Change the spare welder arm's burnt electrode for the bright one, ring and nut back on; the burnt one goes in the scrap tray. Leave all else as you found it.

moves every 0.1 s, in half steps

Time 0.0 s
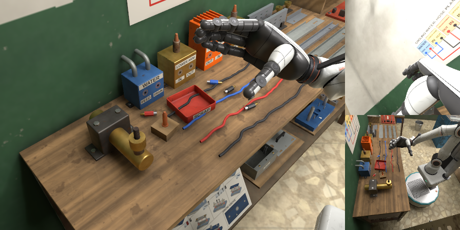C544 R524580377418494443450459577136t521485675i530648677m506649678r482650673l460647646e614543307

hold
Ri499500500m500498500
Ri497500500m500473498r500485502l500497502
Ri494500500m501437479r501441491l502469509
Ri493500499m502424446r502417458l509424494
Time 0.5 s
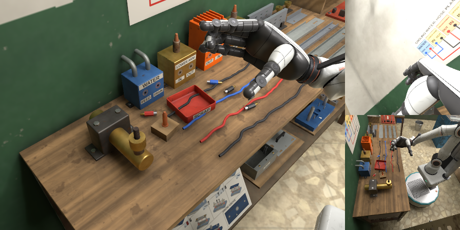C544 R524580377418494443450459577117t521484675i525648677m506599665r483606670l462625654e614543307

Rm503446440r503431425l510415454
Rm502478458r502470436l506447436
Rm501495484l501487453
Rm500499491r501500492l500501479
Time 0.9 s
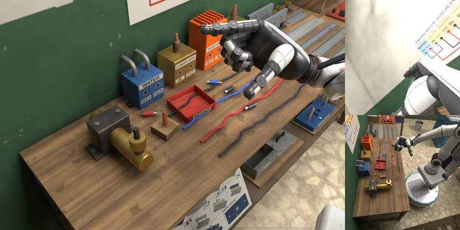C544 R524580377418494444450459577097t521484675i522643678m509562611r485557596l469554591e614543307

Ri500501500m500500494r501500497l501501493
R496500500503500496500t500506501i500496500l501501495
R491500500506500490500t500511501i500490500
R482500501510502481500t500513501i500488500
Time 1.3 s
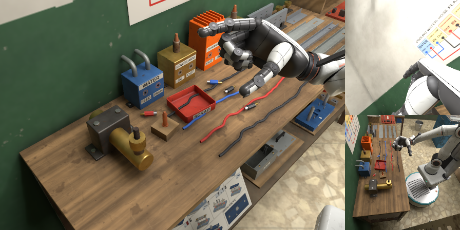C544 R522580377418501443448460575084t522493676i522635678m509562606r486557594l470556585e614543306

R476502502515504474500t500513500i500489500
R471502502518504470500t500512500i500488500
R470504503518504465500t500512500i500488500
R470504503518506465500t500513500i500489500
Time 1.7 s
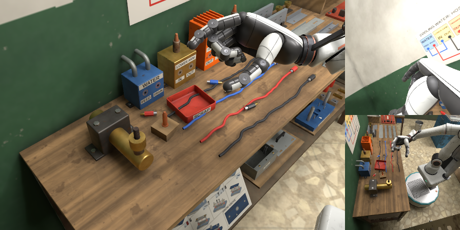C544 R515583378420527446440463571060t522509677i522620678m509562606r486557594l470556585e617544300

R470502503519506467500t500512500i500488500
R470502503520506466500t500511500i500488500
R469504501520506466500t500510500i500495500
R466502500520506466500t500499500
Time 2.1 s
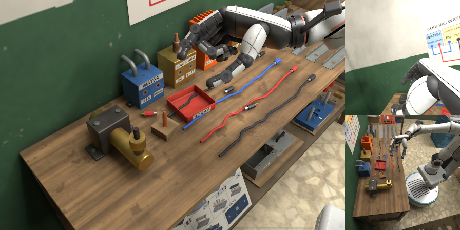C544 R509586378429553454433470568041t522523677i522608678m509562606r486557594l470556585e620545296

R467502502520506466500t500507500i500490499m500500498r500500498l500500499
R469504501520506469500t500501500i500497500m500500499r499500500l501500500
R466504500519508467500t500505500
R465504498519508467500m500500501r500500501
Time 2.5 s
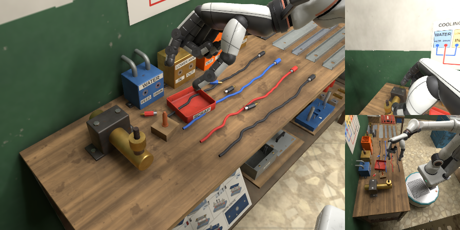C544 R502588379443575465429478567037t522525677i522605678m509562605r486557594l470556584e623545298

R465504498519510467500i499501500
R465506498517512468500
R467506498513514470500
R466506496513514473500
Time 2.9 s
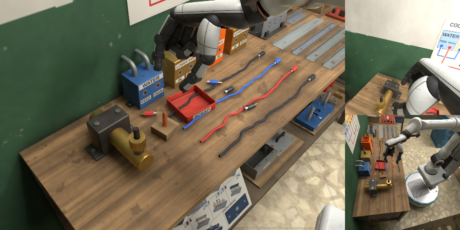C544 R495591379461589478431488571036t522526677i521606678m509561605r486557594l470556585e624544303

R466508496513516473500
R468510495513518473500
R469510494511522474500
R468510492509526475500
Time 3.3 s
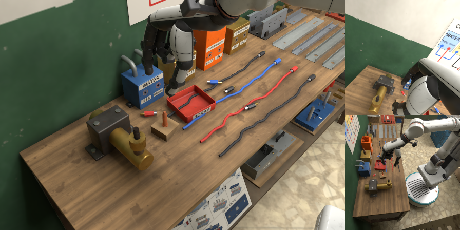C544 R488593378478597490441495581036t522526677i521606678m509561605r486557594l470556585e619543311

R471512493507528476500
R473512492505530477500
R477512492504532482500
R478512489503534485500
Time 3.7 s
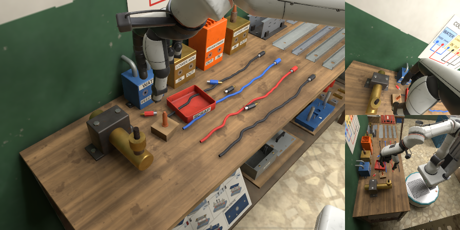C544 R483596377491600498462498592036t522526677i521606678m509561605r486557594l470556585e607543317

R483512489501534486500
R485512490500534487500
R487512489499536489500
R489512488499536494500
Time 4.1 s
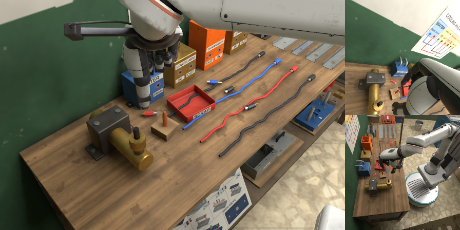C544 R480598374498600500489499599036t522526677i521606678m509561605r486557594l470556585e593545319

R492512489499536494500
R494510489498536496500
R494510489498536496500
R496510488498536496500
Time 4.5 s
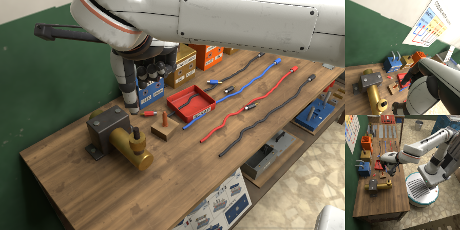C544 R478600372499600501517499599036t522526677i521606678m509561605r486557594l470556585e581549320

R496512488496536497500
R497514490497538499500
R498516492499538498500
R499518494496536497500
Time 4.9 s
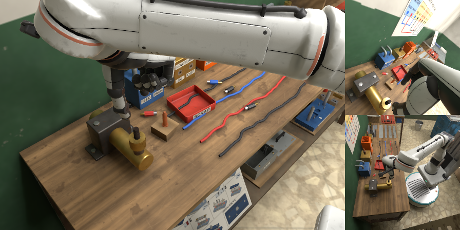C544 R476602370499600501544499590036t522526677i521606678m509561605r486557594l470556585e570554321

R500522496496536497500
R503524496496536497500
R503524496496536497500
R504522500497532499500
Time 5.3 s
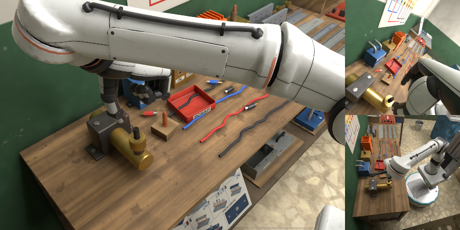C544 R475607369499600501567500574036t522526677i521606678m509561605r486557594l470556585e560560323

R504522500497524499500
R504514500496514497500
R503506501499506498500
R503502501499502498500
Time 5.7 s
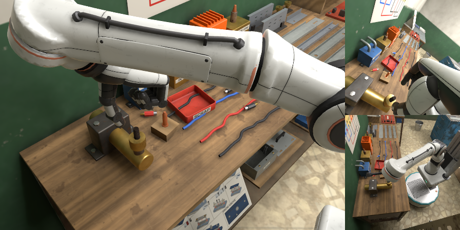C544 R476610369500600501574500567036t522526677i521606678m509561605r486557594l470556585e556564325

R504500500
hold
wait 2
R505496502
hold
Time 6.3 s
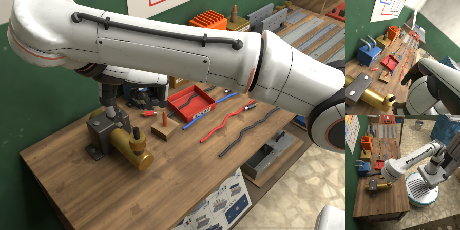C544 R476610369501600500574500568036t522526677i521606678m509561605r486557594l470556585e555564325

R505498502
hold
hold
R501514497t500502500i500498500
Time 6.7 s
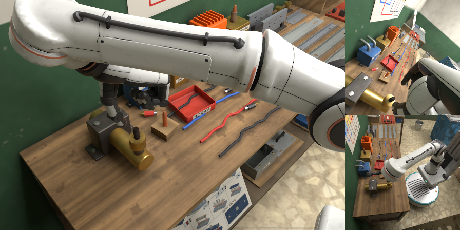C544 R476610369501600500574500568036t522526677i521606678m509561605r486557594l470556585e556564325

R498534496501502502500t500504500i500496500r500500499
R495544496t500508499i501492499m500500497r500501497l500500498
R495546496t500503499i500496499m500501500r499500500l500499500
R497548495498502501500t500510498i501490498m500500498r500500498l500500498
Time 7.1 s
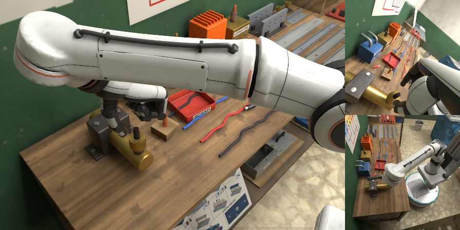C544 R475619368500600501574499567027t522532676i522600677m509561603r486557592l470555583e556564325

R498546496t500500501i500499500m500500502r500500501l500500501
R500538500t500506499i500494499m500500498r500501498l500501498
R503530501t500496501i499505501m500501502r500500502l500500502
R504514500501502502500
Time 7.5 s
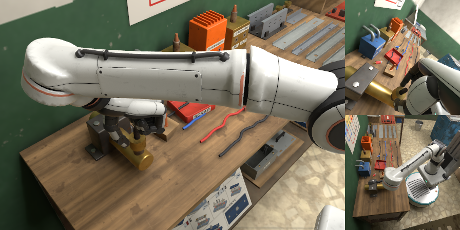C544 R474628368500600500575500566021t522536676i522597677m509562603r486557592l469556583e555564325

Ri499505501m500500502
Rl501500500
R503498501t500503500i500498500
Rt500505500i500495500
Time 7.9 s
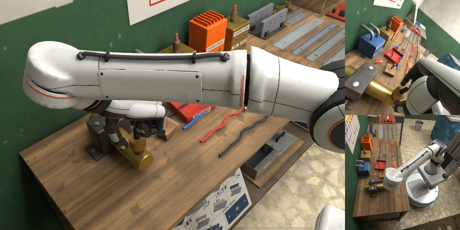C544 R474629368500600500576500566027t522533676i522601678m509562605r486557594l470555585e555564325

hold
Rt500504500i500495500
Rt500503500i500495500
Rt500503500i499500500
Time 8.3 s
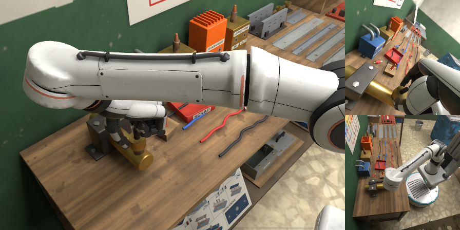C544 R474629368500600500576500566019t522538677i522597678m509562605r486557594l470555585e555564325

Rt500503499i500495499
Rt501515496i502483495m500500497r500501497l500501497
Rt502525492i504472491m500500495r500500496l501500496
Rt502529491i504469490r500500496l501501496
Rm500500495r500500496l501501496
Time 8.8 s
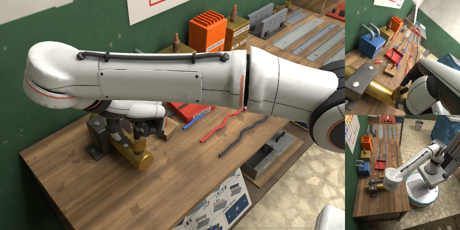C544 R474629368500600500576500566016t522541676i521594677m509562600r486557589l470556580e555564325

Rm500500496r500500496
Rm500500496r500501496l500501497
Rm500500496r500501496l500501497
Rm500500496r499501496l500501497
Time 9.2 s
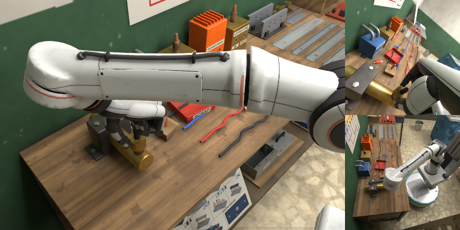C544 R474629368500600500575500566016t522540676i521594678m509562595r486558584l470558576e555564325

R502498499500498500500m500500496r499501496l500501497
R502498499500484500500m500501496r499501497l500501497
R504498500500466500500
R504498500500446500500t501528491m500502498r500502498
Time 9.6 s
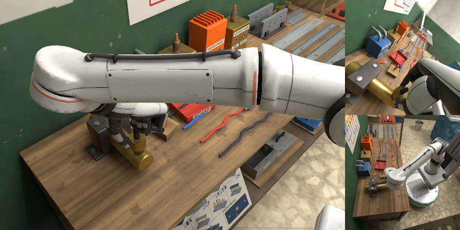C544 R474629368500600500562500578017t523540676i521594677m509563590r486559581l469559573e559561323

R504498500500430500500
R504498500501420502500
R504498500501414502500
R504498500501410502500
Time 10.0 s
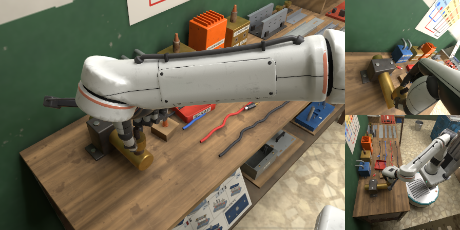C544 R474629368501600500505500600017t523540676i521594677m509564589r486560580l469559573e576550320

R505498502499406503500
R505498502499406503500
R505498502500418504500
R505500502500434504500
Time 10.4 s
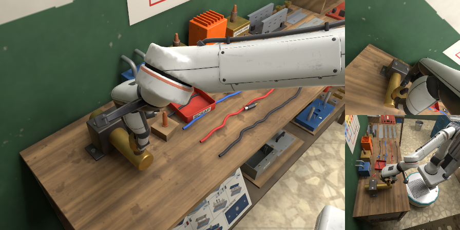C544 R474629367501600500443501582017t523540676i521594677m509564589r486560580l469559573e595545319

R505500502500438504500
R505500502499442503500
R504500503499450503500
R504500503499454503500
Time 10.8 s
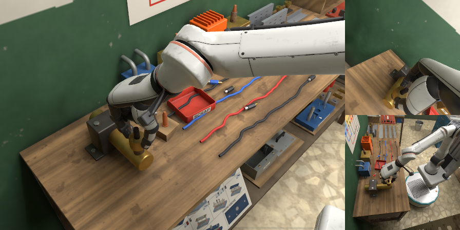C544 R475629367501600500414501551017t523540676i521594677m509564589r486560580l469559573e600544319

R505500504499456503500
R505500504499456503500t499529491r500501499
R502500504498452501500
R502500504498452501500
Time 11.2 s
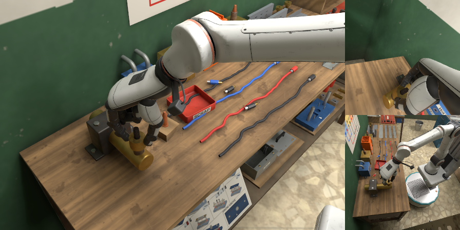C544 R475629367501600500402501518017t522540676i521594677m509564589r486561579l469559573e600544321

R503500505498452501500
R500498504499452503500
R500498504498448501500
R500500504500440500500
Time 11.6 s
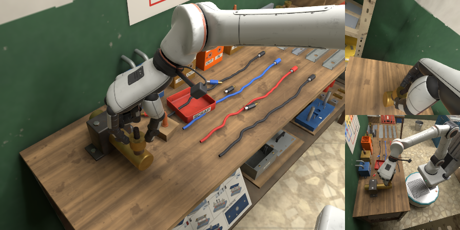C544 R475629367500600501402500479018t522540676i521593677m509564589r486561579l469559573e595545325

R500500504498436501500
R500498504498430501500
R498498505497422499500
R498498505499416498500
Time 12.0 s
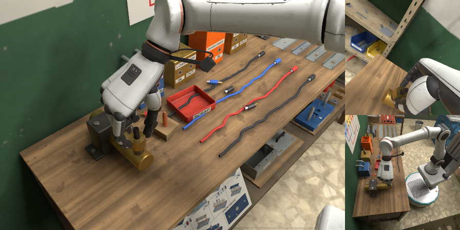C544 R475629367500600501428500430018t522539676i521593677m509564589r486561579l469559573e583550335

R497498504499414498500
R497498504497416499500
R497498504496438497500
hold
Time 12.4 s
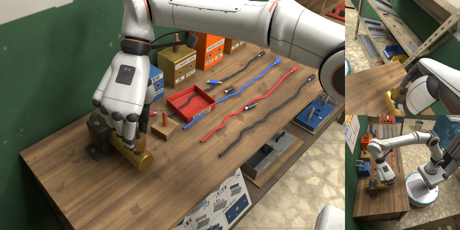C544 R475629368499600500473500404018t523540676i521593677m509564589r486561579l469559573e568561344

R496498502499494498500
hold
R502498499
hold
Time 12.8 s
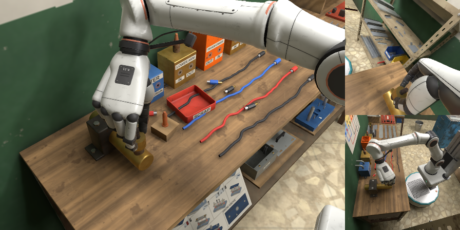C544 R475629368500600500473500404018t522540676i521593677m509564589r486561579l469559573e566562345

hold
hold
Rt498530490i505472491
R502498499
hold
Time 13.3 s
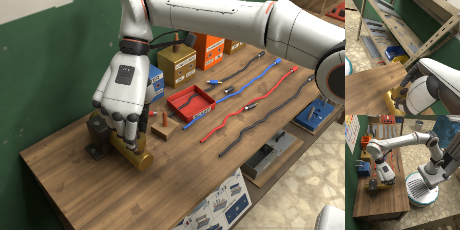C544 R475629368500600500473500404018t521540676i522593678m509564589r486561579l469559573e567561345

hold
hold
R498498501500500500500t500520495i502481495
R496498500500502500500t500505499i500496499
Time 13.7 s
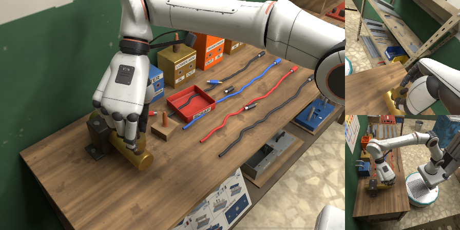C544 R475629368500600500473500404018t520540676i522594678m509564589r486561579l469559573e566562345

R496498500t500499500i500501500
R496498502500508500500t500499500i500501500
R500500500500536500500t499499500i500502500
R502500499501566502500t499498500i500502500
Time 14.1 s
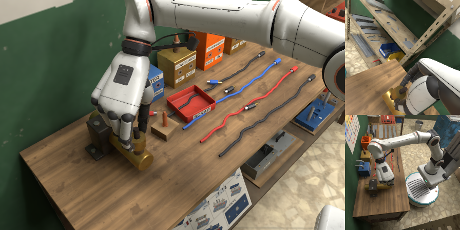C544 R474629368501600500455500411022t520537677i522596678m509564589r486561579l469559573e569560344

R504496498501582502500t500494500i500506500m500499504r500499502l500499502
R504496500502586504500t501494500i500504500m500498509r500495505l500499504
R504498500502584504500t501495500i499503500m500497511r500497508l500498504
R504498500502578504500t501499500m499499510r500499505l501498508
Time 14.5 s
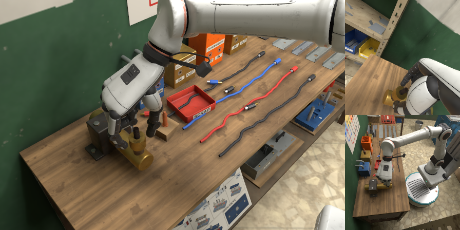C544 R475629368502600499411501455029t521530677i522601678m509561600r486557586l469557577e585549333

R503498501503568505500m499500506r500500504
R503496501503564505500r500500503l501499506
R504496500504560503500t500501500m500501502r500500503
R504498498504552503500r500500503
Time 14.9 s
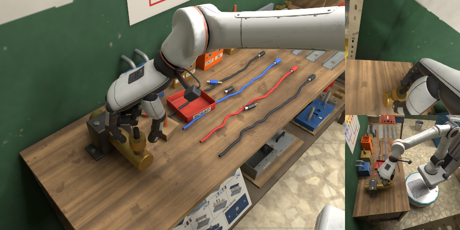C544 R475629368501600499400501501029t521531677i521602678m509562604r486557590l470556584e596545324

R502498499503548501500r500500503
R503498501503546501500m500500501r500500503
R503498501503546501500
R502496499503546501500
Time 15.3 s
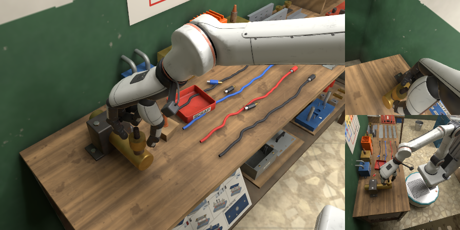C544 R475629368500600499407500536029t521531677i521602678m509562605r486557593l470556584e600544320

R502498499502546499500
R500498500502546499500
R501498502504546498500
R503498501504550498500
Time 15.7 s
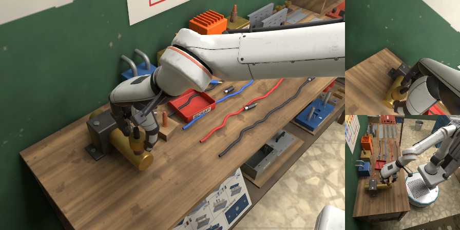C544 R475629368500600499426501567029t521531677i521602678m509562605r486557593l470556584e600544319

R501498502502558499500
R501498502502566499500
R501498502504570498500
R501498502504580498500
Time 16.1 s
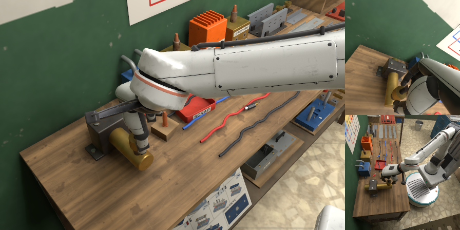C544 R475629368499600499469500595029t521531677i521602678m509562605r486557593l470556584e593545319

R501500502501590497500
R500500500500592496500
R500500500500588496500
R501502502500582496500t500505500i500495500
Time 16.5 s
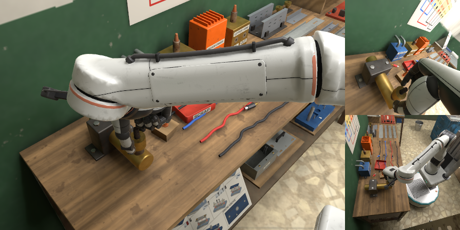C544 R475629368498600500536501593029t521532677i521602678m509562605r486557593l470556584e574552320

R501502502498578496500
R501502502498576496500t500505500i500495500
R501502502499558498500t500504500i500495500
R503502501499528498500t500504500i500495500
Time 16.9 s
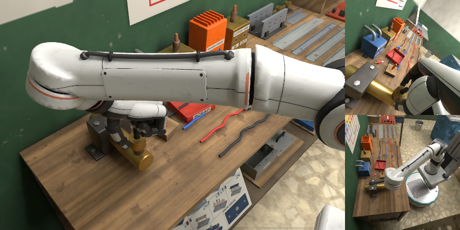C544 R474629368499600501575501566020t522538677i522597678m509562605r486557593l470556584e557562324

R504500500t500504500i500499500
Rt499500500i500498500
Rt500506498i500492498m500500499r500500499l500500499
R503498501500492500500t500512497i501485496m500500495r500500496l501500496
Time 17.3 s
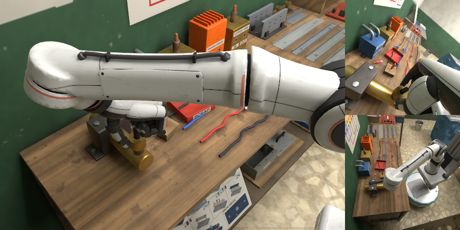C544 R474629368500600500575500566018t522539676i521595678m509562604r486557593l470556584e556564325

R504498500500476500500t501516496i502482495
R504498500500456500500m500500495r500500496l501501496
R504498500500436500500m500500496r500500496l501501496
R504498500501424502500m500500496r499500496
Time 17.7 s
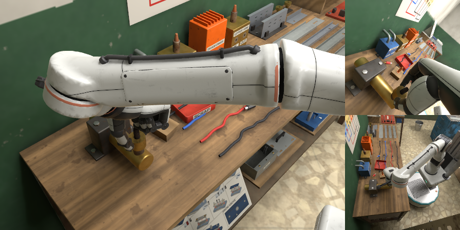C544 R475629368501600499544500590017t522539676i521594678m509562598r486557587l470557578e565557322

R504498500501416502500m500500496r499501496l500501497
R504498500501412502500t500516496m500500496r500501496l500501497
R504498500501408502500i502485496m500500496r500501496l500501497
R505498502500408504500m500500496r500501497l500501497
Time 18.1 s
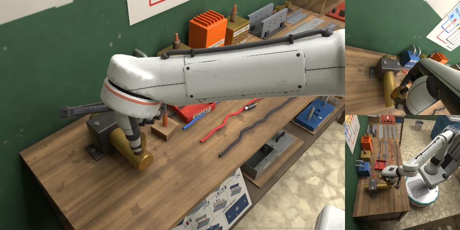C544 R475629368502600500478501598017t522539676i521594678m509562593r486558582l470558574e584547319

R507498501500412504500
R505498502500426504500m500501498r499502498l500501498
R505500502500434504500
R505500502499438503500i503484496m500502498r499502499
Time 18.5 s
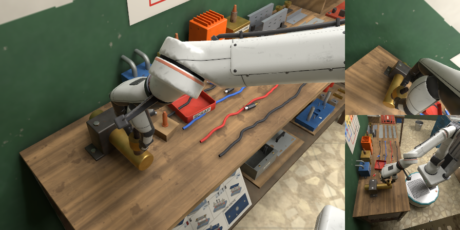C544 R475629367501600500429501570017t522540676i521594678m509563590r486559580l469559572e598544319

R505500502499446503500
R505500502499454503500
R504500503499454503500
R504500503499454503500
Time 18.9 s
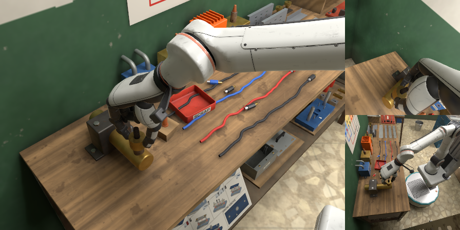C544 R475629368501600500408501540018t522540676i522594678m509564589r485560580l469559572e601544319

R504500503499454503500
R504500503498452501500
R504500503498452501500
R503500501498454501500
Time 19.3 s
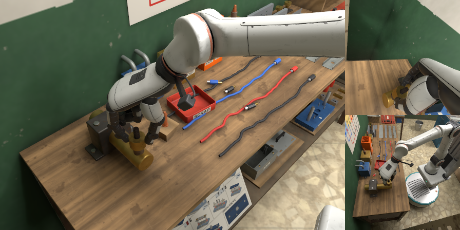C544 R475629368500600501400500505018t522540676i522594678m509564589r485560580l469559572e599544322

R503498501498452501500
R501498502498444501500
R501498502498438501500
R501498502497436499500
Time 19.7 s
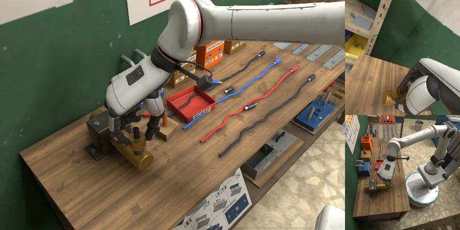C544 R475629368500600501407500462018t522540676i522594678m509564588r485560580l469559572e592546328

R501498502497426499500
R501498502497418499500
R501498502497416499500
R501498502498416496500
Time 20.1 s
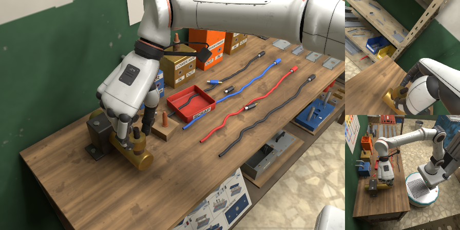C544 R475629368498600501447500415018t522540676i522594678m509564588r485560580l469559572e577553339

R501498502498424496500t499512497i501488497
R500498500498454496500t500504499i501496499
R500498500498490496500t500499500i500501500
R500498500498534496500i500501500
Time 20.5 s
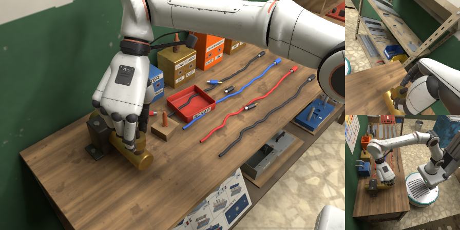C544 R475629368500600501468500405020t523538676i522595678m509564588r485560580l469559572e567561344

R503498501499568498500t499499500i500502500
R504498500498582501500t500498500i500502500
R504498500499586503500t500494500i500505500m500499503r500499502l500499502
R502498499502586504500t500494500i500505500m500499508r500498506
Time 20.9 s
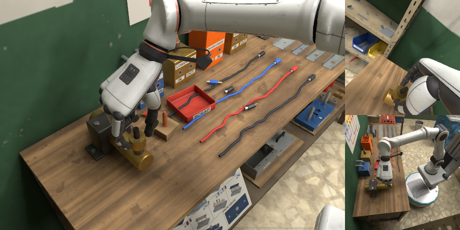C544 R475629368502600499419501442026t522534677i522600678m509563590r485559581l468559573e581551336

R504496498503578505500i500503500m500499508r500499505l501497507
R504494500503568505500t500499500m500500509r500498509l501499504
R503496501504564503500m499500508l501498507
R502498499504560503500m499499507r500499507l501499506
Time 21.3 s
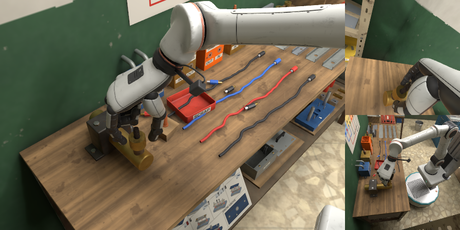C544 R475629368501600499400501491029t522531677i522602678m509563602r486557591l469556581e594545326

R504498498504552503500m500500503r500500503l501499505
R504496498503548501500m500500502r500500502
R502496499503546501500i499500500
R502498499503546501500
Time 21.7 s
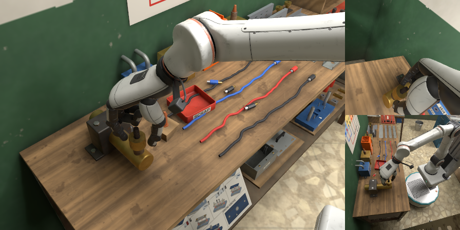C544 R475629368500600499404501528029t522531677i522602678m509562605r486557594l470555584e600544321

R502498499503546501500m500500501
R502498499503546501500l500500501
R501496502503546501500
R501496502502546499500
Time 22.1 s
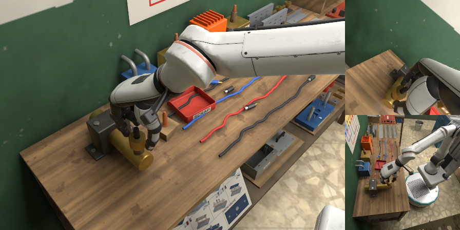C544 R475629368499600499419500559029t522531677i521602678m509562605r486557594l469555585e601544319

R502498499502550499500l501500500
R502498499502558499500
R501496502502566499500
R499498503503572496500
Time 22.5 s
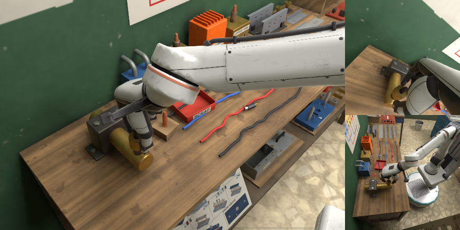C544 R475629368499600499455501589029t522531677i521602678m509562605r486557594l470555585e597544318

R501500502503582496500
R501500502501588497500
R500498500501590497500
R500500500501590497500
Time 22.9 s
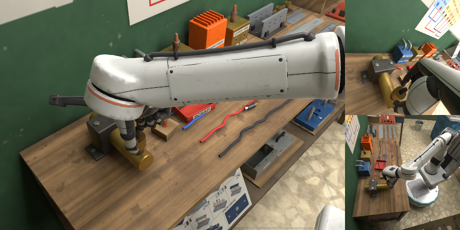C544 R475628368498600500520500598029t522531677i521602678m509562605r486557594l470555585e579549320

R500500500500584496500t500505500i500495500
R502500499498578496500
R503502501498576496500i500495500
R504502503498558496500t500504500i500494500
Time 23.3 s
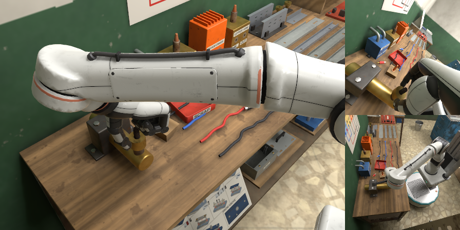C544 R475629368499600501571500570022t522536677i522597678m509562605r486557594l470555585e560560323

R501502502499526498500
Rt500504500i500494500
R504500500499500498500t500502499i500496499
R503500501t500508498i501490497m500500497r500501497l500501497
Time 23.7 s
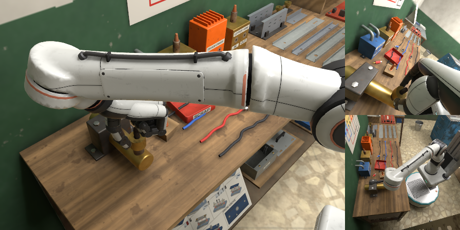C544 R475629368500600500575500566019t522537677i522594678m509562605r486557594l470555584e556563325

Rt501514496i502485495m500499495r500500496l501500496
Rt501516496i502484496m500500495r500500496l501501496
R503498501500482500500m500500495r500500496l501501496
R503498501500452500500m500500496r500500496
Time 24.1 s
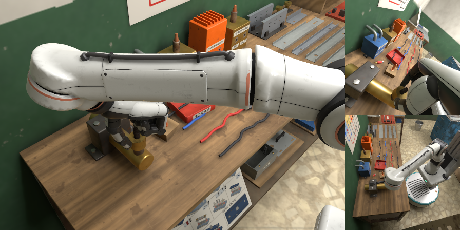C544 R475629368501600500568500573017t522539676i522593678m509562599r486557588l470557579e557562324

R504498500500434500500m500500496r500501496l500501497
R504498500501424502500m500500496r500501496l500501497
R503498501499416503500m500500496r500501496l500501497
R504498500499414503500m500500496r500501496l500501497
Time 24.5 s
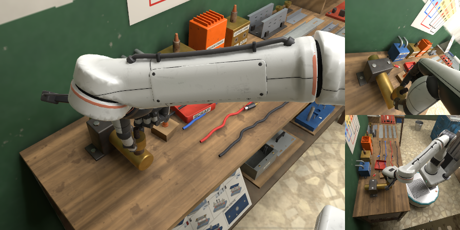C544 R475629368501600499515501599017t522538676i522593678m509562593r486558583l469558575e574552320

R504498500501410502500m500500496r500501497l500501497
R504498500502408504500
R504498500500416504500m500502498r499502498
R506500499500424504500
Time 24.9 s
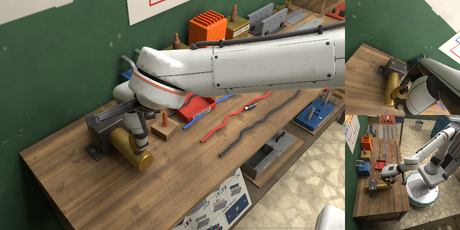C544 R475629368502600500450501587018t523539676i521593678m509563590r486559580l469559573e593545319

R506500499499430503500
R504500500497440504500
R504500500497446504500
R505500502499452503500
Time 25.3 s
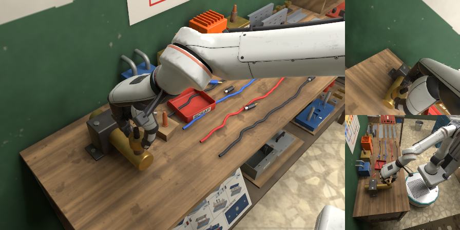C544 R475629368501600500417500556018t522539676i521594678m509564589r486560580l469559573e600544319

R505500502499454503500
R504500500498454501500
R505500502498452501500
R504500503498454501500t499514497m500500499r500501499
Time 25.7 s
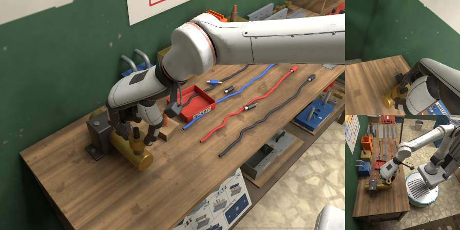C544 R475629368500600501403500524018t523539676i521594678m509564589r486560580l469559573e600544320

R503500501498454501500
R503500501498454501500
R504500503498450501500
R504500503497444499500
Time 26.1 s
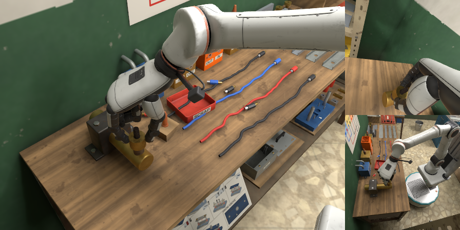C544 R475629368500600501401500486018t522539676i521594678m509564589r486561580l469559572e596545324

R504500503497440499500
R503500501497436499500
R501500502497428499500
R502500504497420499500
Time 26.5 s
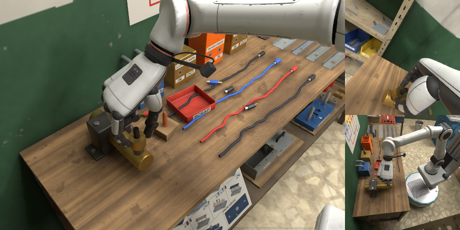C544 R475629368499600501421500438018t522539676i521593678m509564588r486561580l469559572e586549333

R502498504496416497500
R501498502498416496500
R501500502498422496500t500512497i502487496
R501498502498450496500t500505499i501495499
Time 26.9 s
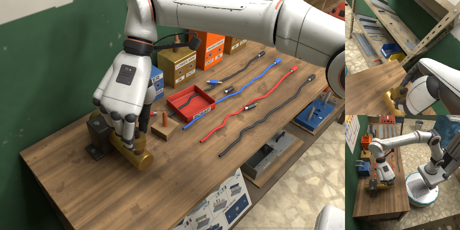C544 R475629368498600500469500405018t522539676i522593678m509564588r486561580l469559572e569559343

R501498502498486496500t499500500i500501500
R501500502499530498500t499499500i500501500
R503500501499566498500t499498500i500501500
R504498500500580500500t500497500i500502500
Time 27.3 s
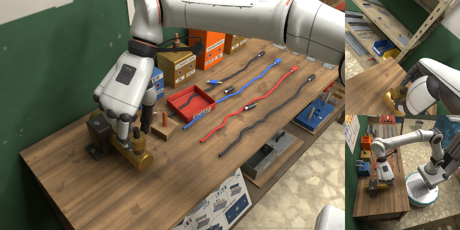C544 R475629368501600500443501418022t521537677i522596678m509564588r486561580l469559572e573557342

R504496500501584502500t500495500i500505500m500499502r500499501l500499501
R502496499500586504500t500494500i500507500m500499508r500500505l501497504
R504496498500580504500t500497500i500504500m500497510r500498505l501497508
R504496500502570504500t500499500m500498510r500498509l500499505
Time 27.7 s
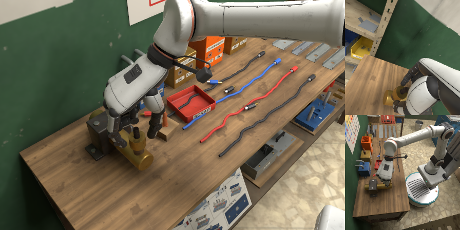C544 R475629368501600498406501466029t521531676i522602678m509561597r486559585l469556578e588548331

R503496501504564503500m499500508r500498507l500500503
R502498499504560503500m499501506r500499507l501500502
R504498498504552503500r500500503l501500502
R504496498504548503500r500500503l501500502
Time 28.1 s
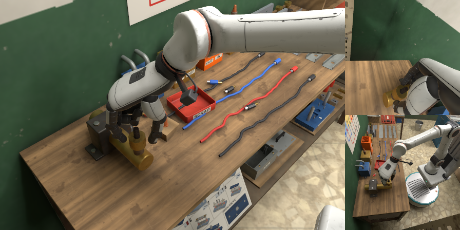C544 R475629368501600499400501509029t521532676i522602678m509561604r486557592l469556581e597544323

R502496499503546501500l500500502
R502498499503546501500m500500501l500500503
R502498499503546501500
R502498499502546499500l501499502
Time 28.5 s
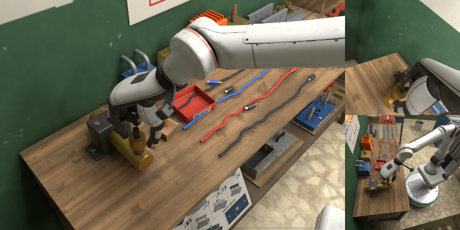C544 R475629368500600499410500544029t521532676i522602678m509561605r486557594l469556584e601544319

R500496500502546499500
R500498500503546501500
R503498501502548499500
R503498501502558499500
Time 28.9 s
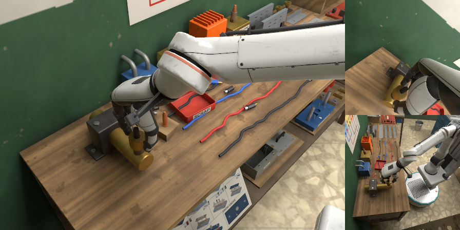C544 R475629368499600498432501573029t521532676i522602678m509561605r486557594l470555585e600544318

R501496502502566499500
R500498500504572498500
R500498500503580496500
R501500502501588497500
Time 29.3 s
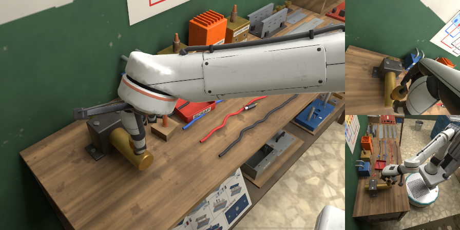C544 R475628368499600499484500599029t521532676i522602678m509561605r486557594l470555585e590546319

R501500502501590497500
R500500500500590496500
R500500500498584496500t500504500i500495500
R500502500498580496500t500505500i500494500
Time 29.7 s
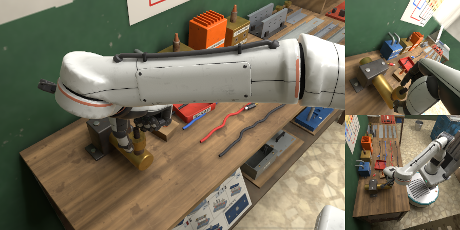C544 R475628368498600500548501588026t521534676i522600678m509561605r486557594l470555585e570554321

R503500501498576496500i500494500
R503502501498560496500t500504500i500494499
R503502501499530498500t500503500i500494499
R503502501499508498500t500504500i500495500
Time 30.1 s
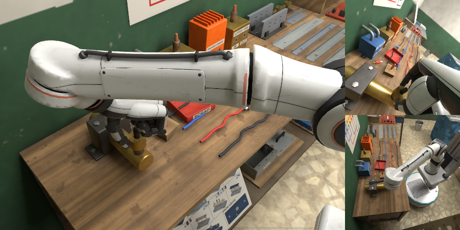C544 R475628368499600500575500566019t522538677i522595678m509561605r486557594l470555585e556563324

Rt500501500i500498500
Rt500507498i500493498m500501498r500500497l500501498
R503498501500486500500t501513496i501487496m500500495r500500496l501500496
R503498501500456500500t501516496i502485496r500500496l501501496
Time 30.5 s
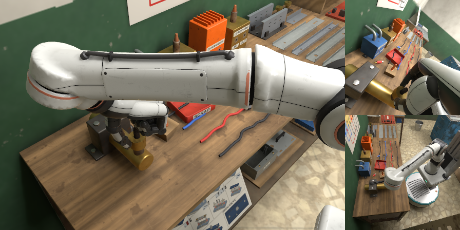C544 R475629368500600500569500572018t522539676i522593678m509562602r486557591l470556582e557562324

R504498500500434500500i502485496m500500495r500500496l501501496
R504498500501424502500m500500496r500500496l501501496
R504498500501418502500m500500496r500500496
R504498500501414502500m500500496r500501496l500501497
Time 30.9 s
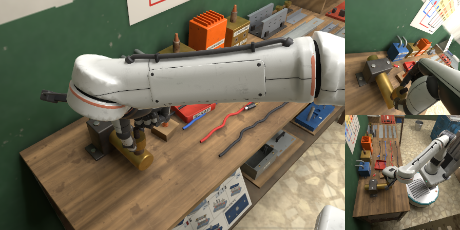C544 R475629368501600500517500599017t522539676i522593678m509562596r486557586l470557578e573552320

R504498500501410502500m500500496r500501496l500501497
R504498500499408503500m500500496r499501496l500501497
R504498500500416504500t499516496m500500496r499501496l500501497
R504498500500426504500
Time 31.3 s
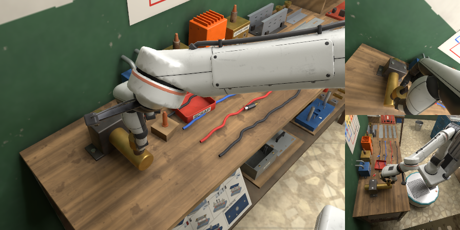C544 R475629368502600500452501588017t522539676i522593678m509562591r486558581l469558574e592545319

R506500499499430503500m500502498r500502498l500501498
R505500502499436503500
R505500502500448504500
R505500502499452503500t500514497m500501499r499502499
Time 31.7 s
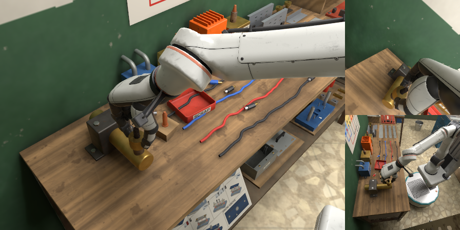C544 R475628367501600501418500557018t522540676i521594678m509564590r486560580l469559572e600544319

R505500502499454503500
R504500503496454502500
R504500503498454501500
R504500503498454501500
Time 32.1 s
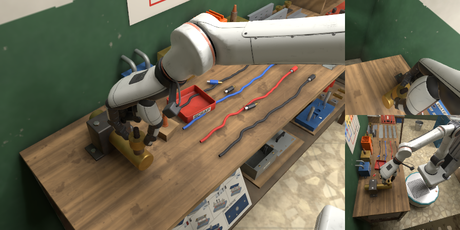C544 R475628368501600501403500525018t522540676i521594678m509564589r485561579l469559572e600544320

R504500503498454501500
R504500503498454501500
R504498503498450501500
R503498501498444501500
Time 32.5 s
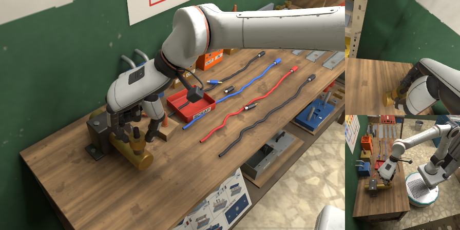C544 R475628368500600501401500488018t522540676i521594678m509564589r485561579l469559572e596545324

R501500502498440501500
R502498504497438499500
R502498504497430499500
R501500502497418499500
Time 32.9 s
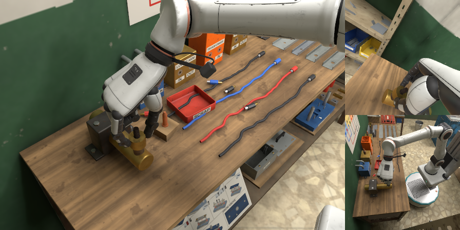C544 R475628368499600501420500440018t522539676i521594678m509564589r485561579l469559572e586548332

R501498502496416497500
R501498502496414497500
R501498502498418496500t499512497i502487497
R501498502498446496500t499505499i501494499
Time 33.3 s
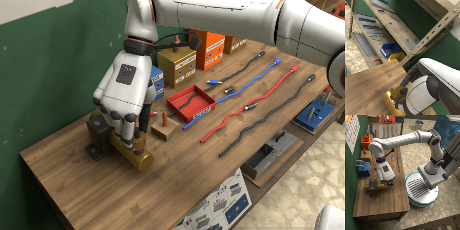C544 R475628368499600501469500405018t522539676i522594678m509564589r485561579l469559572e570559343

R500498500498484496500t500499500i500501500
R500498500498526496500
R503500501499562498500t500498500i500502500
R504498500498580501500t500498500i500502500
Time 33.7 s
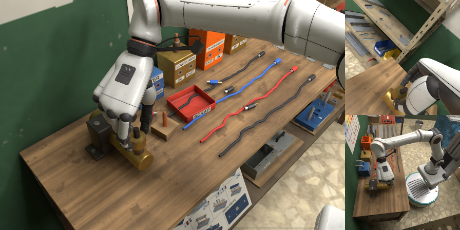C544 R475629368501600500444501417022t522537676i522597678m509564589r485561579l469559572e572557342

R504496500499584503500t500495500i500504500m500500501r500500501l500500501
R503496501502586504500t500495500i500505500m500499507r500499502l500499502
R504496498502580504500m500499508r500497508l501497508
R504496498502572504500t500498500m500500508r500498505l501498505
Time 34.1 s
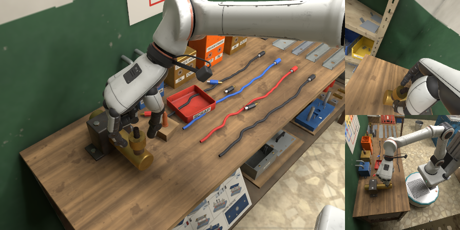C544 R475629368502600498406501465029t522532676i522602678m509563596r486559585l469557577e588548331

R503496501504564503500m500500508r501496506l501498507
R502496499504560503500m500500503r501497505l501499506
R504496498504554503500m500500503
R504498498504548503500m500500503r500500503
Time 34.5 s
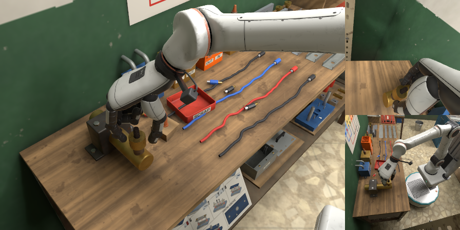C544 R475629368501600499400501509030t522531676i522602678m509563601r487555591l470555584e597544323

R502498499504546503500
R502496499503546501500r499501502
R502496499503546501500m500499502
R502498499503546501500r500501502
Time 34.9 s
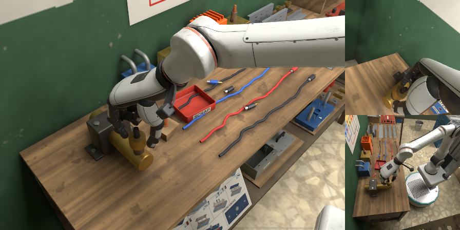C544 R475629368500600499410500543030t522531676i522602678m509562605r486556593l470556584e601544319

R502498499502546499500r500501501
R501496502502546499500
R501498502502550499500
R503498501502556499500
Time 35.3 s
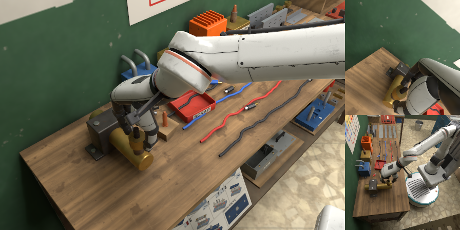C544 R475629368499600499432501573029t522531676i522602678m509562605r486557594l470556584e600544318

R500498500502564499500
R500498500502570499500
R501498502503580496500
R501498502501590497500
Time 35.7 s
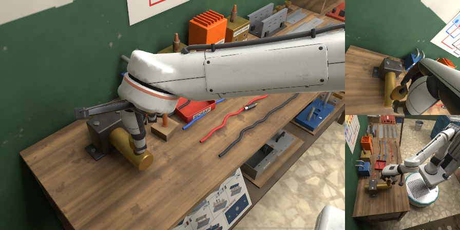C544 R475628368499600499482500598029t522531676i522602678m509562605r486557594l470556584e590546319

R500500500501590497500
R500500500500588496500
R501500502500584496500t500503500i500496500
R501500502498582496500t500504500i500495500
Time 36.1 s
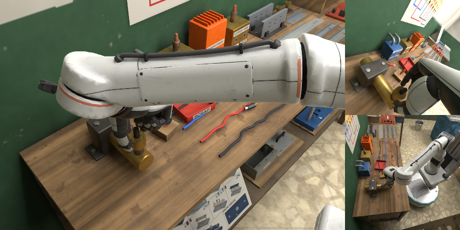C544 R475628368498600500547500588027t522533676i522600678m509562605r486557594l470556584e570554321

R503500501498576496500t500504500
R503502501498562496500t499504500i499495500
R502502499499532498500t499503500i499495500
R503500501499510498500t500503500i500495500
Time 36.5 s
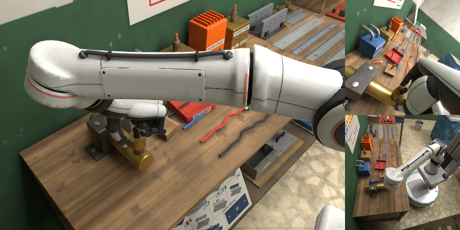C544 R475628368499600501575500566020t521537676i521596678m509562605r486557594l470556584e556563324

Rt500504500i500499500
Rt500501500i500497499
R503500501500488500500t500507499i501491498m500500498r500500498l500500498
R503498501500460500500t501513497i502485496m500499495r500500496l501500496
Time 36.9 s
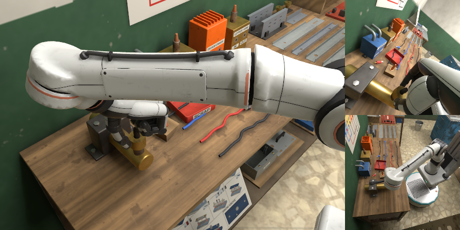C544 R475629368500600500570500571018t521538677i521594678m509562604r486557592l470556583e557563324

R504498500500436500500t501516496i502483496r500500496l501501496
R504498498500424500500t501517496i502483496m500500495r500500496l501501496
R502496499501418502500m500500495r500500496l501501497
R504498500501416502500r500501496l501501497
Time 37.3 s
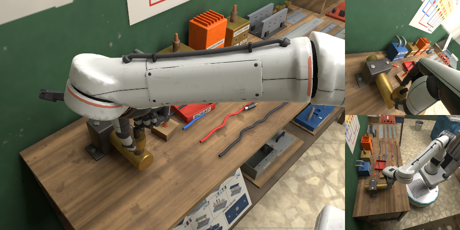C544 R475628368501600500519500598017t522538677i521593678m510562597r486557587l470557578e573552320

R504498500499410503500m500500496r500501496l500501497
R504498500499408503500t500516496m500500496r500501496l500501497
R506498499500414504500
R506498499500424504500t500517496m500500496r499501497l500501497
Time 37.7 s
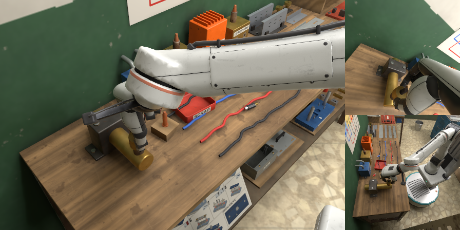C544 R475628368502600500453501588017t522539677i521593678m510562593r486558583l470558575e592545319

R506500499500428504500
R506500499499436503500m499501497r499502498
R504500500499446503500
R504500500497452504500t499515496m500502499r500502499
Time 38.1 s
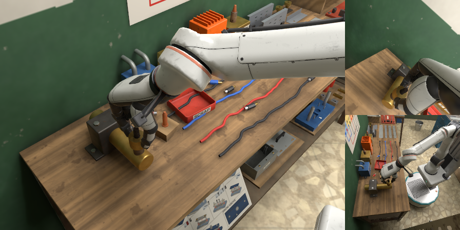C544 R475628368501600501418500558017t522539677i521593678m509563589r486559580l469559573e600544319

R505500502496454502500
R505500502498454501500
R505500502498454501500
R504500503498454501500
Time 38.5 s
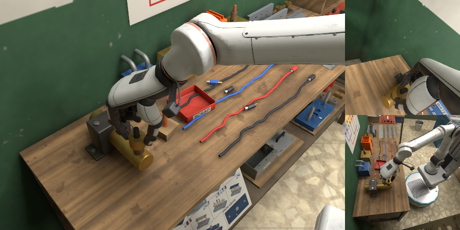C544 R475628368500600501403500526018t522539676i521593678m510564589r486560580l469559573e601544320

R504500503498454501500
R504500503498454501500
R503500501498452501500
R503498501497446499500
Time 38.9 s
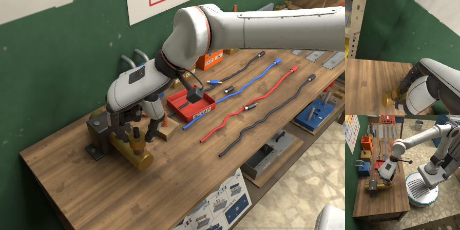C544 R475628368500600501401500489018t522539676i521593678m510564589r486560580l469559573e597545323

R504498503497440499500
R504500503497438499500
R504498503497430499500
R501498502499420498500
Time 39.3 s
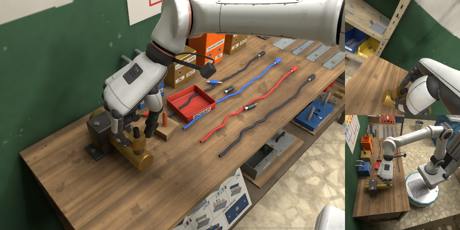C544 R475628368499600501419500441018t522539676i521593678m510564589r486560580l469559573e587548332

R501498502499414498500
R501498502498416496500
R502498504498418496500t500514497i503485496r500501499
R501498502498442496500t500506499i501493499
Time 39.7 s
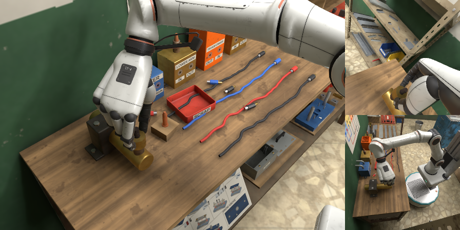C544 R475628368498600501468500405018t522539677i522593678m510564589r486561580l469559573e570558343

Rt500499500i499500500r500499500
R501498502498522496500t499499500i499501500r500499500
R503500501498560496500t499498500i500501500
R504498500500580500500t499498500i500502500
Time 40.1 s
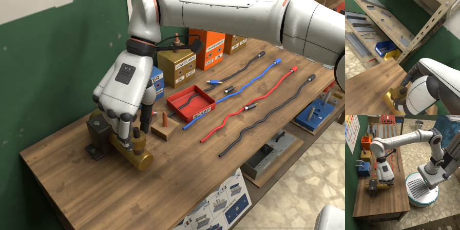C544 R475629368501600500446501416022t522536677i521596679m510564589r486560580l469559573e572557342

R504496500501586502500t500496500i500503500
R503496501500586504500t500494500i500507499m500497505r500499506l500500504
R503496501500582504500t500496500i500505499m500497510r500499505l500498505
R504496498502572504500m499499512r500498510l501496506
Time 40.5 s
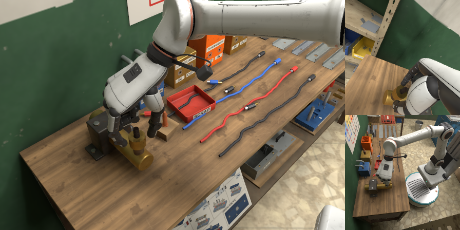C544 R475628368501600499407501464029t521531677i521602678m510561597r486559585l469557577e588548331

R504496498504564503500m499500509l501498506
R504496498504562503500m500500503r500499507l500501504
R502496499504554503500m500500503l500501504
R502496499504548503500m500501503
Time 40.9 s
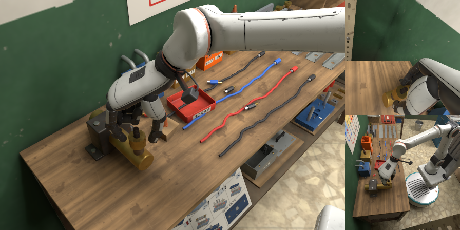C544 R475628368501600499400501507029t521531677i521603678m509561603r486557593l469557583e597544323

R502498499503548501500
R502498499503548501500l501499501
R502496499503546501500i500499500
R502496499503546501500
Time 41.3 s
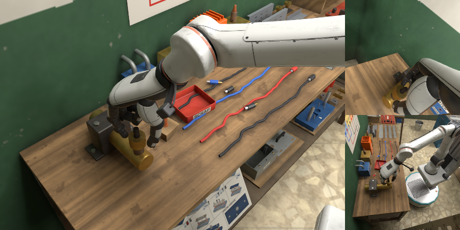C544 R475628368500600499409500542030t521531677i521603678m509562605r486557594l470556584e601544320

R502498499503546501500
R500498500502546499500
R501498502502548499500
R501498502502556499500i500499500
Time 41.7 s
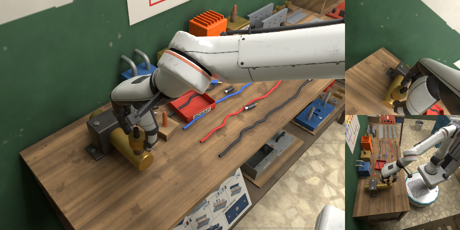C544 R475628368499600499431500572030t521531677i521602678m509562605r486557594l470556584e600544318

R501496502502564499500
R501496502502570499500
R500498500501578497500
R500500500501588497500
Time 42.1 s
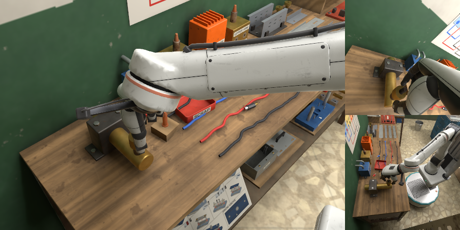C544 R475628368499600499481501598029t521531677i521602678m509562605r486557594l470556584e591545319

R500500500501592497500
R501498502500588496500
R501500502500584496500t500504500i500497500
R500502500500580496500t500506500i500495500
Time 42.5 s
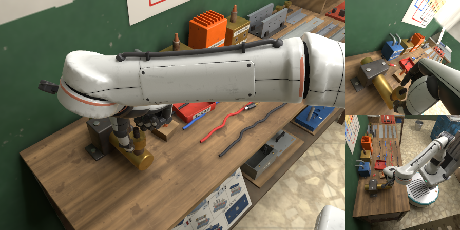C544 R475628368499600500545500589027t521533677i521601678m509562605r486557594l470556584e571553321

R502500499498576496500
R503500501499566498500t500505500i500495500
R503502501499538498500t500504500i500495500
Rt500499500i500495500
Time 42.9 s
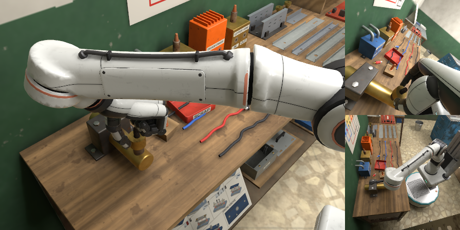C544 R475628368499600501575500566019t521538677i522596678m509562605r486557594l470556584e557563324

R503500501499502498500t500501500i500499500
R503500501t500507498i500494498m500500499r500500499l500500499
Rt501514497i501488497m500500495r500500496l500500496
R503498501500492500500t501517496i502484496l501501496
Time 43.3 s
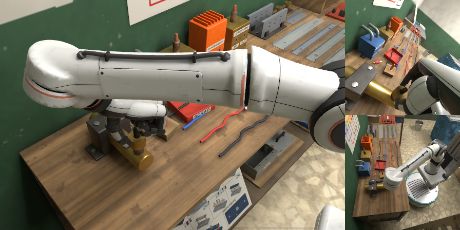C544 R475628368500600500575500566017t521539676i521594678m509562602r486557591l470556582e556564325

R504496503500466500500m500500495r500500496l501501496
R503498501500442500500m500500496r500500496l501501496
R504498500501430502500m500500496r500500496
R504496500499420503500m500500496r499501496l500501497
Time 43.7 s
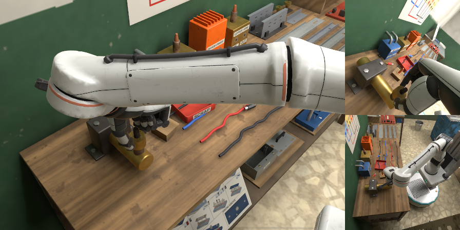C544 R475628368501600500539500592017t522539677i522593678m509562597r487557586l470557577e566556321

R503498501499416503500m500500496r499501496l500501497
R503498501501412502500m500500496r500501496l500501497
R504498500502408504500m500500496r500501496l500501497
R504498500500410504500
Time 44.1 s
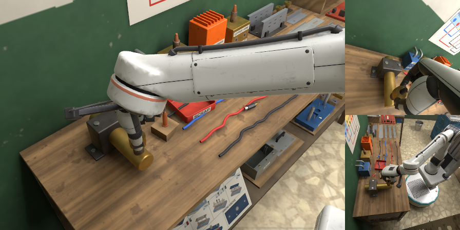C544 R475628368502600500472501596017t522539677i522594678m509562591r486558581l469559573e587547319

R504498500500420504500m500501497r499502498l500501498
R504498500500428504500
R504500500499434503500
R504500500499444503500m500501500r500502499
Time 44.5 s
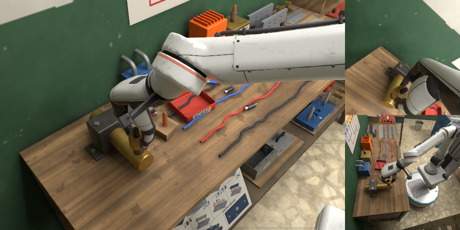C544 R475628368502600500426501568017t522540676i522594678m509563589r486560580l469559572e599544319

R505500502497452504500
R505500502497454504500
R503500501499452503500
R503500501498454501500
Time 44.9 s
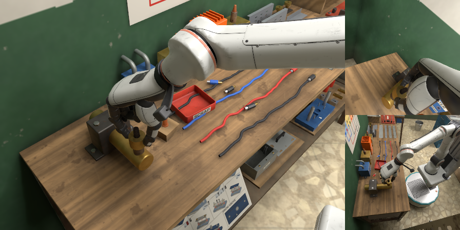C544 R475628368501600501407500537018t522540676i521594678m509564589r486561579l469559572e601544319

R503500501498454501500
R503500501498454501500
R503500501498454501500
R503500501498452501500
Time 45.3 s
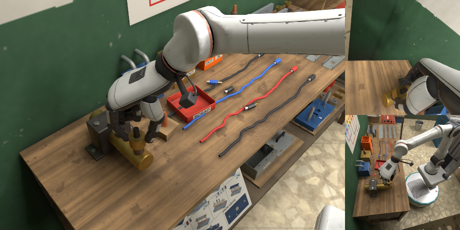C544 R475628368500600501400500502018t522540676i522594678m509564589r486561579l469559572e598544322

R503498501498446501500
R503498501496442500500
R501498502496438500500
R501498502497432499500
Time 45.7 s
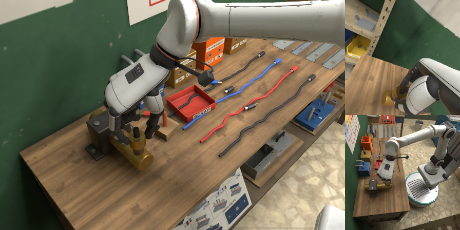C544 R475628368499600501409500457018t522540677i522594678m509564589r486561579l469559572e591547329

R503498501499424498500
R503498501497418499500
R501498502496414497500
R501498502498416496500
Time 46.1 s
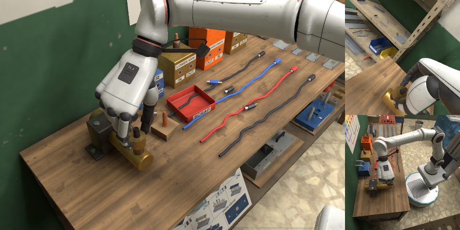C544 R475628368498600501452500412018t522540677i522594678m509564589r486561579l469559572e576555340

R500498500498434496500t500509498i501491498
R500498500498468496500t500501500i500499500
R502498499498508496500t499499500i500501500
R502498499498548496500t499498500i500501500
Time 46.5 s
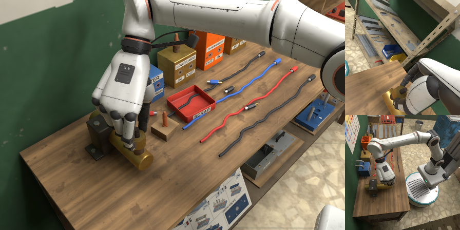C544 R475628368500600500463500407020t522538677i521595678m509564589r486561579l469559572e568560344

R503498501499574498500t499498500i500502500
R504498500498586501500t500498500i500503500
R504496500500586504500t500494500i500506500m500499505r500499502l500499502
R504496498502582504500i500505500m500498510r500497509l501497507
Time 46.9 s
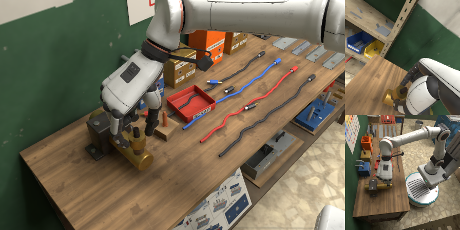C544 R475628368501600499415501447027t521533677i521601678m509563592r486560581l469559573e583550335

R504496498502574504500i500502500m500498511r500499507l501498505
R502496499502568504500t500499500m499500508r500499504l501498508
R502496499504562503500m499500506r500497505
R504498498504556503500r500497505l501499506
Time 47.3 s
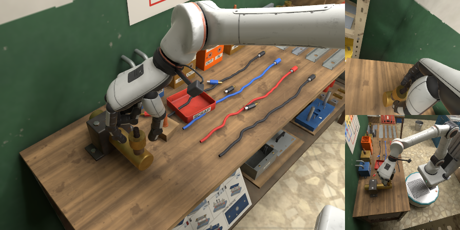C544 R475628368501600499400501495029t521531677i522602678m509561603r486557589l469556582e595545325

R504498498504550503500m500500503r500500506l500500503
R503496501503548501500r500501502
R502496499503546501500r500501502
R502498499503546501500l501500500
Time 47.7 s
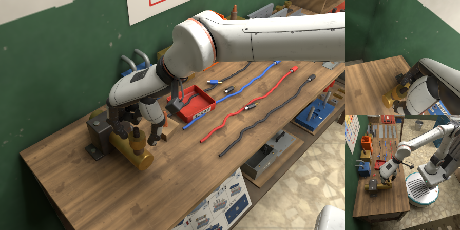C544 R475628368500600499405501531029t521531677i522602678m509561605r486557593l469556584e600544320

R502498499503546501500
R502496499502546499500
R500496500502546499500
R500498500502546499500
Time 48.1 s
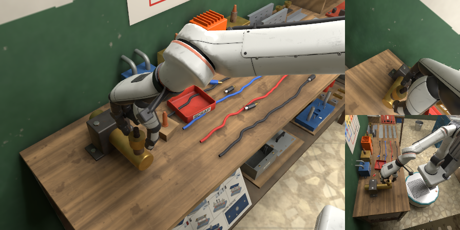C544 R475628368500600499422501562029t521531677i522602678m509561605r486557594l470556585e601544319

R502498499502554499500
R501498502502564499500
R501498502504568498500
R501498502503574496500
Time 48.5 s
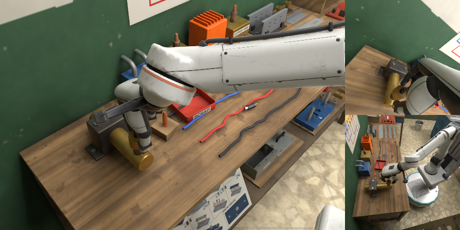C544 R475628368499600499460500592029t521531677i522602678m509561605r486557594l470556585e595544318

R501498502501586497500
R500500500501590497500
R500500500501590497500
R500500500500586496500t500503500i500498500
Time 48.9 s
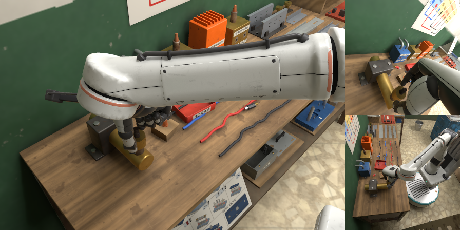C544 R475628368498600500527500596029t521531677i522602678m509561605r486557594l470556585e577550320

R501500502498582496500t500506500i500495500
R503500501498576496500i500495500
R503500501498570496500t500505500i500494500
R502502499498548496500t500500499i500494500
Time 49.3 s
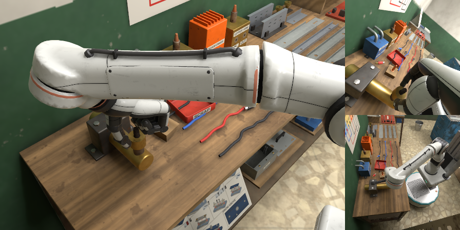C544 R475628368499600500573501568020t521537677i522596678m509561605r486557594l470556585e559561324

Rt500499500i499494500
R503500501499504498500t500502499i500497499
Rt501509499i501492498m500500498r500500498l500500498
Rt501515497i502487496m500499495r500500496l500500496
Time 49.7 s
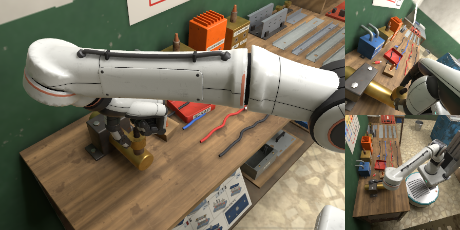C544 R475628368500600500576500565018t522538676i522594678m509562604r486557593l470556583e556564325

R503498501500498500500t501516496i502484495r500500496l501500496
R503498501500474500500t501516496i502483495m500500495r500500496l501501496
R503498501500446500500i502484496m500500495r500500496l501501496
R504498500501432502500r500500496
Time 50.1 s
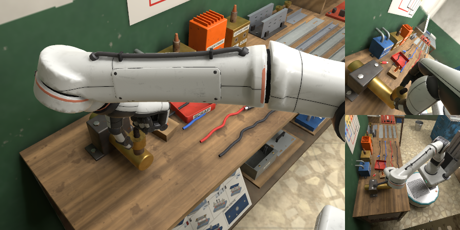C544 R475628368501600500555500583017t522539676i522593678m509561597r486557587l470557578e561559323

R504498500501424502500m500500496r499501496l500501497
R504498500501418502500m500500496r499501496l500501497
R504498500501414502500
R504498500499412503500m500501496r500501497l500501497
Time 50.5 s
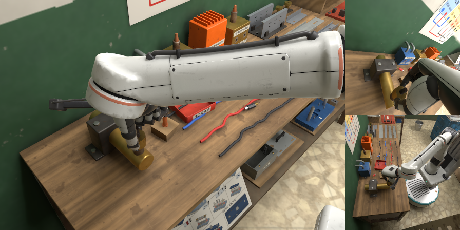C544 R475628368502600500495500600017t522539676i522593678m509561593r486558583l469558575e580549320

R504500500500412504500
R504500500500418504500m500502498r500502498l500501498
R504500500500428504500m500502498
R504500500499432503500
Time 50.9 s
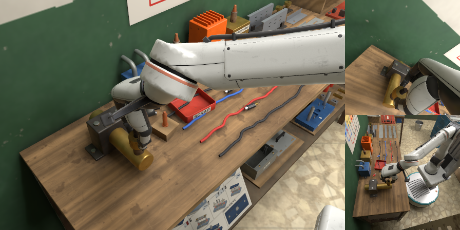C544 R475628368501600500439501579018t522539676i522593678m509564589r486560580l469559572e596544319

R504500500499440503500r499502499
R504500500499448503500
R504500500499452503500
R504500500499454503500
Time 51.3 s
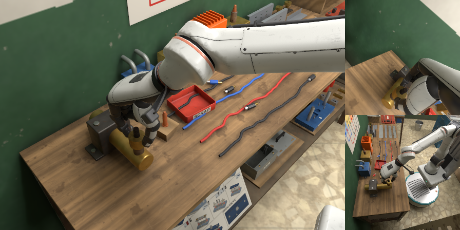C544 R475628368501600501412500548018t522539676i522594678m509564589r485561580l469559572e601544319

R505500502498454501500
R505500502498454501500
R504500503496454502500
R503500501496454502500
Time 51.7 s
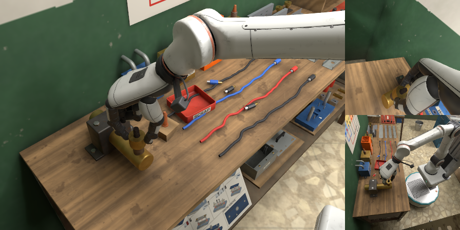C544 R475628368500600501401500515018t522539676i522594678m509564589r485561580l469559572e600544321

R503500501498452501500
R503500501498448501500
R503500501497444499500
R503500501497440499500
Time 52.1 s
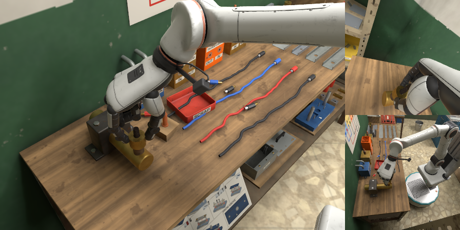C544 R475628368500600501403500475018t522539676i522594678m509564589r485561580l469559572e594545326

R503500501497436499500
R503500501497426499500
R501500502497418499500t499515497
R501498502496414497500
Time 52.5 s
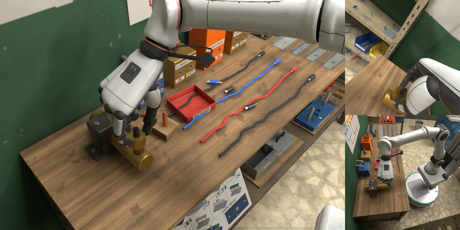C544 R475628368499600501433500425018t521539676i522593678m509564589r485561580l469559572e582551336

R503498501498416496500
R501498502498424496500
R501492502498454496500
R500488500498484496500
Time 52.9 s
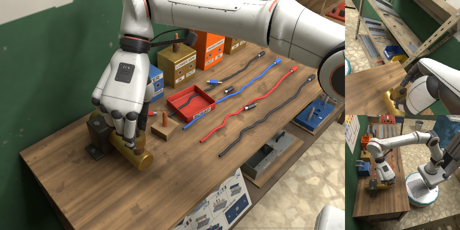C544 R475627368499600501473500404018t521539677i522594678m509564589r485561580l469559572e568561344

R502488499
R502494499
hold
Rt502515496
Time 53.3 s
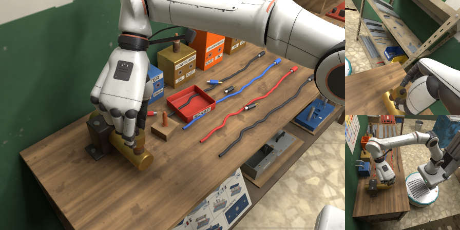C544 R475626368500600500473500404018t520539677i522593678m509564589r485561580l469559572e566562345

R503494501
R503476501
R503456501500504500500
R502438499500506500500
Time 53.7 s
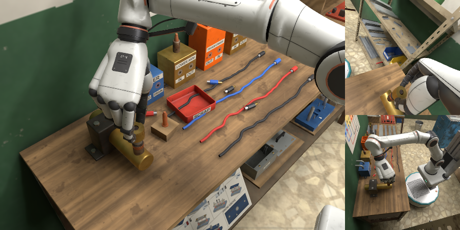C544 R475620368500600500471500404018t520539676i522593678m509564589r485561580l469559572e567561345

R500432496500506500500
R483452486
R466482475
R455530467499500498500
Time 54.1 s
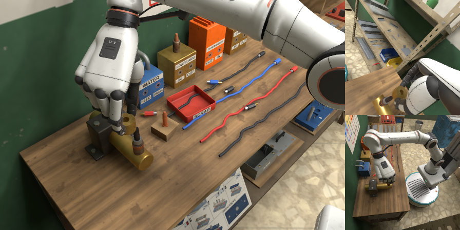C544 R469612364500600500469500405018t520539676i522593678m509564589r485561580l469559572e564563345

R453566464
R450584461
R450584463t503516496
R453584464
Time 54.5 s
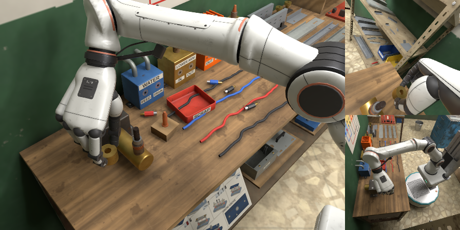C544 R458631356502600500469501405018t521539676i522593678m509564589r485561580l469559572e557568343

R457586467
R469588476
R482582487
R493562495
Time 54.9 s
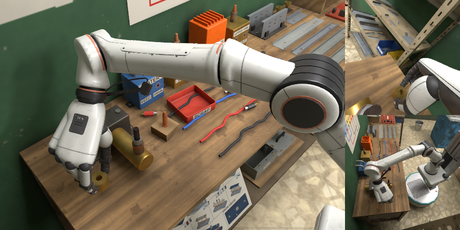C544 R452649351502600500469500405018t522539676i522593678m509564589r485561580l469559572e551573343

R499540498t501512497i501488497
R503516501t500504499i500496499
Rt500499500i500501500
Rt500499500
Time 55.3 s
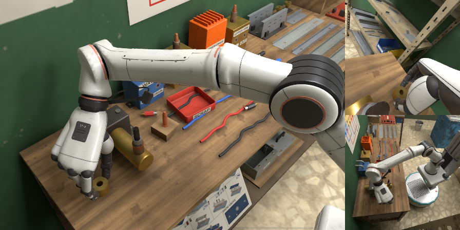C544 R452653351500600500469500405021t521537677i521595678m509564589r485561580l469559572e551574343

Rt500498500i500502500
Rt500498500i500502500
Rt500495500i500505500m500499503r500499502l500499502
Rt500493500i500507500m500499508r500500505
Ri500505500m500499508r500499506l501497507
Rt500497500m500500509r501495506l501499504
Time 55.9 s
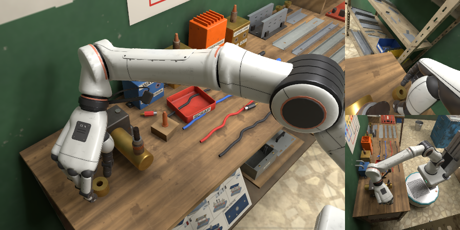C544 R452653351500600500469500405031t521530677i521603678m509563596r485560584l469557576e551573343

Rm500500508r501496506l502497505
Rm500500503r500499506l501498504
Rm499500503r500501505l501498504
Rm499500502r500500503
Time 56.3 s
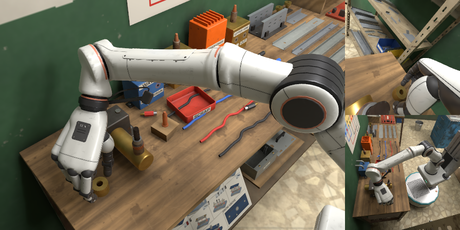C544 R452653351500600500469500405032t521530677i521603678m509562602r486557592l470554582e551573343

Rr500500502l500501502
Rm500500502
Rl500501502
R502494499
R503478501m500500501
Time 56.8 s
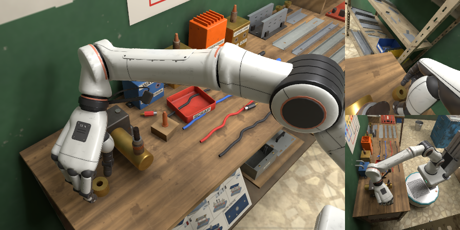C544 R452653351500600500469500405032t521529677i522603678m509562605r486557594l470555585e551573343

R504458500t500503500i500496500
R507436501501502502500t500505500i500494500
R513424500503504505500t500505500i500494500
R528414501506508511500t500504500i500494500
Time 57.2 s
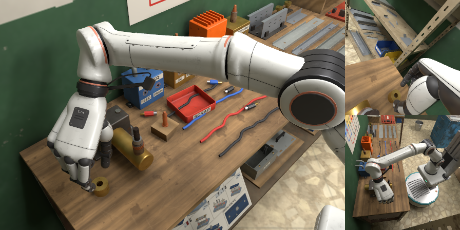C544 R453641351498600501467500405025t521534677i522599678m509562605r486557594l470555585e555569341

R542410502508512514500t500504500i499495500
R551408502508516519500t500504500
R555412500511518521500t500501500i500497499
R557418501511520521500i500499499
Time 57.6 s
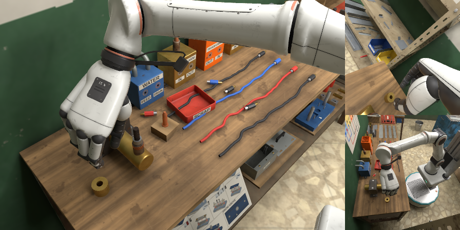C544 R462621352485598509456501410019t521538677i521594678m509562605r486557594l470555585e575553333

R560426502512520523500t500501500
R563440502512520523500t500502500
R566452501513522525500
R566470501514522526500
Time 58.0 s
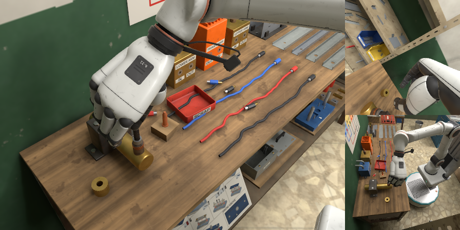C544 R474607353469593522442500419017t521539677i522594678m509562606r486557594l470555585e601544321

R566484501514522526500
R554510507514520522500m499500500
R534542520511518521500i500500501
R506566533509514516500
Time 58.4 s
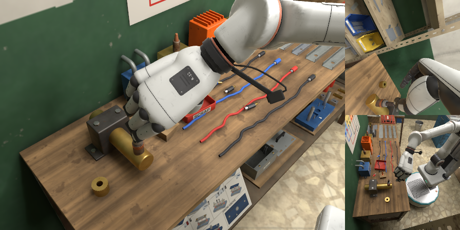C544 R485609356457583536430495429017t521539677i522594678m508562606r486557594l470555585e622543309

R479578541507508508500i501500500
R466574539
R469560531
R476542522
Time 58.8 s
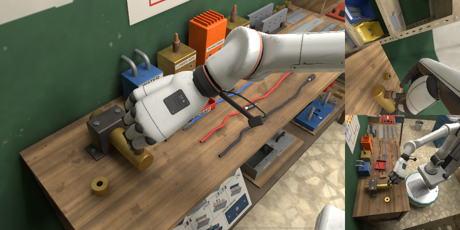C544 R479624364456581540427494431017t521539677i523593678m508562606r486557594l470555585e614543313

R481534515m499500500
R488522511
R494510506
Rm499500500
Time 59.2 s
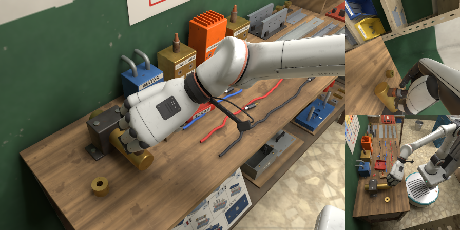C544 R476630367456581540428494431017t521539677i523593678m507562606r486557594l470555585e609543316

Ri501500500
Rt500505500i501497500
hold
Rt500505500
Rt500504500i500497500m499500500
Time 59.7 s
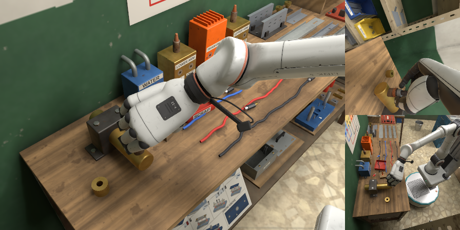C544 R476630367456580540428494431011t522544677i525591678m507562606r486557594l470555585e609543316

Rt499504500
Rt500504500i501497500
Rt500504500i501496500m499500500
Rt500499500i501496500
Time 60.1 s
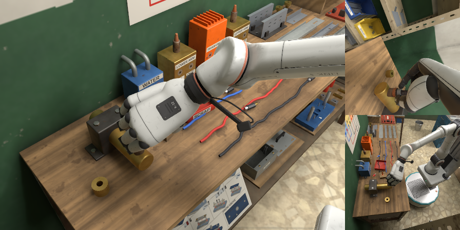C544 R476630367456580540428494431006t521548677i526588678m506562605r486557594l470555585e609543316

Ri500496500
Rt500504499i498498499m501500500l501500499
Rt501509498i498496498m502500497r500501497l501501497
Rt501508499i498498499m502500495r500500496l501500496
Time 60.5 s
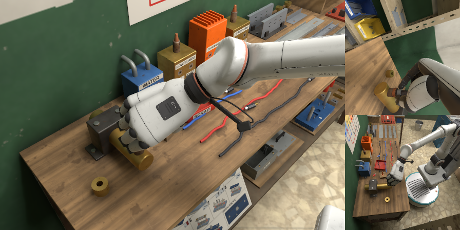C544 R476630367456580540428494431005t521548677i525587678m506562605r486557593l470556584e609543316

Ri499497499r500500496l501500496
Rm501500495r500500496l500500496
Rt500506498i500496499m501500496r500500496
Ri500495499m501500496r499500496l500501497
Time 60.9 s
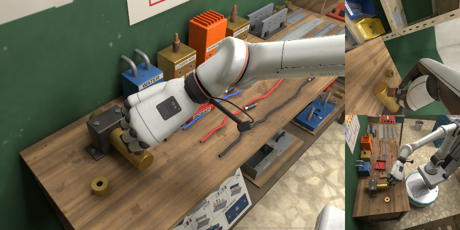C544 R476630367456580540428494431004t521549677i524587678m508562598r486557588l470556579e609543316

Rm500500496r499501497l500501497
Ri499495498m501501496r500501497
R500488500m500501497r500501497l500501498
R500470500t500507498i500495498m500501497r500502498
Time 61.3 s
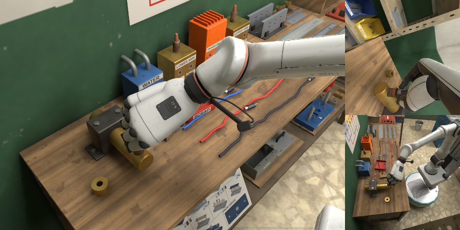C544 R476629367456580540428494431005t521548677i522587678m509563593r486558584l469557576e609543316

R503454501i501494499r500502498l500501498
R503448501t500508497i501493498m500500498r500502498l500501498
R503442501t500508498i501492498m500500498r499501498
R505436502t500509498i501491498r499502498
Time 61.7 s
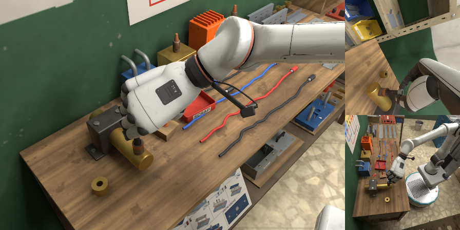C544 R476618367456580540428494431004t520549676i523587678m509563591r486560581l469559573e612543314

R523462505500504500500m500501498l501501499
R551514514500508500500i501491497
R564554518500510500500t501509497i501490497r500500499
R566572517500510500500
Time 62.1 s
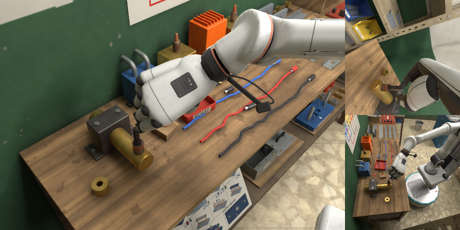C544 R485619369457580542425494435005t519549677i522586678m509564589r485561580l469560572e618543310

R564578518500510500500t501510497
R564578518499510498500
R560580515501508497500
R553584514501508497500
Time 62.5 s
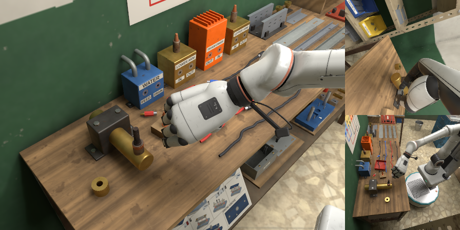C544 R499636373460580544420493440005t519549676i522586678m509564589r486561580l469560572e621544306

R541584509499508498500
R526578506
R511560503
R505542502
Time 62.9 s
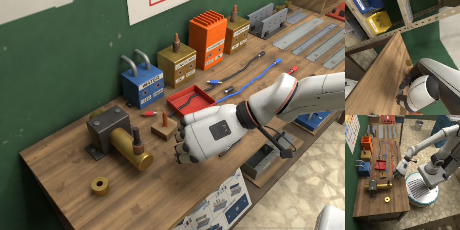C544 R505653375462581545418493443005t519549676i522586678m509564589r486561580l469560572e617543309

R503522501502500499500t501505499i501495499
Rt499500500i500499500
R499500498t500499500i500501500
Rt500498500i499501500
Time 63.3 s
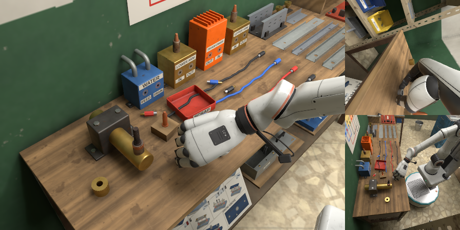C544 R505656375462580546418494443007t519548677i522587678m509564589r486561580l469560572e616543311

Rt501498500i500502500
Rt501498500i500503500
Rt502493500i500505500m500497504r500497504l501498504
Rt502492500i499502500m500499505r500496505l500498504
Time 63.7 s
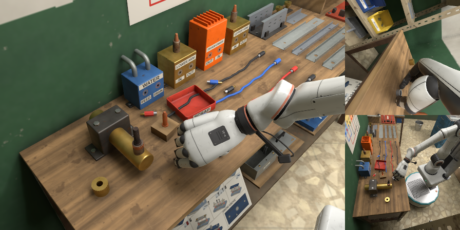C544 R505656375462580546418494443010t519545676i522591678m509563590r486560581l469559573e616543311

Rt503492500i499501500m500499510r500498508l501497508
R503500501m500500506r500499505l500499505
Rt504496501m500497507r500500504l500500504
Rm500498505r500500503l500500502
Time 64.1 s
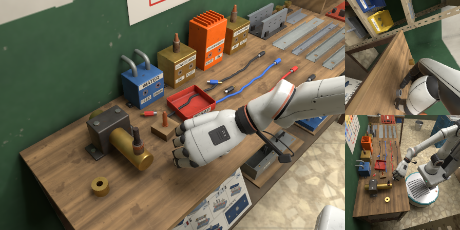C544 R505655375462580546418494443016t520539676i521593678m509561599r486557589l469557580e616543310

Rt504498501r500500503l501500502
Rm500501503r500500503l501500502
Rt504499501r500500503l501500502
R500492500m499501502
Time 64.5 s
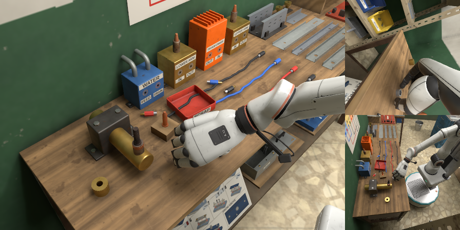C544 R505655375462580546418495443016t521539677i521593678m509560604r486557593l470556583e616543310

R500474500m499501502l500499501
R493452495t500502499i500497499
R478432489500496500500t498507498i501493498m500501499r500500499l501500499
R463424482500492500500t498503500i500499500m500501501r500500501l501500501
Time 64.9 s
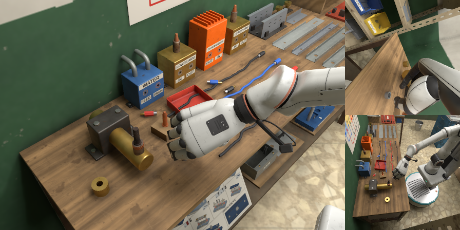C544 R502644373461580545420495441011t522543676i522588677m509561604r486557593l470556584e620543307

R451424477500492500500t499503500i500498500m500501500r500500499l501500500
R443422474500490500500t500506499i501494499m500500497r500500497l500500497
R441422471499490503500t499499500i499501500m500500501r500500501l500500501
R441422471499490503500i499504501m499500502r500500502l500500501
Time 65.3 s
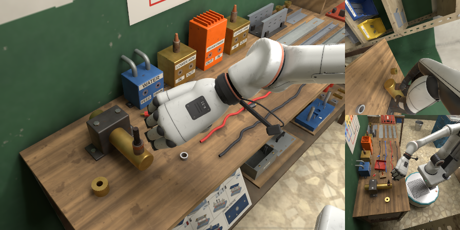C544 R489627367458580543424495436008t522545676i522588677m509561604r486557593l470556584e621543308

R440428473501488502500i499505501r500500502
R445454487501490502500
R457498505i500501500
R470526516
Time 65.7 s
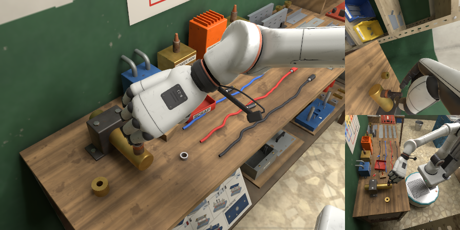C544 R478621365456580541427496432013t521542676i522591678m508562606r486557594l470556584e615543313

R480532518i500501500
R489524513i501500500m499500500
hold
hold
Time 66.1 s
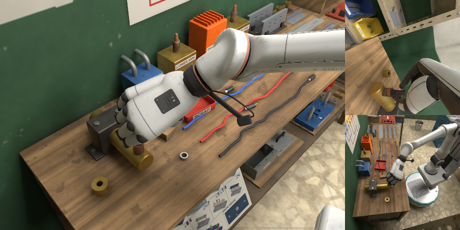C544 R475625367456580541427495432013t521542676i523590678m507562606r486557594l470556584e610543316

Rm499500500
Rt500505500i500496500
Ri501496500
Ri501496500
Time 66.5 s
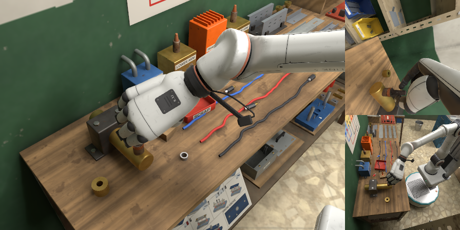C544 R475625367455580541427495431007t521546676i524587678m507562606r486557594l470556584e611543315

Rt500504500i501496500m499500500
Rt500504500i501496500
Rt500504500i501496500
Rt500504500i500496500
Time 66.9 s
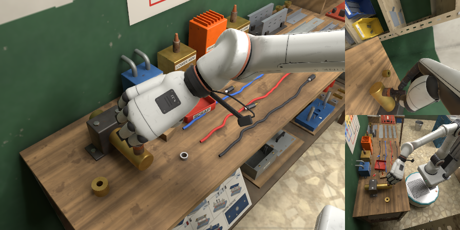C544 R475625367455580541427495431001t521550677i526583678m506562606r486557594l470556584e611543315

Rt500499500i500496500
Rt500503499i499497499m501500499
Rt501509497i500492497m501500496r500500497l500500498
Rt501515495i500488495m502499495r500500496l501500496
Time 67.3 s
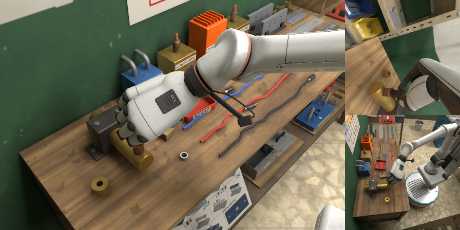C544 R475625367455580541427495431000t521550676i525581678m507562603r486557592l470556583e611543315

Rt502515495i501488495m501500495r500500496l501501496
Rt502515495i501487495m501500495r500500496l501501496
Rt502514496m501500496r500500496l501501497
Rm501500496r500501496l500501497
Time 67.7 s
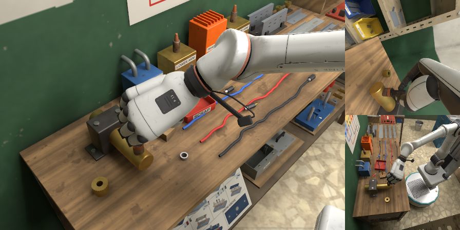C544 R475625367455580541427495431000t521552676i525581678m509562597r486557587l470557578e611543315

Ri500486495m501500496r500501496l500501497
Rm500500496r500501496l500501497
Rm500500496r500501496l500501497
Rt502514496m500500496r499501497l500501497
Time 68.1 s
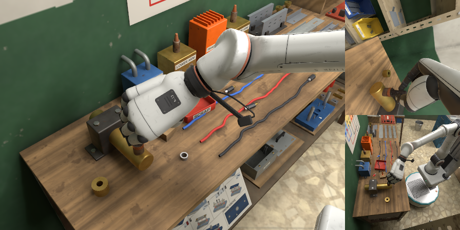C544 R476625367456580541427495432000t521551676i523581678m509562592r486558582l469559574e611543315

R500498500
Rt501514496m500501497r499502498
R500498500
hold
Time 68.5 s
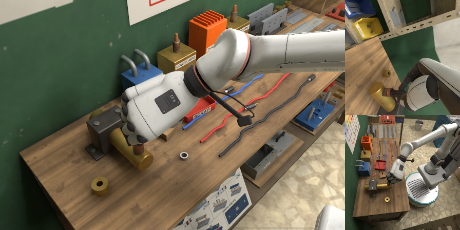C544 R475625367456580541427495432000t520551676i523581678m509563589r486560580l469559573e610543315

hold
R500480500
R501462502
R504450503498500501500
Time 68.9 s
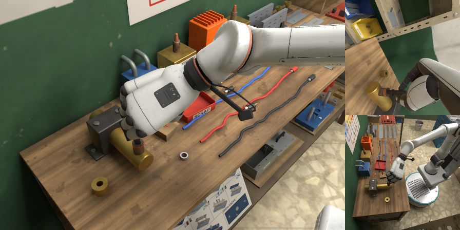C544 R475620367455580541427494431000t520552676i523581678m509563589r485560580l469559573e611543315

R507450508497502499500
R518462529492512498500
R531484554486524496500
R539502568484530495500
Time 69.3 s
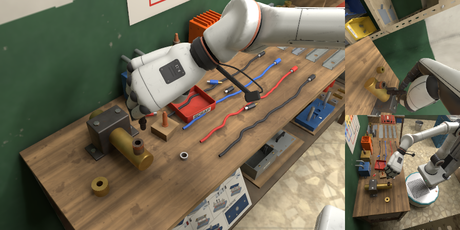C544 R480614375462584540420491441000t520552676i523581678m509563589r485560580l469559573e613543314

R541514571485530494500
R542520573485532494500
R543522575485532494500
R543520575485532494500
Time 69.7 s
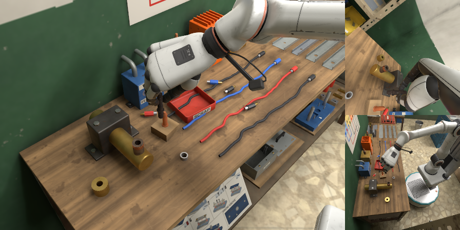C544 R490619391475590536408489463000t520552676i523581678m509563589r485560580l469559573e611543316

R542518573485532494500
R544518572485532492500
R544520574485532492500t501514496i503486495m500501500r500501499
R543520575485532494500
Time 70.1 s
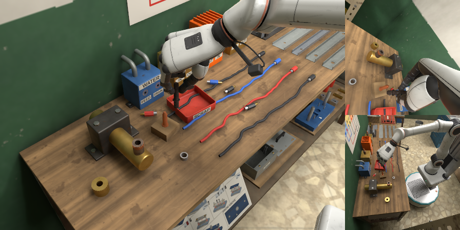C544 R500624407487595528401490487000t520552676i523581678m509564589r486560580l469559573e607543320

R542522573485532494500
R539530568487530493500
R534538559490526494500
R522540536494516497500
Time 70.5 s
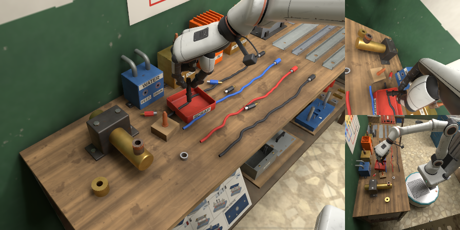C544 R508631421495598519401494509000t518552676i524581678m509564589r486561579l469559572e603544328

R509538513
R503524501
hold
hold
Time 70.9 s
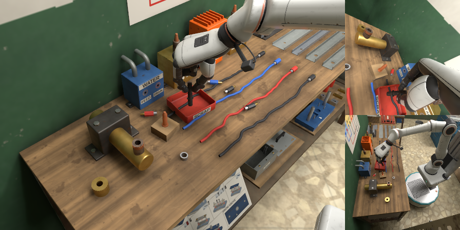C544 R508635422496598519401494510000t518552676i524581678m509564589r486561579l469559572e602545330

hold
R504518500
R505538502500502500500
R504546503
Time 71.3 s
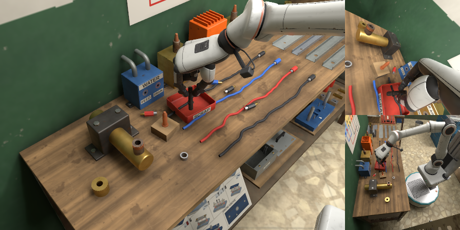C544 R509641422496598519401494511000t518552676i524581678m509564589r486561579l469559572e601545330

R503540505
R505532513
R503522523
R503524523t504514496i501487496
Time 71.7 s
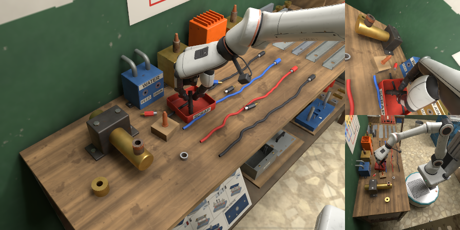C544 R509647426496598519401494511000t518552676i524580677m509564589r486561579l469559572e599546334

R504530520
R504530516
R503524510t503510497i501490497
R502516504t501503499i501497499
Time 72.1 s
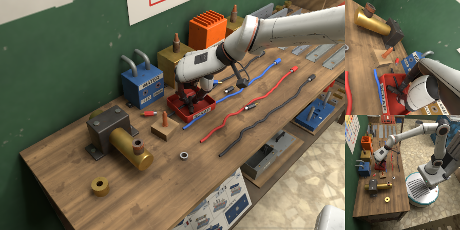C544 R509654429496598519401494511000t519553676i523580678m509564589r486561579l469559572e596548339

Rt499499500i500501500
R502498499t499498500i500502500
Rt500497500i500503500
Rt500497500i500503500
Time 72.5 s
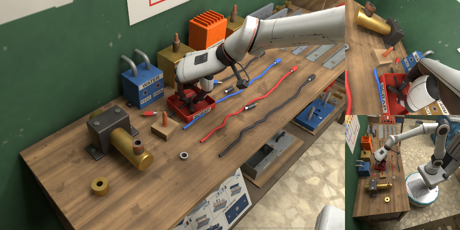C544 R509654429496598519401494511002t518550676i524582678m509564589r486561579l469559572e596548339

Rt500494500i499506500m500499502r500499502l500499502
Rt502493500i499507500m500501505r500496504l500499504
Ri498506500m500499507r500498508l500498504
Rt503497501m500498511r500499506l501498508
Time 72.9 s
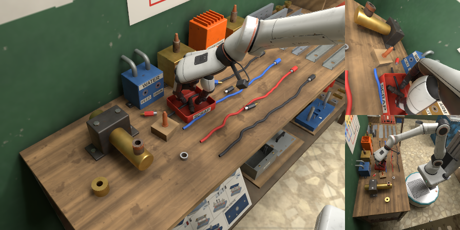C544 R509654429496598519401494511012t520543676i522590678m509564595r486558586l469557577e596548339

Rr500500504
Rm499501505r500500503l501499506
Rm499500503r500500503
Rm499500503r500500503
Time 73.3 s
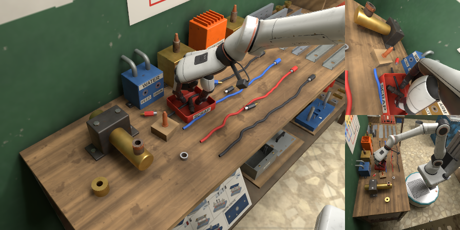C544 R509654429496598519401494511012t521543677i522591678m509562603r486558590l469556584e596548339

Rt501499500r500500503
Rm500500502r500500503
hold
R502490499
R502472499i501500500m499500500
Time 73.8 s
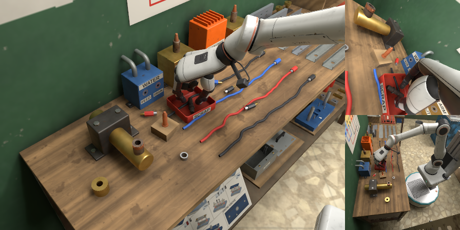C544 R509653429496598519401494511013t521542677i522591678m509562605r486557594l470556584e597548339

R502460499
R502458499
R502472499
R500486500
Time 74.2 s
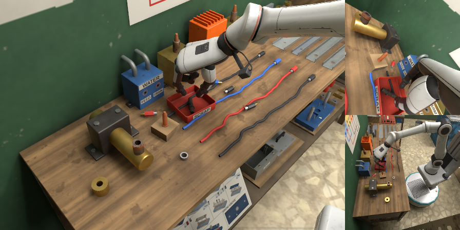C544 R510645429496598520401494511013t521542677i523590678m508562605r486557594l470556584e598547337

hold
Rm499500500
hold
Rt500499500i500503501
Rt499487502i499517503m499500500
Rt499468503i499538503
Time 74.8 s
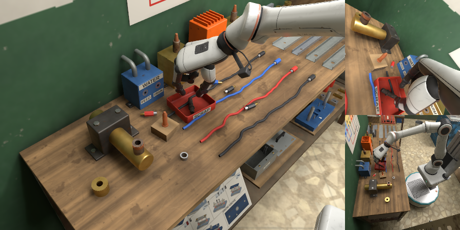C544 R509645429496598519401494511019t521539677i523596679m507562605r486557594l470556584e598547337

Rt500452500i501544500m498500500
Rt501461497i501538495
Rt501474495m499500500
hold
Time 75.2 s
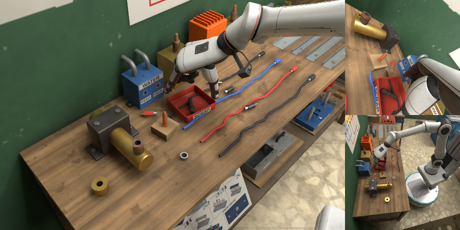C544 R509645429496598519401494511091t521490677i524643678m505562605r486557594l470556584e598547337

Rm501500500
hold
Ri499504498
Rm501500500
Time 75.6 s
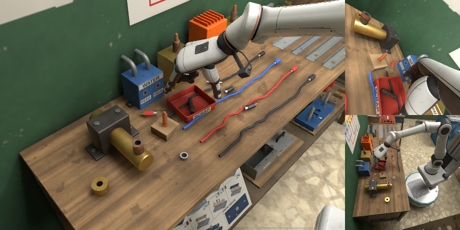C544 R509645429496598519401494511097t521484675i523643678m506562605r486557594l470556584e598547337

hold
Ri499506498
Ri499506498m501500500
Rm502500500
Ri499503499
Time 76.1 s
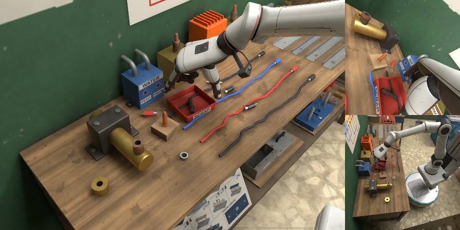C544 R509645429496598519401494511098t521484675i522646677m508562605r486557594l470556584e598547337

R502496499t500507502i499498501
R499484494503498501500t500513502i499492501
R497468486504494500500t500517501i500490501
R489468467512486501500t500512500i500488500
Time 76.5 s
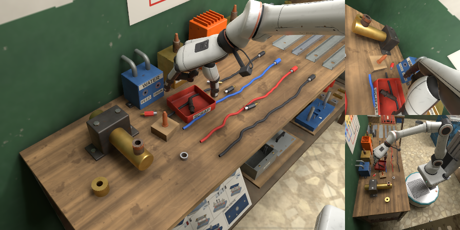C544 R509642428496598521401494508081t522497677i521638678m509562605r486557594l470556584e599546335

R481480451517478502500t500510500i500488500
R475486441520472503500t500511500i500488500
R475488441522472504500t500513500i500488500
R477488440522472504500t500511500i500488500
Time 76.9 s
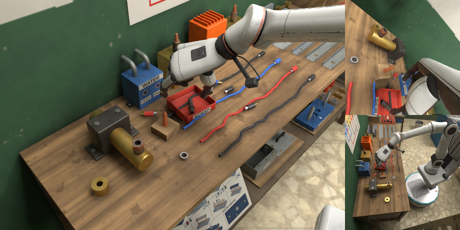C544 R503638417488593535401492488059t522512677i521622678m509562605r486557594l470556584e603544326

R476488438521470505500t500509499i500488496
R477488440520470503500t500508494i500488488
R477490442520472503500t500510486i502488480
R477490444518472504500t500508484i502490483
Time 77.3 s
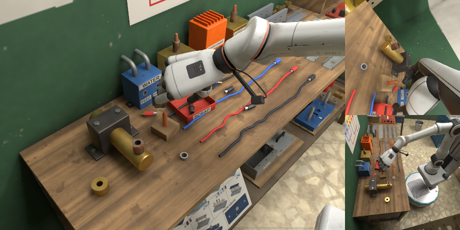C544 R497635404477586546406494465036t522525670i522604665m509562605r486557594l470556584e608543319

R476492447518474504500t500503492i502490492
R480504468513480502500t501505491i500497498
R485518492505488502500t502510494i500495500
R493520504501496502500t500502498i500498499
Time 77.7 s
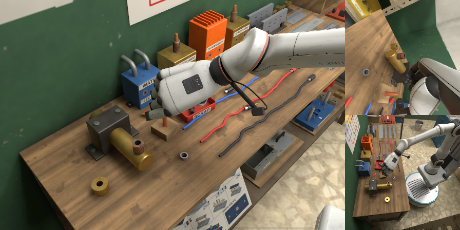C544 R492636397469580551413497451024t523534656i524596657m509562605r486557594l470556584e609543318

Rt500497501i500499500
Rt500500499i500499500
R500498500
Rt501503498
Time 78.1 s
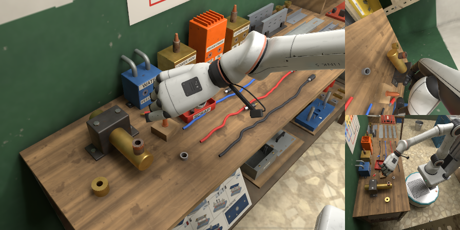C544 R492637398468580551413497451022t523535656i524594657m509562605r486557594l470556584e608543318

R500500500t501505499i500498500
R498510505t501504499i501498499
R495524512t500501500i500499500
R492534518t500503500i500497500
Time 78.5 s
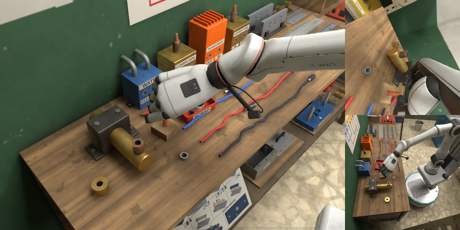C544 R491640399468580551413497451017t524539654i525593656m509562605r486557594l470556584e606543320

R491536521t501504500
R493530520t500500499i500499500
R494524515t501503498i501496498m500500498r500500498l501500499
R496514509t500501500i500499500m500500501r500499500l501500501
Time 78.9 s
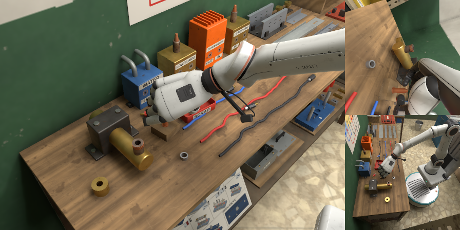C544 R489647403468580551413497451014t524541654i525590656m509562605r486557593l470556584e601544326

Rt500503500i500497499m500500499r500500499l500500499
Rt500500501i500501501m500500501r500500501l500500501
Rt500500501i500499501
Rt500504501i500496501
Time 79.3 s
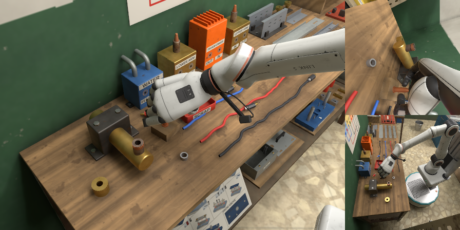C544 R489648403468580551413496451011t524543654i525590657m509561605r486557593l470556584e600544326

R502500499t500505500
Rt500505500i501494500
Rt500503500i501494500
Rt500502500i501494500
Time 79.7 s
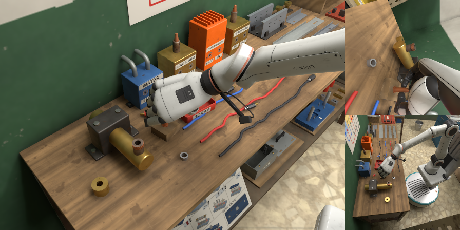C544 R489648403468580551413496451003t525548655i526583657m509561605r486557594l470556585e600544326

Rt500503500i501494500
Rt500500499i500498498
Rt501504497i501495496m500500498r500500498l501500498
Rt501508495i501491494m500499495r500500496l501500496
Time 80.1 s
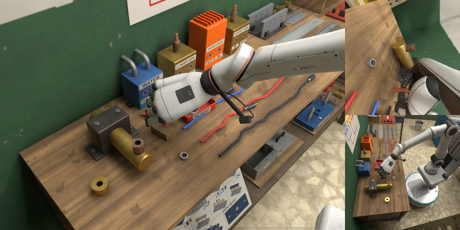C544 R489648403468580551413496451001t525548654i526580656m509562605r486557593l470556584e600544326

Rt501510495i502490495r500500496
Rt501511496i502490495m500500495r500500496l501501496
Rm500500495r500500496l501501496
Rr500500496
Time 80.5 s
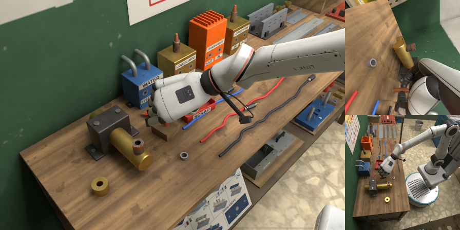C544 R489648403468580551413496451000t525550653i526579656m509561598r486557588l470557579e600544326

Rm500500496r500501496l500501497
R502496499m500500496r500501496l500501497
R502484499
R502468499m500501497r499501497l500501497
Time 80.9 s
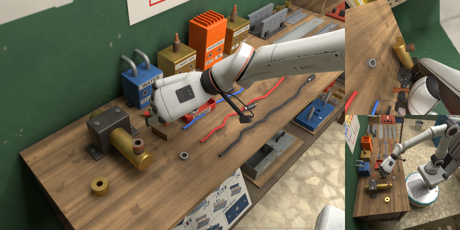C544 R489647403468580551413496451000t525550654i526579656m509561593r487558583l470558575e601544326

R501456497
R500448496500498500500m500502498r499502498l500501498
R489446476500494500500
R476444452500490500500m500502498r500502499l500501499
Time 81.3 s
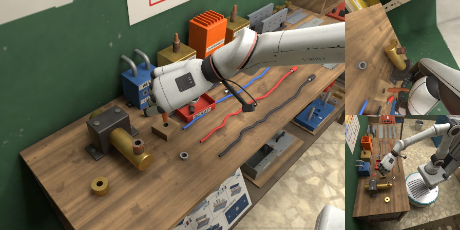C544 R487636401467579551414496449000t525550654i526579656m509563590r486559580l469559573e604543322

R470446432499486498500
R467448427500484500500
R464450426498484501500
R464452424498482501500
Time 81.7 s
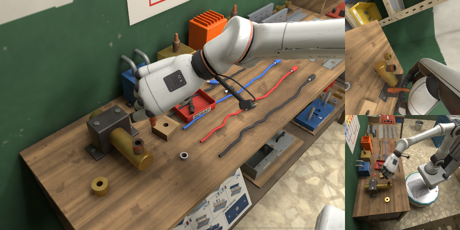C544 R480625385462579547420497440000t525550654i526579656m509564589r486560580l469560572e608543318

R464456426498482501500
R469464430498484501500
R478488451498490501500
R490518478498494501500
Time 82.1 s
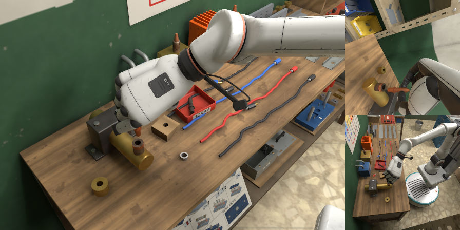C544 R473618370457580543427497432000t525550654i526579656m509564589r486560580l469560572e609543317

R498522496
R503508501
hold
R502498499
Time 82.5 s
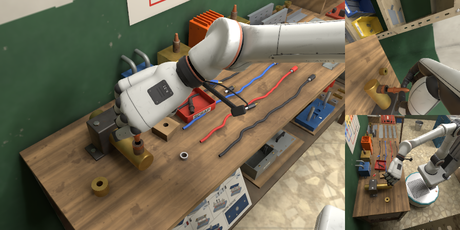C544 R472621370456580541428496431000t525550654i526579656m509564589r486560580l469560572e608543317

hold
R502502499
R503504496
R503508496
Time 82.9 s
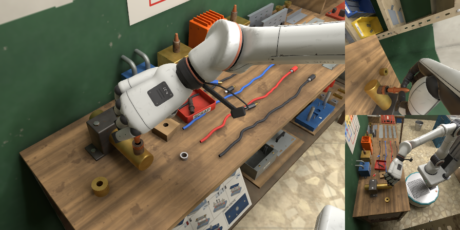C544 R472622369456580541428496431000t525550654i526579656m509564589r486560580l469560572e608543317

R502508499
R503510501
R503510501
R503510501
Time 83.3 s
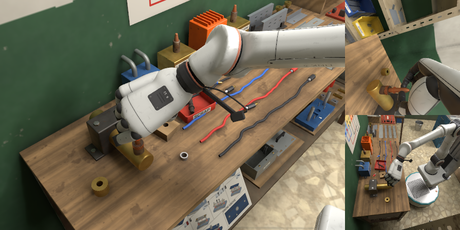C544 R472625369456580541428496431000t525550654i526579656m509564589r486560580l469560572e607543317

R503508501
R502508499
R500508500
R500510500
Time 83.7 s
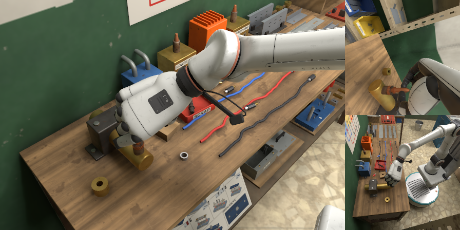C544 R472627369456580541428496431000t525550654i526579656m509564589r486560580l469560572e607543318

R502510499
R502506499
R503502501
hold
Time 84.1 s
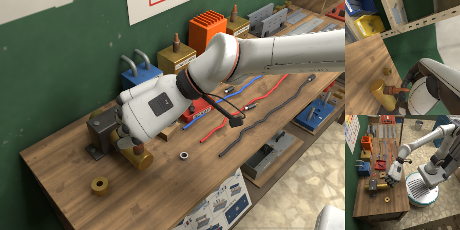C544 R472629369456580541428496431000t525550654i526579656m509564589r486560580l469560572e606543318

hold
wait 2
R502500499
hold
hold
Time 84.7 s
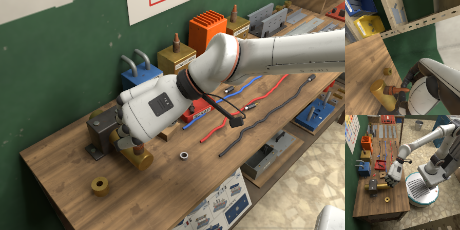C544 R472629369456580541428496431000t525550653i526579656m509564589r486560580l469560572e606543318

Rt500506498i501494497
Rt500501500i500499500
Rt500499500i500501500
Rt500498500i500501500
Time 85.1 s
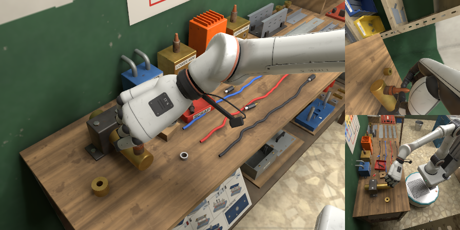C544 R472629369456580541428496431002t524549654i526581657m509564589r486560580l469560572e606543318

Ri500502499
Rt501498500i500502500
Rt501493500i499509500m500499505r500499502l501498503
Rt500487502i499511500m500498510r500496505l500498504
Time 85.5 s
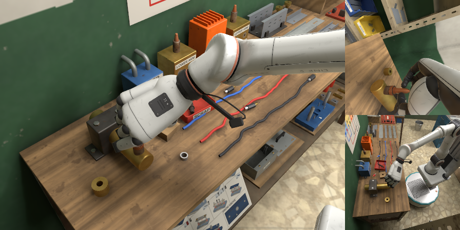C544 R472629369456580541428496431010t525544654i525587656m509563592r486559581l469558574e606543318

Rt499491501i498509500m500497511r500498508l501497508
Rt499498500i499504500m499499509l500499505
Rt500503499m499500506r500500504
Rt500503500m500501504r500500503l500500502
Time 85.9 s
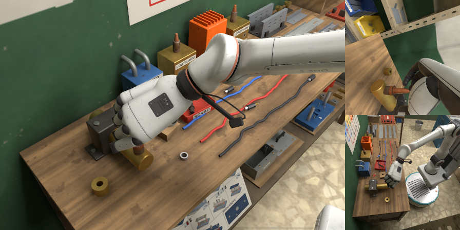C544 R472629369456580541428496431017t524539654i524594656m509562603r486557589l469557580e606543318

Rr500500503l501500502
Rr500500503l501500502
R505492497m500500501r500500503l501500502
R513478491
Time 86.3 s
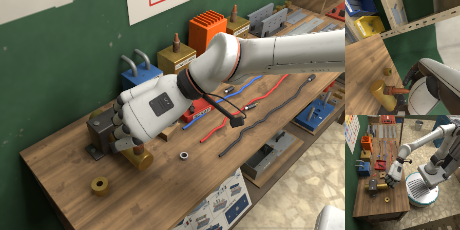C544 R473628369456580541428496431016t524540655i524594656m509562605r486557593l470556583e607543318

R524464482499500498500t500499500i500501500l500499502
R538456477495502496500
R545464482488504491500
R545498503480504484500l501500501
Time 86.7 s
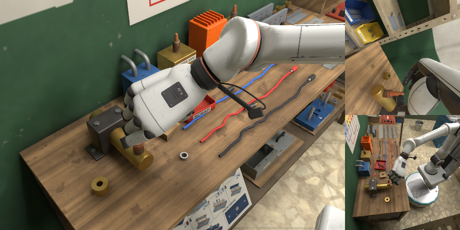C544 R481621365460584537427495432018t524539655i524595657m509562605r486557593l469556584e614543313

R542530523474504478500
R539546531470506473500
R539550531468508474500
R539550531470508473500
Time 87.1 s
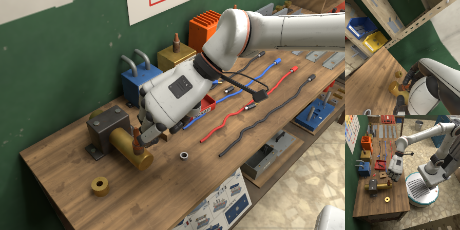C544 R491631370478596519423494437018t524539655i524595657m509562605r486558594l470556585e607543319

R539550531471506475500
R539552531471506475500
R537556530471506475500
R533568528474506478500
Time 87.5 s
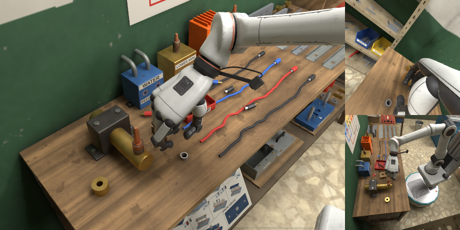C544 R500643375496600498419495441018t524539655i524595657m509562605r486558594l470556585e597545330

R528574521481504481500
R515560510490502490500
R506540503
R504518500
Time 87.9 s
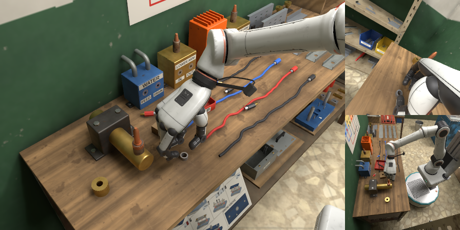C544 R503655377502599490418496442018t524539655i524595657m509562605r486558594l470556585e590549338

R502502499
hold
hold
R502512499i500499500
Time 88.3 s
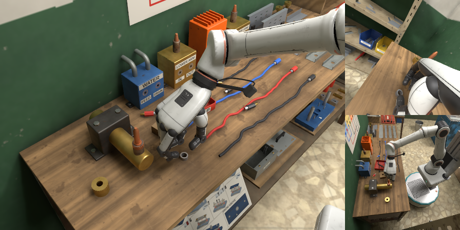C544 R503656377502600491418497443018t524539655i524595657m509562605r486558594l470556585e590549338

R502524499
R502526499
R502520499
R502510499
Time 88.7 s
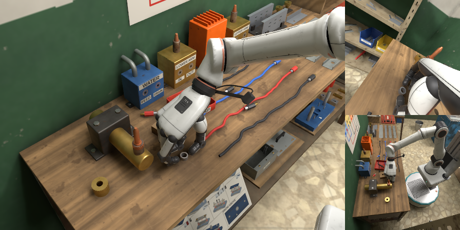C544 R503661377502600491418497442018t524539655i524594657m509562605r486558594l470556585e589550340

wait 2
R500500500
hold
R502502499
hold
R502500499t500504500i500495500
hold
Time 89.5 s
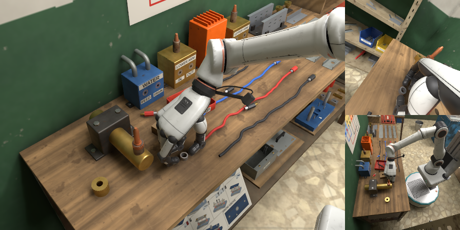C544 R503661377502600491418497442016t524540654i524593657m509562605r486558594l470556585e589550340

Rt500504500i500495500
Ri501495500
Rt500502500i501495500
Rt500502500i501495500
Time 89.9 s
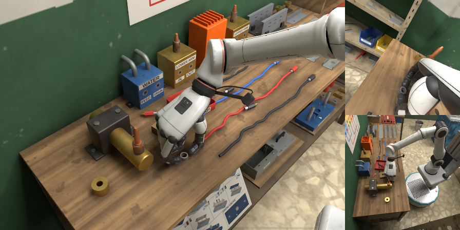C544 R503661377502600491418497442009t524544654i525586657m509562605r486558594l470556585e589550340

R502500499t500503500i500495500
R502502499t500499500i500499499
Rt500502499i500497498m500500497r500500498l500500497
Rt501503499i501497498m500499495r500500496l501500496
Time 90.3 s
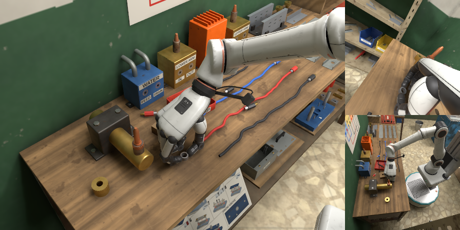C544 R503662377502600491418497443007t524544654i525585656m509562605r486557593l470556584e589550340

R503500501r500500496
Rt501504499i501495498m500500495r500500496l501501496
Rm500500495r500500496
Rt500504499r500500496l501501497
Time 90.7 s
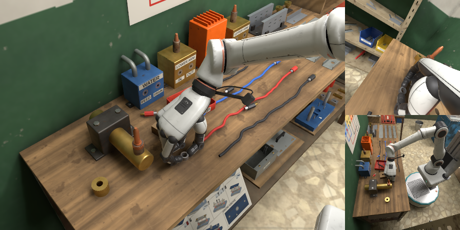C544 R503662377502600491418497442006t525545654i526584656m509562598r486557588l470557579e589550340

Rm500500496r500501496l500501497
R502492499m500500496r499501496l500501497
R502484499
R500472500m500501496r499501496l500501497
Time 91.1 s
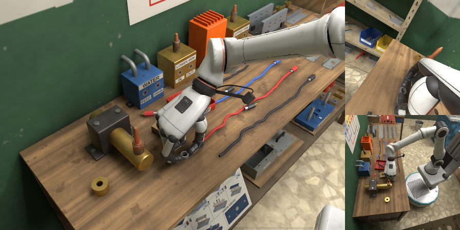C544 R503660377502600491418497442006t524545654i526584656m509561593r486558583l470558575e589549339

R499462498
R496444497
R494424497500498500500t501504499m500502499r500502499l500501499
R484406495500496500500
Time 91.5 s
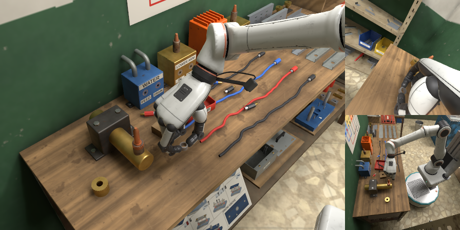C544 R502648377502600491419496442007t524545654i526584656m509563590r486559580l469559573e592548336

R475402491499492498500
R461408487499490498500
R450410484497488499500
R441418480497486499500
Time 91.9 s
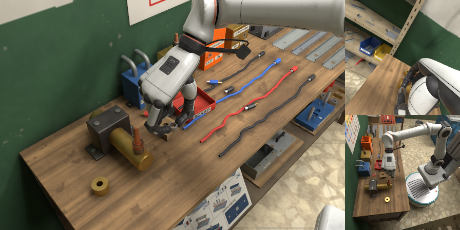C544 R494627374503600491423497437007t524545654i526584656m509564589r486560580l469560573e590548335

R431426478500484500500
R425446475500482500500
R425476475498482501500
R440504482498486501500
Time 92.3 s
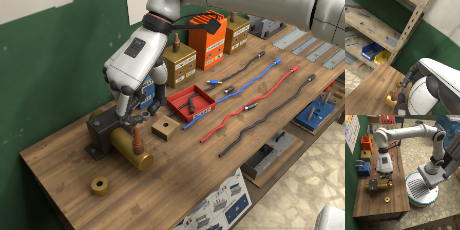C544 R478616369504600492432497427007t524545654i526584656m509564589r486560580l469560573e578554340

R470526491
R494530497
hold
hold
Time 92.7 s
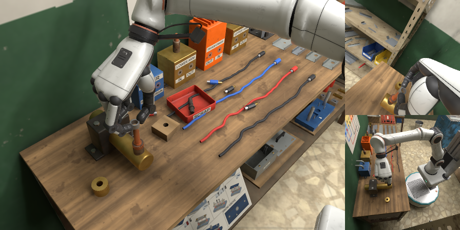C544 R474621368505600491434497425007t524545654i526584656m509564589r486560580l469560573e574556342

R503498501
hold
R503504501
R503510501
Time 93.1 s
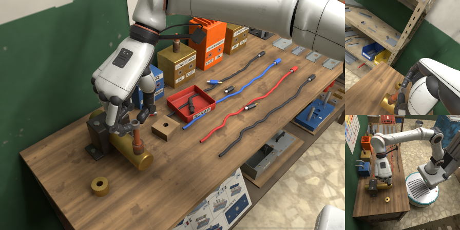C544 R474621368504600491434496425007t524545654i526584656m509564589r486560580l469560573e574556342

R503516501
R503518501
R503520501
R503522501
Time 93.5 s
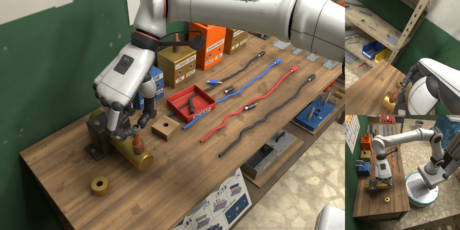C544 R474625368504600491434496425007t524545654i526584656m509564589r486560580l469560573e574556342

R502524499i500496499r500501499
R502528499
R502530499
R503528501
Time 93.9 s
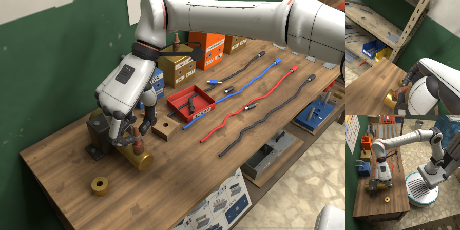C544 R474632368504600491434496425007t524545654i525584657m509564589r486561579l469560572e574556342

R503520501t500502499i500498499
Rt500499500i500499500
Ri500501500
Rt500498500i500502500
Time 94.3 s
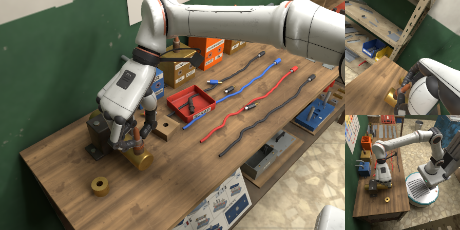C544 R474634368504600491434496425009t524544654i525585657m509564589r486561579l469560572e573557343

Rt500498500i500503500
R502498499t500497500
Rt500494500i499508499m500498506r500498505l501497503
Rt500497500m500497510l500498504
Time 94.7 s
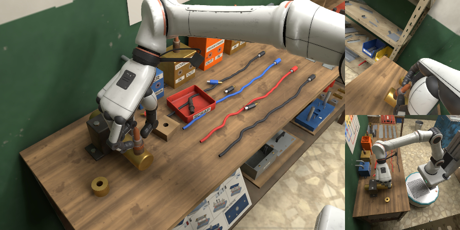C544 R474635368504600491434496425016t524539654i525591656m509563593r486559582l469558574e573557343

Rm500498511r500496506l501497508
Rm500500509r500498508l500499505
hold
Rm500500503r500501505l501500502
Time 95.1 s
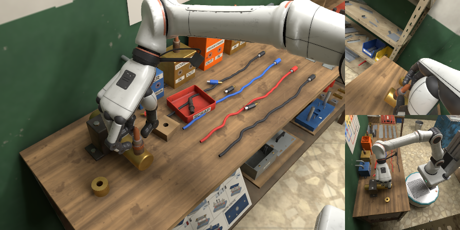C544 R474635368504600491434496425018t524539654i524594656m509562604r486557591l469556580e573557343

Rr500500503l501500502
Rm499500501r500500503l501500502
Rl500500502
R502488499l500500502
R502466499m500500501
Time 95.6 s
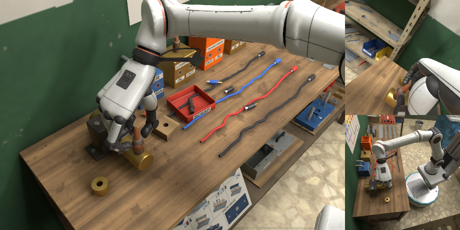C544 R474634368504600491434496425018t524539654i524594656m508562605r486557594l469556583e573557342

R503444501l501499501
R503432501
R503436501
R502444499
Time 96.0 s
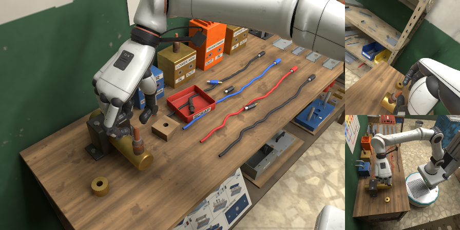C544 R474621368504600492434496425017t524539654i524595656m509561605r486557594l470555584e575556342

R502462499
hold
hold
hold
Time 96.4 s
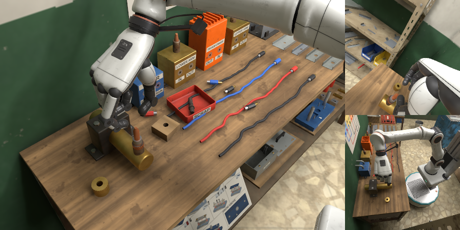C544 R474616368504600492434496425017t524539654i524595656m509561605r486557594l470555584e574556342

hold
Rt500499502i499501503
Rt500492511i497512514
Rt500476521i496532521
Rt501458519i496544515
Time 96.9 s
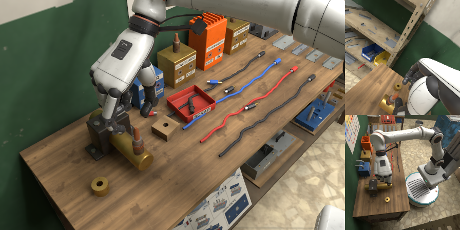C544 R474616368504600491434496425036t524529667i521611672m509562606r486557594l470555584e574556342

Rt500459509i501536504
Rt497471500i502516500
Ri502507499
hold
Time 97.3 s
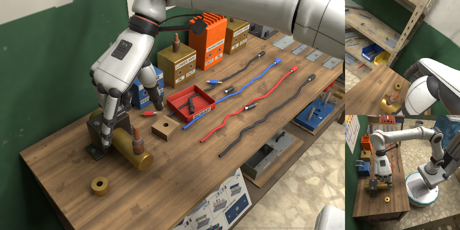C544 R474616368504600491434496425097t522486676i521646677m509562606r486557594l470555584e574556342

hold
hold
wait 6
R502480499t500507501i500491502
R498462496500496500500t500513501i500485502
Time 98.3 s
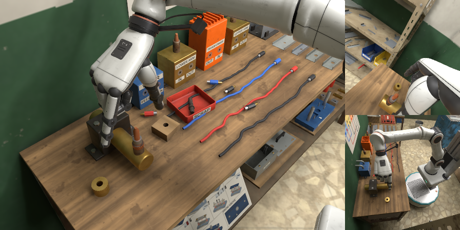C544 R474615368504600491434496425096t521487676i522646677m509562606r486557594l470555584e574556342

R482460484501488502500t500515501i500484501
R464476472504480503500t500512500i500489500
R454516461506476503500t500512500i500489500
R449550457505474504500t500512500i500489500
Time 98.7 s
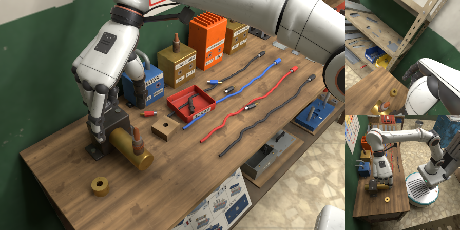C544 R467611363503600495444497417068t522504677i522627678m509562606r486557594l470555584e567560343

R450566459505472504500t500512500i500489500
R452568462505474504500t500511500i500489500
R459574466503478505500t500510500i500489500
R465578473503480505500t500510500i500489500
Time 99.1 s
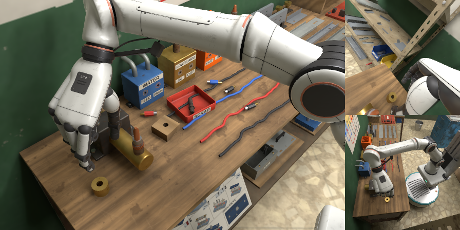C544 R456627354501600498462499408046t522519677i522612678m509562606r486557594l470555584e556568343

R476580481502486504500t500509500i500495500
R486576487501492502500t500499500
R494558494t500503500i500493499m500500498r500500498l500501499
R499538498t500501500i500497500m500501500r499500500l500501500
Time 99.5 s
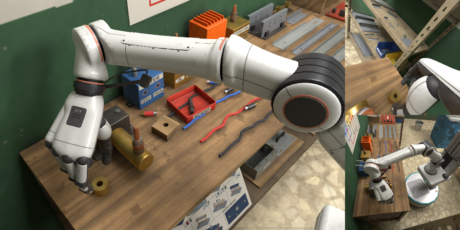C544 R452643351501600500469500405038t522524677i522605678m509562605r486557594l470555584e551573342

R503518501499500503500t500504500i500497500
Rt500511499i500491499m500500498r500501497l500500498
R503496501501500502500t500502500i500501500m500500501r501500500l500499501
Ri499503500m500500501r500500501
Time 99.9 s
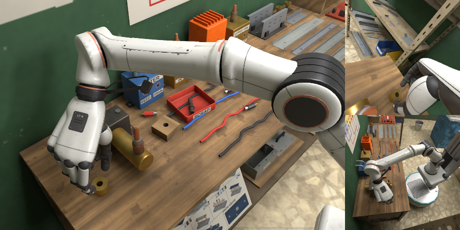C544 R452646351500600500469500405026t522533676i522599678m509562604r486557592l470556583e552573342

R503500501t499499500i499502500
R503514501t500501500
R504530503t500502500i500498500
R503534501
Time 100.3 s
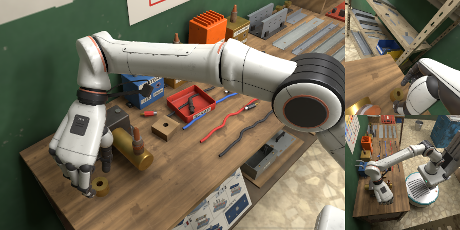C544 R452649351500600500469500405029t521531677i521602678m509562605r486557594l469555585e551573343

R503528501
R503516501
hold
hold
Rt500502500i500497500
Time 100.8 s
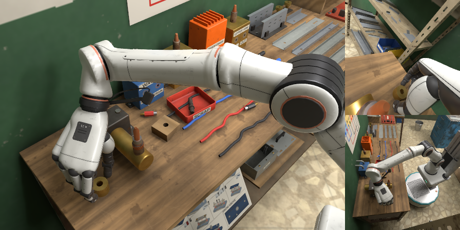C544 R452654351500600500469500405029t521532677i522602678m509562605r486557594l469555585e551573343

Rt500505500i500495500
hold
Rt500504500i500495500
Rt500504500i500495500
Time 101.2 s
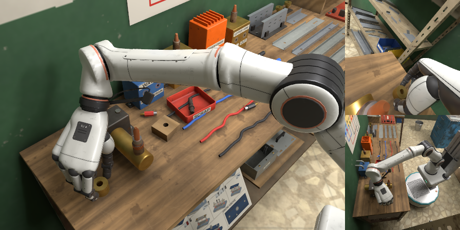C544 R452654351500600500469500405022t522537677i522597678m509562605r486557594l469555585e551573343

Rt500504500i500495500
Rt499504500i499500500
Rt500503499i500495499r500500499l501500499
Rt501509498i501489497m500500496r500500496l501501497
Rt501514496i502483495l501501496
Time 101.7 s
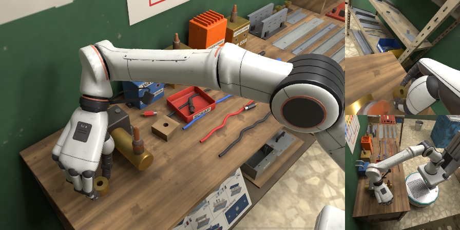C544 R452654351500600500469500405018t522539677i522594678m509562603r486557592l470556583e551573343

Rt501515496i502483495m500500495r500500496l501501496
Rt501516496i502484496m500500495r500500496l501501496
Rr500500496
Rm500500496r500501496l500501497
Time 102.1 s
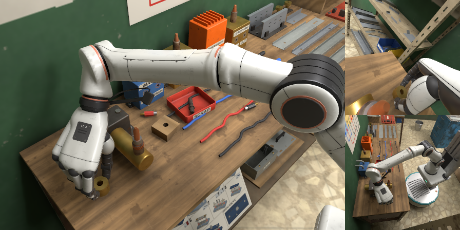C544 R452654351500600500469500405017t521539676i522594678m509562597r486557587l470557578e551573343

Rm500500496r500501496l500501497
hold
Rm500500496r500501496l500501497
Rm500500496l500501497
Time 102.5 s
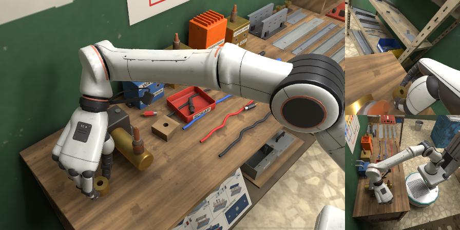C544 R452654351500600500469500405017t521539676i522594678m509562592r486558582l469558574e551573343

R502496499
Rm500501497r499502498l500501498
hold
hold
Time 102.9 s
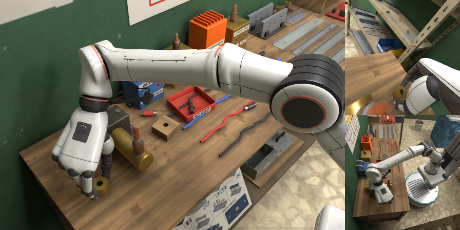C544 R452654351500600500469500405018t521539676i522594678m509563589r486560580l469560572e551573343

R504478500
R505458502
R510434506500498500500
R517420511500496500500
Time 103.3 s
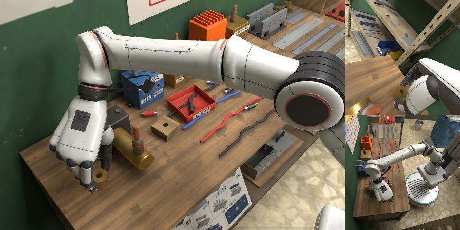C544 R453644352500600500470500405018t521539676i522594678m509563589r485560580l469560572e552572342

R531410520500494500500
R543410529500492500500
R548416533499490498500
R550418534499488498500
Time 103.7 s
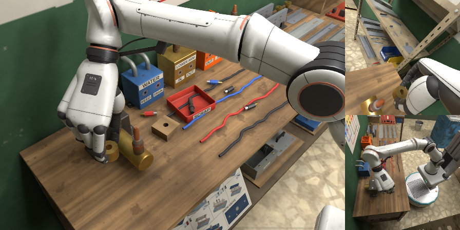C544 R462625358498600500477500403018t521539676i522594678m509563589r485560580l469560572e557568344

R550420534501488497500
R549420532500488496500
R549438532500488496500
R548466531500490496500
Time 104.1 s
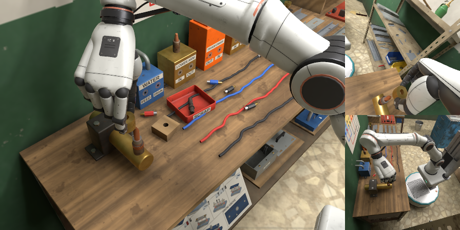C544 R472610366498600500485500401018t521539676i522594678m509563589r485560580l469560572e559568347

R533498519
R515522508
R505524502
hold
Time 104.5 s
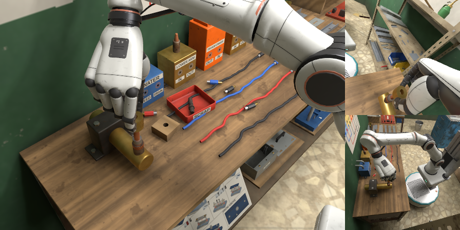C544 R475613368500600500487500401018t521539676i522594678m509563589r485560580l469560572e561567347

hold
hold
R502512499500496500500
R501526497500494500500
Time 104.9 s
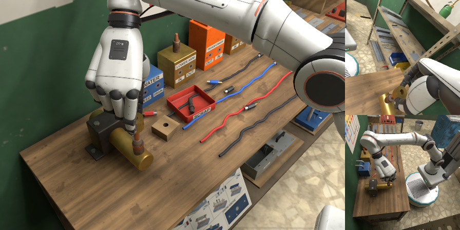C544 R475615368500600500489500401018t521539676i522594678m509563589r485560580l469560572e561567347

R502532499500492500500
R502530499500492500500
R503530501500492500500
R502530499500490500500
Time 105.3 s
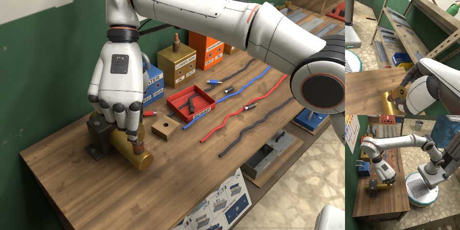C544 R475623368500600500495500400018t521539676i522594678m509563589r485560580l469560572e560568348

R502526499500490500500
R504524498500492500500
R504520498500494500500
R502514499500496500500
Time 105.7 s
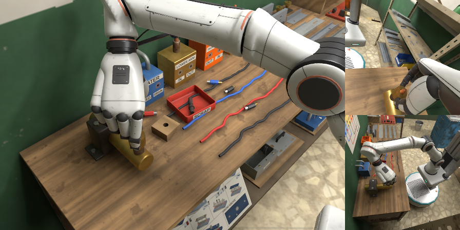C544 R475628368500600500501500400018t522539676i522593678m509563589r485560580l469560572e558569348

hold
hold
R502502499
hold
R502502499500504500500
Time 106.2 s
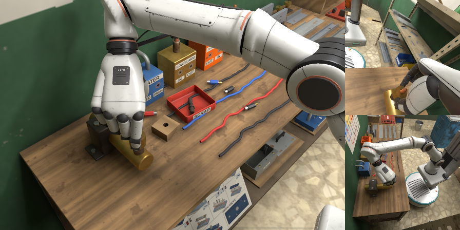C544 R475628368500600500501500400018t522539676i522593678m509563589r485560580l469560572e558569348

R502502499500528500500
R502502499500556500500
R502502499499570503500
R503502501500580504500
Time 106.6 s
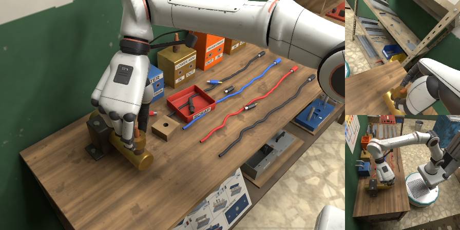C544 R475628368502600500459501409018t521539676i522593678m509563589r485560580l469560572e567561344

R502502499500586504500
R502502499502586504500
R503502501502586504500
R504502500503580505500
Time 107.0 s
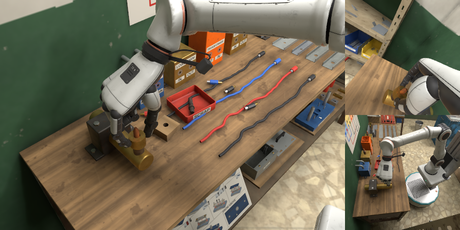C544 R475628368502600499413501452018t521539676i522593678m509563589r485560580l469560572e584550334

R504502500503572505500
R504502500502566504500t503517496m500501500r500501499
R503502501502560504500
R503502501504554503500
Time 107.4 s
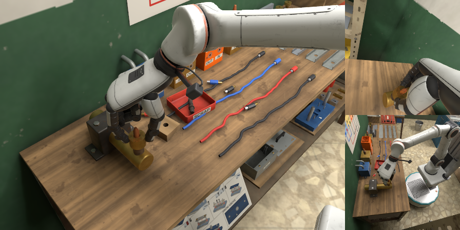C544 R475628368500600499400500498018t521539676i522593678m509564589r486561579l469560572e595545324

R504504500503550501500
R504504500503548501500
R504504500503546501500
R504504498502546499500
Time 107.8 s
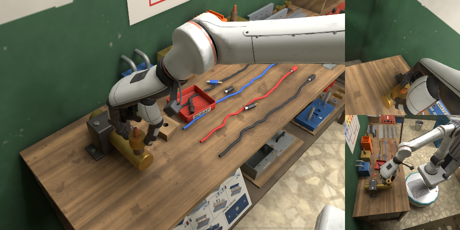C544 R475628368500600499406500534018t521540676i522594678m509564589r486561579l469560572e601544320

R502504499502546499500
R503504501502548499500
R503504501502548499500
R503504501502552499500
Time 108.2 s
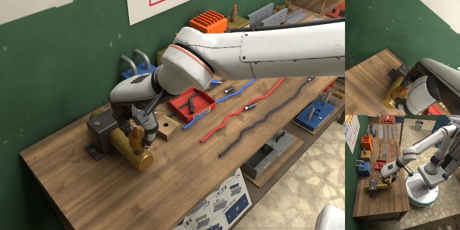C544 R475628368499600499425500566018t521540676i522594678m509564589r486561579l469560572e601544319

R503504501502558499500
R503502501502562499500
R503502501501570497500
R503502501501582497500
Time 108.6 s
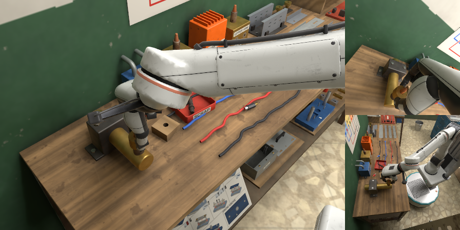C544 R475628368499600499466500594018t522540676i522594678m509564589r486561579l469560572e594545319

R503502501501588497500
R503502501501590497500
R503502501500590496500
R503502501498586496500
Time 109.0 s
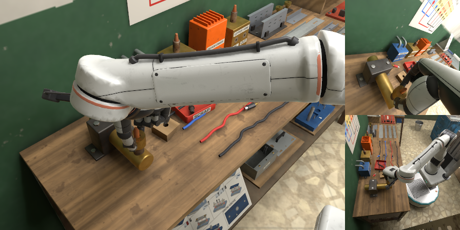C544 R475628368499600500533500595018t522540676i522594678m509564589r486561579l469560572e575551320

R503502501498582496500
R503502501498576496500
R503502501499564498500
R503502501499554498500
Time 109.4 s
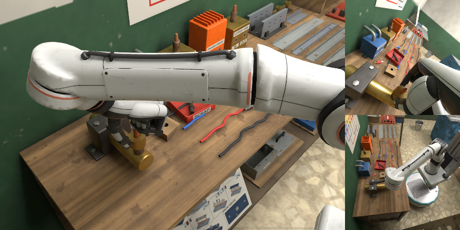C544 R475629368499600501576500564018t522540676i522594678m509564589r486561579l469560572e557562324

R503500501498552496500
R503502501497540499500t501508498i501492498
R503502501498518501500t499500500i499500500
R504502500499492498500t500499500i500501500
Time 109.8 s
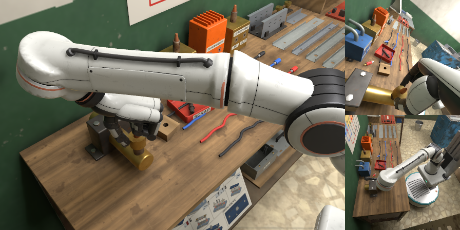C544 R475629368500600500588500547020t522538677i521595678m509564589r486561579l469560572e550569327

R504502500499466498500t500498500i500501500
R503500501500450500500t500498500i500502500
R503496501501446502500t500498500i500503500
R503496501501440502500t500494500i500506500m500498506r500500504l501498505
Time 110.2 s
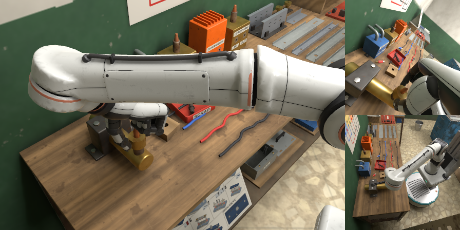C544 R475629368501600500565500576024t522536677i521598678m509564589r486561579l469560572e558562324

R502496499501428502500i500504500m500497510r500498505l500498504
R504494498501420502500t500496500m500497511r500497510l501497508
R504494500499416503500t500499500m500500509l500499505
R503494501500410504500m500500503r500500505l500500504
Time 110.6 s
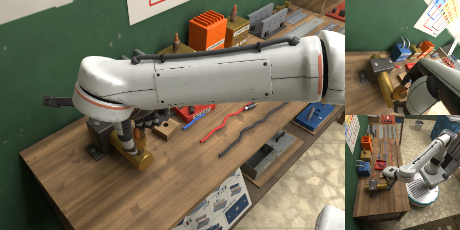C544 R475629368502600499509501600029t522531677i521602678m509561602r486558590l469556580e575551320

R503496501500408504500m500500503r500500503l501500502
R504496500500406504500m500501503r500500503l501500502
R504494500500414504500m500501503l501500502
R504492500500428504500r500499502l500500502
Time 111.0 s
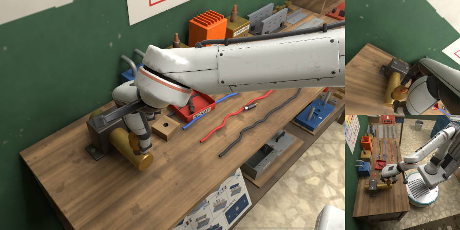C544 R475629368502600500445501583030t522531677i521602678m509562605r486558593l469557583e594545319

R504494500500440504500
R504496500498442505500l501499501
R503496501498446505500l501499501
R502496504500452504500
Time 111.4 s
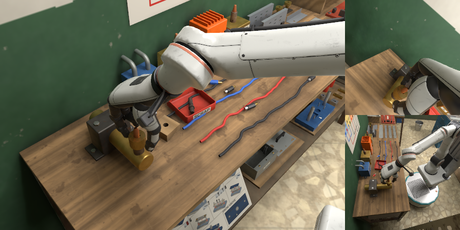C544 R475629367501600500415501553030t522531677i521602678m509562605r486557594l470556584e601544319

R502496504499454503500
R504496503499454503500
R503496501499454503500
R501496502498454501500
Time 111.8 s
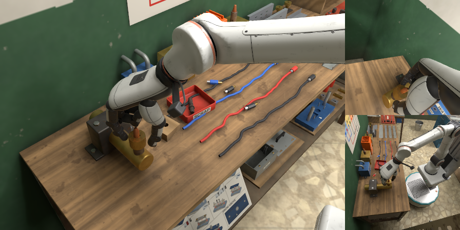C544 R475629367501600501402501519030t522531677i521602678m509562605r486557594l470555584e600544320

R501496502496452502500
R501498502496452502500
R503496501498450501500
R503496501498444501500
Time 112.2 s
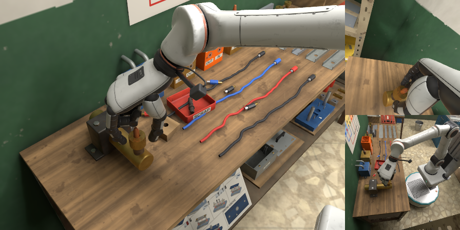C544 R475628367500600501402500481030t522531677i521602678m509562605r486557594l470555584e595545325

R501496502498436501500
R501498502497432499500
R501498502497424499500
R501498502497416499500t500501500i500499500
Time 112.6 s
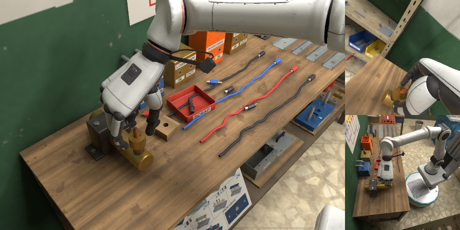C544 R475628368499600502427500432029t522531677i521602678m509562605r486557594l470555584e584550334

R502498504496416497500t500505500i500495500
R503498501498418496500
R500500500498426496500t500505500i500495500
R500500500498456496500t500504500i500495500
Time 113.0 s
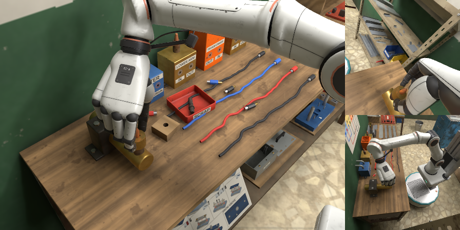C544 R475628368498600501476500403022t522536677i522596678m509562605r486557594l470555584e568560344

Rt500504500i500495500
R504498498498498496500t500499500i500498500
Rt500505499i501494498m499500499r500501499l500500499
R503498501t501512497i501488497m500500496r500500496l501500496
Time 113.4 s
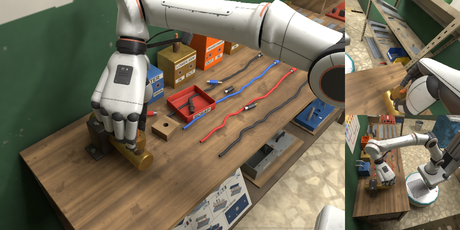C544 R475628368499600500479500402020t521537677i522594678m509562604r486557593l470555584e565563345

R503498501499504498500t502517496i502485496m500500495
R503498501500516500500m500500495r500500496l501501496
R504498503500532500500t502516496i502485496m500500496r500500496l501501496
R505498502500556500500m500500496r500500496
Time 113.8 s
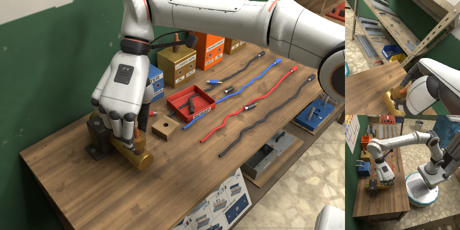C544 R475629368501600499462500408018t521539676i522593678m509562598r486557588l470556578e568561344

R505498502501576502500i502484496m500500496r500501496l500501497
R504498500502584504500m500500496r500501496l500501497
R504498500502586504500m500500496r500501496l500501497
R504498500502582504500m500500496r499501496l500501497
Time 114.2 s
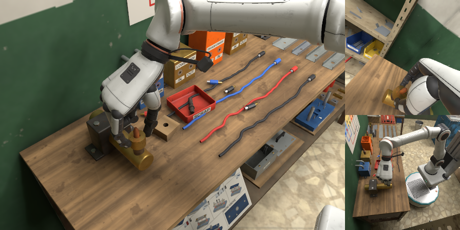C544 R475628368501600499415500448018t521539676i522593678m509562593r486558583l470558574e583550335

R504498500502576504500
R504498500504568503500m500501497r499502498l500501498
R504498500504562503500
R504498500504556503500
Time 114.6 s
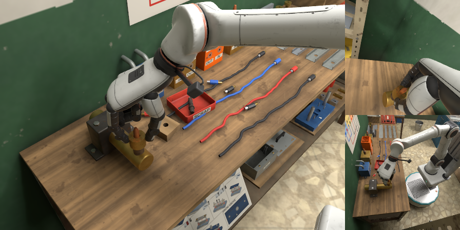C544 R475628368500600499400500496018t521539676i522594678m509563589r486559580l469559572e595545325

R504498500503550501500t503515497m500501499r500502499
R504498500503548501500
R504500500503546501500
R504500498502546499500
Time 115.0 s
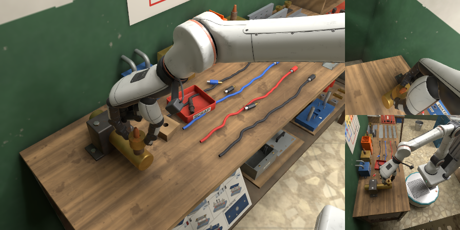C544 R475628368500600499405500532018t523539676i522594678m509564589r486561580l469559572e600544320

R504500498502546499500
R504500498502546499500
R504500498502546499500
R502500499502548499500
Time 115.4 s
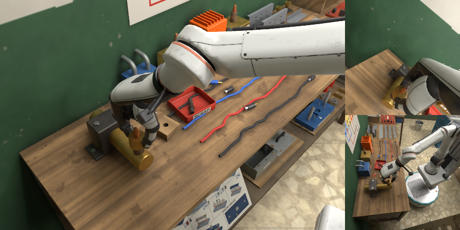C544 R475628368499600499422500563018t522539676i522594678m509564589r486561580l469559572e601544319

R502500499502556499500
R502498499502564499500
R502498499501568497500
R500498500501578497500
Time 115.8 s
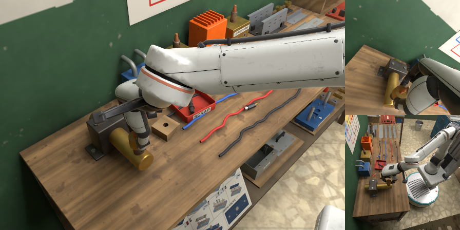C544 R475628368499600499462501593019t523539677i522594678m509564589r486561580l469559572e595545319

R501498502501588497500
R501498502501590497500
R500498500501588497500
R500498500501586497500
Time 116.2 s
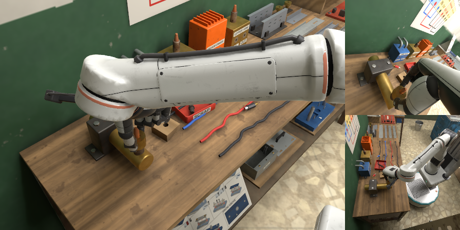C544 R475628368498600500529500596019t522538677i522593678m509564589r486561580l469559572e576550320

R501498502498582496500
R501498502498578496500
R501498502499566498500
R502498504499556498500
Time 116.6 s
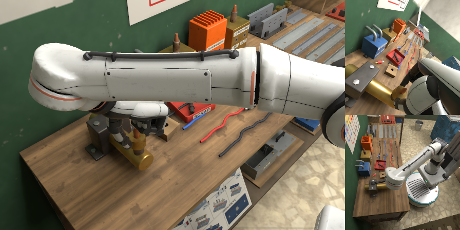C544 R475629368499600501575500566019t522538677i522593678m509564589r486561580l469559572e558561324

R502498504499550498500
R501498502499542498500t501511498i501490498
R501498502497524499500t500502500i500498500
R502498504497500499500t500499500i500501500
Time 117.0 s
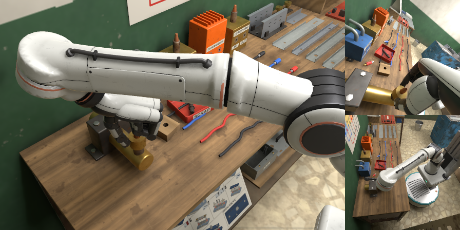C544 R475629368500600500589500546020t520538677i521595679m509564589r486561580l469559572e550569328

R504498503500474500500t501498500
R504498503500456500500t501498500i500501500
R504496500500448500500t501498500i501502500
R503496501501444502500t500494500i500506500m500499504r500499502l500499502
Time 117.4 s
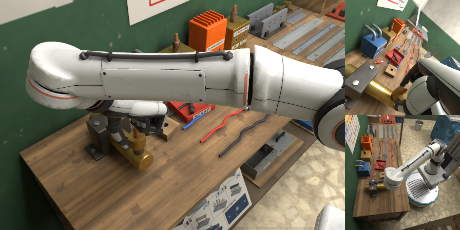C544 R475629368501600500569500573024t522535677i522596678m509564589r486561580l469559572e557563324

R502496499501432502500t500494500m500499508r500496505l501497507
R504496498501424502500t500497500m500499508r500497509l500498505
R504496498499416503500m499500509r500499505l501497505
R504496500500412504500t500501500i500501500m499500508r500500503l501499506
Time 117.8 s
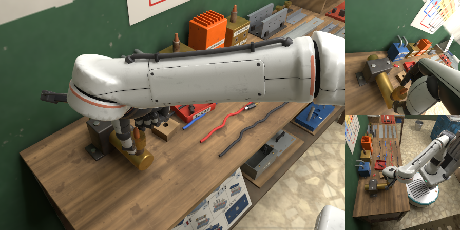C544 R475629368501600499516501599030t522530677i522601678m509563600r486557588l469555579e573552320

R504496500502410504500m500498506r500500503
R504496500500408504500m500500503l500501504
R504496498500412504500m500500502r500500503
R504494500500424504500r500500503
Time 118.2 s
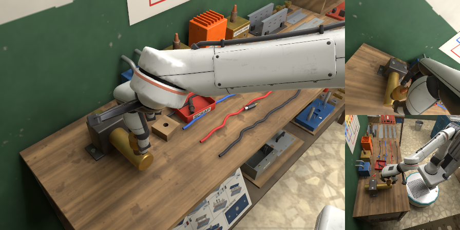C544 R475629368502600500450501587030t522531677i522602678m509562604r486557591l469556584e593545319

R504496500500436504500r500500503l501500501
R503498501500442504500m500500501
R503496501499444503500
R504496503499450503500
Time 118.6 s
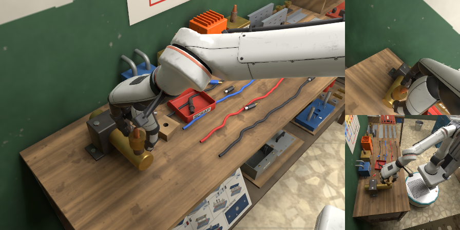C544 R475629368502600500417501556029t522531677i522602678m509562605r486557594l470556585e600544319

R504496503499454503500
R503496501499454503500
R503496501497454504500
R504498503496454502500
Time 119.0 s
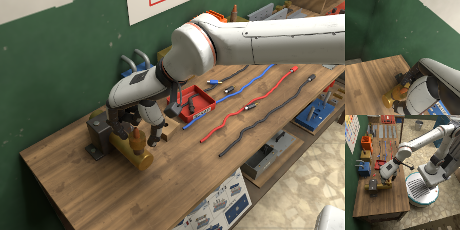C544 R475629368501600501403500524029t522531677i522602678m509562605r486557594l470556585e601544320

R504498503498452501500
R501498502498452501500
R501498502498452501500
R501498502498446501500
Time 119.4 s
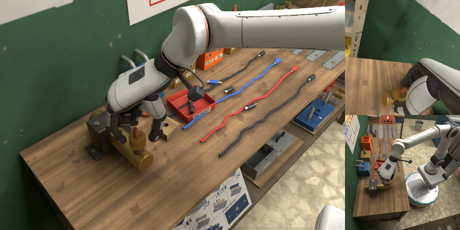C544 R475629368500600501401501487029t522531677i522602678m509562605r486557594l470556585e596545324

R503498501498438501500
R503498501498434501500
R501498502497428499500
R500498500496420497500
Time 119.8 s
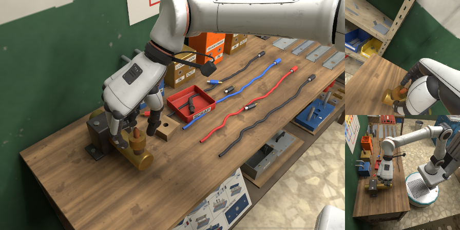C544 R475628368499600502421500438029t522531677i522602678m509562605r486557594l470556585e586549333

R501500502496416497500t500505500i500495500
R503500501496416497500t500506500i500494500
R503500501498418496500t500506500i500494500
R500500500498440496500t499505500i499493500
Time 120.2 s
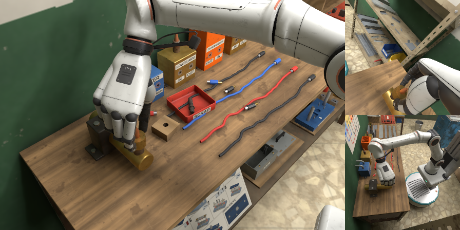C544 R475628368498600501472500404021t522537677i522597679m509562605r486557594l470556585e569559343

R500500500498472496500t499505500i499497500
Rt500501499i500497499
Rt500506498i501491497m500500499r500500499l500500498
Rt501512497i502485496m500499495r500500496l501500496
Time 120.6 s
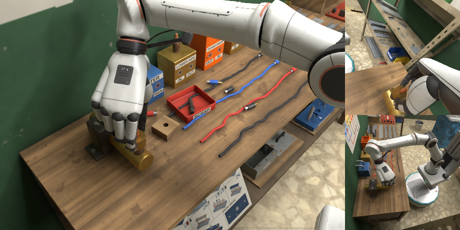C544 R475629368499600500479500402018t521538676i521595678m509562605r486557593l470556584e565563346

Rt501517496i502482495
R503496501500506500500m500500495r500500496l501501496
R504498500500534500500m500500495r500500496l501501496
R504498500500564500500r500500496
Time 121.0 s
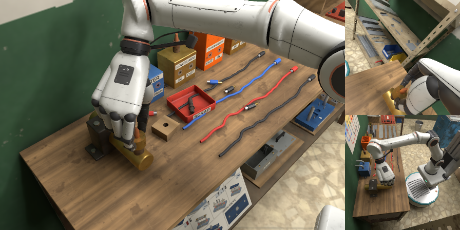C544 R475629368501600500461500408017t520539676i521594678m509561598r486557587l470557578e568561344

R504498500501580502500m500500496r500501496l500501497
R503498501499584503500t504516496m500500496r500501496l500501497
R503498501500586504500
R504498500502582504500m500500496r499501496l500501497
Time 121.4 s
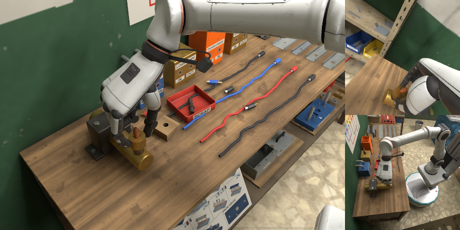C544 R475629368502600499414501449017t521539676i521594678m509561593r486558583l470558575e583550335

R504498498502574504500
R504498500502568504500m500501497r499502498l500501498
R504498500504558503500
R504498498504552503500m500502499r500502499l500501499
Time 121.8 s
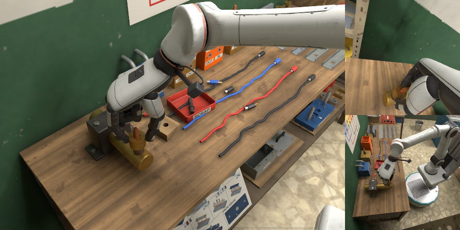C544 R475629368501600499400501495017t521539676i521594678m509562590r486560580l469559573e595545325

R504498498504550503500
R504498500503550501500
R503498501503546501500
R502498499503546501500
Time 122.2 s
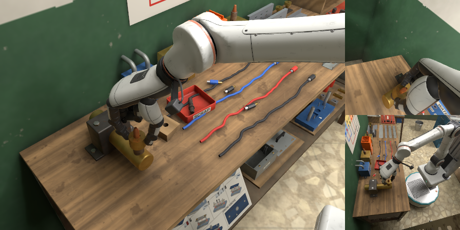C544 R475629368500600499405500532018t521539676i521594678m509563589r486560580l469560572e600544320

R502498499503546501500
R502498499502548499500
R502498499502548499500
R503500501502550499500
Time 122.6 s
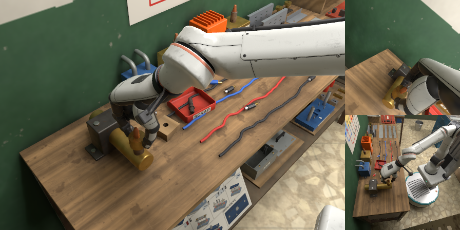C544 R475629368500600499423500564018t521539676i521594678m509563589r486560580l469560572e601544319

R503498501502556499500
R503498501502558499500
R501498502502566499500
R501498502501580497500
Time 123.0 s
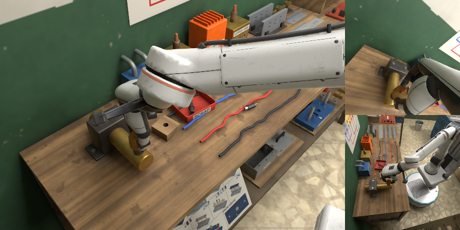C544 R475629368499600499462500593018t522539676i521594678m509563589r486560580l469560572e595544319

R501498502501588497500
R501498502501590497500
R501498502501590497500
R501498502500588496500
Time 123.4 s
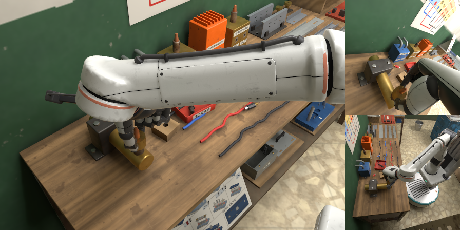C544 R475629368498600500530500596018t521538676i521593678m509563589r486560580l469560572e576550320

R501498502500582496500
R501498502498578496500
R502496504499566498500
R502496504499556498500
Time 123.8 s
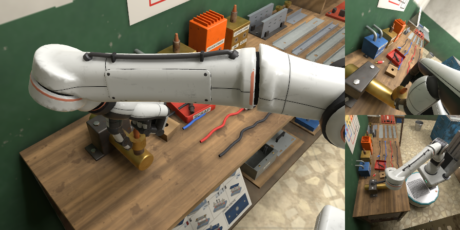C544 R475629368499600501575500566018t520538676i521593678m509563589r486560580l469560572e558561324

R504496503499552498500
R504496503497542499500t502511498i501490498
R502498504497524499500t500503500i500498500
R504498503497500499500t500499500i500501500
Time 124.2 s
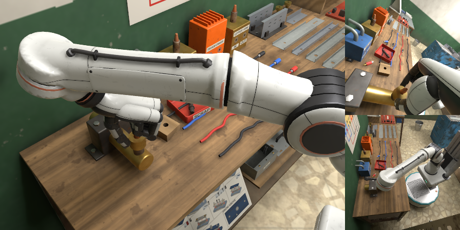C544 R475629368500600500589500546020t519538677i521595678m509563589r486560580l469560572e550569328

R503498501499472498500t501498500i500501500
R503498501500454500500t501498500i500502500
R504498498500448500500t500498500i500502500
R504496500501444502500t500495500i500505500m500500503r500499502l500499502
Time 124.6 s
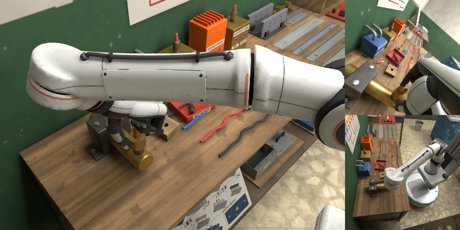C544 R475629368501600500569499573024t520534677i521597678m509563590r486560580l469560572e557563324

R502496499501434502500t501495500m500499508r500498506l501497507
R502496499499422503500t501497500i500504500m500499508r500498505l501498505
R504496498499416503500t501500500m499500509r500498509l501498507
R504496498501414502500m499502505l501499506
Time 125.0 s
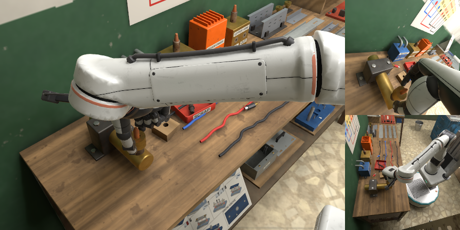C544 R475629368501600499515500599030t521531677i521602678m509562600r486557589l469556580e574552320

R504498498501410502500m500500503r500499506
R504498500500410504500m500500503r500500503
R506496499500410504500i500499500r500500502l500500501
R506494499500424504500m500500503
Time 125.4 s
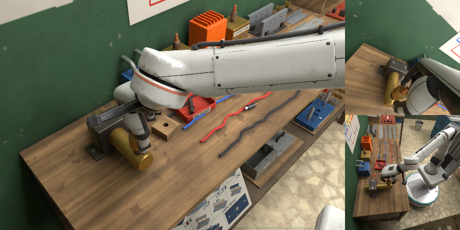C544 R475629368502600500450501586030t521531677i521602678m509563603r486557593l470556584e593545319

R504496500500436504500
R503498501499442503500m500499502
R503498501499446503500
R503496501499448503500
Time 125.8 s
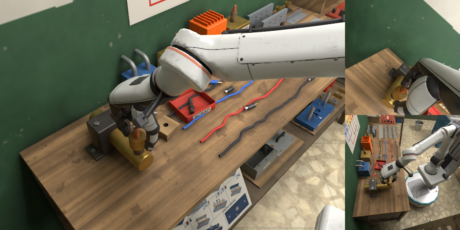C544 R475629368501600501418501557029t521531677i521602678m509561605r486557593l469556584e600544319

R504496503499452503500
R504496503497454504500
R503498501496454502500
R501498502498454501500
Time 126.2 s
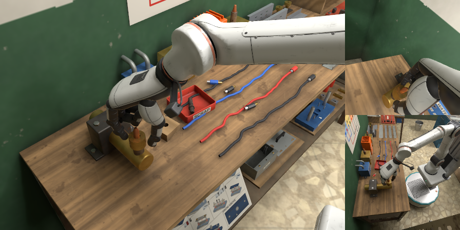C544 R475629368501600501403501524029t521531677i521602678m509561605r486557593l469556584e600544320

R503498501498454501500
R503498501498452501500
R501496502499450503500
R501498502496446502500
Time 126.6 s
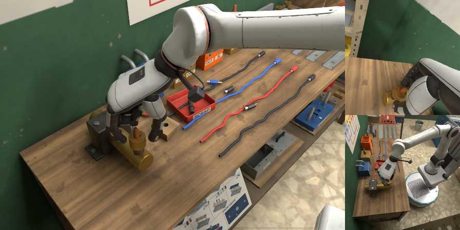C544 R475629368500600501401500487029t521531677i521602678m509561605r486557593l469556584e596545324

R503498501497440499500
R500498500497434499500
R500498500497428499500
R503500501497418499500
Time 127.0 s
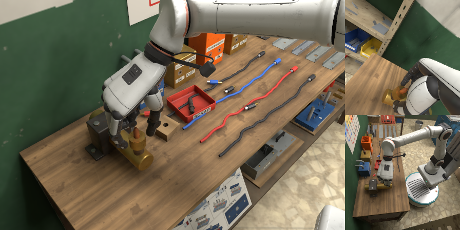C544 R475629368499600502421501438029t521531677i521602678m509561605r486557593l469556584e585549333

R503500501497414499500t500504500i500496500
R501500502496416497500t500506500i500494500
R500498500498418496500i500494500
R500498500498438496500t500505500i500494500
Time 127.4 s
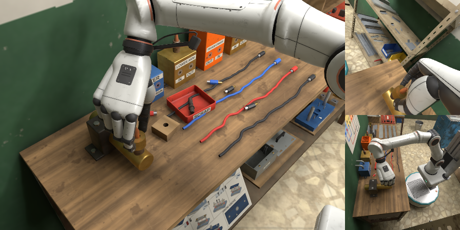C544 R475629368498600501472501404021t521537677i521597678m509561605r486557593l469556584e569559343

R502500499497472495500t500505500i500499500
R502500499
Ri500494499
Rt501508498i501487497m500500497r500501498l501500498
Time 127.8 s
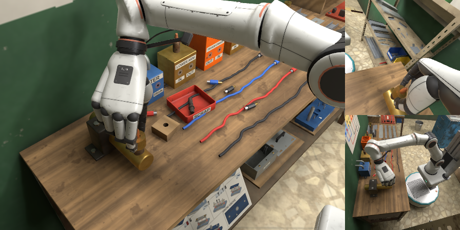C544 R475629368500600500478500402018t521539677i521596678m509561605r486557593l469556584e565563346

Rt502514496i502482496m500499495r500500496l501501496
Rt502516495i502482495r500500496
Rt502517496m500500495r500500496l501501496
R504500500t502517496m500500495r500500496l501501497
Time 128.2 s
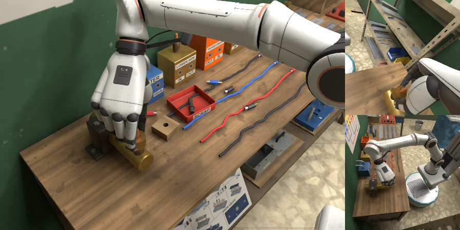C544 R475629368500600500479500402016t521540676i521594678m509561599r486557588l470557579e564563346

Rr500501496l500501497
Rm500500496r500501496l500500497
Rm500500496r499501496l500501497
R502498499500504500500
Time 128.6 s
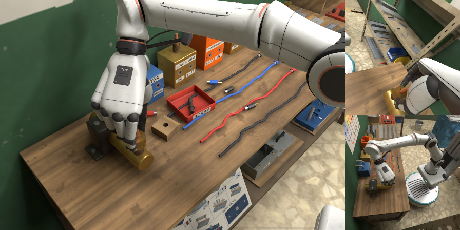C544 R475629368500600500478500402016t521540676i521594678m509561593r486558583l470558575e564563346

R502500499500534500500m500501496r499501497l500501497
R504500500501566502500
R504500500499580503500m500502498r500502498
R504500500499586503500m500502498r500502498
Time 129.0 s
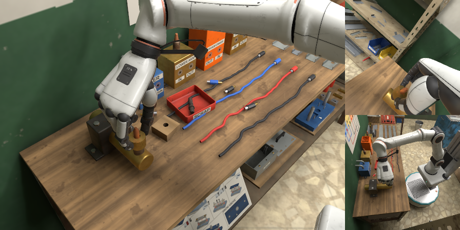C544 R475629368502600499435500424017t520540676i521594678m509563590r486560580l469559573e575555340

R504500500502586504500
R504500498503580505500
R504500498502572504500
R504500498502566504500
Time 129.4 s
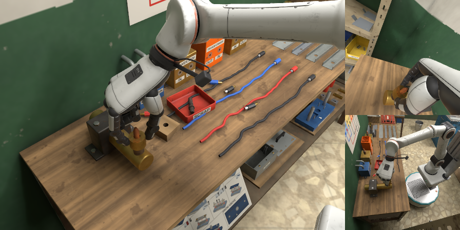C544 R475629368501600499404501473018t520540676i521594678m510564589r486560580l469559572e590547329

R504500498502562504500
R504500500504554503500
R504500498503548501500
R502500499503548501500
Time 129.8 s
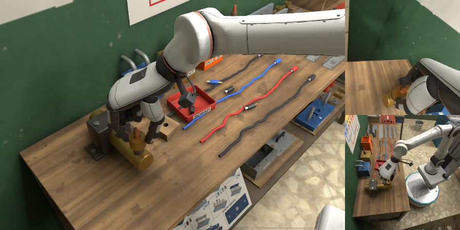C544 R475629368500600499401500514017t521540676i521594678m509564589r486560580l469559572e598544322

R502500499503548501500
R502500499503546501500
R502502499502548499500
R503500501502546499500
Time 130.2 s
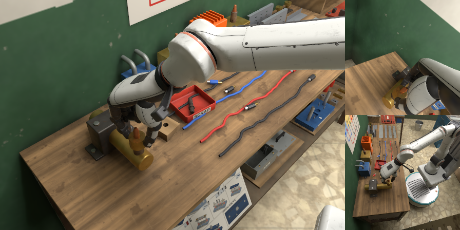C544 R475629368500600499413501548017t521540676i521594678m510564589r486560580l469559572e601544319

R503500501502548499500
R502502499502552499500
R502500499502556499500
R503500501502558499500
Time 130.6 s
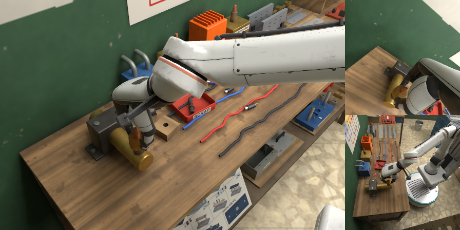C544 R475629368499600499439500579017t521540677i521594678m510564589r486560580l469559572e599544318

R503500501502564499500
R501500502501578497500
R501500502501588497500
R501500502501590497500
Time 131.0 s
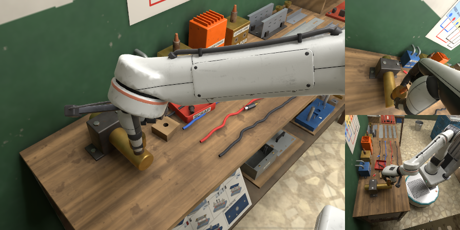C544 R475629368498600499496500600018t522540677i521594678m510564589r486560580l469559572e587547319

R501500502501590497500
R501500502500588496500
R501500502500584496500
R501500502499576498500
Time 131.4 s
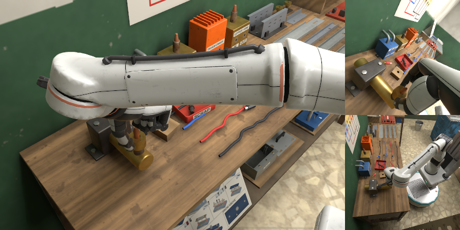C544 R475629368499600501558500582018t521540677i521594678m510564589r486560580l469559572e566556322

R504500503499566498500
R504498503498556496500
R504498503498552496500
R504500503497542499500t501511498i502490498
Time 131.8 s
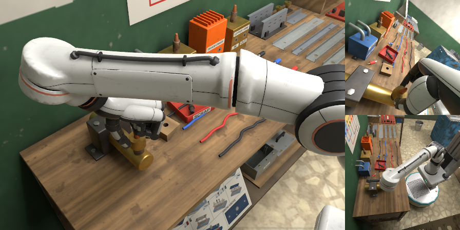C544 R475629368500600501586500550018t521539677i521594678m510564589r486560580l469559572e552567326

R502500504498522501500t500502500i500498500
R503498501499496498500t500499500i500501500
R503498501499470498500t501499500i500501500
R503500501500452500500t501498500i500502500
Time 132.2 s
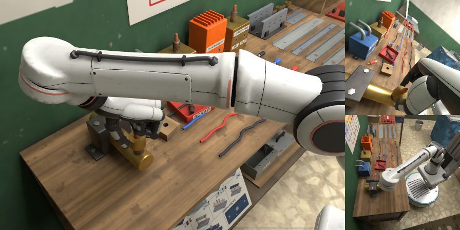C544 R475629368500600500581500559021t521537677i521595678m510564589r486560580l469559572e552567326

R504498500500446500500t500498500i500502500
R504498498500442500500t500493500i500506500m500499505r500499502l500499502
R502496499499430503500t500494499m500499508r500499505l500499505
R502496499499420503500m499499508r500496507l500498504
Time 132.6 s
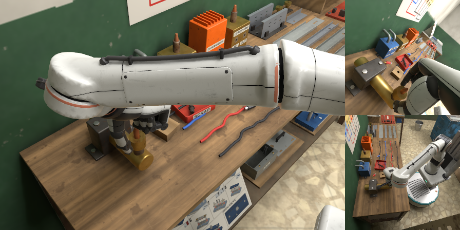C544 R475630368501600499544500590030t521530677i521601678m509563595r486559583l469558576e565557322

R504496500501416502500t501500500m499500509r500498508l501498507
R504496500502412504500m500499507r500500506l501498506
R504496498500408504500m500498505r500501505l500500504
R504496498499404503500t500501500m500500503r500500503l501500503
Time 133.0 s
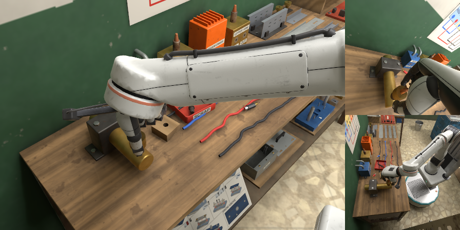C544 R475630368502600500476501597029t521531677i521602678m509561603r486558591l469556582e585547319

R504494498500412504500m500501503r500500503
R504494500500426504500r500500502
R504496500500440504500l500500501
R503498501498444505500
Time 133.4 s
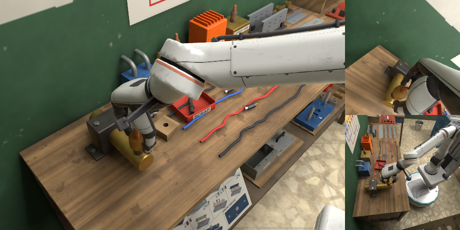C544 R475630367502600500429501570030t521531677i521602678m509562605r486558594l470556584e598544319

R504496503497446504500
R504496503499450503500
R503494501499452503500
R503496501499454503500
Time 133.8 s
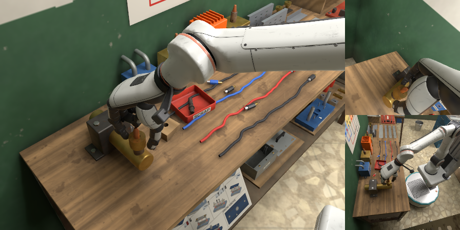C544 R475629368501600501408501538030t521531677i521602678m509562605r486558594l470556584e601544319

R501496502499454503500
R501496502499454503500
R501496502496452502500
R501498502496452502500
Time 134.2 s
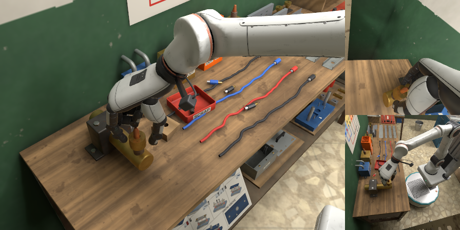C544 R475629368501600501400500503030t521531677i521602678m509562605r486558594l470556584e598544322

R501498502498450501500
R503498501498444501500
R501496502498436501500
R501496502497432499500
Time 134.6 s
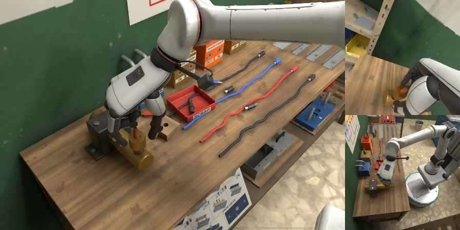C544 R475629368500600502409500459030t521531677i521602678m509562605r486558594l470556584e591546328

R500498500497426499500
R500500500497418499500
R501498502497414499500t500506500i500494500
R501498502496416497500
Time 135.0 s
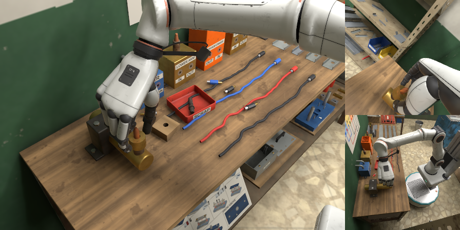C544 R475629368498600501450500414025t521534677i521599678m509562605r486558594l470556584e576554339

R500498500498422496500t500505500i500494500
R500500500498448496500t500505500i500494500
Rt500504500i500499500
R502498499498496496500t500502499i500496499
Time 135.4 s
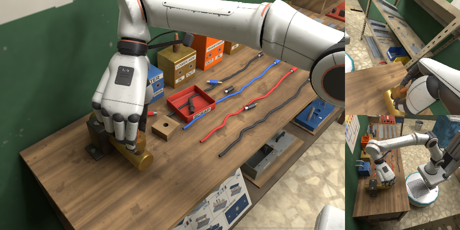C544 R475629368499600500478500402020t522538677i521597679m509562605r486558594l470556584e565562345

Rt500507498i501490497m500500497r500500497l501500498
Rt501513497i502484496m500499495r500500496l501501496
R504498500499502498500t501516496i502483496r500500496
R504498500500528500500t501516496m500500495r500500496l501501496
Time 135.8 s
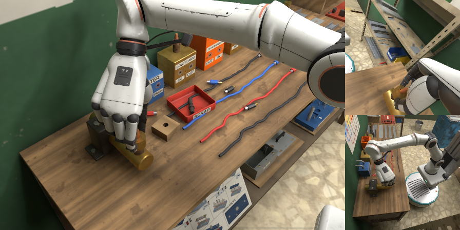C544 R475629368500600500476500403018t521539676i521594678m509561601r486558590l470557581e565563346

R503498501500560500500m500500495r500500496l501501497
R504498500501578502500r500500496l500501497
R504498500501586502500t503516496m500500496r500501496l500500497
R504498500500588504500m500500496r500501496l500501497
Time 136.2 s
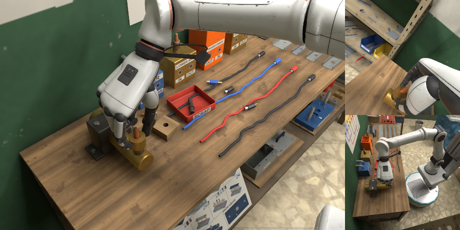C544 R475629368502600499426501433018t520539676i521594678m510562595r486558585l470558576e578553338

R504498500500582504500
R504498500502574504500m500501496r499501496l500501497
R504498498504570503500
R504498498504562503500
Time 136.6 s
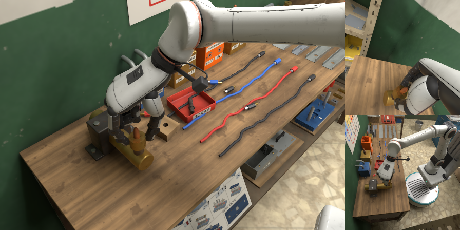C544 R475629368501600499402501482018t520539676i521594678m510563590r486559580l469559573e592546327

R504498500504554503500m500501498r500502499l500501499
R504500500504552503500
R504500500503548501500
R504500498503548501500
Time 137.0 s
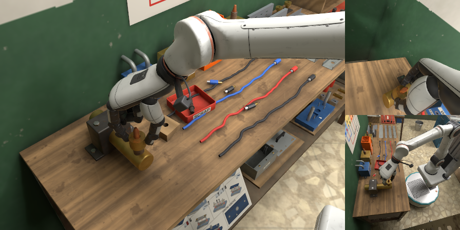C544 R475629368500600499402500521018t521539676i521595678m510564589r486560580l469560572e599544321

R502500499503546501500
R504500498502546499500
R502500499502546499500
R502500499502546499500
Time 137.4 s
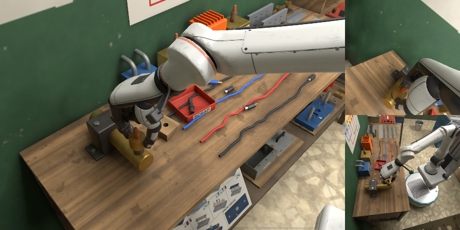C544 R475629368500600499416500554018t521539676i521594678m510564589r486560580l469560572e601544319

R503500501502550499500
R503500501502554499500
R502498499502558499500
R503498501502562499500
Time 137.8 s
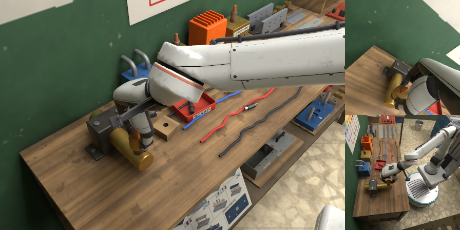C544 R475629368499600499445500584018t521539676i521594678m510564589r486560580l469560572e598544318

R503500501501574497500
R501498502501588497500
R501498502501592497500
R501498502501590497500
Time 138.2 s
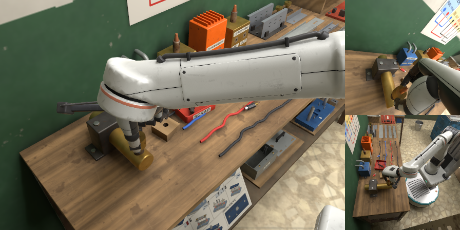C544 R475629368498600500508500600019t521538676i521594678m510564589r486560580l469560572e583548319

R501498502498590496500
R501498502498584496500
R501498502498580496500
R503498501499570498500
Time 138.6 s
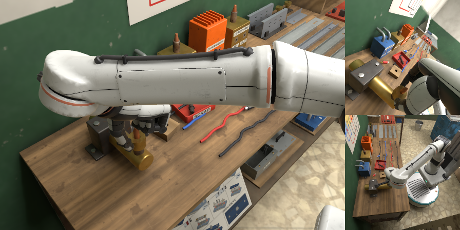C544 R475630368499600500565500576019t520538676i521594678m510564589r486560580l469560572e563558322

R504498503499560498500
R504496503499554498500
R501498502497548499500t503512497i502489497
R501498502497528499500t501503499i501497499
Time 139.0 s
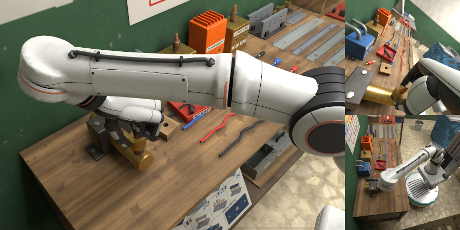C544 R475630368499600500588500547019t520539676i521595678m510564589r486560580l469560572e551568327

R504498503499504498500t500499500i500501500
R505498502500474500500t500498500
R503496501500454500500t500498500i500501500
R503496501500446500500t500498500i500502500
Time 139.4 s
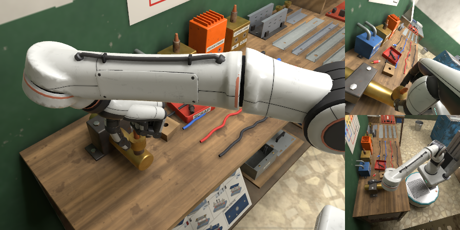C544 R475630368501600500576499565023t520535676i521596678m510564589r486560580l469560572e554565325

R503498501500440500500t500495500i500506500m500499503r500499502l500499502
R504498498499430503500m500499508l501497504
R504496498499424503500t501497500m499499508r500498509l501497508
R504494500502416504500m499500509r500498506l501499504
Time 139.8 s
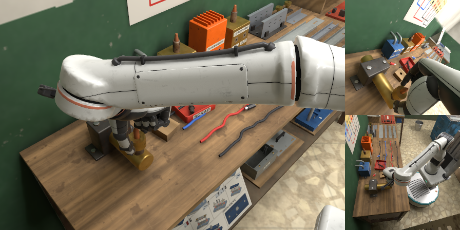C544 R475630368501600499530500595029t521531676i521602678m509562597r486558586l469557578e569554321

R503496501502412504500m499500508l500500502
R504496498499410503500m500500503r500500503l500500502
R504496500499406503500m500500503r500500503
R504496500500410504500m500500503r500500503
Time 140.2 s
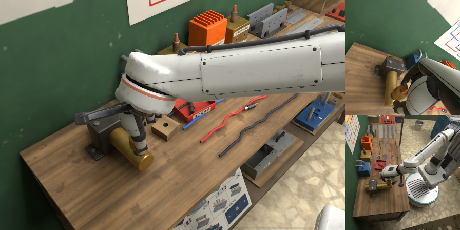C544 R475630368502600500462501592030t521531676i521602678m509562603r486558590l469557581e589546319

R504496500501426506500r500500503l501500502
R504496500500436504500m500500502r500500503l501500502
R504496500499442503500
R503496501497446504500l500499502
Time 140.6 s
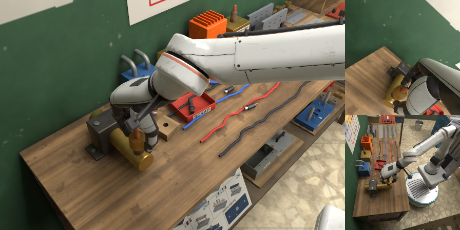C544 R475630367502600500422501563029t521531676i521602678m509561605r486558593l470557583e599544319

R503498501498450505500
R504496503500454504500
R504496503499454503500
R503498501498454501500
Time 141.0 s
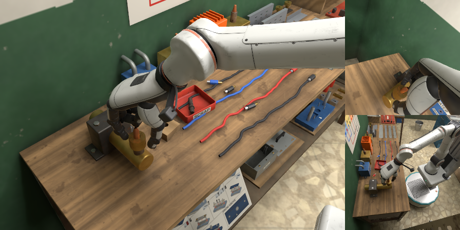C544 R475630368501600501405501531029t521531676i521602678m509561605r486558593l469556584e601544320

R501498502498454501500
R501496502498452501500
R503498501496452502500l501500500
R501498502496452502500
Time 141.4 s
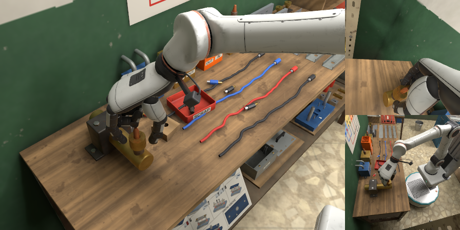C544 R475630368500600501400500495029t521531676i521602678m509561605r486558593l470556584e597544323

R501498502498444501500
R503498501498436501500
R503498501497434499500
R501498502497426499500
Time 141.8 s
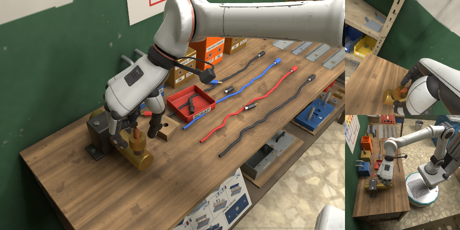C544 R475629368500600502414500448029t521531676i521602678m509561605r486558593l470556584e588548331

R501500502497420499500
R501500502496416497500t500504500i500495500
R501498502498416496500i500494500
R502498499498420496500t500504500i500494500
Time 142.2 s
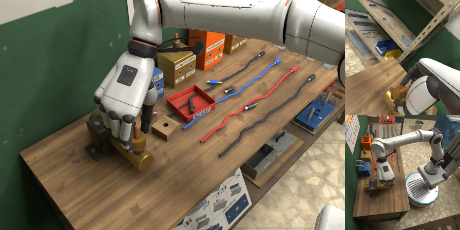C544 R475629368498600502462501407024t521534676i522598678m509561605r486558593l470556584e572557342

R502500499496444497500t500503500i500494500
R500500500498478496500t500503501i500494500
Rt500503500i500499499
R502498499498500496500t500504500i500499499
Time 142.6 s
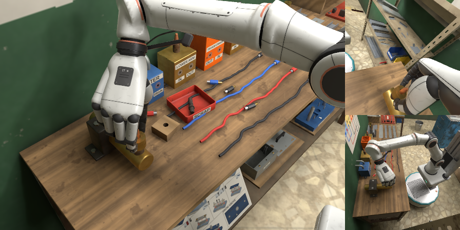C544 R475629368499600501479500402020t521537677i522595678m509562605r486558593l470556584e565563345

Rt500506500
Rt500505499i500494499
R504498500500502500500t501510497i501487497m500500496r500500496l500500497
R504500498500524500500t502519494i503478494m500499495
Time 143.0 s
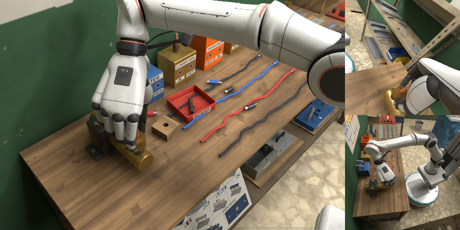C544 R475630368500600500476500403017t521539676i521594678m509562603r486558591l470556583e565563346

R503500501500558500500t503530490i505469490r500500496l501501496
R504498500501578502500m500500495r500500496l501501496
R504498500501586502500m500500495r500500496
R504498500502588504500t505530491m500500496r499501496l500501497
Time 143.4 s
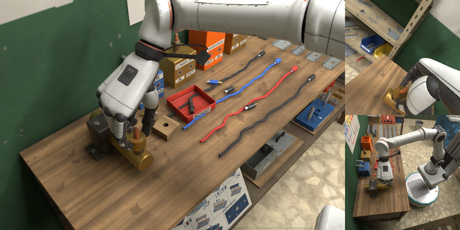C544 R475630368502600499426501432016t520540676i522593678m509561597r486558586l470557578e578553338

R504498500502582504500m500500496r499501496l500501497
R504498500502574504500m500500496r500501496l500501497
R504500500502568504500
R504500500504562503500m500501497r500501497l500501497
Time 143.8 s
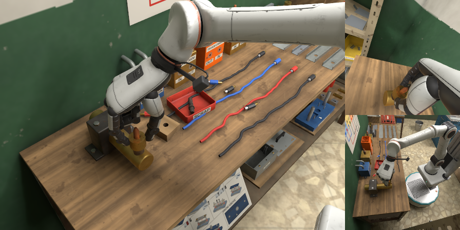C544 R475630368501600498402500481016t520540676i522593678m509561592r486559582l470558575e592546328

R504500498504556503500
R504500498503550501500m500502498r499502498l500501498
R504500500503546501500
R504500500503546501500
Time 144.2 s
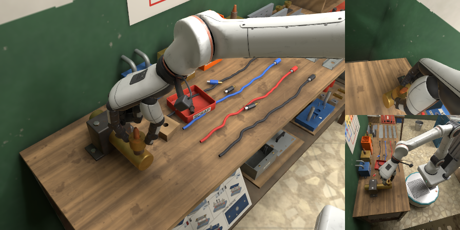C544 R475630368500600499402500520017t521540676i522593678m509563590r486560580l469559572e599544322

R504500498503548501500
R504500498502546499500
R504500498502546499500
R504500498502544499500
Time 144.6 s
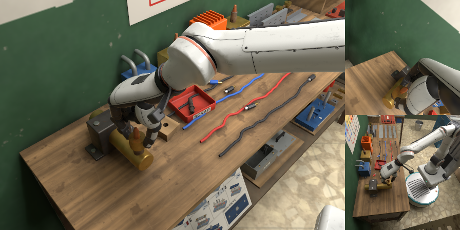C544 R475629368499600499415500552017t521540676i522593678m509564590r486560580l469559572e601544319

R504500498502548499500
R502500499502554499500
R503500501501558497500
R503500501501562497500t505529491m500501499r500501499
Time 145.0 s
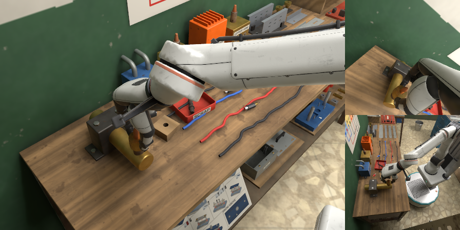C544 R475630368499600499443500582017t521540676i522593678m509564590r486560580l469559572e598544318

R503500501502572499500
R503500501502586499500
R500500500501592497500
R500498500500592496500
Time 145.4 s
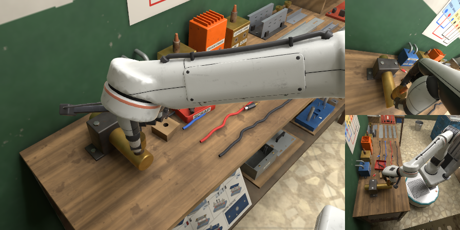C544 R475630368498600500505500600018t522540676i522593678m509564589r486561579l469559572e584547319

R501498502498590496500
R501498502499584498500
R501498502499580498500
R501498502498570496500
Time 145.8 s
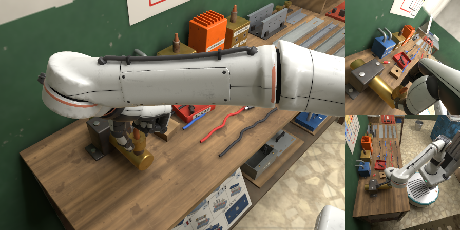C544 R475630368499600501563500578018t522539676i522593678m509564589r486561579l469559572e564557322

R502498504498560496500
R502498504499556498500
R502498504499552498500t504525493i503477493
R502498504497532499500t501509498i501491498
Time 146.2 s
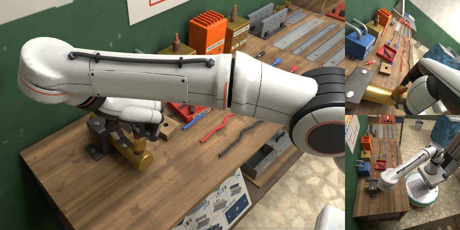C544 R475630368500600501588500547018t521540676i522593678m509564589r486561579l469559572e551568327

R502498504498508501500t500499500i500501500
R504498503500480500500
R503498501500456500500t501498500i500501500
R503498501500446500500t501498500i501502500
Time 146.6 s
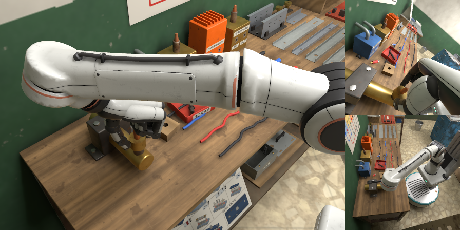C544 R475630368500600500577500564022t522536677i522595678m509564589r486561579l469559572e554566326

R504498500500442500500t500495500i501505500m500499502r500499501l500499501
R504496498501434502500t499494500i500506500m500499507r500498506l501498505
R504496498499424503500m500497511r500498505l500498504
R504496500499418503500t499498500i499502500m500498511r500498509l501498508
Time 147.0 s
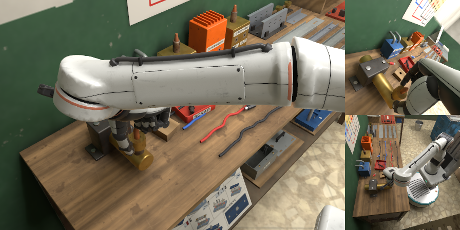C544 R475630368501600499534500594030t521530677i522601678m509562598r486559585l469557576e568555321

R503496501502414504500t500501500m499499508r500500506l501499505
R502496499502408504500t500501500m500500503r500500505l501500504
R504496498500406504500m500501503r500500503l500500502
R506496499500408504500r500500503l500500502
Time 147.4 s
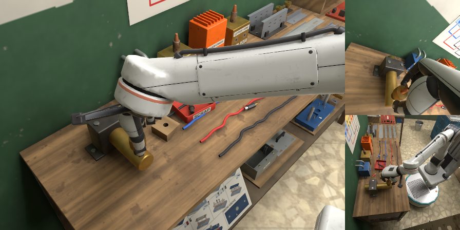C544 R475630368502600500465501594029t521531677i522602678m509562604r486558591l469556582e588546319

R506494499500420504500r500499502l500500502
R504494500500434504500r500499502l501500502
R503496501500442504500l501499501
R504498503499446503500l501499501
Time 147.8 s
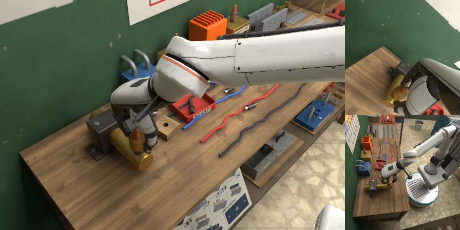C544 R475630367501600501424501564029t521531677i522602678m509562605r486557594l470556584e599544319

R504498503499450503500
R503496501497454504500
R503496501497456504500
R502496504499454503500
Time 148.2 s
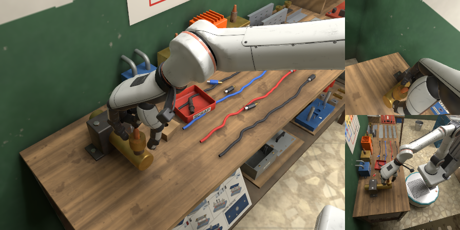C544 R475630368501600501406500533029t521531677i522602678m509562605r486557594l470555585e601544320

R502496504498454501500
R503498501498454501500
R503498501498452501500
R501498502498452501500
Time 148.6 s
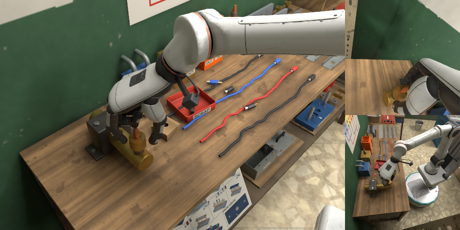C544 R475630368501600501400501498029t521531677i522602678m509562605r486557594l470555585e597544323

R501498502498446501500
R502498499498438501500
R503498501496434502500
R501498502497430499500
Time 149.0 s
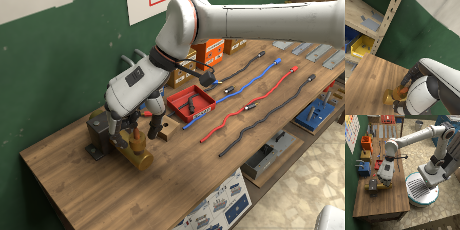C544 R475630368499600501412500452029t521531677i522602678m509562605r486557594l470555585e589547330

R501498502496422497500
R501500502496416497500t500503500i500497500
R501500502496414497500t500505500i500495500
R502498499498416496500t500505500i500495500
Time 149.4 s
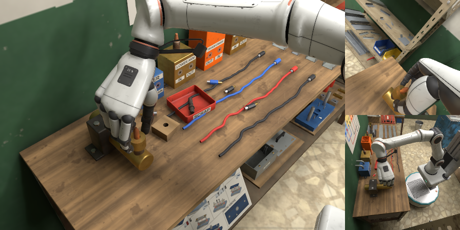C544 R475630368498600501458500409024t521535677i522599678m509562605r486557594l470555585e573556341

R502498499498436496500t500505500i500495500
R500500500498470496500t500504500i500495500
R502500499t500504500i500494500
Rt500505499i500494499
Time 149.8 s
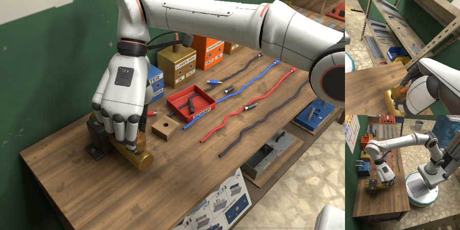C544 R475630368499600500479500402020t521538677i522595679m509562605r486557594l470555585e565563345

R502500499499500498500t501516496i502483495m500500496r500501496l500501497
R503500501499518498500t503528492i504473491r500500496l501500496
R503500501500552500500t503531490i504471490m500500495r500500496l501501496
R504498500501576502500t503532490i504470490m500500495r500500496l501501496
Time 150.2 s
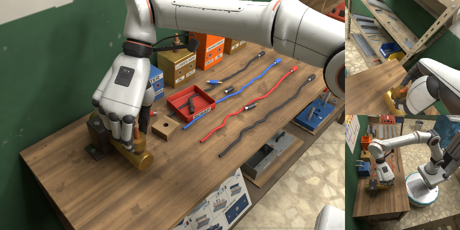C544 R475630368501600500455500411017t521540676i521593678m509562600r486557589l470556580e569559344

R504498500501588502500i505470490r500500496
R504498500499590503500m500500496r500501496l500501497
R504498500500584504500m500500496r500501496l500501497
R504498500502578504500
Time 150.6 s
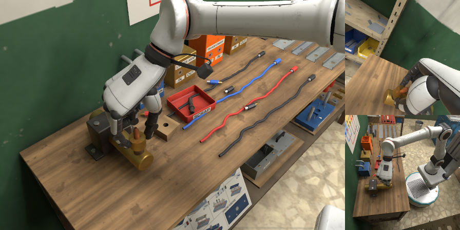C544 R475630368501600498410501457017t520540676i522594678m509562595r486558584l470558576e585549333

R504498498504572503500t504531490m500500496r499501496l500501497
R504500498504564503500m500500496l500501497
R504500498504558503500
R504498498504554503500m500501497r500502498l500501498
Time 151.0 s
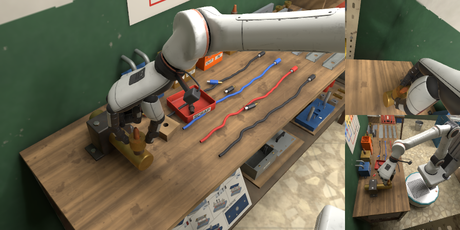C544 R475630368500600499400500504017t521540676i522594678m510563590r486559581l469559573e596545324

R504500498503550501500
R504500498503548501500
R504500498503548501500
R504500498502546499500
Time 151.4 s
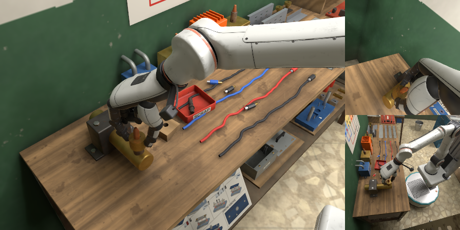C544 R475630368500600499408500539017t520540676i523594678m510564589r486560580l469560572e601544320

R502500499502546499500
R503500501502550499500t506531490r499501499
R503500501502552499500
R503500501502556499500
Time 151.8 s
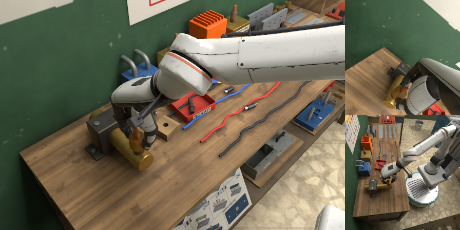C544 R475630368499600499429500571017t518540676i523594678m510564589r485561579l469560572e600544319

R503498501502562499500
R503498501501564497500t510531490
R503498501501564497500
R503498501501564497500
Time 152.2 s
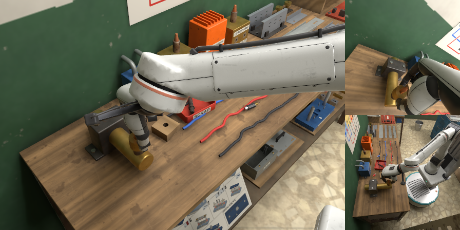C544 R475630368499600500469500595016t515540676i524593678m510564589r485561579l469560572e593545319

R500498500501564497500t514531490
R500498500501564497500
R500498500499560498500t518531490i502471490
R502498499499546498500
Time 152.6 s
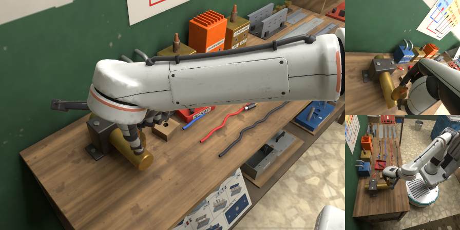C544 R475630368498600500513500599016t512541676i524592678m510564589r485561579l469560572e580549320

R504498500500480500500t521531490
R504498500500466500500
hold
hold
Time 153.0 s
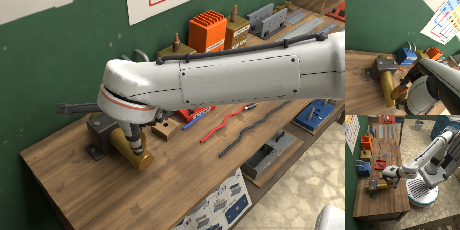C544 R475630368499600500500500600017t518540676i522593678m510564589r485561579l469560572e583548319

Ri503472490
R503498501500500500500
hold
Rt517532490
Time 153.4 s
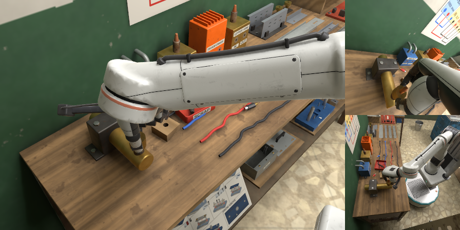C544 R475630368499600500498500600017t518540676i522593678m510563589r485561579l469560572e583548319

hold
Rt511521495i502482495
R500498500500506500500t502505499i500496499
Rt500499500i500501500
Ri500501500
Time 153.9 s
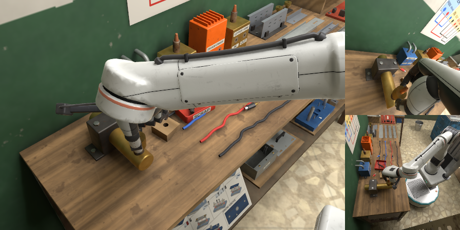C544 R475630368499600500500500600020t517538676i521595678m510563589r485561579l469560572e583548319

Rt501498500i500501500
Rt501498500i500502500r501500500l499500500
Rt502493500i500507500m500499504r501499502l499499502
Rt503490500i500512500m500498509r501495505l501496504
Rt503493500i500508500m500497511r500497509l501498505
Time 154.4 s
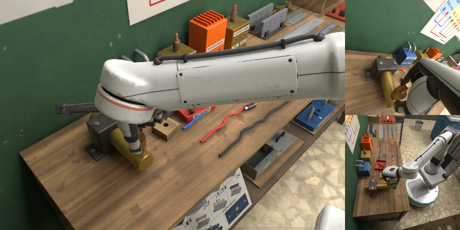C544 R475630368499600500500500600030t519531677i521602678m510562593r487559582l468558574e582548319

Ri500503500m499499510r499499505l502498508
Rm499501507r499500503
Rr500499504l501500504
Rm500501503l500500503
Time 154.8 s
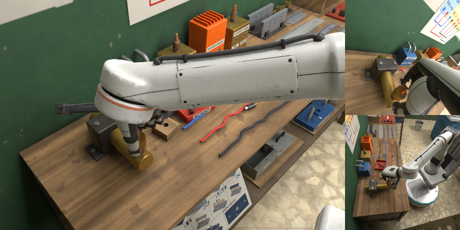C544 R475630368499600500501500600035t521528676i521606678m509562604r486557588l469556581e582548319

Rr500500503
R503494501500498500500t500498500i500501500r500500503
R503480501500492500500r500501502l501500501
R503466501500486500500i500501500r500501502
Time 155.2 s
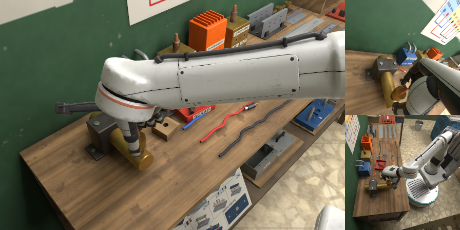C544 R475628368499600500498500600036t521526677i522606678m509562605r486556593l469556584e583548319

R503454501500480500500
R504446500500478500500t501497500i500503500
R510440497500476500500t501495500i500505500
R519440494500478500500
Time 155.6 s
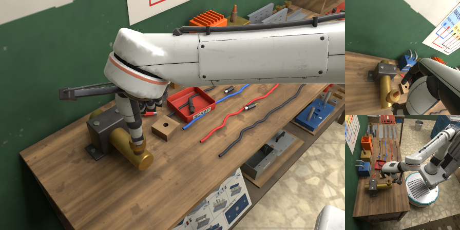C544 R476617368500600500481500598041t522523677i522609678m509562606r486557594l470556584e590546319

R536442487500486500500t500497500
R547448481
R542460482
R530476488499500498500
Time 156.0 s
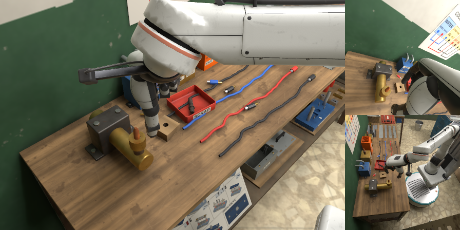C544 R484606364499600501475499597045t522521677i522612678m509562606r486557594l470556584e600544317

R516490496
R504498500
hold
hold
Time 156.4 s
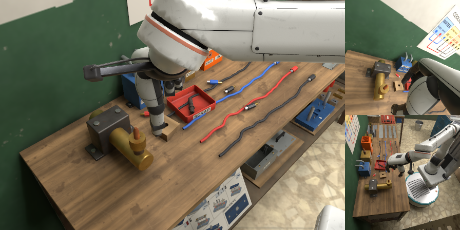C544 R485605364500600500475500597045t522521677i522612678m509562606r486557594l470556584e602543316

hold
hold
hold
hold
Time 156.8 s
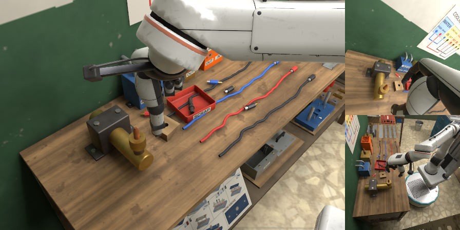C544 R485605364500600500475500597045t522521677i522612678m509562606r486557594l470556584e601543316

hold
R503498501
hold
hold
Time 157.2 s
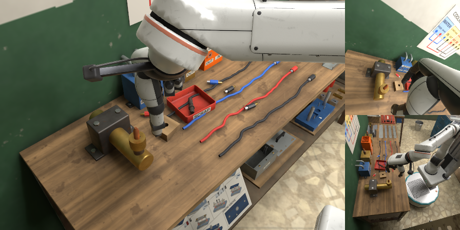C544 R485605364500600500475500597045t522521677i522612678m509562606r486557594l470556584e601543316

done
